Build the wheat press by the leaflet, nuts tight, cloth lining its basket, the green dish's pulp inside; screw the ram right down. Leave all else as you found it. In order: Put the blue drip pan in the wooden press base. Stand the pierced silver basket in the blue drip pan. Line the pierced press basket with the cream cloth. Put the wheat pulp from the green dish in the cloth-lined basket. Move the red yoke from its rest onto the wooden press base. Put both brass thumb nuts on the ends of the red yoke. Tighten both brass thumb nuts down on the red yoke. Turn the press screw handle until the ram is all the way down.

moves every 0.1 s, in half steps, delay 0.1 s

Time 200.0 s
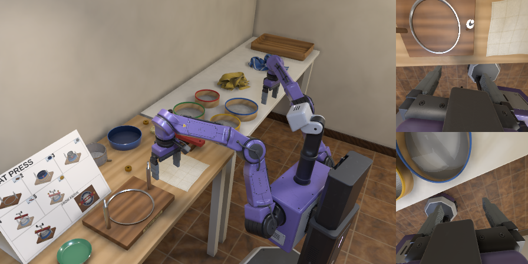C534 R610729671500600500569500573094e628694591 L481713496500600500569500572094e558690503

hold
R500498500 L500498500
R500492500e500492500 L500492500e500492500
R500484500e500484500 L500484500e500484500
R500474500e500474500 L500474500e501474502
R502466499e500466500 L502466499e501466502
R500458500e500456500 L500458500e500458500
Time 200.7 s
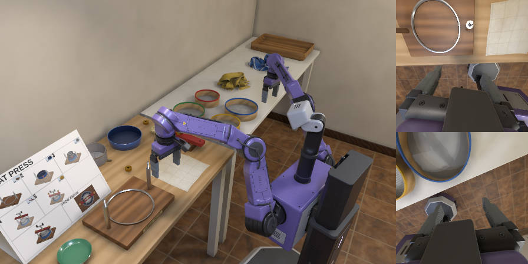C534 R610727671500600500569500572094e628692591 L481711496500600500569500572094e558687503

R500448500e500450500 L500450500e499450498
R500440500e504448503 L499442498e497446495
R500436500e504448505 L499436498e498444492
R500438500e504448503 L500438500e499446494
R500444500e501448502 L501442502e499446498
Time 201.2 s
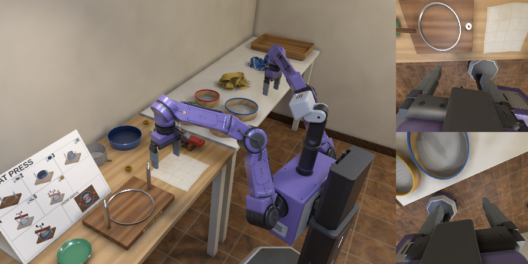C534 R610714671500600500569500572094e629682592 L481698496500600500569500572094e558677502

R500448500e500448500 L500448500e500448500
R500450500e500448500 L500448500e500448500
R500448500e500448500 L500448500e500448500
R500450500e499448498 L502450499e501448502
R500448500e500448500 L502448499e500448500
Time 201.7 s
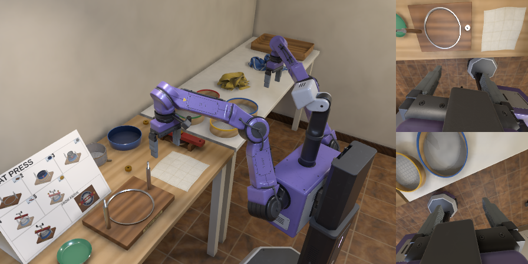C534 R610704671500600500569500572094e629670592 L481688496500600500569500572094e558666502

R500450500e499448498 L500450500e501448502
R500446500e500448500 L500446500e500448500
R500448500e500448500 L500448500e500448500
R500448500e500448500 L500448500e500448500
R500450500e499448498 L500450500e501448502
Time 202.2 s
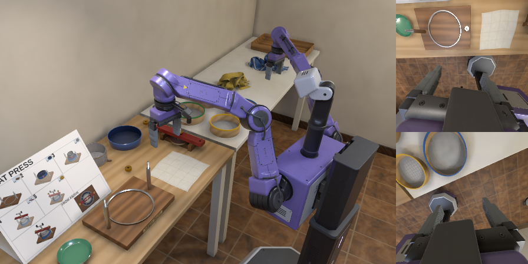C534 R610692671500600500569500572094e629659592 L481675496500600500569500572094e558654502

R500448500e499446498 L500448500e500448500
R499448498e499446498 L500448500e500448500
R500444500e500448500 L500446500e499448498
R500446500e500448500 L500446500e500448500
R500448500e500448500 L500448500e501448502
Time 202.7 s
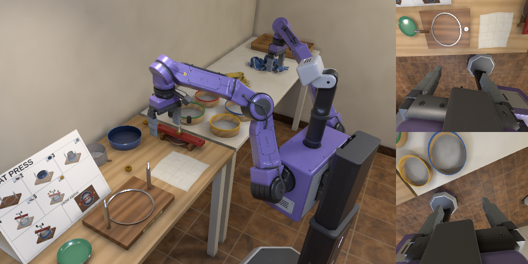C534 R610682671500600500569500572094e629648592 L481665496500600500569500572094e558643502

R500450500e500446500 L500448500e500448500
R500446500e500446500 L500448500e500448500
R500444500e500446500 L500446500e499446498
R502444499e500446500 L502446499e500446500
R502448499e500446500 L502446499e500446500
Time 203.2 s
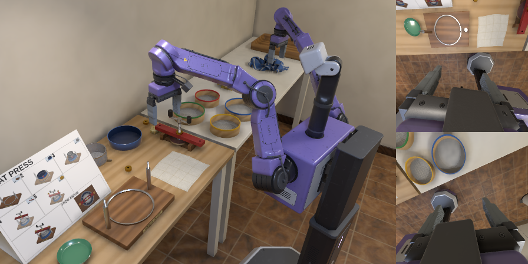C534 R610670671500600500569500572094e629636592 L481654496500600500569500572094e558632502

R500450500e499446498 L500448500e501448502
R500448500e499446498 L500448500e500448500
R500448500e500448500 L500448500e500448500
R500448500e500448500 L500450500e500448500
R500446500e500448500 L500446500e500448500
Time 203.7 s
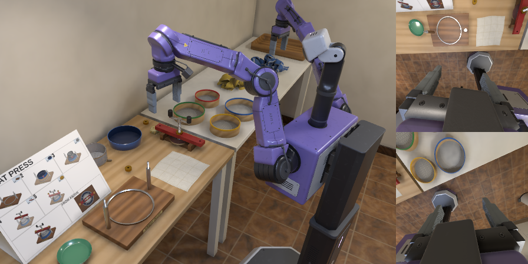C534 R610658671500600500569500573094e629625592 L481641496500600500569500572094e558620502

R500448500e500446500 L500448500e500448500
R500448500e499448498 L500448500e501448502
R500454500e498448496 L500454500e502450504
R500460500e496448495 L500460500e503452510
R500470500e496458495 L500468500e503462507
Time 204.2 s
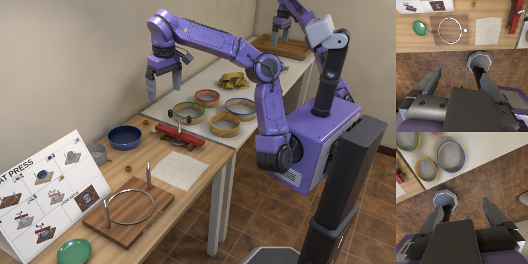C534 R610648671500600500569500573094e629614592 L481631496500600500569500572094e558609502

R500478500e496472497 L500478500e502474504
hold
hold
hold
E499501
E486512
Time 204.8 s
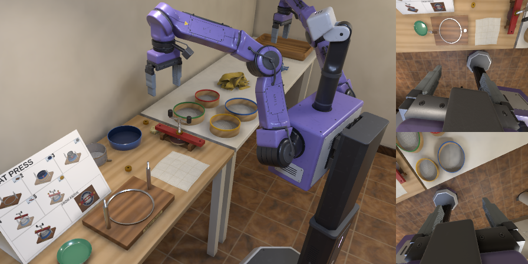C534 R610643671500600500569500573094e628608591 L481627496500600500569500572094e558604503

E458534
E425561
E401580
E396585
E413571
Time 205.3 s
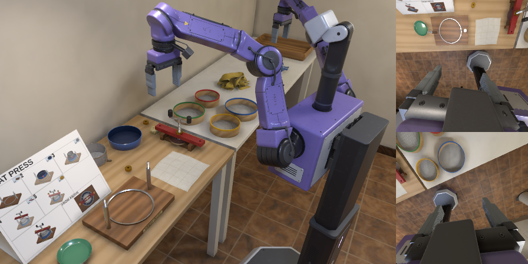C534 R610643671500600500569500572094e628608591 L481627496500600500569500572094e558604503

E444546
hold
hold
hold
hold
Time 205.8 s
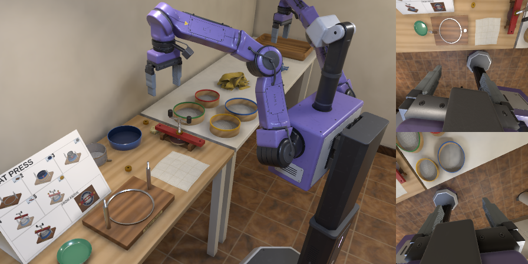C534 R610643671500600500569500572094e628608591 L481627496500600500569500572094e558604503

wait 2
B500500501
B500500506
B500500515
B500500525
R497498498 L499500494 B500500535
B500500545
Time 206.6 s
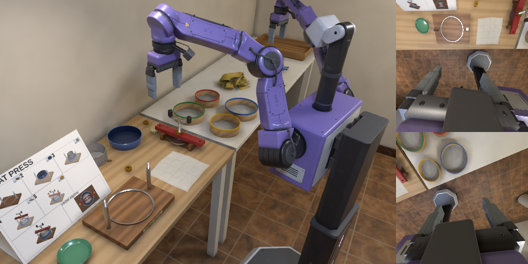C534 R604644670500600500566500575094e625608591 L481627491500600500566500575094e558604500

R497498498 B500500554
B500500561
L500500497 B500500567
R499500499 B500500573
B500500577
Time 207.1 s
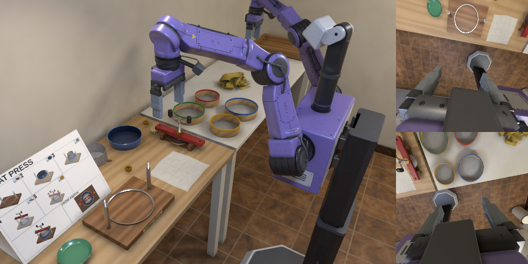C534 R571643662500600500550500587094e608608589 L487627461500600500550500587094e561604487

B500500580
R500498497 B500500582
R501498497 L502498499 B500500584
B500500584
B500500582
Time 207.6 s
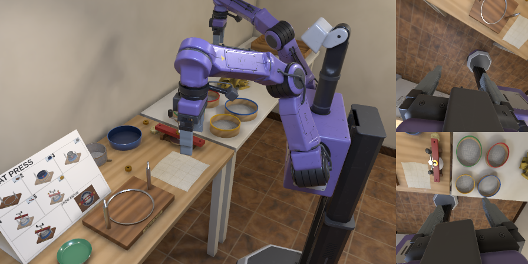C534 R532643642500600500525500597094e584608580 L504627426500600500525500597094e569603468

L502500499 B500500578
B500500573
B500500568
B500500562
L500498502 B500500554
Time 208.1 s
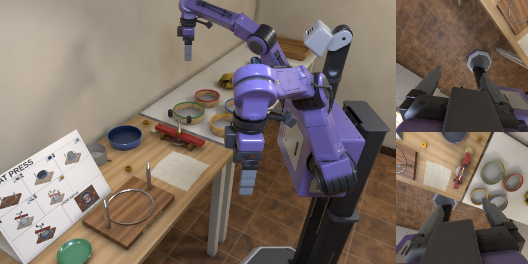C534 R497643609500600500497500600094e565608565 L532627394500600500497500600094e582603453

R503500504 B500500545
B500500536
L498500504 B500500527
R500500504 B500500517
R500500504 L496500504
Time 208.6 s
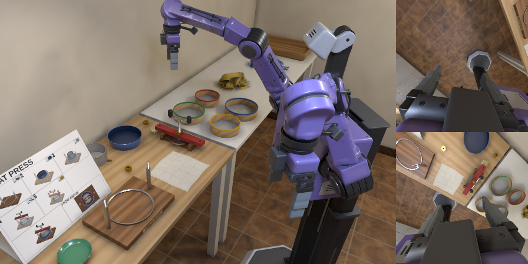C534 R481643584500600500479500598094e557608555 L554627379500600500479500598094e591603447

R500500504 B506500501
B516500500
B527500500
B538500500
B548500501
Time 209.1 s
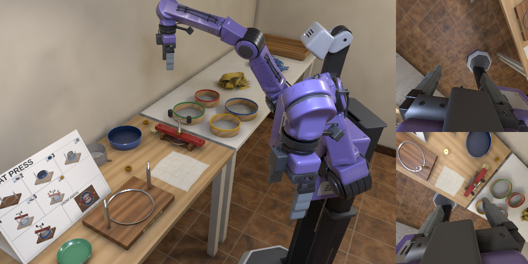C534 R475643581499600500477500597094e551608553 L551626377499600500477500597094e586603445

B556500501
B561500501
B566500501
B568500501
B569500501
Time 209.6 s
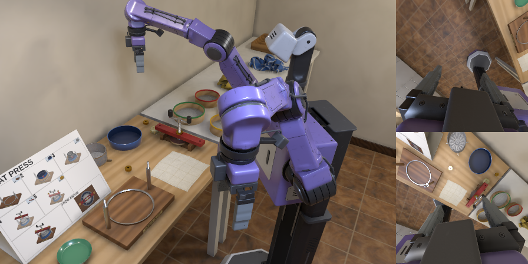C534 R445643574500600500477500597094e521608546 L521627370500600500477500597094e557604439

B567500501
B563500501
B557500501
B550500501
B542500501
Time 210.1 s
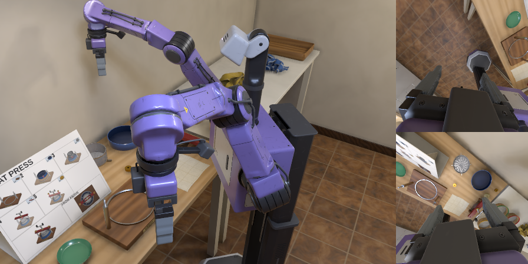C534 R413644566500600500477500597094e488608538 L490627362500600500477500597094e524604430

B532500501
B520500501
B509500500
B502500493
B499500480
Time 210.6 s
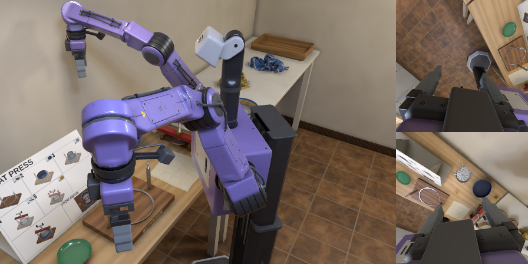C534 R395644561500600500476500597094e473608534 L472627358501600500477500597094e510604427

R506498504 B499500464
B500500449
R496504506 L492500504 B500500438
L494500505 B500500431
R503500506 L501498504 B500500427
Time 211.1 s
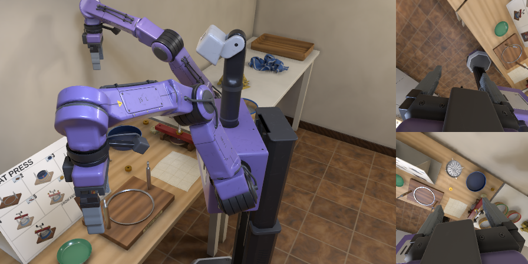C534 R407643578500600500488500599094e481608543 L460627367500600500488500599094e502603432

B500500425
B500500428
B500500434
R499500498 B500500443
B500500455
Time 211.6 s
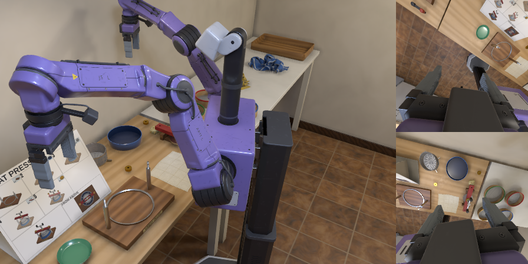C534 R436643612500600500514500599094e498608558 L431627394500600500514500599094e489604446

R500498496 B500500469
R499498494 L502500495 B500500485
R496498493 L501500493
hold
hold
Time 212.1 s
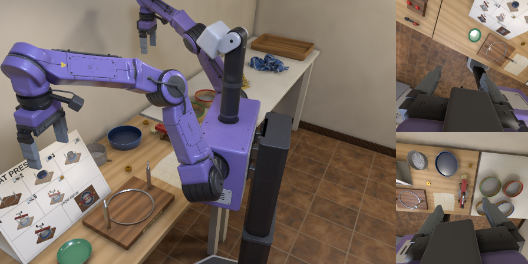C534 R452643624500600500526500596094e506608562 L421627409500600500526500596094e486604451

hold
hold
hold
hold
hold
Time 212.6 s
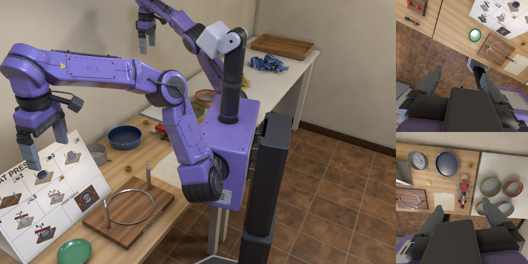C534 R451643624500600500526500597094e506608562 L421627408500600500526500596094e486603451

hold
Le509494491
Le515490482
R500508500500504500460 L500508500500502500500e519488485
R497534495500514500460 L497536502500506500500
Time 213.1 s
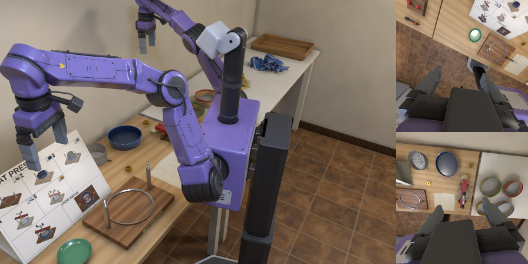C534 R451643623500600500526500597094e506608562 L421627408500600500526500596094e487603450

R491568489500526500460 L491572505500512500500
R486606483500540500484 L487612510500518500500
R481632478500550500500e461522446 L484640512500524500500e498518545
R482648476500556500500e455532447 L484654513500526500500e503510526
R484650475500558500500e461530462 L484660513500528500500e497508515
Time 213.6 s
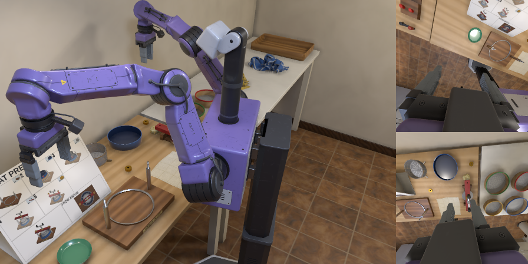C534 R449659621500600500546500589039e502609556 L419643409500600500535500594094e488604455

R484652475500558500500e475520484 L485660511500528500500e493502499
R484652475500558500500e483514503 L484660513498528501500e479508500
R483654478500560500500e483516514 L483658514498526501500e466514501
R482652476500560500500e474526515 L484654516498526501500e456522507
R482652476500558500500 L486640512501524502500e454522496
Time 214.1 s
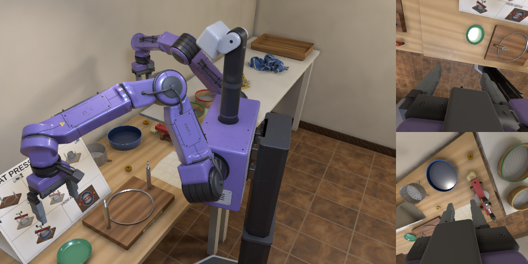C534 R446692616500600500579500561039e495615552 L416678412501600500554500584094e485606456

R482652476500558500500e455550509 L489618509501520502500e461514480
R484652475501558502500e454554516 L491586505501514502500e471508477
R484644475501556502500 L493554504
R486630478501550502500 L497528504498504501500
R487610484500542500500
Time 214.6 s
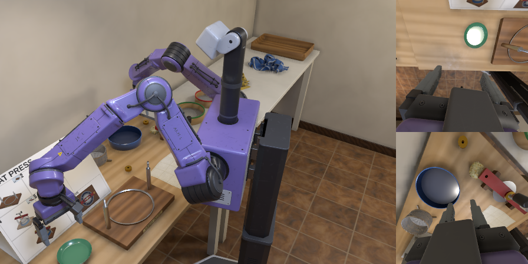C534 R442722611500600500597500526039e486625556 L413701414500600500565499576094e476609453

R489580488500532500500
R493552492501520502500
R497524495501510502500
hold
hold
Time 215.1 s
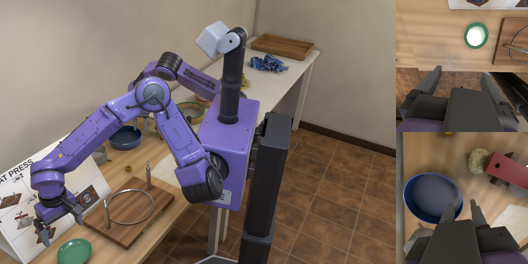C534 R440742608500600500600500499039e480634557 L413704414500600499565500576094e476609454

hold
R499524503
R499548503
R499568503
R498568501
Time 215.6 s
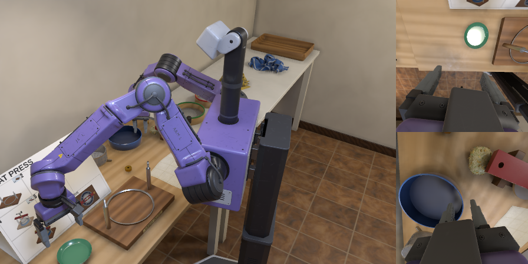C534 R440747608500600500600500499039e479636558 L413703414500600500565500576094e476609454

R500562500
R500550500e487536505
R502530499e491524500
R500514500
hold
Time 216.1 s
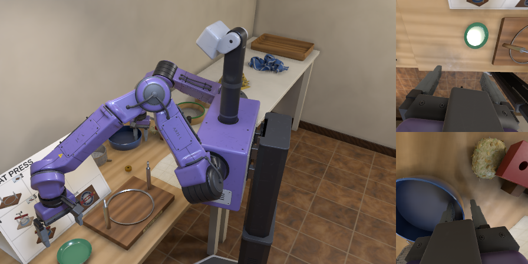C534 R439758608500600500600500499039e476644561 L413703414500600500565500576094e476609454

R500500500
hold
R500498500500500500460
hold
hold
R500500500
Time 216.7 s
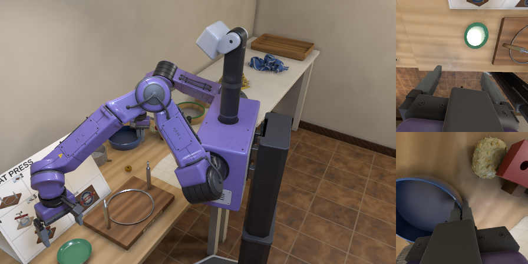C534 R439758608500600500600500499007e476645561 L413703414500600500565500576094e476609454

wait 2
Re505492513
Re514480538
Re522472556
Re528472567
Re532476569
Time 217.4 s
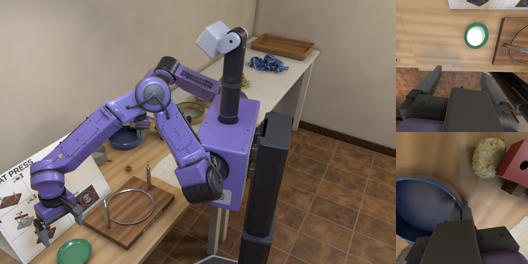C534 R439758608500600500600500499007e478642565 L413703414500600500565500576094e476609454

Re533482571
Re535488570
Re536492569
Re538498568
Re538504568
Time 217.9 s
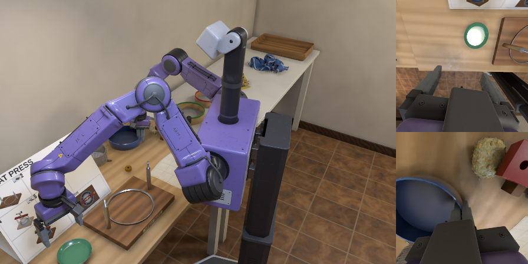C534 R439758608500600500600500499007e485638580 L413704414500600500565500576094e476609454

Re540508567
Re542512566
Re544518567
Re547526568
R500500500e550534568
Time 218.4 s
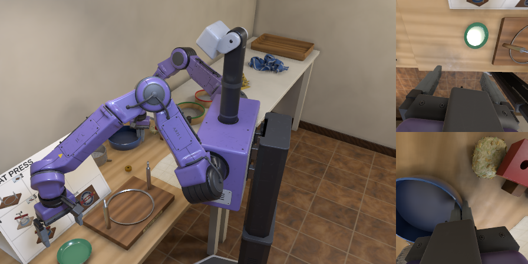C534 R439758608500600500600500499007e493640594 L413703414500600500565500576094e476609454

R500492500e549534562
R500464500e547506543
R498426501e544472521
R499384498500496500500e547442506
R504358486500494500500e554426498
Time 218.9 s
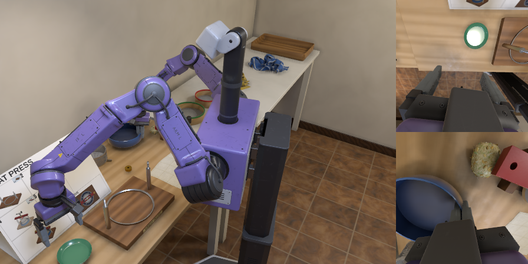C534 R439754609500600500600500499007e503643605 L413703415500600499565500576094e476609454

R511358455500492500500e552420487
R520376420501492502500e546420476
R526410382500492500500e532426464
R531440359500492500500e518434454
R535460345e505440447
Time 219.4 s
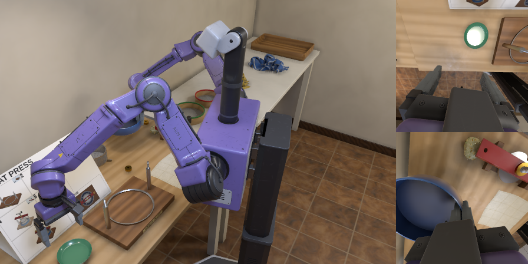C534 R442726595500600501600500504007e513627602 L413703414500600499565500576094e476609454

R537466342498494501500e500444443
R537468342498494501500e497448437
R537468342498492501500e494452432
R539468341498492501500e492456429
R539468341498492501500e490460425
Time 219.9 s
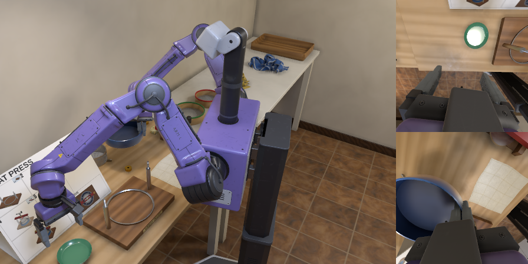C534 R450719561500600501600500509007e513615589 L413703414500600499565500576094e476609454

R539470341498494501500e488464422
R537470342497494499500e488470417
R537468342497494499500e487474416
R537470342497494499500e488478413
R537470342498494501500e489482410
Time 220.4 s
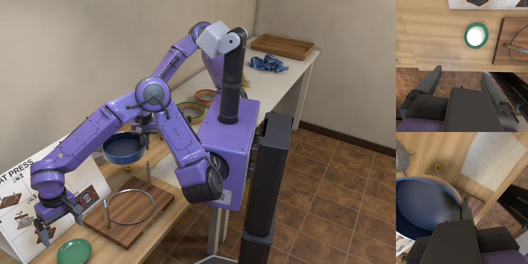C534 R457712527500600500599500514007e510608572 L413704414500600499565500576094e476609454

R538482343498492501500e486490405
R535516354498492501500e474504400
R532558372498492501500e459522397
R523606414498492501500e445540405
R512634452498492501500e440552417
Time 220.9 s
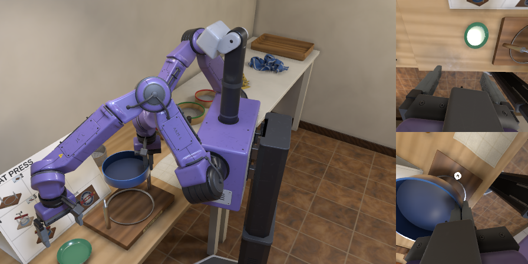C534 R464714497500600501598500520007e505607551 L413703414500600499565500576094e476609454

R505640484498494501500e435562440
R503626496498496501500e432566465
R503598501e441560485
R503572501498498501500e458548494
R503540501e477528497
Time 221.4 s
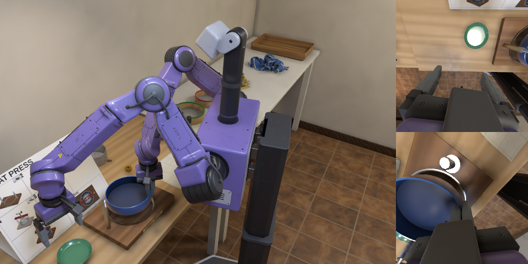C534 R465740493501600500597499524007e491619540 L413703414500600499565500576094e476609454

R502518499e492512498
Re499502498
hold
hold
R499510503499500503500
R497522504500498504500e491514496
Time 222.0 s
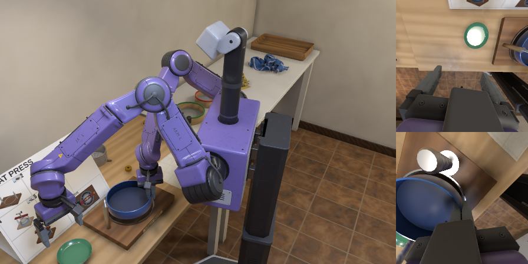C534 R465744493501600500597499524007e488623540 L413704414500600500565500576094e476609454

R499528503e485520497
R498526501e484522500
R500522500e487518501
R500518500
hold
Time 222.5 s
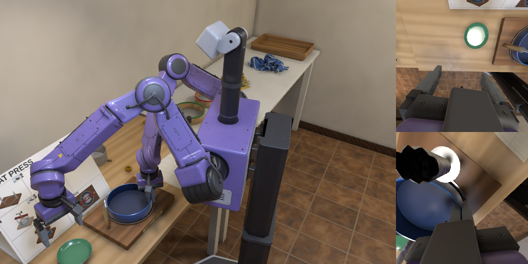C534 R465749493499600500597500525007e485627540 L413704414500600500565500576094e476609454

hold
R500500500
hold
hold
R500500500499500498517
hold
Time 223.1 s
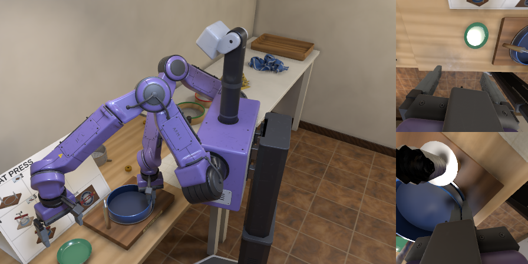C534 R465751493499600500597501525007e485628539 L413704414500600500565500576094e476609454

hold
hold
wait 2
R500486500
R500460500
R500428500e523462533
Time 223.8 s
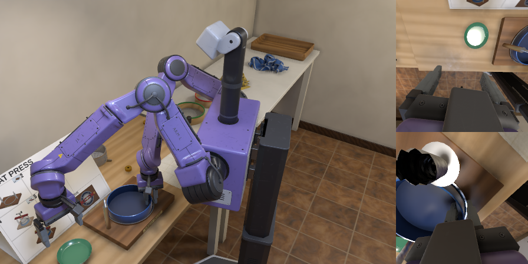C534 R465750493499600500597501525024e485628540 L413704414500600500565500576094e476609454

R503404501e531452547
R499384503e546440545
R494370506e558434543
R473376522502500499516e555446545
R442404544e532472553
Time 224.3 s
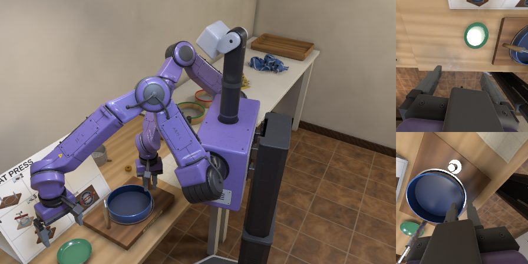C534 R465730494499600499597501525024e492617548 L413704414500600500565500576094e476609454

R411442566e503504558
R389480580e478526556
R382504589e467540551
R383514593e465546547
R388516599e467548548
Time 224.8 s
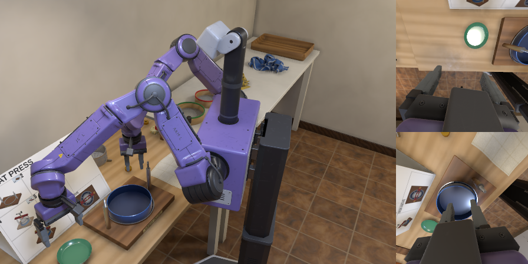C534 R447718507500600500597500525040e493617560 L413703414500600500565500576094e476609454

R394518605e471550546
R400518613e476548548
R408518618e479550548
R416518625
R425516629
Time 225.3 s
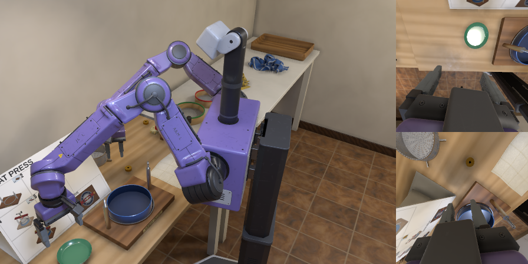C534 R426721527500600500597500525040e487628570 L413703414500600500565500576094e476609454

R432516632
R435516635e492552543
R442522626e488556536
R450534611e488558527
R463544581
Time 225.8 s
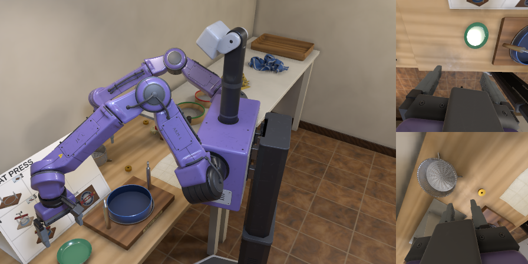C534 R409725557500600500597500525040e484639580 L413704414500600500565500576094e476609454

R477548545501500502500
R489538518
R497522504
hold
hold
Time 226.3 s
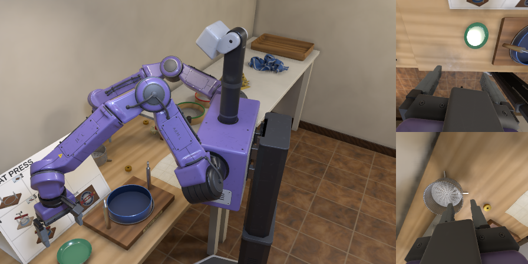C534 R404733568500600500597500525040e482647581 L413704414500600500565500576094e476609454

R500500500
hold
R499514498
R499538498
R498562501
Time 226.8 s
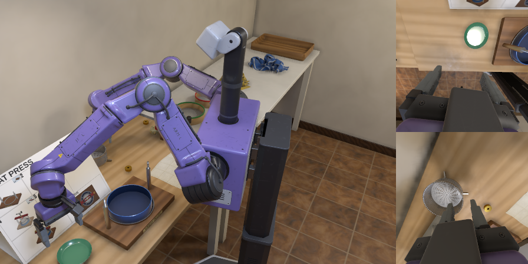C534 R404735568499600500597501525040e482648581 L413703414500600500565500576094e476609454

R498570501
R498568501
R500558500e491540500
R500542500500500500500e493532499
hold
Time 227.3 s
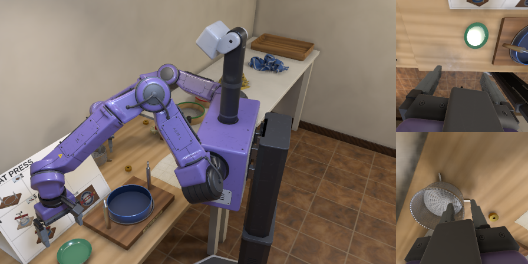C534 R404748568500600500597500525040e479655580 L413704414500600500565500576094e476609454

hold
hold
R502500499500500500460
hold
hold
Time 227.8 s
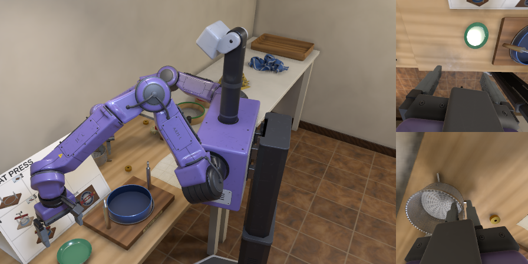C534 R404750568500600500597500525008e478658580 L413704414500600500565500576094e476609454

hold
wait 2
R501480502500486500500
R505460502500470500500
R521446500498444501500
R544442496498428501500
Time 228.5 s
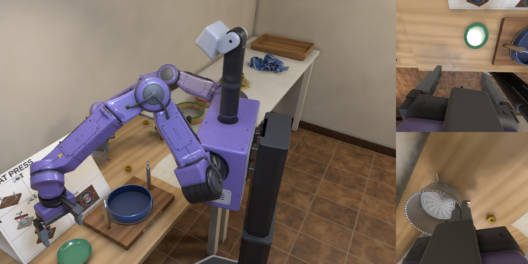C534 R404748568500600500595500531005e479656580 L413704414500600500565500576094e476609454

R574432489498430501500e554432559
R598420482500444500500e572418563
R611410477500456500500e583414562
R615406468500462500500e587420552
R609408453500464500500e580428536
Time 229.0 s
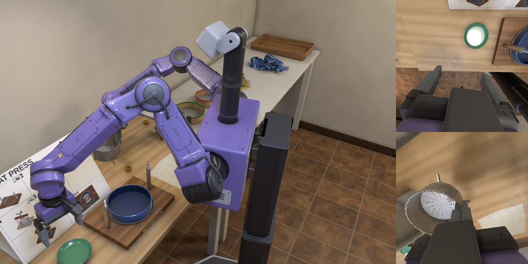C534 R420733566500600500572500570005e491641592 L413704414500600500565500576094e476609454

R600414433499466498500e565438518
R578426406499470498500e536448491
R555438382499474498500e507456468
R534452364499480498500e482462444
R518462357500482500500e464470428
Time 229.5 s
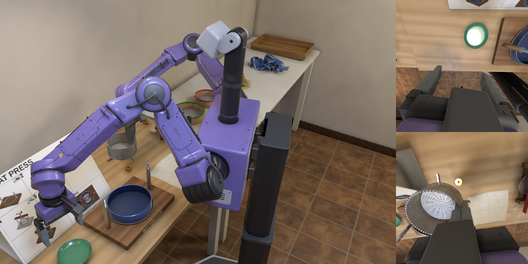C534 R439716551500600500552500585005e503628594 L413703414500600499565500576094e476609454

R508480354500480500500e452482419
R503498354498472501500e444498417
R510530362497458499500e438518422
R517556374497444499500e439534431
R526570394498442501500e445542443
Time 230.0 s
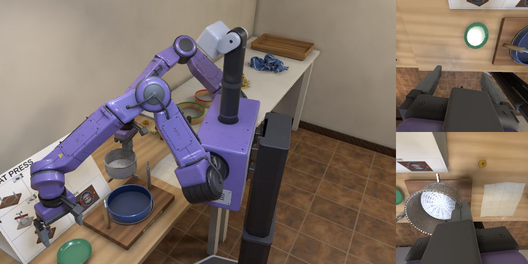C534 R442714517500600501531499595005e493625577 L413703414500600499565500576094e476609454

R526568415498448501500
R521560443498464501500
R512548468
R505532488498492501500
hold
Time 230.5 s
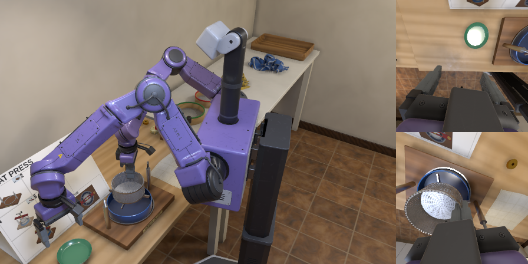C534 R446727503500600501502499600005e483632567 L413704414500600500565500576094e476609454

hold
R502498499
R502498499497500499500
hold
R500498500
R500500500
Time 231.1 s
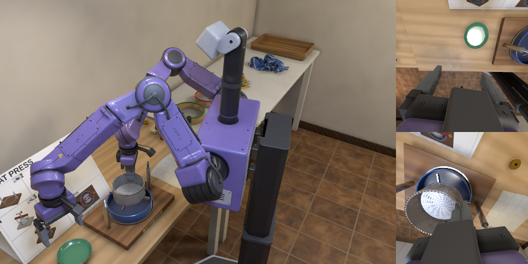C534 R446729503500600500501500600005e483633567 L413704414500600500565500576094e476609454

R497512499
R496526497
R496540497e485524494
R499546498e484528495
R500544500e486526496
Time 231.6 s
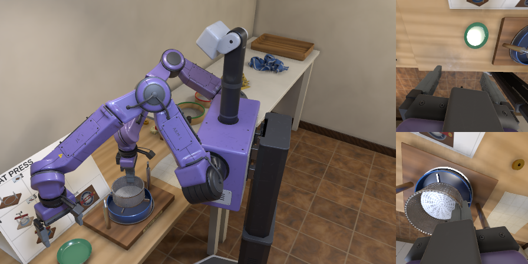C534 R445732503500600500501500600005e481635566 L413703414500600500565500576094e476609454

R500540500e488522495
R500530500e491518496
R502524499
hold
hold
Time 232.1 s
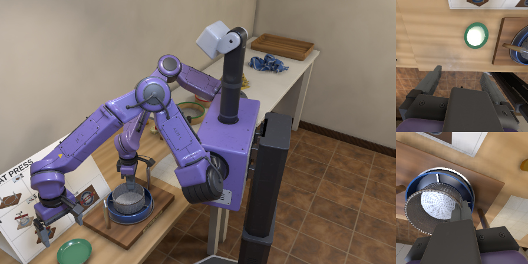C534 R445740502500600500501500600005e479640565 L413703414500600500565500576094e476609454

hold
hold
R500500500500500500519
hold
hold
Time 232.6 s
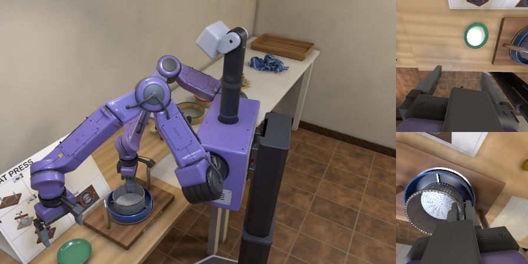C534 R445742502500600500501500600024e478641564 L413704414500600500565500576094e476609454

hold
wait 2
R503484501
R501456502
R500428509500490500500
R503412526500474500500e530466545
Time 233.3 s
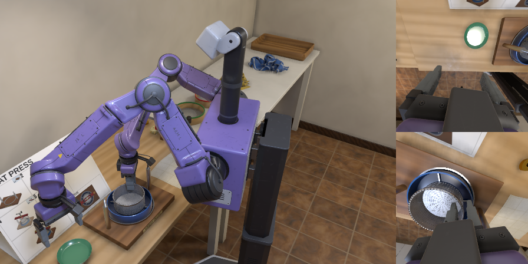C534 R445738503500600500501500600024e479639565 L413704414500600500565500576094e476609454

R504432560500460500500e532484574
R507476602500452500500e536508601
R512518636500448500512e541528619
R520542651500446500500e551540625
R532546652500444500500e565544624
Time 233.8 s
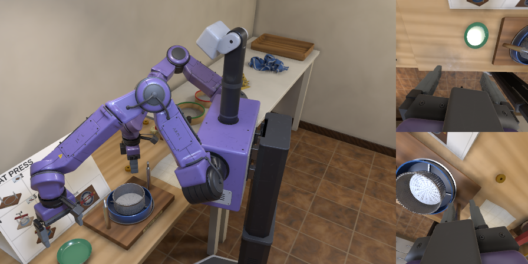C534 R446729517500600499474500597036e486637581 L413704414500600500565500576094e476609454

R549548645502442499500e578548619
R567546637502438499500e592548611
R585546627502436499500e610546606
R592544616502438499500e615548591
R591540601502444499500e620548580
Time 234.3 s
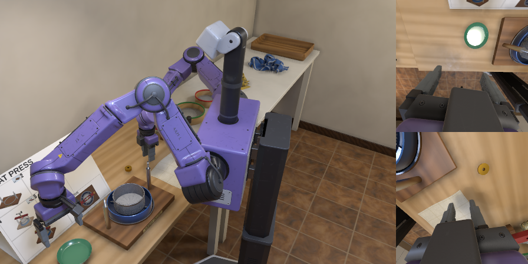C534 R457739548500600499435501576036e504647607 L413704414500600500565500576094e476609454

R579534580502454499500
R559526556502466499500
R537516534502478499500
R517508518
hold
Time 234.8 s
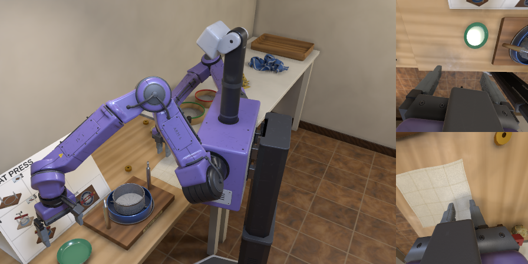C534 R473746565500600499414500551036e525655619 L413703414500600500565500576094e476609454

R501500502500500500500
hold
hold
hold
R498520501500498500500
R495542503
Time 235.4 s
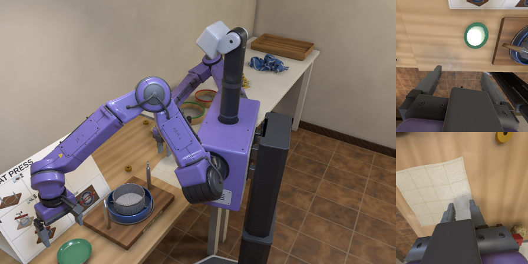C534 R473746565500600499413500550036e527656620 L413703414500600500565500576094e476609454

R496558505502496499500
R496558505
R498552501501498502500
R500544500
R500532500e490518499
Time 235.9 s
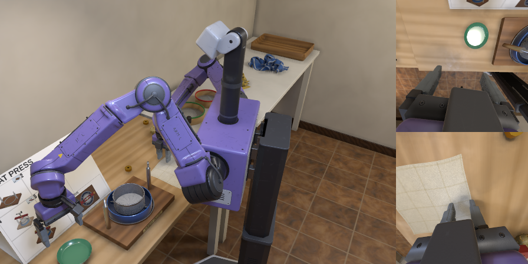C534 R472755566501600500413501548036e521658619 L413704414500600499565500576094e476609454

R500520500
R500510500
R500504500
hold
hold
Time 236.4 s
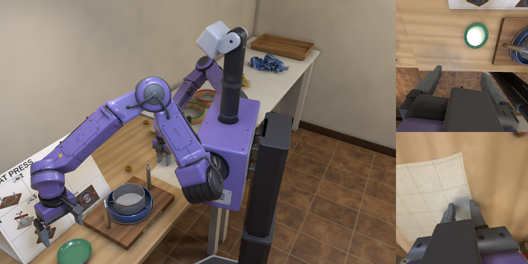C534 R472761566500600500412500548036e520661618 L413703414500600500565500576094e476609454

hold
R500504500
R500504500500500500490
R500504500500500500490
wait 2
R500504500500500500490
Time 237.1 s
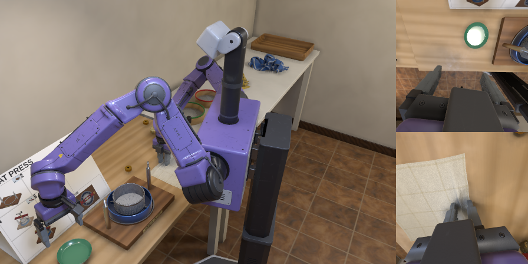C534 R472761566500600500412500548026e520661618 L413703414500600500565500576094e476609454

R500504500500500500490
R500504500500500500494
R501504502500500500504
R501504502500500500491
R503504501500500500490
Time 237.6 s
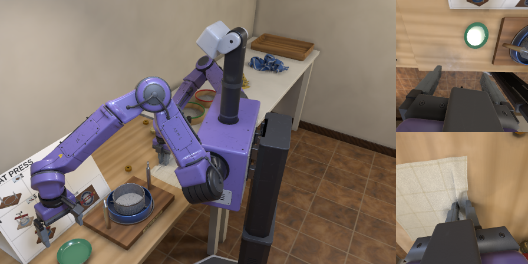C534 R472761566499600500412499548020e520661618 L413704414500600500565500576094e476609454

hold
R502504499499500498503
R500506500499500498495
hold
R502504499
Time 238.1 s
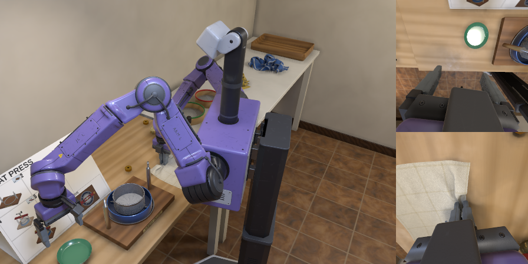C534 R472761566500600500412500548006e520661618 L413703414500600500565500576094e476609454

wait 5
R502506499
hold
hold
R503504501
hold
hold
R502506499
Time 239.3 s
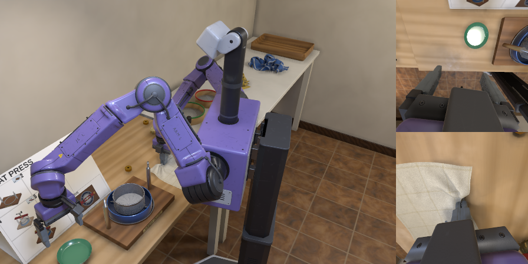C534 R472761566500600500412500548002e520660618 L413704414500600500565500576094e476609454

hold
hold
R502504499
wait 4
R502506499
hold
hold
R503504501
hold
hold
R502506499
hold
hold
R502504499
hold
hold
hold
R502506499
hold
hold
R503504501
hold
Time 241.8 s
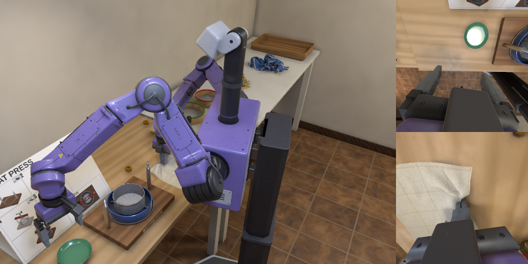C534 R472761566500600500412500548002e519660618 L413703414500600500565500576094e476609454

hold
R502506499
hold
hold
R502504499
hold
hold
hold
R503506501
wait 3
R500472500
R502440499
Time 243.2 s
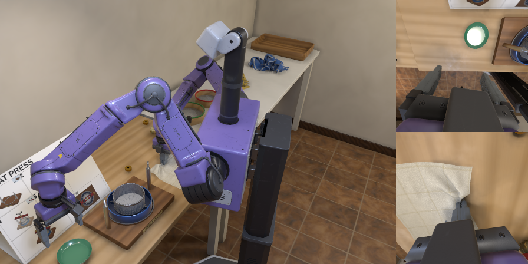C534 R472761566500600500412500548002e520660618 L413703414500600500565500576094e476609454

R500402500
R502380499e551464508
R502368499e555466508
R500362500e547466501
R500362500e540464498
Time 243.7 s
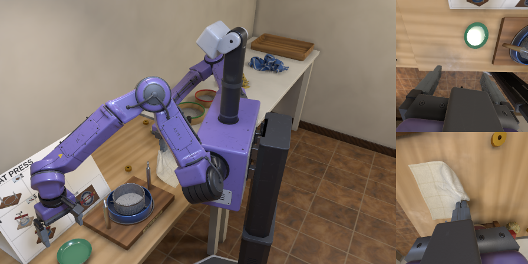C534 R472738566499600500412500548002e528654620 L413703414500600500565500576094e476609454

R497364495e529460495
R489380472
R475400443
R459430411501502497500
R446456388e392422430
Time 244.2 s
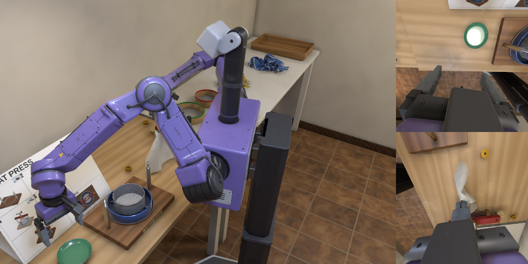C534 R470712560500600500412500548002e531644618 L413703414500600499565501576094e476609454

R440474376e383434419
R435480371498502501500e386450410
R428482375e392462402
R419482380e399474398
R408482389498502501500e406488397
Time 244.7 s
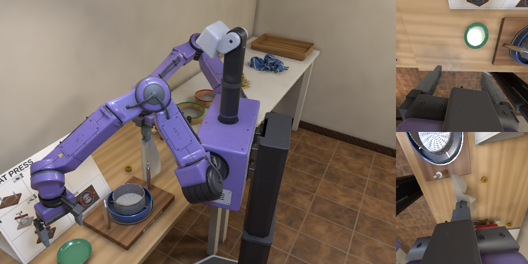C534 R458707537501600501413500550002e508630600 L413704414500600499565500576094e476609454

R399482398e413500397
R391482407498502501500e420512398
R386482415e426520397
R388484418e434528395
R401488418499502503500e444530396
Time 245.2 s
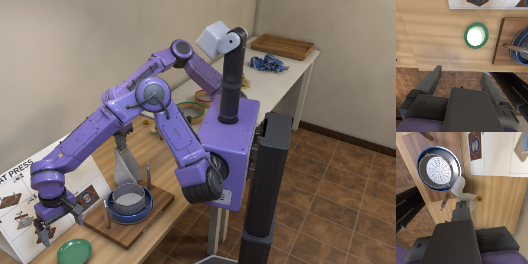C534 R434702514501600501414501551002e489629578 L413703414500600499565500576094e476609454

R452498419e466520418
R507508423e487502448
R552516434e502488476
R573522446
R575526454
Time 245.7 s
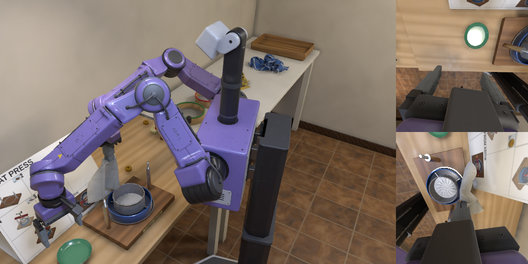C534 R430703498500600501414500551002e482632561 L413704414500600500565500576094e476609454

R572532457
R566536458
R565540461e499498487
R560544464
R556546469
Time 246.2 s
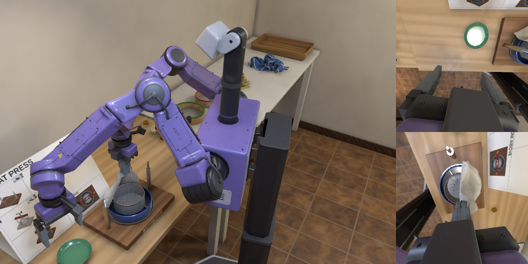C534 R445711488500600501414499551002e484629558 L413704414500600500565500576094e476609454

R549548473
R544550476
R537552477
R536554478
R537554479e488518479
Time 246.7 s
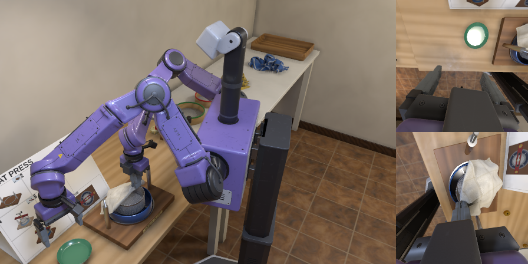C534 R455721483500600500414500551002e483630554 L413704414500600500565500576094e476609454

R537552479
R531548482
R526540485
R515526489
R509512495
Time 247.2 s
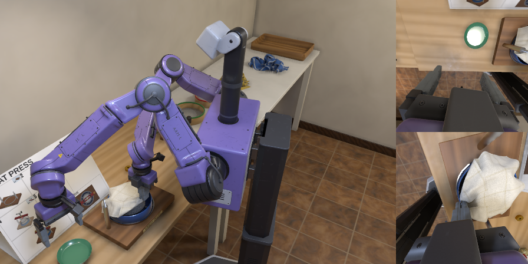C534 R461731479500600500414500551002e480633548 L413703414500600500565500576094e476609454

hold
hold
hold
R500498500500500500540
R500500500500500500540
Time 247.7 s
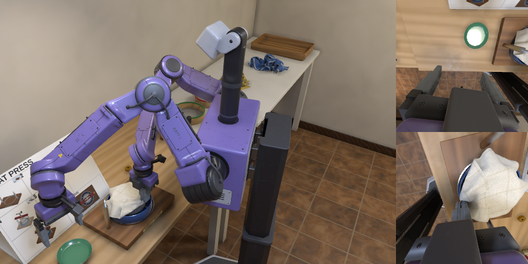C534 R462733478500600500414500551002e480634547 L413703414500600500565500576094e476609454

R500500500500500500540
R500500500500500500514
hold
R497482502500496500500
R490460506500492500500
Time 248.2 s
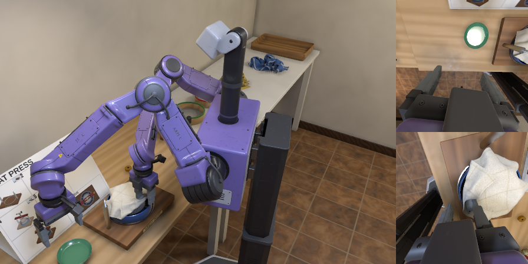C534 R462733478500600500414500551046e480634547 L413704414500600500565500576094e476609454

R468450520500474500500
R442458535500454500500e491520553
R425480546499438498500
R418502550499434498500
R434528542500446500500
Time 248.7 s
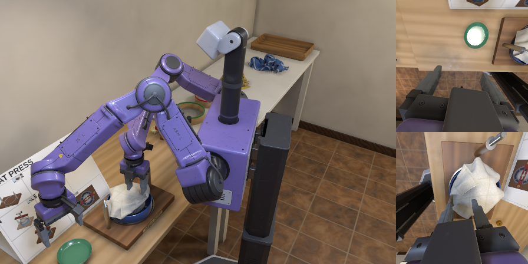C534 R454725483500600500405500530046e480635555 L413703414500600500565500576094e476609454

R459552525501466502500
R484562509501484502500e483544503
R497560502
R500552500
R500548500
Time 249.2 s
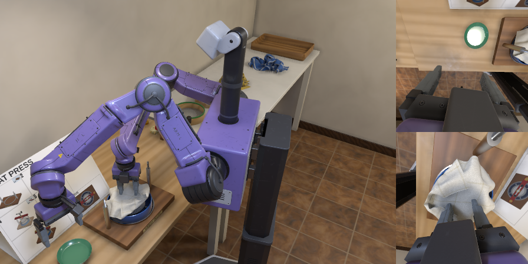C534 R445735488501600500400500505046e476646559 L413703414500600500565500576094e476609454

R500546500
R500544500
R500542500
R500538500
R500526500
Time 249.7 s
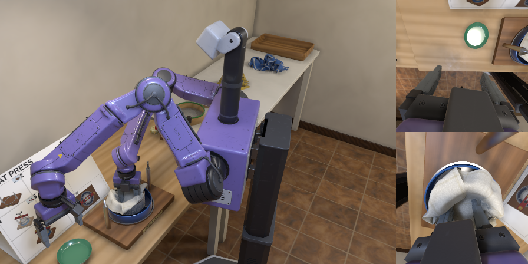C534 R445745488500600500400500505046e474651557 L413704414500600500565500576094e476609454

hold
hold
hold
hold
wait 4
R500474500e503492510
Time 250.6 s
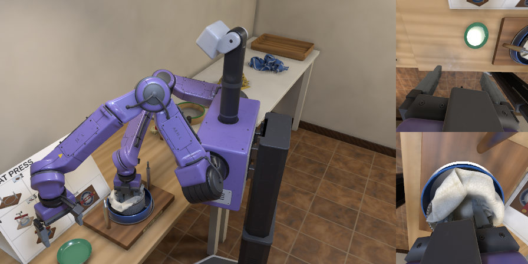C534 R445748488500600500400500505046e473652556 L413704414500600500565500576094e476609454

R500444500
R500416500
R501402502500502500500
R500396509499514498500e523444524
R498398524497530495500e526446534
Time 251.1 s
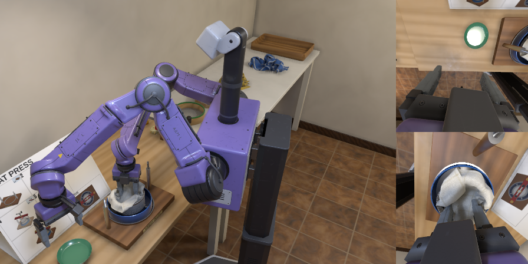C534 R445734489500600500400500506046e475646559 L413704414500600500565500576094e476609454

R491434567498544492500e529460560
R485476609498550492524e532476583
R481508639497554490500e534494598
R480520649497554490500e537502599
R481522650499556489500e538508593
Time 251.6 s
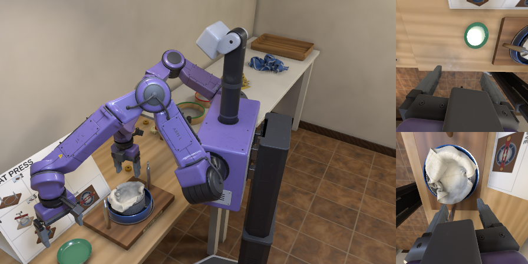C534 R443724507504600497408505538070e482638572 L413704414500600500565500576094e476609454

R481522650501556490500
R483522649501556490500
R485522650503556489500e544510571
R490522650503556489500e544516567
R494522650502556487500
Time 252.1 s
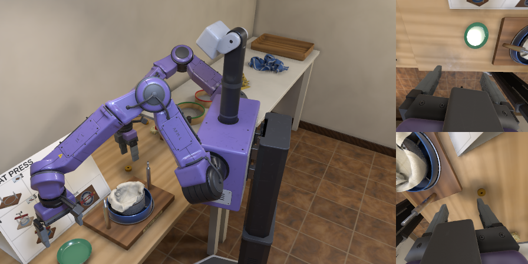C534 R439729540510599494432511573070e491639591 L413703414500600500565500576094e476609454

R500522651502556487500
R504522651505558488500
R511522650507558487500e540514542
R514522648507558487500e538518539
R517520649506558485500e536520535
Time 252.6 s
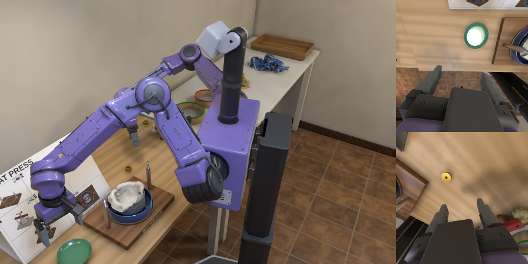C534 R439733569515598490466514593070e501643603 L413704414500600500565500576094e476609454

R522522650507560484500e533518530
R526520648507560484500e526520527
R529522646509560483500e521522521
R531520645509558483500e513524516
R531522645510556485500e504528511
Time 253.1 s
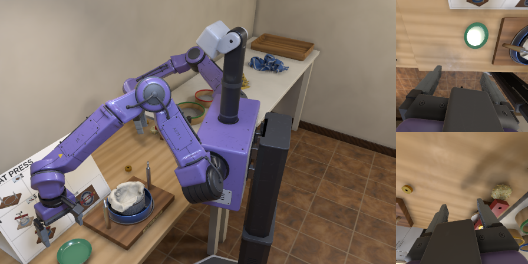C534 R445738604522597486516510598070e507647609 L413704414500600500565500576094e476609454

R529518633510552485500e497528506
R526516616511544487500e491532505
R518512586508534489500e488528500
R513508559505524493500
R506504531
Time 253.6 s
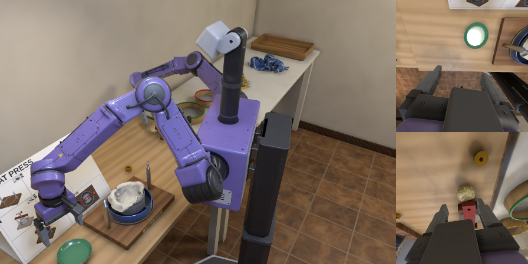C534 R450742629526595484549502587070e507654611 L413703414500600499565500576094e476609454

hold
R499500503
hold
hold
R504520495502500499500
R509538492
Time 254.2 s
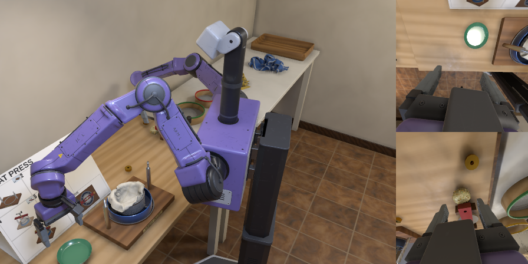C534 R451742632527595483552500585070e506655611 L413703414500600500565500576094e476609454

R513552490503500501500
R515554489
R516554491
R516550491
R512544493
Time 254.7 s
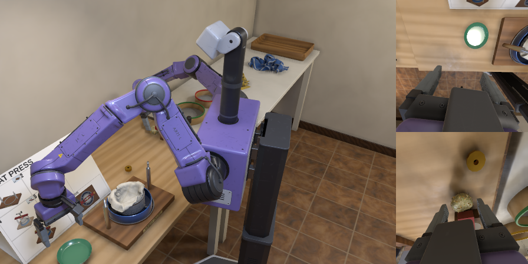C534 R453753630526595485552499585070e506658611 L413703414500600500565500576094e476609454

R509534495
R505520497
hold
hold
R499500498500500500497
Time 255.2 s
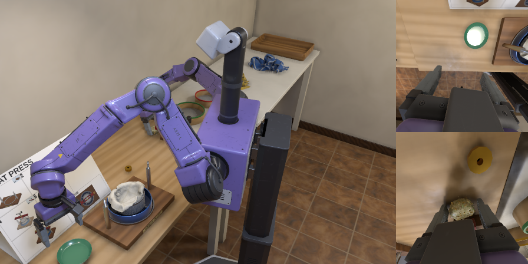C534 R455759629526595485552499585070e505660611 L413703414500600500565500576094e476609454

R499500498500500500496
hold
R500498500500500500497
hold
R500498500500500500497
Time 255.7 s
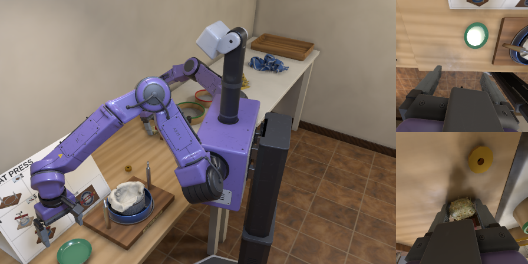C534 R455759629526595485552499585063e505660611 L413703414500600500565500576094e476609454

hold
R500500500500500500497
hold
R500500500500500500497
hold
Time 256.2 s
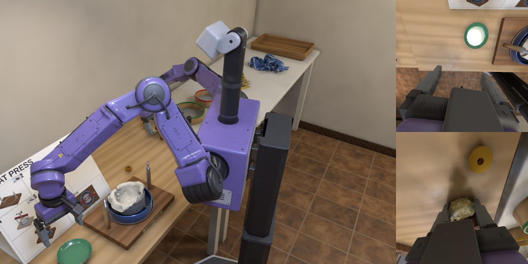C534 R455759629526595485552499585054e505660611 L413703414500600500565500576094e476609454

R502500499500500500497
hold
hold
R500500500
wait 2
R491498505
R483494510
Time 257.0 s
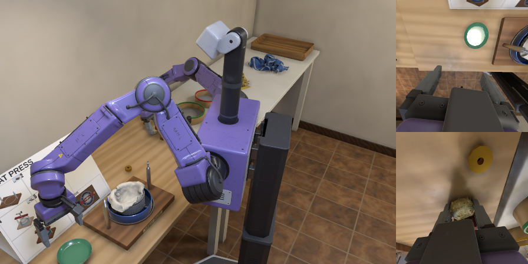C534 R455759629526595485552499585051e505660611 L413703414500600500565500576094e476609454

R477490513497500499500
R477482513
R484468512
R488454507
R494454506
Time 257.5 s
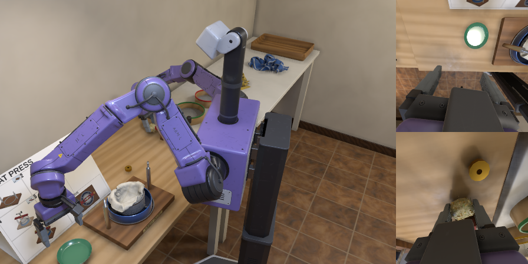C534 R451756632527595483552500585051e502662609 L413704414500600499565500576094e476609454

R496458500e512482505
R498452492501500502500
R496438472502500503500
R497438433503500505500
R498448389504500507500
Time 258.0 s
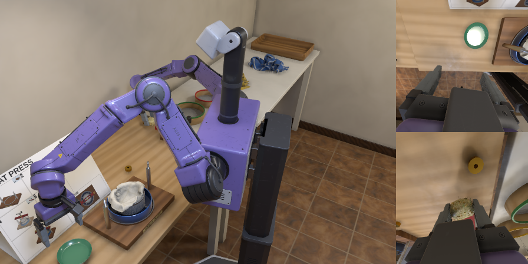C534 R449745631526595484552500585051e505656611 L413703414500600499565500576094e476609454

R497462360504500507500e530436497
R496468349504500507500e520444491
R497472348504500507500e507452484
R496474346504500507500e494450473
R496474346504500507500e486452467
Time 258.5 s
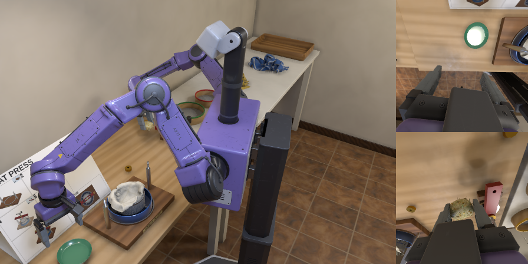C534 R449736603520597488552500585051e511642610 L413703414500600500565500576094e476609454

R496474346504500507500e478454460
R496474346504500507500e471456452
R496474346504500507500e464456444
R496474346504500507500e460458437
R496474346502500508500
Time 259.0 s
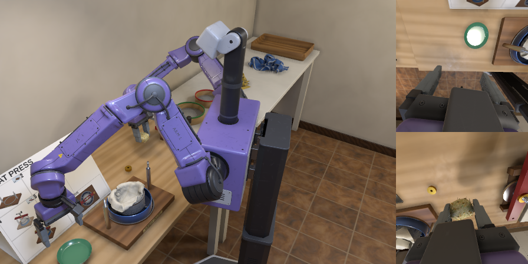C534 R448731574515598491552500585051e506632601 L413704414500600499565500576094e476609454

R495472344502500508500
R495472344502500508500e457466414
R497474343503500505500e458472409
R496474346502498508500e462476404
R495474347502498508500e466478398
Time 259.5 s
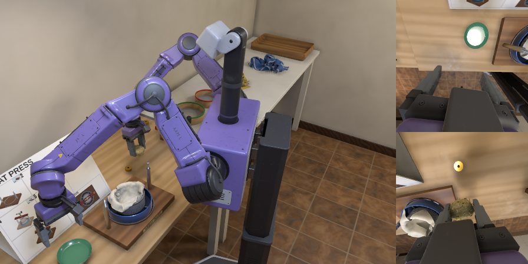C534 R447725538510599495552499585051e497624583 L413703414500600499565500576094e476609454

R496472346502500508500e470482393
R496474346504500507500e472488389
R497476348504500507500e479496388
R497488360502500508500
R497502380501500506500
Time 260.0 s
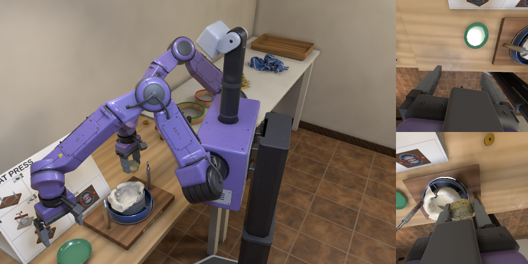C534 R446720505504600498551499586051e490620560 L413703414500600499565500576094e476609454

R496522420501500506500
R497534458
R498530485
hold
hold
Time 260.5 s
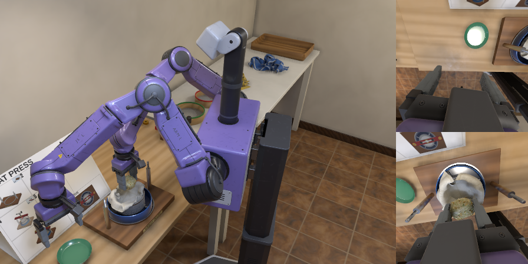C534 R446723489501600500552499586051e488623545 L413704414500600500565500576094e476609454

hold
hold
R500526500501498502500
R501554502e482524489
R501580502e474536482
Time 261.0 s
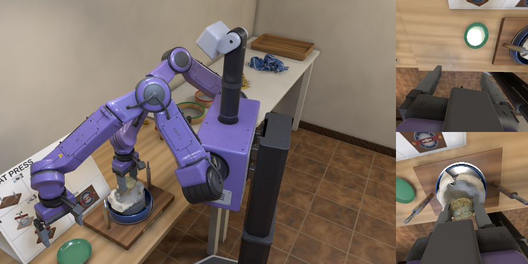C534 R445725488500600500551500586051e487623544 L413703414500600500565500576094e476609454

R500586500e470546487
R500578500e470548496
R500564500e475544500
R500548500e480534502
R500536500e486526503
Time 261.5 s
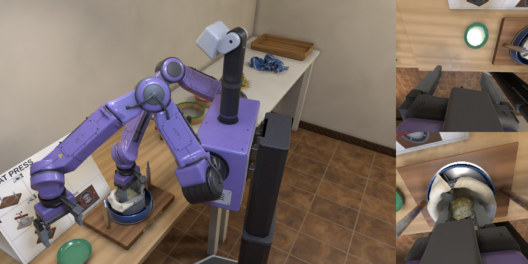C534 R445742488500600500551500586051e481633542 L413704414500600500565500576094e476609454

R500522500e490518503
hold
hold
hold
hold
R500500500500500500509 L500492525
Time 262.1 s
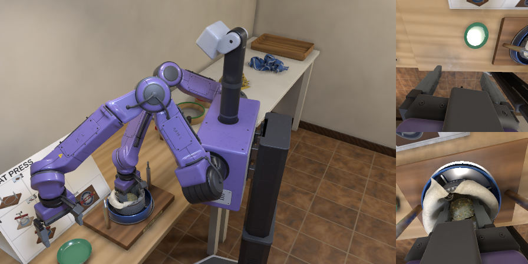C534 R445746488500600500551500586051e479637542 L413704414500600500565500576094e476609454

R500502500 L501486555e524490514
L502476590502500499500e543480511
R501496502 L503468615e553474500
R503470501 L502464632e553472493
R502440499 L502464634e548474487
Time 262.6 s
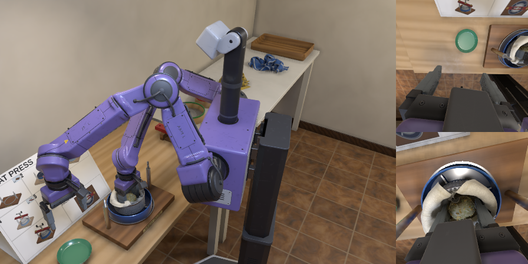C534 R445746488500600500551500586060e479637542 L413700430500600500565500576094e482607456

R500414500 L503468620e535478480
R500400500500494500500 L502472602e525484479
R501386502500476500500 L501478575e514492488
R504380507500454500500 L502486552
R514392538500428500500 L499492528
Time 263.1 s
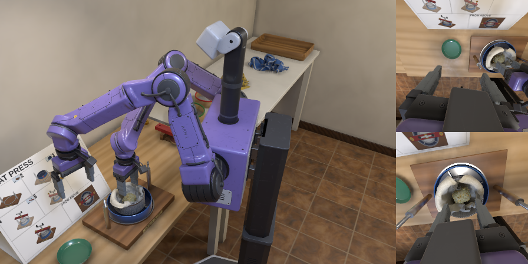C534 R446726489499600500544500590060e484628547 L413693452500600500565500576094e489603453

R527414577502410499490e528480612 L501498513
R538446614502402499500e532496643 L500498504501500502500
R547474637502402499500e539514657
R551492648502404499500e551526661
R553498652502404499500e566538658
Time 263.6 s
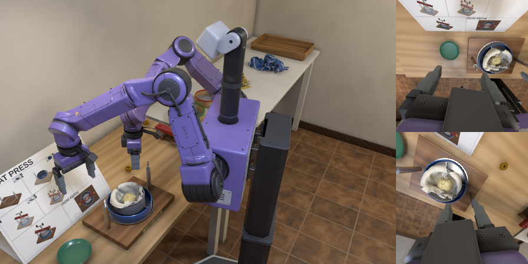C534 R452712508499600500480500598050e491624571 L413693455500600500565500576094e490603453

R553498652502404499500e580548652
R554498651502404499500e596560643
R554498651502406499500e610570631
R554498651503406498500e623578617
R554498651503406498500e634584599
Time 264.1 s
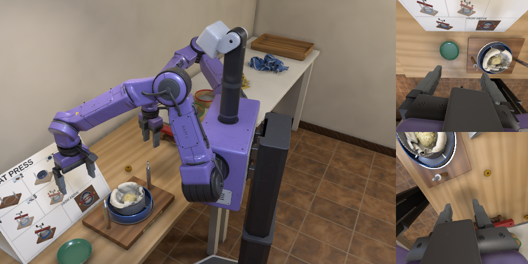C534 R462711537499600499426500567050e509634604 L413693454500600500565500576094e490603453

R553498649503404498500e643590583
R553498649502404499500e647598562
R554498651503404498500
R554498651503404498500
R553498652504404500500
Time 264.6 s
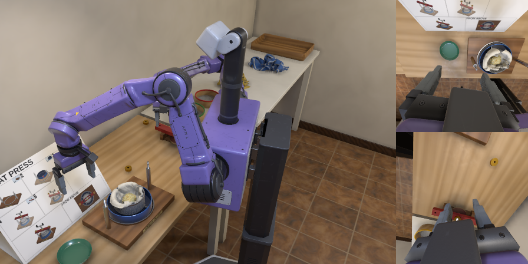C534 R474710572499600499400499496050e540654622 L414693455500600500565500576094e490603453

R553498652503406501500
R552500647502406499500
R547512634503408498500
R539524611503414498500
R526538575503430498500
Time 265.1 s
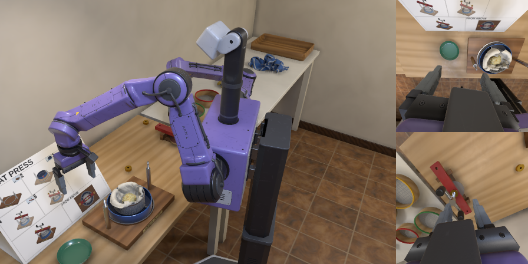C534 R485710603498600499426498433050e564675620 L414693455500600500565500576094e490603453

R515544540503450498500
R506534515502470499500
hold
hold
hold
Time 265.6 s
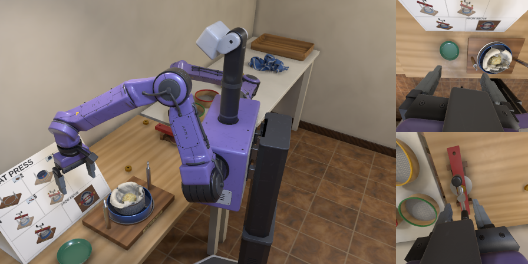C534 R488716610499600500448499414050e569681617 L414693455500600500565500576094e490603453

hold
R503522501
R504542503501502497500
R504558503e509504495
R504562503e510506494
R501560502e510510494
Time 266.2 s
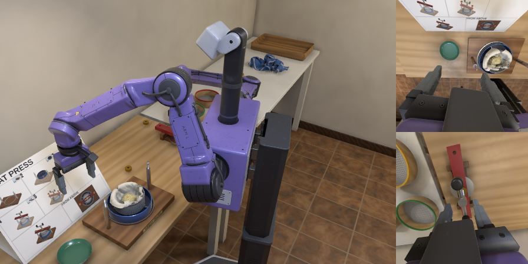C534 R488723610500600500448500415050e570682617 L414693455500600500565500576094e490603453

R500558500
R500548500
R500540500
R500524500
hold
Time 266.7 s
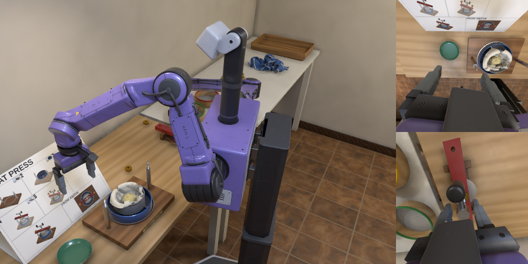C534 R488734611501600500448500415050e571684616 L414693455500600500565500576094e490603453

hold
hold
R500500500500500500460
R500500500500500500460
R500500500500500500460
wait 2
R500500500500500500476
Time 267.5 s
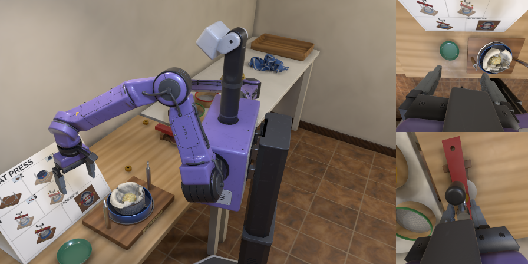C534 R488735610500600500448500415024e572684616 L414693455500600500565500576094e490603453

hold
hold
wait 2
R501470502 L500506475
R501440502 L499514445
R496402497501508502500 L499524409
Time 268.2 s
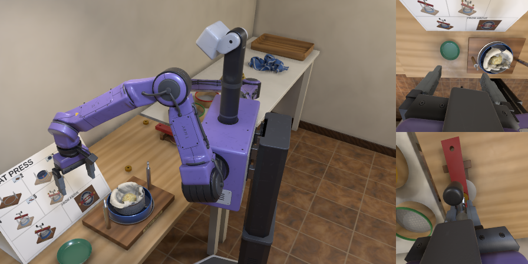C534 R488734611501600500448500415024e572684616 L413693453500600500565500576094e490603453

R488384486503518501500 L500530381
R458390462503528501500 L499534363
R425420436501534502500 L501536362e467500445
R399448421501536502500 L498532377
R389466416501536502500 L498528398
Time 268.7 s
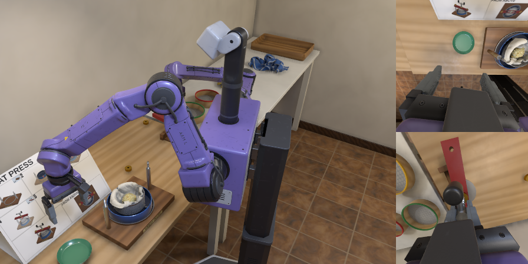C534 R481715605500600500434500425024e564675620 L413700428500600501565499576094e485602442

R389470413500536500500 L499520425
R390470410501536502500 L502514446
R393468406501536502500 L503506469
R394468405501536502500
R399468398500538500500
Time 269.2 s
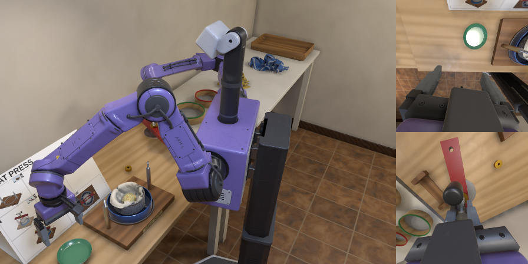C534 R459712588500600500417500444024e536653621 L413703415500600501565500576094e481603435

R405468392501540502500
R418466383501542502500
R431464376501542502500e401448422
R447464369501544502500e413454418
R462464363501544502500
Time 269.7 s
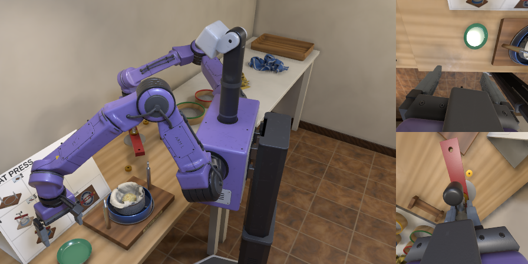C534 R438707563501600500403501474024e511638607 L413703414500600500565500576094e481603435

R478466359499544503500
R493466357499544503500
R510466357501544502500e459454411
R519466359500542500500e468456410
R529468360500542500500
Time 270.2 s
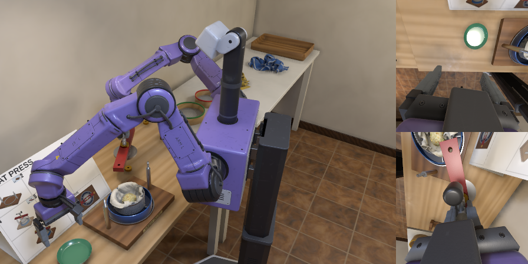C534 R434702536500600501400500504024e497628588 L413703414500600500565500576094e481603435

R533470362498540501500
R536470363499540503500
R536468363499540503500e492466399
R536470368500538500500
R534474380500534500500
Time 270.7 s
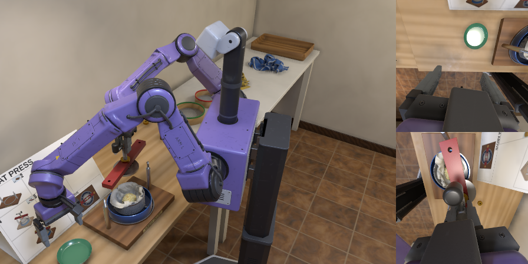C534 R442697504500600501407500537024e494619568 L413703414500600500565500576094e481603435

R525490410498526501500
R516504443499516503500
R508506473498508501500
hold
hold
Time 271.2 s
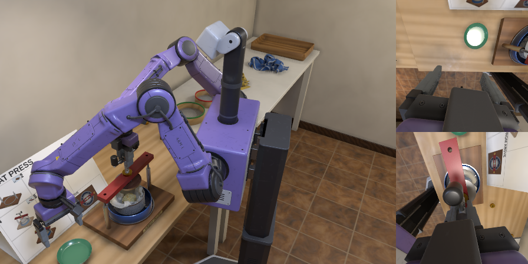C534 R446698488500600500414500551024e493617553 L413703414500600500565500576094e481603435

hold
hold
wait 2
L503498501
R504490503
hold
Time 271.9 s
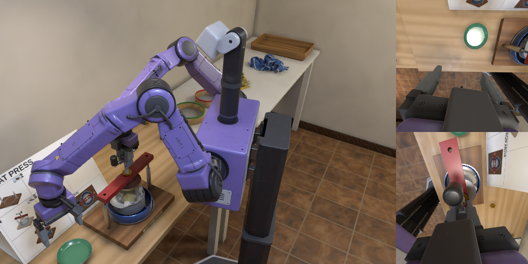C534 R446698488500600500414500551024e493617553 L413703414500600500565500576094e481603435

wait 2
L503498501
hold
R502492499501504502500
R499492498501508502500
R499496498501510502500
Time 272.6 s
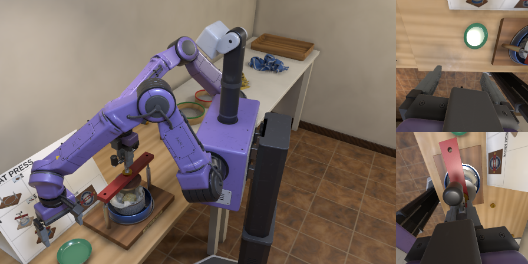C534 R446698488500600500414500552024e493617553 L413703414500600500565500576094e481603435

R499498498
R500502500
R503504501
R503504501
R503504501
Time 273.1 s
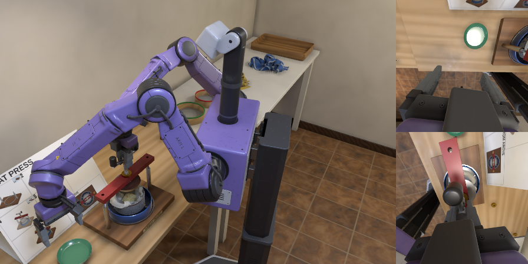C534 R445700488499600500417499555024e493617552 L413703414500600500565500576094e481603435

R502506499
R502506499
R502502499
hold
hold
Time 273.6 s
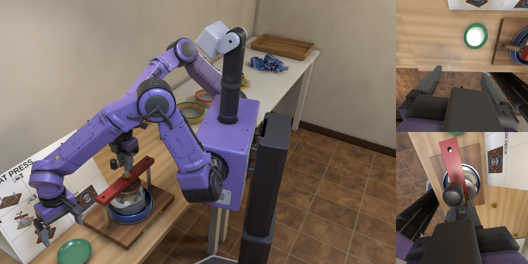C534 R445702488500600501417499555024e492618551 L413703414500600500565500576094e481603435

hold
hold
R502502499
R502510499
R502520499
R502520499
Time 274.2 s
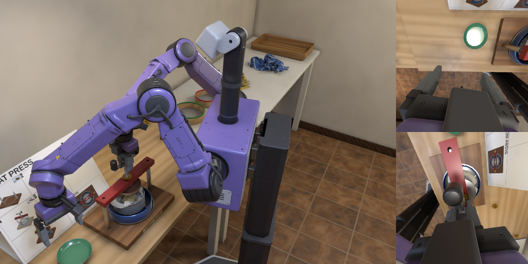C534 R445704488499600500417499555024e492618551 L413703414500600500565500576094e481603435

R502516499
R502512499
R503506501e491510505
R503502501498506501500e495506503
R501500502500538500500
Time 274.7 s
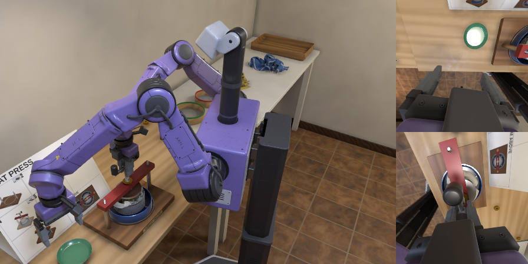C534 R445709488500600501417499555024e490620550 L413703414500600500565500576094e481603435

R500498500499574498500
R502498499500602500500
R502498499502610499500
R502498499502612499500e530478451
R502498499500612500500e522486462
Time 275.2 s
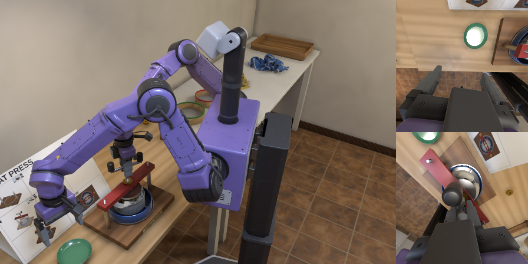C534 R445709488499600500455500590024e494616545 L413703414500600500565500576094e481603435

R502496499500614500500e514492476
R502496499500614500500e507496487
R502496499500614500500e501498493
R500496500500606500500e497500499
R500496500500574500500
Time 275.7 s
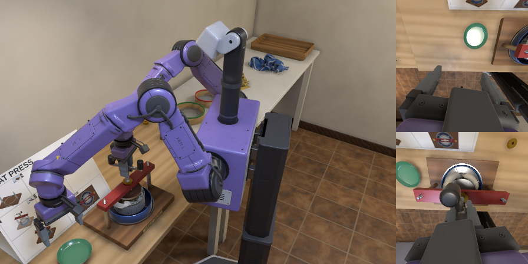C534 R445709488500600500530500595024e498614540 L413703414500600500565500576094e481603435

R500494500500538500500
hold
hold
hold
R502492499
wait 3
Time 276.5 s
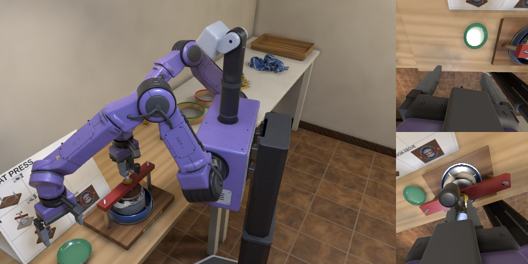C534 R445709488500600500566500575023e498613539 L413703414500600500565500576094e481603435

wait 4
R502492499500500500522
R502498499
hold
hold
hold
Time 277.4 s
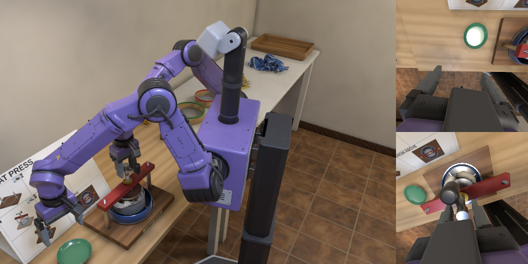C534 R445709488499600500566500575045e498613539 L413703414500600500565500576094e481603435

R501486502
R501458502 L500498500500500500461
R500428500 L501500518500496500500
R500408500 L500506548500486500500
R507400505500492500500 L497512589499474498500
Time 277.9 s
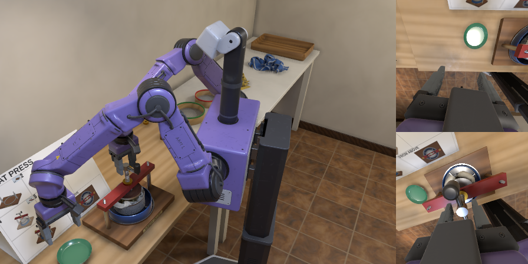C534 R445703488500600500566500575045e500612540 L413703415500600500565500576064e481603435

R517396518500480500500e531474540 L496516624499464498500
R540426542500468500500 L497518646500458500500
R569474574500464500500 L497520655500456500500
R572508572502472499500 L499516625500464500500e503510542
R550514548 L501510575e494496476
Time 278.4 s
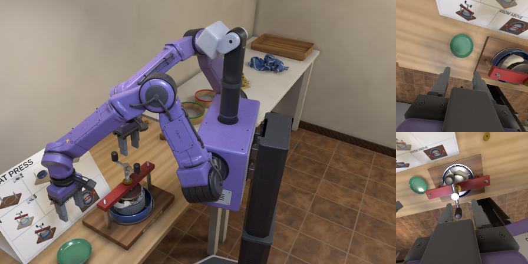C534 R449686492499600500557500582045e508605550 L412706436500600500547500588055e481605451

R520508516502494499500 Le487484420
R503504498 Le483486392
Le482494386
Le480504387
Le479512388
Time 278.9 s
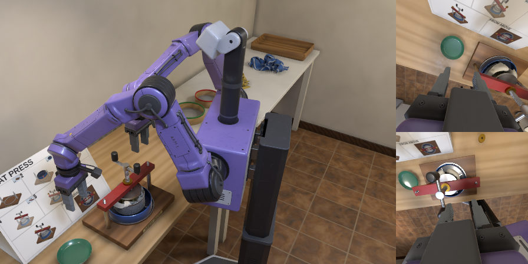C534 R457688499499600501548500588045e512603556 L412708448501600500536500593055e479604438

Le477522389
Le475532390
Le473542391
Le473552394
Le472564397
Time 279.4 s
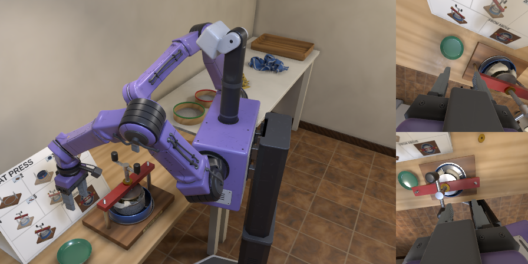C534 R457688500499600501548500588045e512603556 L412708449501600500536500593055e474609414

Le473574403
R505500504500498500509 L499500507500498500500e472578417
R532512533500490500500e513500543 L499506547500486500500e463548479
R566526569500478500500e525504594 L498514595500472500500e453510551
R589538602499468498500e537514631 L503518640500462500500e450482608
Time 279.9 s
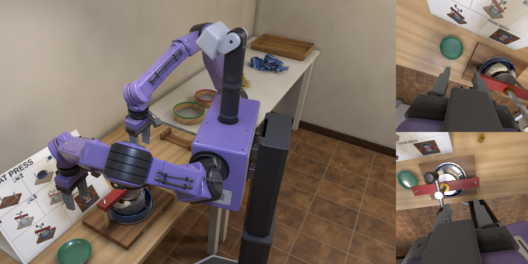C534 R458688500499600501548500588054e513604558 L412708450501600500535500594055e468623396

R595542621499462498500e540532649 L508520663500458500500e457478632
R584546630499458498500e546548648 L516522665500458500500e465484639
R569550631502456499500e555560643 L520524658501458502500e474492638
R546554632502452499500e559574634 L524524654503460501500e482500636
R527556638502448499500e561588629 L529524654503462501500e491508636
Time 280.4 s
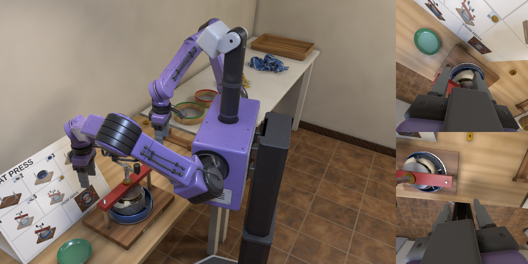C534 R476697525499600499521501598054e522610588 L413712482500600499505501600055e459620422

R503558645502446499500e558602616 L537522656502464499500e499514633
R483558647502444499500e554608600 L542522657500464500500e507522631
R466558645503444501500e548608581 L546522655501466502500e514528627
R456556639504444500500e541602564 L547524650501466502500e514540620
R449554638504444500500 L550530646503466501500e520550617
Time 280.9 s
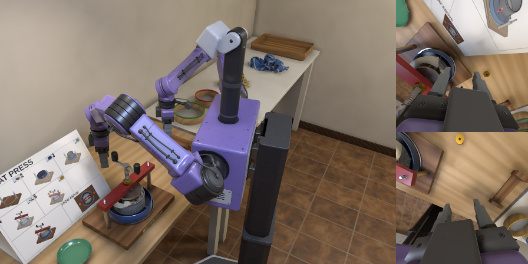C534 R477709555499600499482501598054e534632613 L421717515500600499477501597055e458623451

R447554639504444500500 L551538644502464499500e519566611
R448556644503444501500 L547562634503462501500e504590597
R448556644503446501500e511546515 L540586617503460501500e492612580
R447556642503446501500e499532510 L529608585503460501500e484622557
R446554640504446500500e484522504 L519616554503462501500e485614538
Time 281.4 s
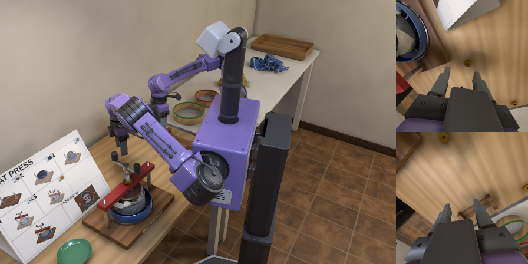C534 R466721584499600499444501583054e540649620 L431727544500600499452501588055e460639473

R446554640504444500500e474522503 L510602526501470502500e486596519
R447554642503444501500 L504578511501478502500e489570509
R447554642503444501500 L502546503e492540502
R448554644503444501500
R447554642503444501500
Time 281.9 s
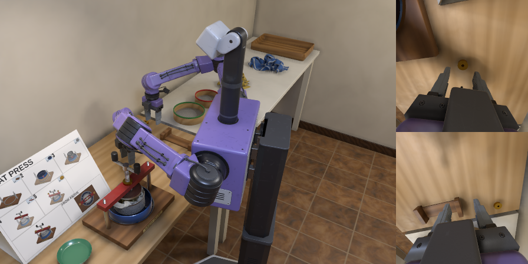C534 R454733614500600499415500553054e534654621 L433747551500600499435501576055e457659478

R446552638501446502500
R451548626501450502500 L500500500
R457542611501456502500
R465532586504466503500
R476522559504476503500
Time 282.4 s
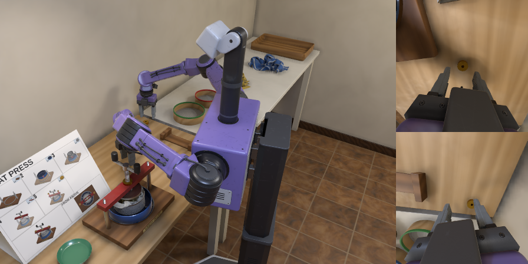C534 R444744642501600499402501518054e518659618 L433748551500600500434500575055e457659478

R485510531
R493504516
R496500505501498502500
hold
hold
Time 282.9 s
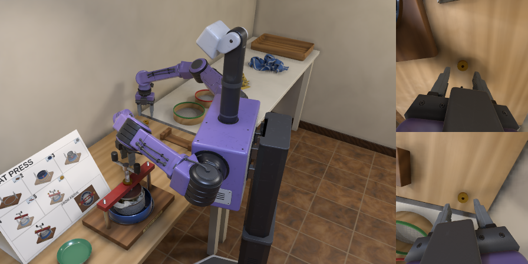C534 R441747650500600500400500507054e512663616 L433748551500600500434500575055e457659478

hold
hold
L499500498
R497500499 L497502499
hold
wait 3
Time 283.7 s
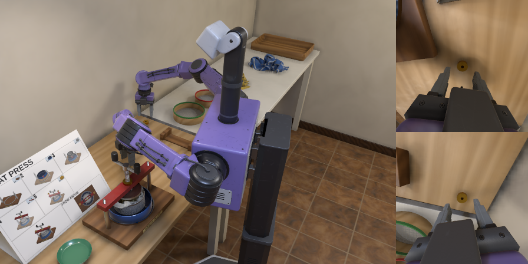C534 R440747650499600500400499507054e512663615 L433748551500600500434500575055e457659478

R502520499 L502518499e495518496
R500542500499500498500 L501538497e493536495
R501556502 L499552498
R498556501 L497552499500498500500
R500548500 L500546500
R502538499 L502536499
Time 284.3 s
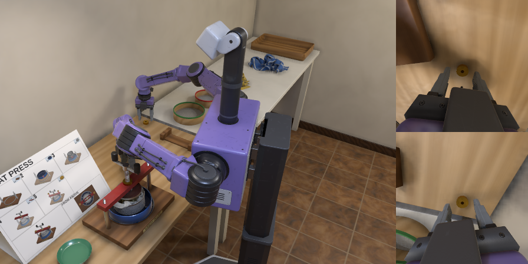C534 R440755650500600500400500507054e509668614 L433755551500600500434501575055e456666478

R502524499 L502522499
L500510500
hold
hold
hold
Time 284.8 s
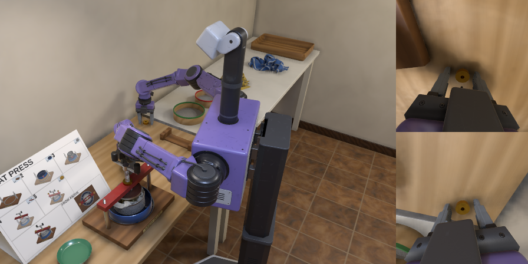C534 R440760650500600500400500507054e507671613 L433760551500600500434500575055e457669479

R500498500500498500460 L502498499500500500460
R500498500500498500460 L500498500500500500460
R500498500500500500463 L500500500500500500463
L500500500
hold
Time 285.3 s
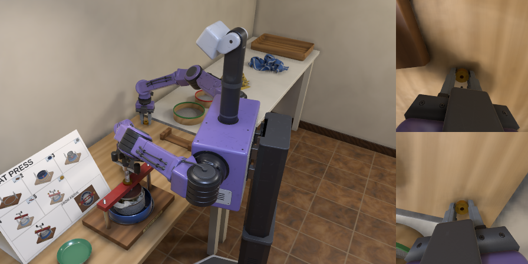C534 R440760650500600500400500506031e507671613 L433760551500600500434500575031e457669479

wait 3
R503476485500492500500 L500470500
R507452467500480500500e539464520 L500438500502498499500
R512438427500458500500e561450528 L499396498502496499500
R517440392500438500500 L500370496502492499500
R520444367500424500500 L497354490500490500500e494412469
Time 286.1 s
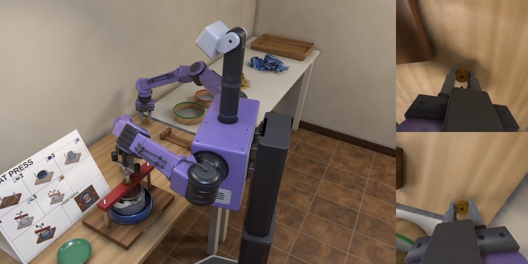C534 R441756647500600500400500500030e513666616 L433754551500600500433500575031e456663478

R522448359500420500500 L489352481500490500500e495414462
R523450357499418498500 L473366456499490498500e487420443
R523450357499418498500 L456386429499490498500e481424426
R522450355499416498500 L439416399499490498500e474436409
R522450355499416498500 L431440381500490500500e471450399
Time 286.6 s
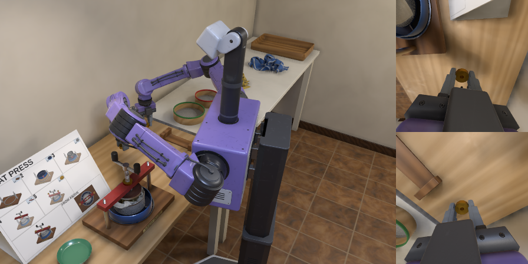C534 R446743616500600501419500442030e524658620 L429723545500600501428500569031e454644468

R522450355499416498500 L428458371500490500500e474460393
R523450357499418498500 L432466366498490501500e480466390
R523450357499418498500 L447468360497490499500e488466385
R523450357499418498500 L463468356497490499500e498466377
R525450356499416498500 L486468352499490498500e512462370
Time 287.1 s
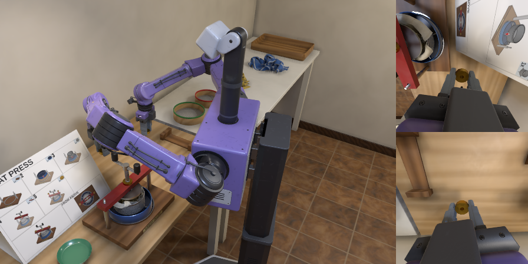C534 R450732586500600501467501406030e524654619 L415712519500600501423499564031e449634445

R525450356499416498500 L506468350499488498500e525464365
R523450357499416498500 L530468353499488498500e538464364
R523450357499418498500 L546468357497486499500e550470364
R523450357499418498500 L560468361497486499500e562478365
R523450357497418499500 L565472365499486498500e568490368
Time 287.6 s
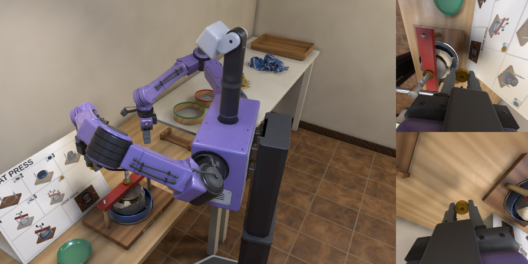C534 R455721555500600501528501404030e513647612 L417705487500600501418499557031e455627416

R524450358497418499500 L562486378499488498500e565504379
R523452361497420499500 L554504396499488498500e556516400
R521458374499428498500 L537524431e533520436
R517464394499438498500 L519536464497494499500e512518468
R512474422499454498500 L507530487
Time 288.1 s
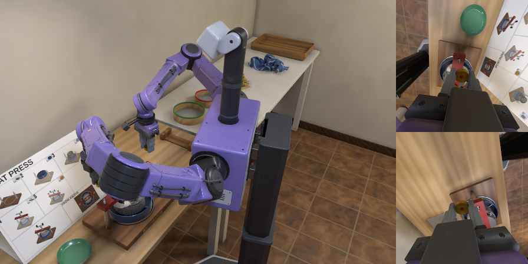C534 R460711525500600501577501436030e498640598 L429703463500600501413499549031e467627391

R507482448497470499500
R505490472497484499500 L500504500500498500500
hold
hold
hold
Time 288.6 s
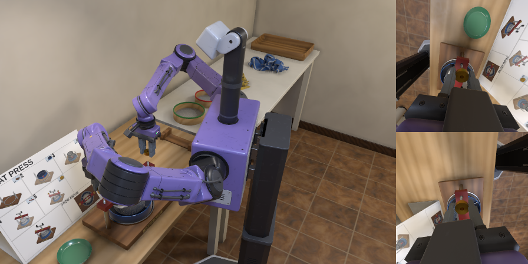C534 R461707514500600500590500456030e492638591 L430707462500600500412500548031e467629390

hold
hold
L501500502
R500504500 L501504502
R498510501 L501508502
R498514501 L501512502
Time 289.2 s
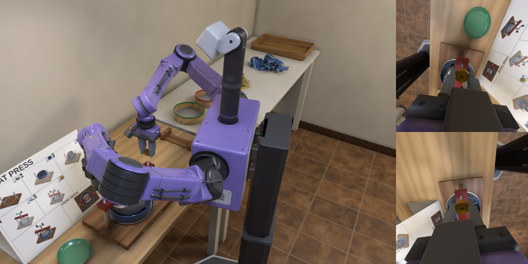C534 R461707514500600500590500456030e492639591 L430707462500600500412500548031e467629390

R496514500 L503514501
R497514499 L503514501
R498514501 L503514501
R498514501 L501514502
R498512501 L501514502
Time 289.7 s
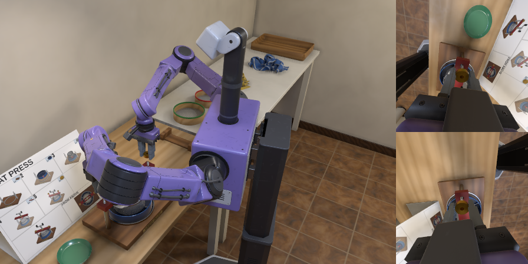C534 R461710514500600500590500456030e491640591 L430710462500600500412500548031e466629391

R500512500 L501514502
R500514500 L500514500
R502514499 L502514499
R500514500 L502514499
R500514500 L502514499
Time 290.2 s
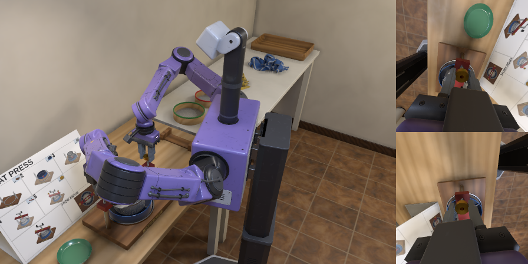C534 R461714514500600500590500456030e490642591 L430713462500600500412500548031e465630391

R501514502 L500514500
R501514502 L500514500
R500514500 L500514500
R500514500 L500512500e493508499
R500514500e494514501 L500512500e493510499
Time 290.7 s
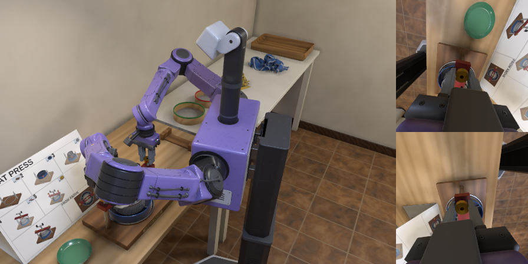C534 R461717514500600500590500456030e489643591 L430717462500600500412500548031e464631392

R500514500 L500514500
R500512500 L501514502
hold
R500504500
R500500500 L500500500
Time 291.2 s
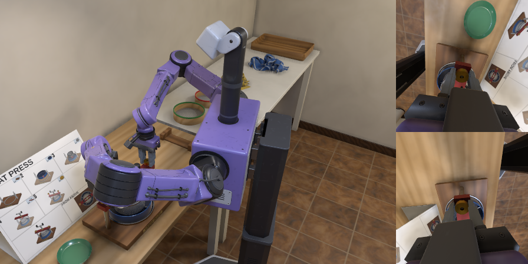C534 R461719514500600500590500456030e489645591 L430719462500600500412500548031e463632392

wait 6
R500502500500508500500 L500502500500508500500
R500502500500546500500 L500502500500546500500
R500502500500590500500 L500502500500592500500e491530484
R500502500500624500500 L500502500500624500500
R500502500500636500500e512446477 L500502500500638500500e489546481
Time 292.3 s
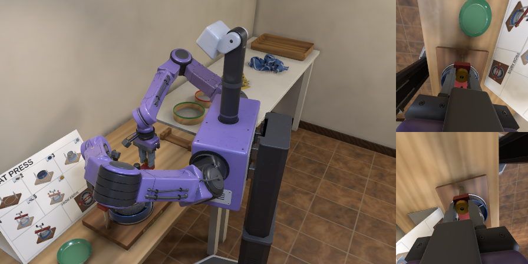C534 R461719514500600500577500437030e489642590 L430719462500600500425500566031e462634391

R502502499500640500500 L500502500500640500500
R502502499500640500500e515446469 L500502500501642502500e491542484
R502502499500642500500 L500502500501642502500
R502502499500642500500 L501502502500642500500e493534488
R503502496500642500500 L501500502500642500500
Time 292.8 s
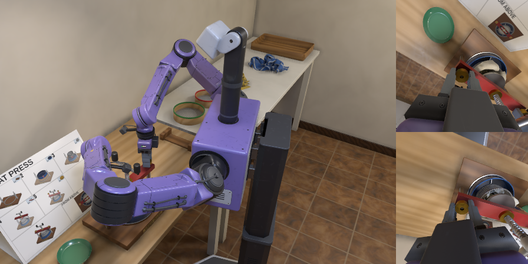C534 R460719515500600500496500400030e492630584 L430719462500600500508500600031e461642387

R503502496500640500500e523444451 L499500503500642500500e492534491
R503502496500640500500 L499500503500642500500
R502502495500640500500 L501500502500640500500
R502502495500640500500e526448435 L501500502501640502500e496528493
R500500496500640500500 L501500502501642502500
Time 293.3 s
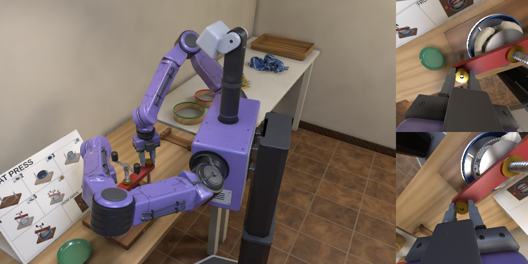C534 R461719515500600500407500463030e498617574 L430719462500600499594500533031e460648385

R500500496498642501500 L501500502500642500500
R500500496499642503500 L501500502500642500500e497524495
R500500496501642502500 L501500502500642500500
R498500497501640502500 L502500503502642499500
R498500497501640502500 L501500502502642499500e496528497
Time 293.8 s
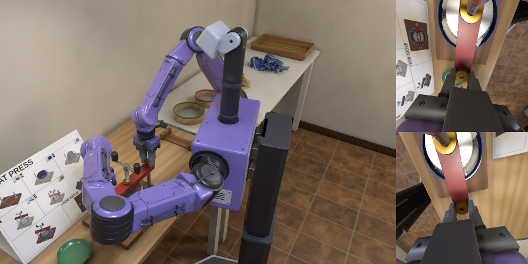C534 R461719515500600500416500554030e505608559 L430719462500600499582500443031e459654384

R498500497501640502500 L501500502502642499500
R496500497501640502500e522488442 L501500502500642500500
R496500497501640502500e512496468 L501500502500640500500
R496500497501642502500e502500492 L501500502500640500500
R496500497501634502500e500500496 L500500500500632500500
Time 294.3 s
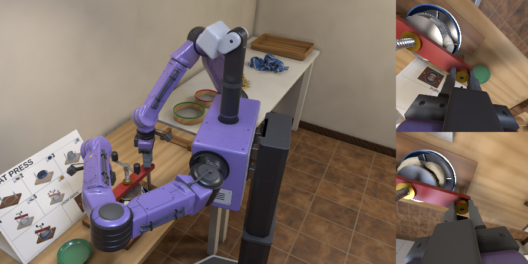C534 R461719515500600500514500599030e510604545 L430719462500600500481500402030e458659384

R497502499500594500500 L501500502500594500500
R497502499500542500512e493502508 L501502502500542500513
R497502499500470500500 L501502502500470500500
R497502499500412500500 L499502503500412500500
R500502500500374500500 L498500501500376500500e501486502
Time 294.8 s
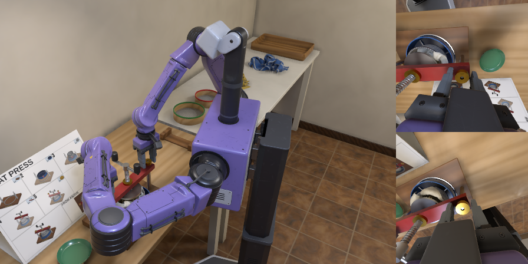C534 R461719514500600500568500573042e509604547 L430720462500600500430500429042e458661383

R502500499500362500500 L498500501502364499500
R502500499500360500500e464532580 L500500500500360500500
R500500500500360500500 L500500500500360500500
R498500501500360500500 L500500500500360500500
R499500503500360500500 L501500502500360500500e503480501
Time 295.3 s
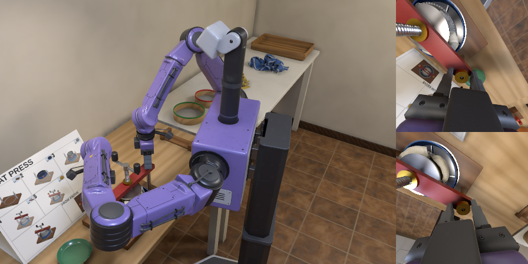C534 R461720514500600500472500596042e503610562 L430720462500600500523500403042e458657384

R500500500500360500500 L500500500500360500500
R500500500500360500500e470556565 L502500499500358500500
R500500500500360500500 L500498500502358499500
R500500500500362500500e472560557 L500498500502358499500e503478505
R500500500500362500500 L500498500502360499500
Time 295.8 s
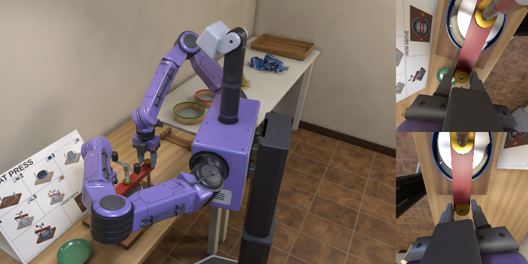C534 R461720514500600500403500524042e496621576 L430720462500600500596500472042e459652384

R500500500500360500500 L500500500499360498500
R500500500500360500500e481560540 L500500500499360498500e502476508
R500500500500360500500 L500500500499360498500
R500500500500360500500e483562535 L501500502500360500500
R500500500500360500500 L500500500500360500500e505470509
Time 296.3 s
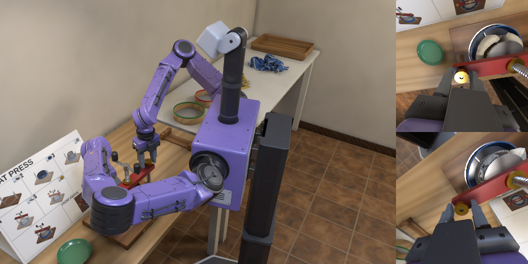C534 R461720514500600500430500428042e491633586 L430720462500600500573500569042e460647386

R500500500500360500500 L500500500500360500500
R500500500500360500500 L500500500502360499500e508470509
R500500500500360500500 L500498500500360500500
R500500500500360500500e492558518 L500498500500360500500e508464514
R500500500500360500500 L500498500500360500500
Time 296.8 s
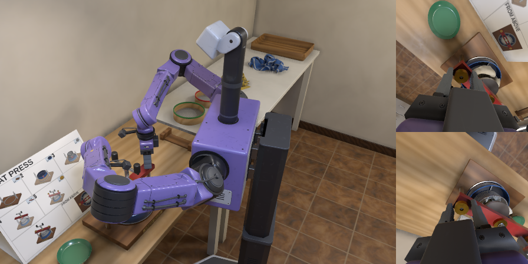C534 R461720514500600500527500404042e488645591 L430720462500600500477500597042e461639388

R501500502500368500500 L500500500500366500500e510464517
R501500502500406500500 L500500500500406500500
L502500499500450500500
R500500500500484500500
hold
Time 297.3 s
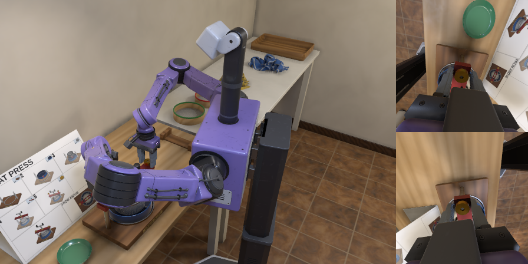C534 R461720515500600500589500455042e487654593 L430720462500600500413500549042e463633392

hold
R500500500500500500460 L501500502500500500460
R500500500500500500460 L501500502500500500460
R500500500500500500470 L500500500500500500467
hold
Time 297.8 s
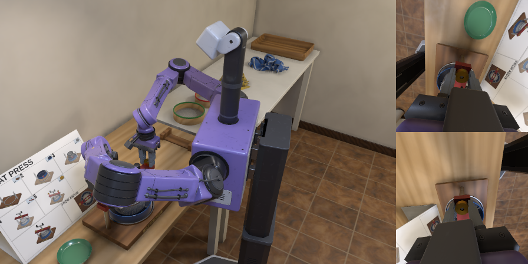C534 R461720514500600500590500456030e487655593 L430720462500600500412500548031e463632392

R500500500500508500500 L501500502500508500500
R500500500500548500500e501486497 L501500502500548500500
R500500500500592500500 L501500502500592500500
R500500500500624500500e506456490 L501500502500624500500e490540478
R500500500500636500500 L501500502500638500500
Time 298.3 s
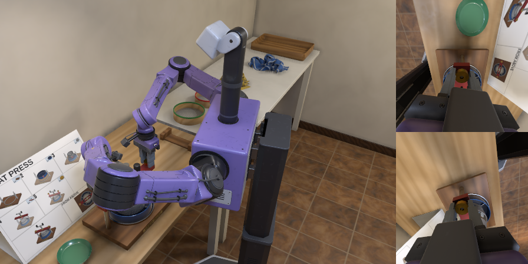C534 R461720514500600500571500429029e487652593 L430720462500600500432500573031e462634391

R500500500500640500500e509448483 L501500502500642500500e491546480
R502500499500640500500 L501500502500642500500
R502500499500640500500e511446478 L501500502500642500500
R501500497500640500500 L501500502500642500500
R501500497500642500500e514444472 L501500502500642500500e491534489
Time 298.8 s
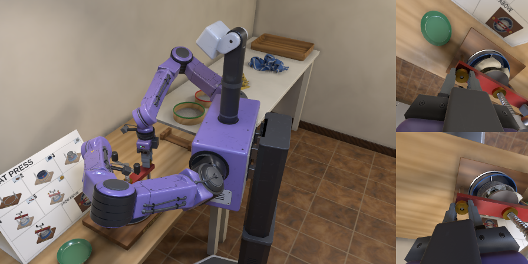C534 R461720515500600500476500403029e490641590 L430720462500600500528500596031e461643387

R501500497500642500500 L499500503500642500500
R501500497500642500500e516442463 L499500503500642500500
R500500496500640500500 L499498503500642500500
R500500496500640500500e519442455 L501498502500642500500e496528493
R500500496500640500500 L501498502500642500500
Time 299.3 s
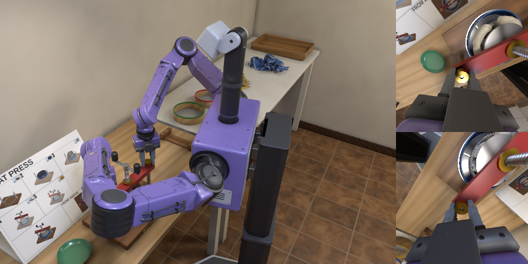C534 R461720515500600500404500473029e493628583 L430720462500600500597500523031e459649385

R500500496500640500500e523444446 L501498502501642502500
R500500496500642500500 L502498503500642500500
R500500496500642500500e527448437 L502498503500642500500e498524497
R498500497500642500500 L502498503502642499500
R498500497500640500500 L502498503502642499500
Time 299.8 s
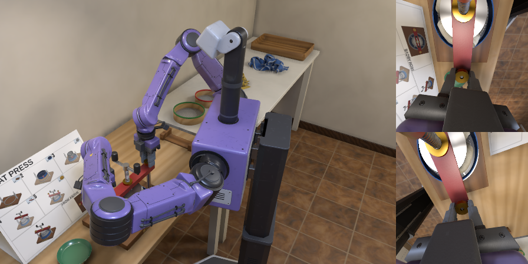C534 R461720515500600500429500570029e499616572 L430720462500600499569500428031e459654384

R498500497500640500500e531460425 L501498502502642499500e498524497
R498500497500640500500 L501498502502642499500
R496500497500640500500 L501498502500642500500
R496500497500640500500e532474422 L503498501500642500500
R496500497501634502500 L503498501500634500500
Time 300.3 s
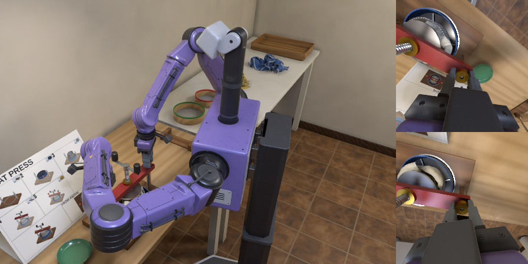C534 R461720515500600500525500597029e506607556 L430720462500600500472500404031e458659383

R497500499501594502500 L503498501500596500500
R497500499501542502513 L503500501500544500511
R497502499501470502500 L503500501500472500500e500502500
R500502500502412499500e476514548 L501500502500414500500
R501500502502376499500 L498500501500376500500
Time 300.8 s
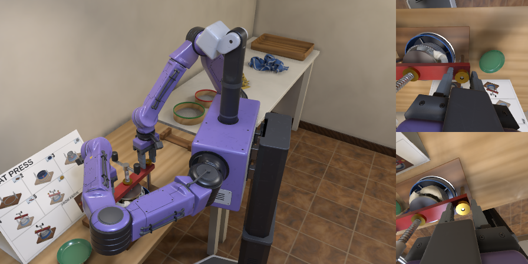C534 R461720514500600500559500581042e509605547 L430720462500600500438500422042e458661383

R501500502500362500500 L498500501500364500500
R498500501500360500500e465530577 L500500500500360500500e501482502
R500500500500360500500 L500498500502360499500
R500500500500360500500 L500500500502360499500
R500500500500360500500e467548571 L500500500500360500500e502480503
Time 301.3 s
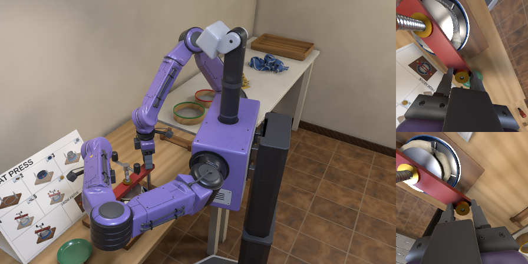C534 R461720514500600500472500596042e502610563 L430720462500600500523500403042e459657383

R500500500500360500500 L500500500499360498500
R500500500500362500500 L501500502499358498500
R500500500500362500500e472556557 L500498500500358500500e502478503
R500500500500360500500 L500498500500358500500
R500500500500360500500e475562550 L500500500500360500500
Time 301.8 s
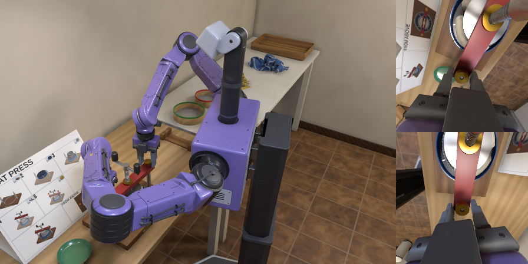C534 R461720514500600500401500514042e496621576 L430720462500600500598500482042e459652384

R500500500500360500500 L500500500502360499500
R500500500500360500500 L500500500500360500500e505474504
R500500500500360500500 L500500500500360500500
R500500500500360500500e485560534 L502500499500360500500e502474508
R500500500500360500500 L500500500502360499500
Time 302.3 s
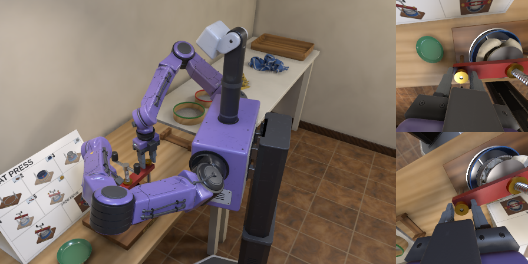C534 R461720514500600500438500421042e491634586 L430720462500600500565500576042e460647386

R500500500500360500500e488562527 L501500502502360499500e505472509
R500500500500360500500 L500500500502360499500
R500500500500360500500 L502498499499360498500e506466515
R500500500500360500500 L500498500500358500500
R500500500500360500500e493558516 L500498500500358500500e508462518
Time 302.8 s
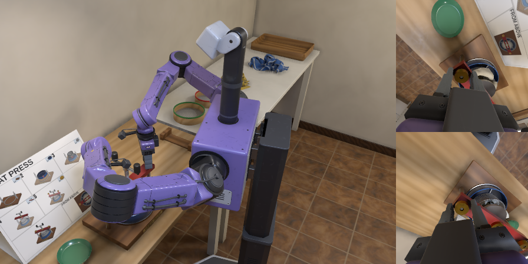C534 R461720514500600501528501404042e488646591 L430720462500600500477500597042e461640388

R500500500500368500500 L500500500500366500500
R501500502500406500500 L500500500502406499500
hold
hold
L502500499500498500500
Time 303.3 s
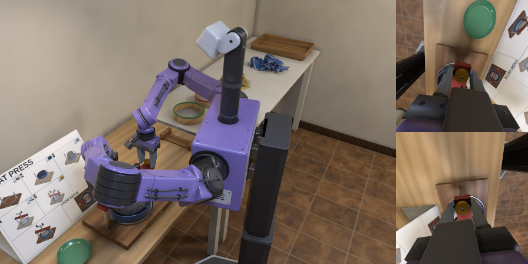C534 R461720515500600500589501455042e487655593 L430720462500600500412500548042e463633392

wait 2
R500500500
hold
R499500498500500500460 L500500500500500500460
R500500500500500500460 L500500500500500500460
R500500500500500500463 L500500500500500500460
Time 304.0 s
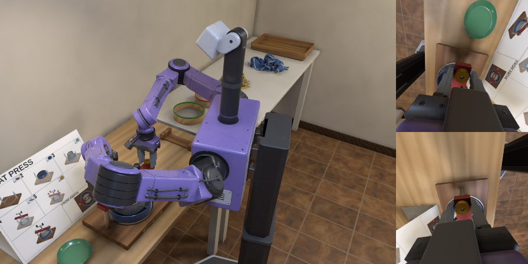C534 R461720514500600501590501455042e487655593 L430720462500600500412500548042e463633392

L500500500500500500490
R500500500500524500500 L500500500500524500490e496512493
R500500500500568500500e503478496 L500500500500570500490
R500500500500610500500 L500500500500610500500
R500500500500632500500 L500500500500632500500e490540483
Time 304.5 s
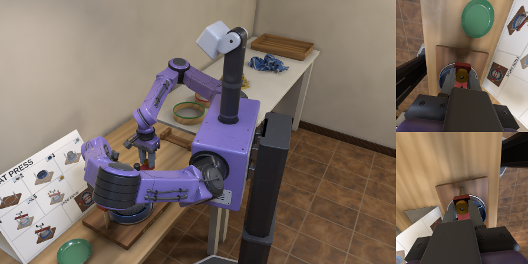C534 R461720514500600500583500444031e487654593 L430720462500600500420500560031e462634391

R500500500500640500500e508448486 L500500500500638500500
R502500499500640500500 L498500501500640500500
R502500499500640500500 L498500501500640500500e491536489
R502500499500640500500e511444478 L499500503501640502500
R501500497500642500500 L499498503501640502500
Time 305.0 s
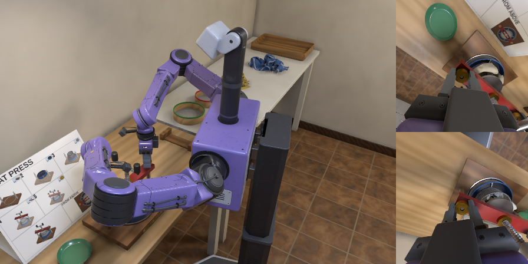C534 R460720515500600500506500400031e489642590 L430720462500600500498500600031e461643387

R501500497500642500500e514444472 L499498503501642502500e495530491
R501500497500640500500 L499498503501642502500
R501500497500640500500e516444463 L499498503501640502500
R500500496501640502500 L499498503501640502500e495526496
R500500496501642502500 L499498503501640502500
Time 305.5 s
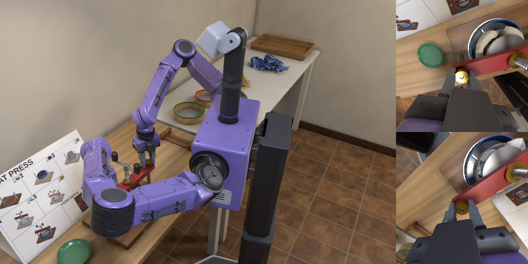C534 R461720515500600500412500453031e492630584 L430720462501600500590500543031e460649385

R500500496500640500500e522442449 L500498504501642502500
R500500496498640501500 L500498504501642502500
R500500496498640501500e525448442 L502498503501642502500e497526495
R498500497498642501500 L502498503501640502500
R498500497501642502500 L502498503502640499500
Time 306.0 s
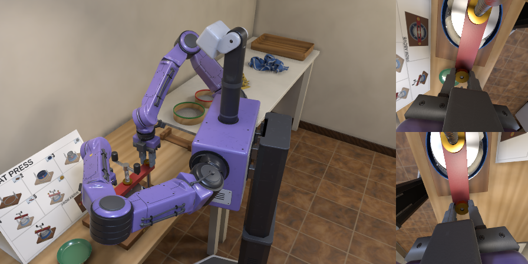C534 R461720515500600500415500553031e497618573 L430720462500600499582500443031e459654384

R498500497501640502500e531456428 L502498503502640499500e498522497
R498500497501640502500 L502498503502642499500
R498500497501640502500 L502498503502642499500
R496500497501640502500 L503498501500642500500e500522496
R496500497501642502500 L503498501500640500500
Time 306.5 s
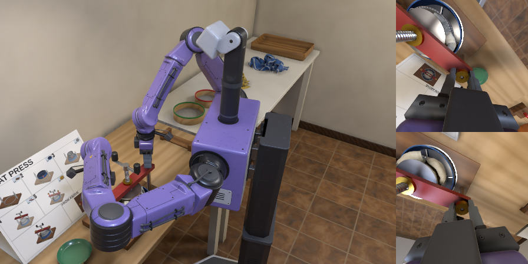C534 R461720515501600500504500600031e504608558 L430720462500600500492500400031e458658383

R497500499501616502500 L503498501500616500500
R497500499501572502500 L503498501500572500500
R497500499501504502511e499500498 L503500501500506500512
R497500499501438502500e483510535 L503500501500438500500
R500502500500390500500 L501500502500390500500
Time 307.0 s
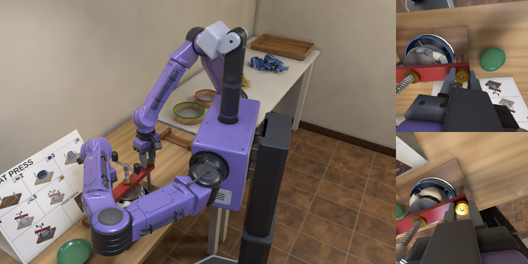C534 R461720515500600500569500573031e509605547 L430720462500600500428500430032e458661383

R500502500500368500500 L499500503502366499500e501486502
R501500502500360500500 L498500501502360499500
R500500500500360500500 L500500500502360499500
R500500500500360500500e468540573 L502500499499360498500e502480503
R500500500500360500500 L502498499499360498500
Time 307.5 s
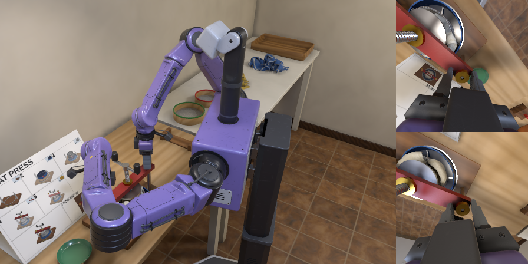C534 R461720514500600500493500600042e503610561 L430720462500600500503501400043e459658383

R500500500500360500500e468552570 L500500500499360498500
R500500500500360500500 L498500501500360500500
R500500500501360502500e472556561 L500500500500360500500e502480503
R500500500501360502500 L500500500500360500500
R500500500500360500500 L502500499500358500500
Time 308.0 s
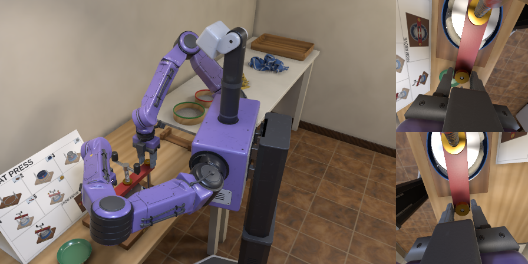C534 R461720514500600500406500534042e496620576 L430720462500600500592500461043e459653384

R500500500500362500500e478560547 L500498500500358500500e503478505
R500500500500362500500 L500498500500360500500
R501500502500360500500 L501500502502360499500
R500500500500360500500e484560532 L500500500502360499500e504474507
R500500500500360500500 L500500500502360499500
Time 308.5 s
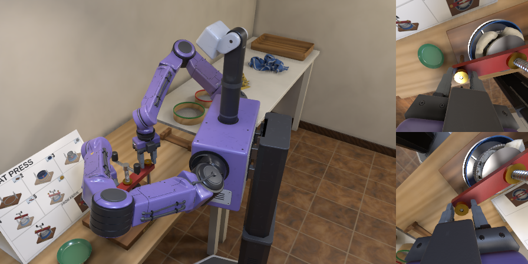C534 R461720514500600500417500444042e491633585 L430720462500600500585500552043e460648385

R500500500500360500500e486562528 L500500500500360500500e503472510
R500500500500360500500 L500500500500360500500
R500500500500360500500 L501500502502358499500e505468513
R500500500500360500500e491556517 L500498500502358499500
R500500500500360500500 L500498500502360499500
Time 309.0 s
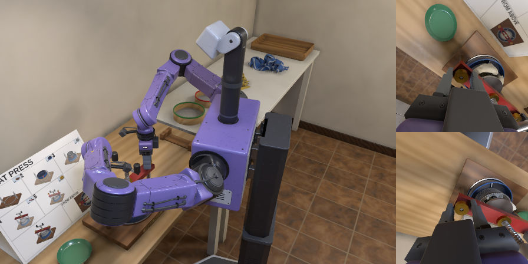C534 R461720514500600500517500401042e488645591 L430720462500600500487500599043e461641388

R501500502500360500500e493556513 L500498500500360500500e508462518
R500500500500386500500 L500498500500386500500
R501500502500430500500 L500500500500428500500
R500500500500470500500 L500500500
hold
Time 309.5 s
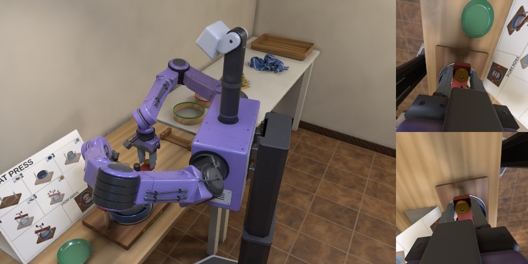C534 R461720515500600500588500453042e487655593 L430720462500600500414500551043e462634391

hold
hold
R500500500500500500460 L500500500500502500460
R500500500500500500460 L500500500500500500460
R500500500500500500460 L500500500500500500470
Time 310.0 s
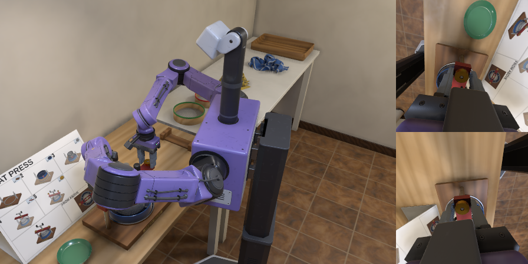C534 R461720514500600500590500456042e487656593 L430720462500600500412500548040e462634391

hold
R500500500500526500500 L500500500500526500500
R500500500500570500500e503476496 L500500500500570500500e495524487
R500500500500610500500 L500500500500610500500
R500500500500632500500e506454490 L500500500500632500500e491544480
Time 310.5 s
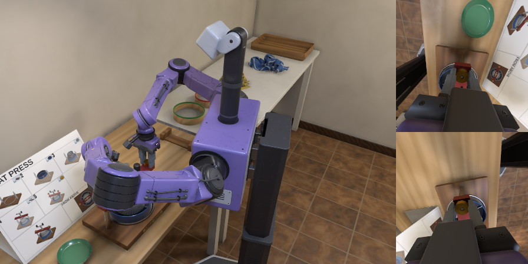C534 R461720514500600500586500449031e487654593 L430720462500600500416500554029e462635391

R500500500500638500500 L500500500500638500500
R502500499500640500500e509448483 L498500501500640500500
R502500499500640500500 L498500501500640500500
R502500499500642500500e511444478 L498500501500640500500e492534491
R501500497500640500500 L499500503500642500500
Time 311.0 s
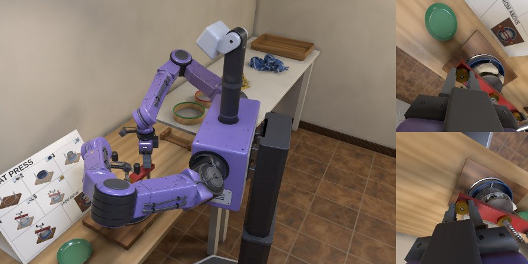C534 R460720515500600500507500400031e489643590 L430720462500600500498500600029e461643387

R501500497500640500500e511444471 L499500503501642502500
R501500497500640500500 L499500503501642502500e494528494
R503500496500642500500 L499500503501640502500
R500500496500642500500e518442458 L499498503501640502500e495528496
R500500496500642500500 L499498503501640502500
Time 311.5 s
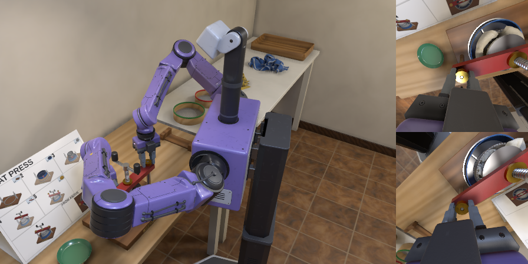C534 R461720515500600500412500453031e492631584 L430720462501600500590499543029e459649385

R500500496500640500500 L500498504501640502500
R500500496498640501500e524444445 L500498504501640502500e495524496
R500500496498640501500 L502498503501642502500
R498500497499640503500e528450439 L502498503501642502500
R498500497501634502500 L502498503501636502500
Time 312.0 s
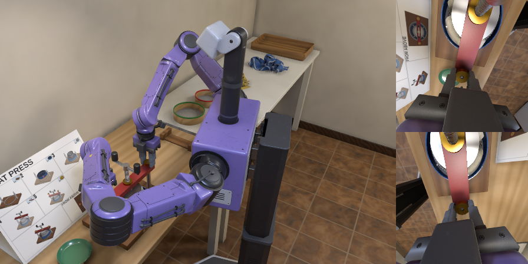C534 R461720515501600500415500553030e497618574 L430720462500600499582499443029e459654384

R498500497501624502500 L502498503501624502500
R498500497501614502500 L502498503503614501500e500518496
R496500497501608502500 L502498503503608501500
R496500497501606502500e523474443 L504498503503606501500
R496500497501608502500 L503498501502606499500
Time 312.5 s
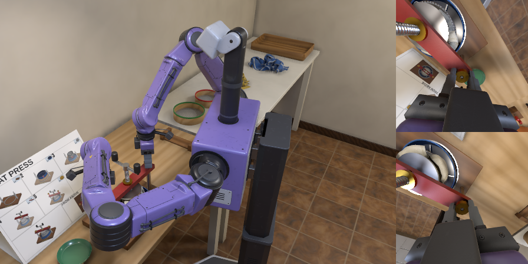C534 R461720515500600500490500600031e503609561 L430720462500600499505499400029e458658384

R499500498500608500500 L503498501500606500500
R503500496500608500500 L503498501500608500500e499516498
R503498496500606500500 L503498501500610500500
R501498497500606500500e524488445 L501498502500612500500
R500498496500588500500e516492463 L501498502500592500500
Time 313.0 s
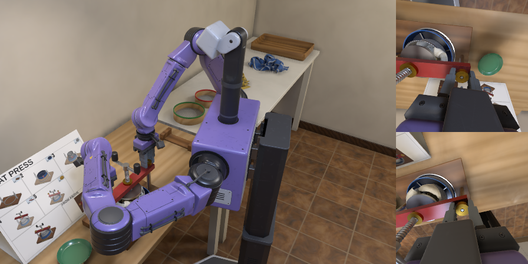C534 R461720515500600500564500577029e508605549 L430720462500600500434500425032e458661383

R500498496500556500500 L501500502500558500500
hold
hold
hold
hold
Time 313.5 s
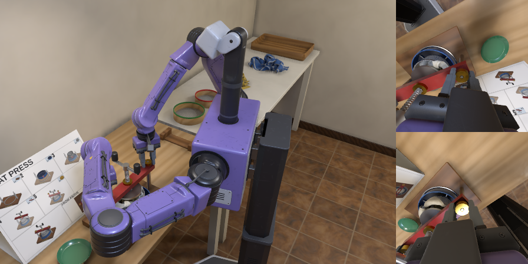C534 R461720515500600501588499547031e510604544 L430720462500600500409500458030e458663383

L502500499502510499500
L502500499502522499500
L502500499500530500500
L501500502500530500500
L501500502500526500500
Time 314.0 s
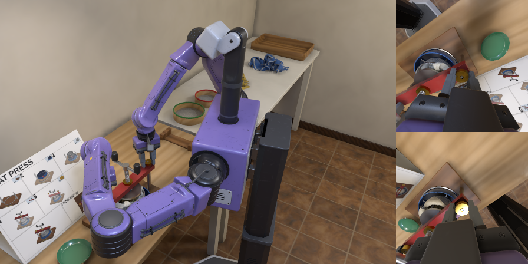C534 R461720515500600501588499547031e510604544 L430720462500600500406500466030e458663383

hold
hold
hold
hold
R499500498498500501514 L501500502500504500515
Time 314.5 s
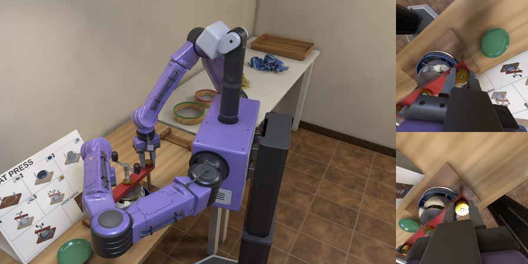C534 R461720515500600501588499547031e510604544 L430720462500600500403500475030e458663383

hold
L500500500
R502500499500500500500
hold
hold
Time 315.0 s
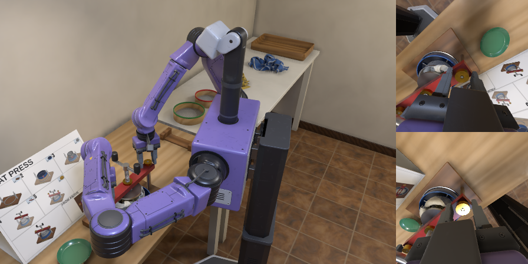C534 R461720514500600500589500547045e510604544 L430720462500600500403500477045e458663383

R502486499 L501484502
R500462500 L499456507e495490507
R502434508e538480531 L499424523500498500500
R506414524e546478566 L501398550500496500500
R515422556e544486608 L499384576500494500460
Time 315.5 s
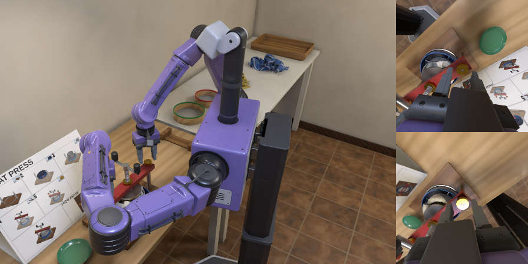C534 R461715514500600500588500547045e513602546 L430714463500600500403500477045e457661384

R523448595500498500500e538502646 L497378593498492501460
R531476625e537522669 L498386599498492501470
R534492639500498500500e544544682 L499400597500490500500
R536496642500498500500e557564679 L499434576500492500500
R537498640e568582671 L500482546502492499500
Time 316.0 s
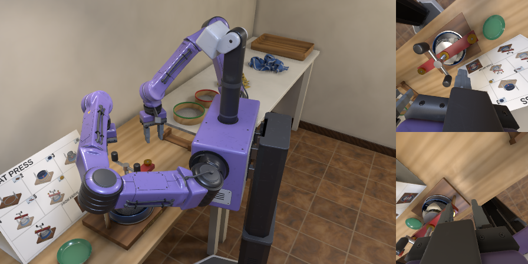C534 R466704537499600499588501548045e523604576 L429688483500600500404500470000e450647401

R535498627502498499500e573594647 L500514521
R529498610e570598621 L498520505
R523498586503498498500e556588588
R517500564e540566560
R511500540e526540534
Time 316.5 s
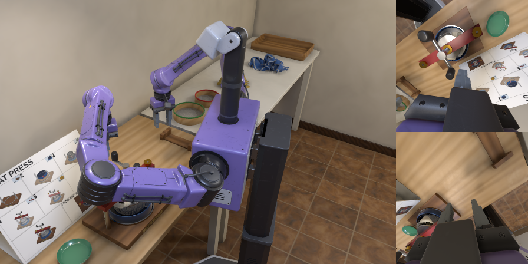C534 R473703561499600499587501549045e538623607 L429689488500600500405500468000e448645406

hold
hold
R500500500
hold
hold
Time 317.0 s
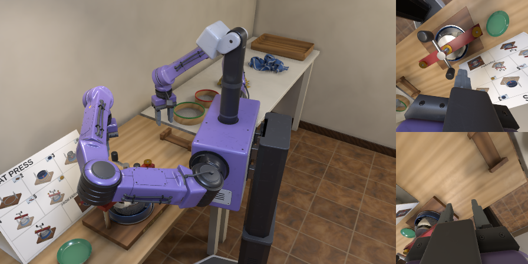C534 R473703565500600500587500549045e541628611 L429689488500600500405500468000e448645406

hold
hold
hold
R502500499
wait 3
R500500500 L502526503
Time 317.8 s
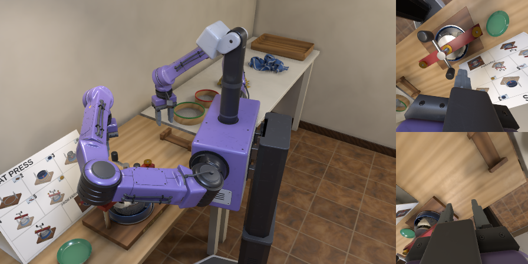C534 R474703565500600500587500549045e541628611 L429689488500600500405500468000e448645406

L503550505
L503562505
L500554504
L500534512
L502516524498498501500
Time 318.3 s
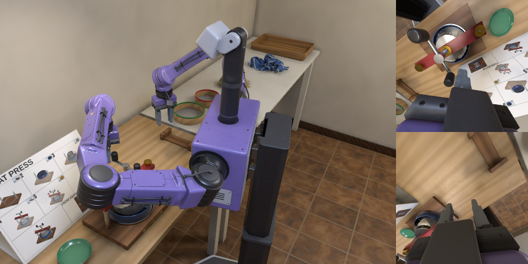C534 R474703565500600500587500549045e541628611 L429698489500600500405500468000e446649407

L509506541
L518502556
L536502569
L561504576
L600504563e494484551
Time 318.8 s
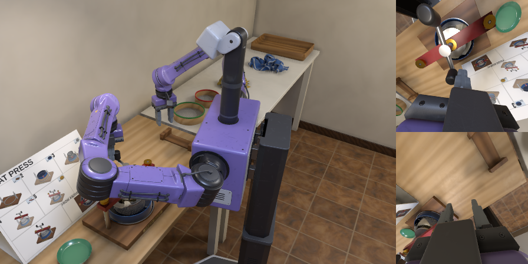C534 R474703564500600500587500549045e541628611 L432700497500600499406499467000e444648415

L629504538
R501500502 L643504489502500499500
L632504438
L595502387e528496395
L551502357e540516363
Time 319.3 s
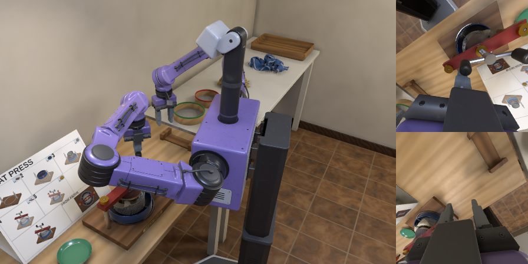C534 R474703565500600500587500549045e541628611 L454700503500600499406499467000e445643418

L491502349e554538346
L439504362e561548358
L391504400e547548400
L362504442e520536454
L351504501e482518517
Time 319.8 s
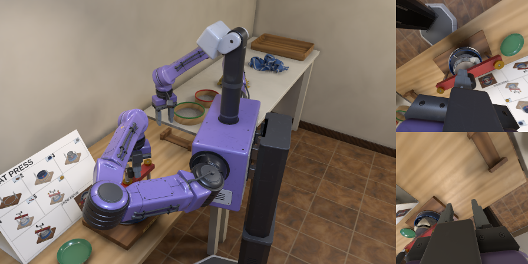C534 R474703565500600500587500549045e541628611 L455701474500600501406500467000e455650390

L359504551e455502567
L396504602e438494610
L438504635e439490633
L496504649e452484635
L550504642e468480623
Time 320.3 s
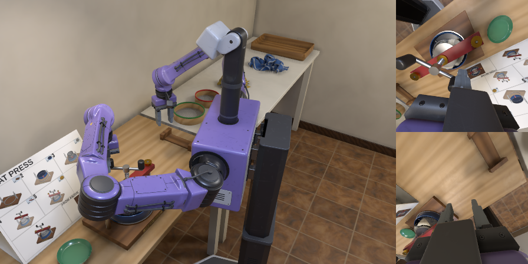C534 R474703564500600500587500549045e541628611 L430702481501600499406501467000e447651403

L602504608e485476591
L636504566e496474559
L649504508e507474508
L642504455e514476464
L610502402e525488413
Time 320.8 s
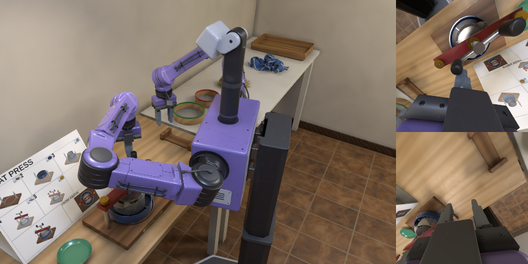C534 R474703565500600500587500549045e541628611 L445702505500600499406500467000e443646422

L572502366e537502374
L513502351e551526350
L463504356e562542348
L409504386e555548382
L373504424e534540430
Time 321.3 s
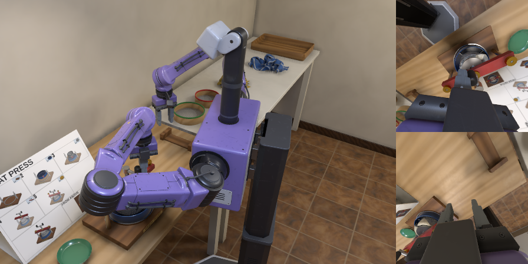C534 R474703565500600500587500549045e541628611 L461703480499600501406500467000e452648396

L351504480e495526496
L353504532
L381504587
L419504626
L479504647e445486636
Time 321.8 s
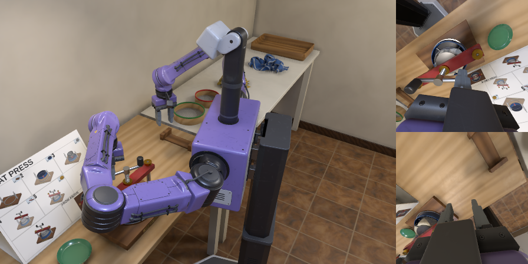C534 R474703564500600500587500549045e541628611 L433704477501600500406501467000e451653395

L530504648e460486630
L586502621e478482604
L626504583e493476573
L648504527e503474526
L649504476e511474482
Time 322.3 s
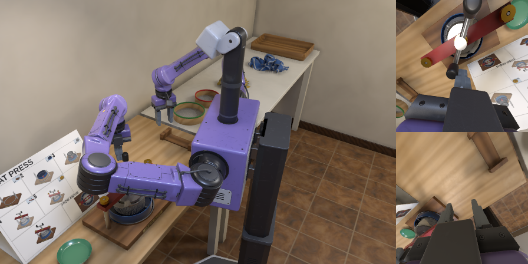C534 R474703565500600500587500549045e541628611 L439704504500600499405500467000e443649420

L623502420e520482434
L588502380e532496388
L533502353e545518356
L482502350e560536345
L427504374
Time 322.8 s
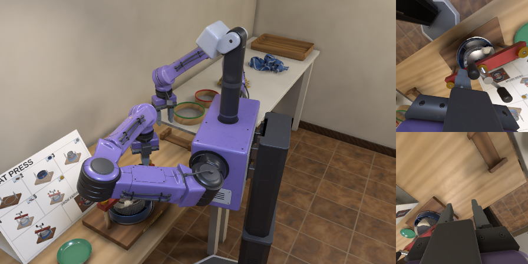C534 R474703565500600500587500549045e541628611 L463705489499600500406499467000e448646406

L385504409
L357504461
L351504512
L371504568e446506583
L404504611
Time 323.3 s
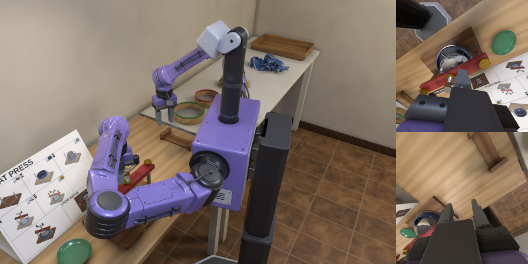C534 R474703565500600500587500549045e541628611 L440706472501600500406501467000e454653390

L461504639
L510504645
L549504617
L562504578
L549502539
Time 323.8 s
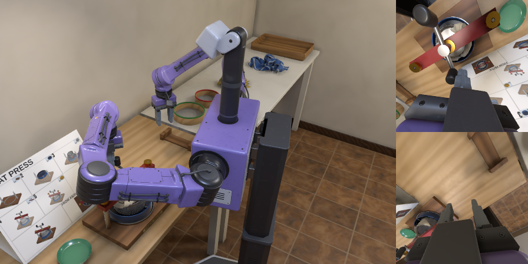C534 R474703565500600500587500549045e541628611 L432706497501600499405500467000e443651415

hold
hold
hold
hold
L523502512e497506511
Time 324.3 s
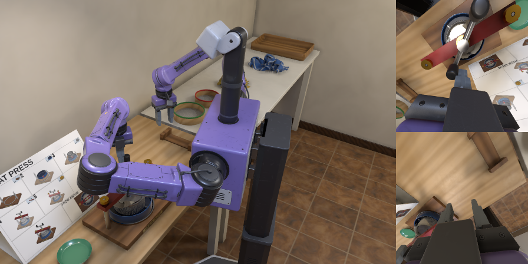C534 R474703565500600500587500549045e541628611 L438707502500600499406500467000e443649419

L548502521
L585504517
L608504501
L618504461
L605502418e518490430
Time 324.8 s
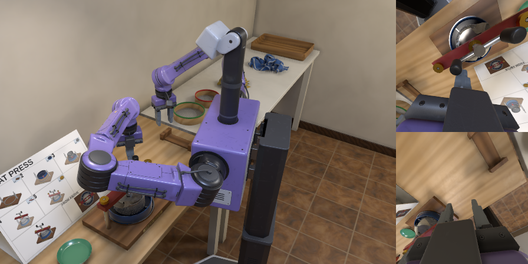C534 R474703564500600500587500549045e541628611 L446707504500600500405500467000e443648421

L570502376e531506387
L527502356e546522357
L470504361e558536350
L424502380e561544372
L383504419
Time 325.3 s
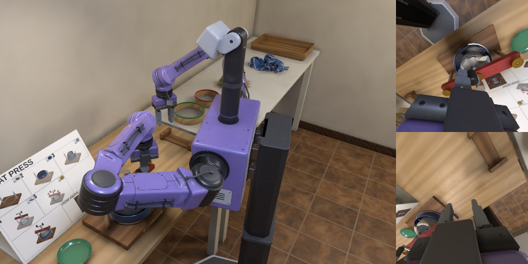C534 R474703565500600500587500549045e541628611 L461707481499600501406500467000e450649398

L361504461
L358504513
L371504561e451502576
L406504607e437496613
L448504637e440494630
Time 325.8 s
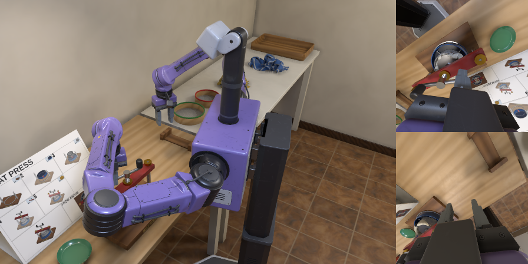C534 R474703564500600500587500549045e541628611 L435708475501600500406501467000e452654393

L503504645e452488632
L553504635e468486619
L603502603
L635504565
L646504510
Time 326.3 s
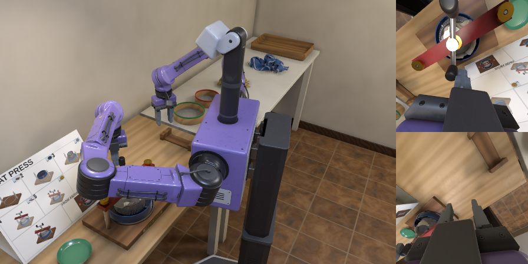C534 R473703565500600500587500549045e541628611 L436709502500600499406500467000e442651419

L638504460e511478471
L608502410e520490420
L574502374e531504384
L523502357e547520359
L475504358
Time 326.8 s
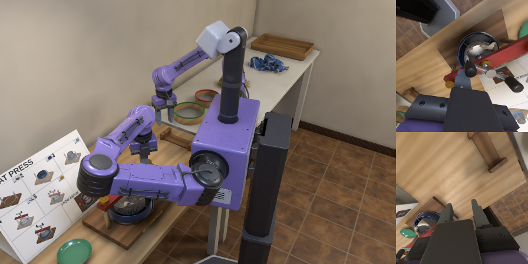C534 R474704565500600500587500549045e541628611 L461710494499600500405499467000e445647411

L423504383
L386504415
L361504465
L357504511e475516530
L373504564
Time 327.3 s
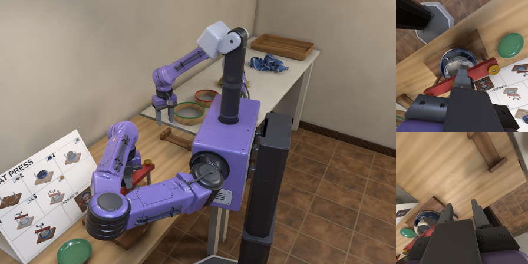C534 R474703565500600500587500549045e541628611 L450710472500600501405500467000e456654388

L403504605
L452504635
L500504647e452490632
L556504634
L602504608
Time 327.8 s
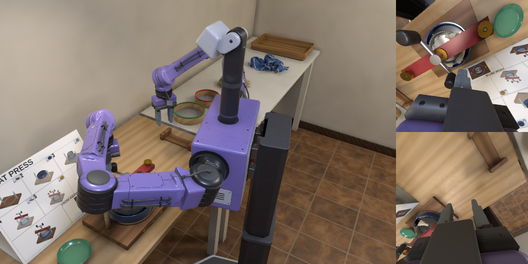C534 R474703565500600500587500549045e541628611 L429711492501600499406500467000e444653410

L635506562
L647504514e504476519
L634504457e511482466
L608502414e518490426
L567502398e524498411
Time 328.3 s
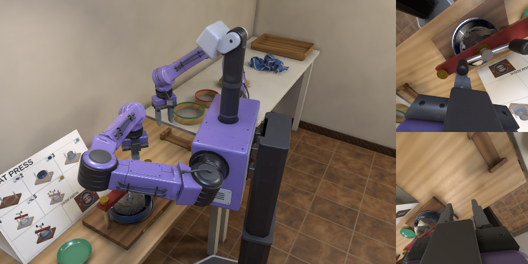C534 R474703565500600500587500549045e541628611 L451712504499600499405499467000e443649420

L533502408e524506411
L511502441
L502502471
hold
hold
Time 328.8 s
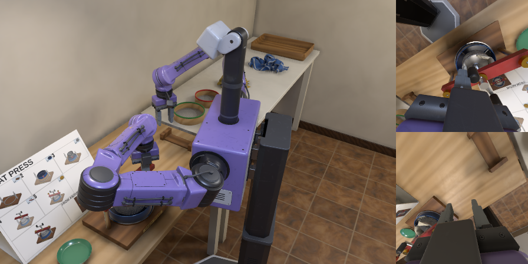C534 R474703564500600500587500549045e541628611 L463712487500600500406500467000e447649405

hold
hold
L498502497
L498502492
L496502489
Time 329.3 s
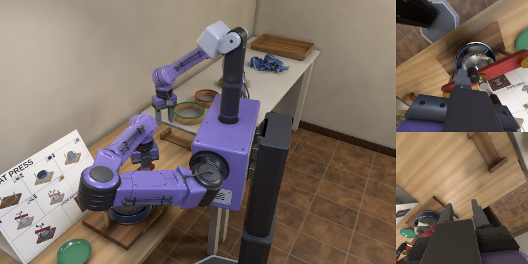C534 R474703565500600500587500549045e541628611 L463712487500600500406500467000e447649405

L497502486
L496502484
L496502484
L494502485
L494502485
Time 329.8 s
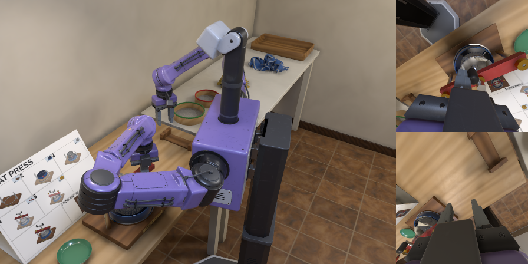C534 R474703565500600500587500549045e541628611 L462712485500600500406500467000e448649402

L494502485
L494502485
L494502485
L494502485
L492502486
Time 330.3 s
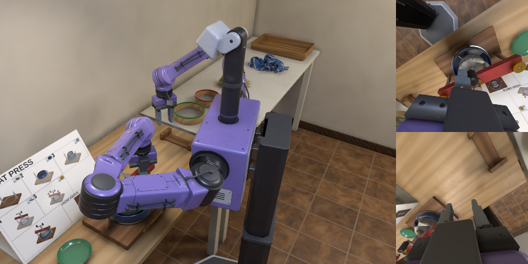C534 R474703565500600500587500549045e541628611 L461712482500600500406500467000e450650399

L492502486
L489502485
L500502500
hold
hold
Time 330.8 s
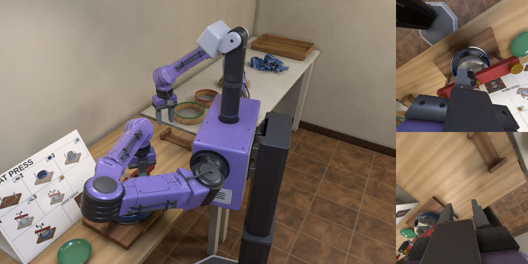C534 R474703565500600500587500549045e541628611 L461712480500600500405500467000e451650397

hold
hold
hold
hold
hold
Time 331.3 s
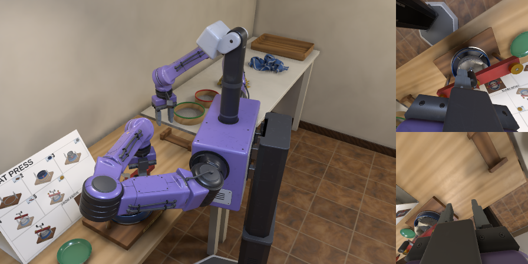C534 R474703565500600500587500549045e541628611 L461712480500600500406500467000e450650398

hold
hold
hold
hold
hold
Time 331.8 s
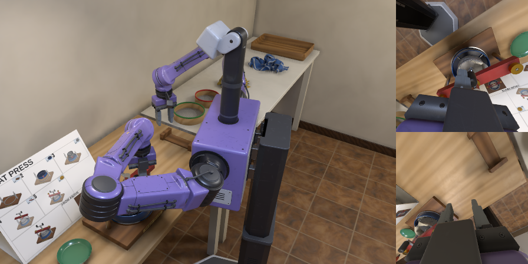C534 R474703565500600500587500549045e541628611 L461712480500600499406500467000e450650398

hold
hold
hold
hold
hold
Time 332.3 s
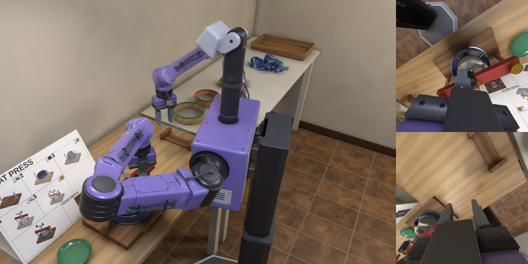C534 R474703565500600500587500549045e541628611 L461712480500600499406500467000e450650398

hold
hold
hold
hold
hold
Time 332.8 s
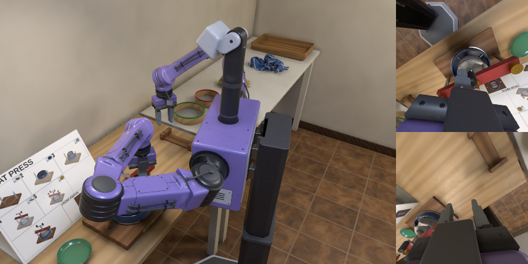C534 R474703565500600500587500549045e541628611 L461712480500600499406500467000e450650398

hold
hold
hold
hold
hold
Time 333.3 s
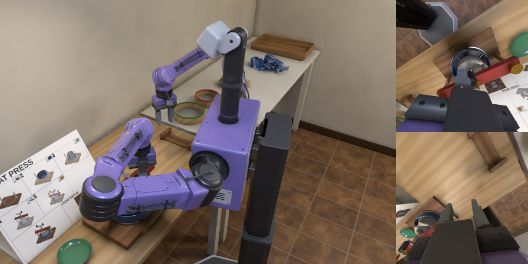C534 R474703565500600500587500549045e541628611 L461712480500600499406500467000e450650398

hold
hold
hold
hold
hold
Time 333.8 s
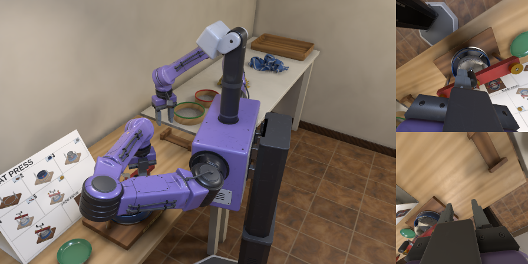C534 R474703565500600500587500549045e541628611 L461712480500600499406500467000e450650398

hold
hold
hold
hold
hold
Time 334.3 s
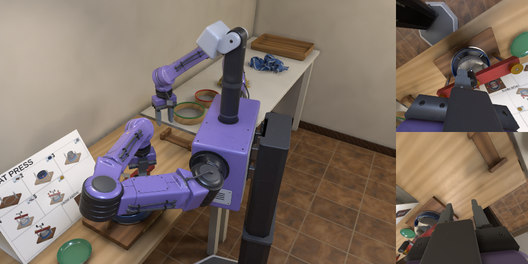C534 R474703565500600500587500549045e541628611 L461712480500600499406500467000e450650398

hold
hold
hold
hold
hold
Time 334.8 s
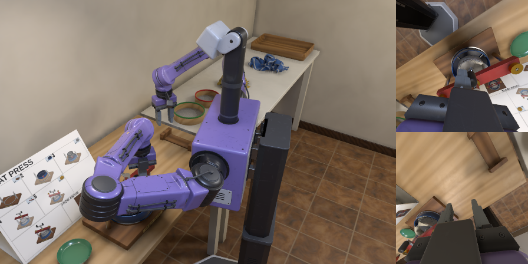C534 R474703565500600500587500549045e541628611 L461712480500600499406500467000e450650398

L499472503
L498440501500498500500
L487408493501484502500
L472400479501468502500
L438422450501454502500
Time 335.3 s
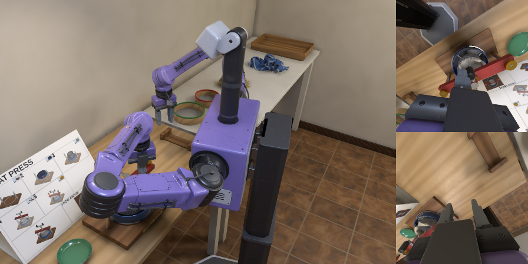C534 R474703565500600500587500549045e541628611 L460704481500600500406500465000e452646397

L405458425500446500540e542512435
L381486406499442498540
L371498400499440498540
L370500399500438500530
L370498399498438501500
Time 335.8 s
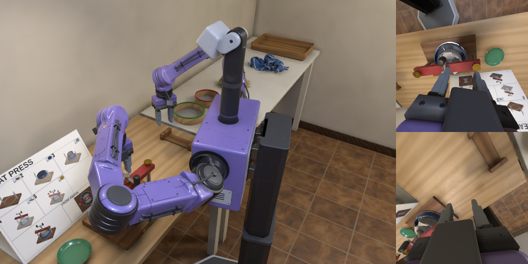C534 R474703565500600500587500549045e541628611 L444694468500600500423500436055e461646384

L370498399498438501500
L370498399498440501500
L370500399498440501500e500514496
L371500400498440501500
L382500408498444501500
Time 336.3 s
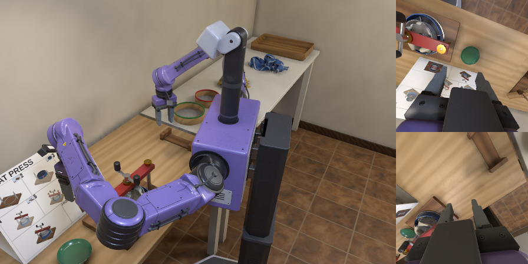C534 R474703565500600500587500549045e541628611 L414693444501600501464501407070e465650379

L398500420497452502500
L425500439497464504500
L448500460499476503500
L472500479499486503500
hold
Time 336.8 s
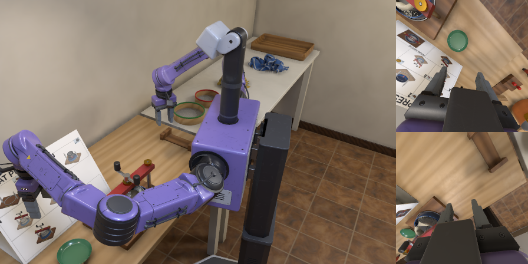C534 R474703565500600500587500549045e541628611 L394693428500600501496501400070e462650382

L496500497
hold
hold
hold
hold
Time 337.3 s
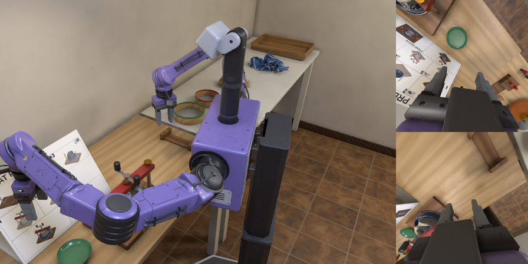C534 R474703565500600500587500549045e541628611 L392693427500600500499500400070e462650382

hold
hold
L501500502
hold
hold
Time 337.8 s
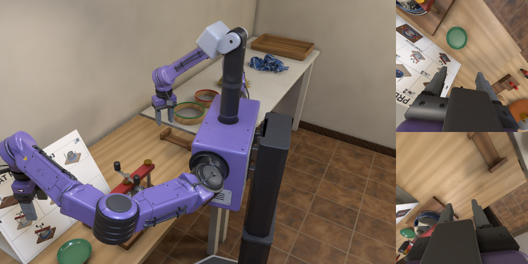C534 R474703565500600500587500549045e541628611 L392693427499600500499500400070e462650382

hold
L500500500
hold
hold
hold
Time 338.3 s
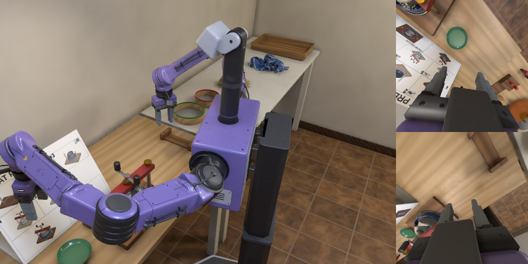C534 R474703565500600500587500549045e541628611 L392693428499600500499500400070e462650382

hold
hold
hold
hold
hold
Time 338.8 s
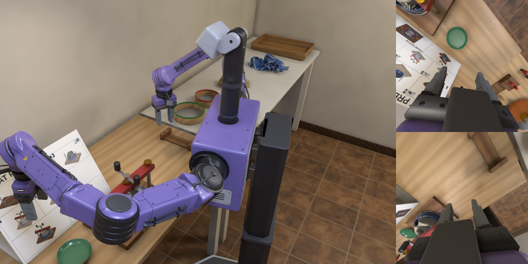C534 R474703565500600500587500549045e541628611 L392693428499600500499500400070e462650382

hold
hold
hold
hold
hold
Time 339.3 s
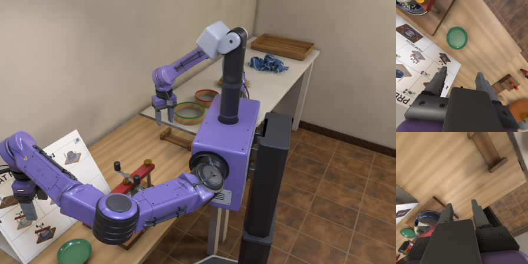C534 R474703565500600500587500549045e541628611 L392693428499600500499500400070e462650382

done
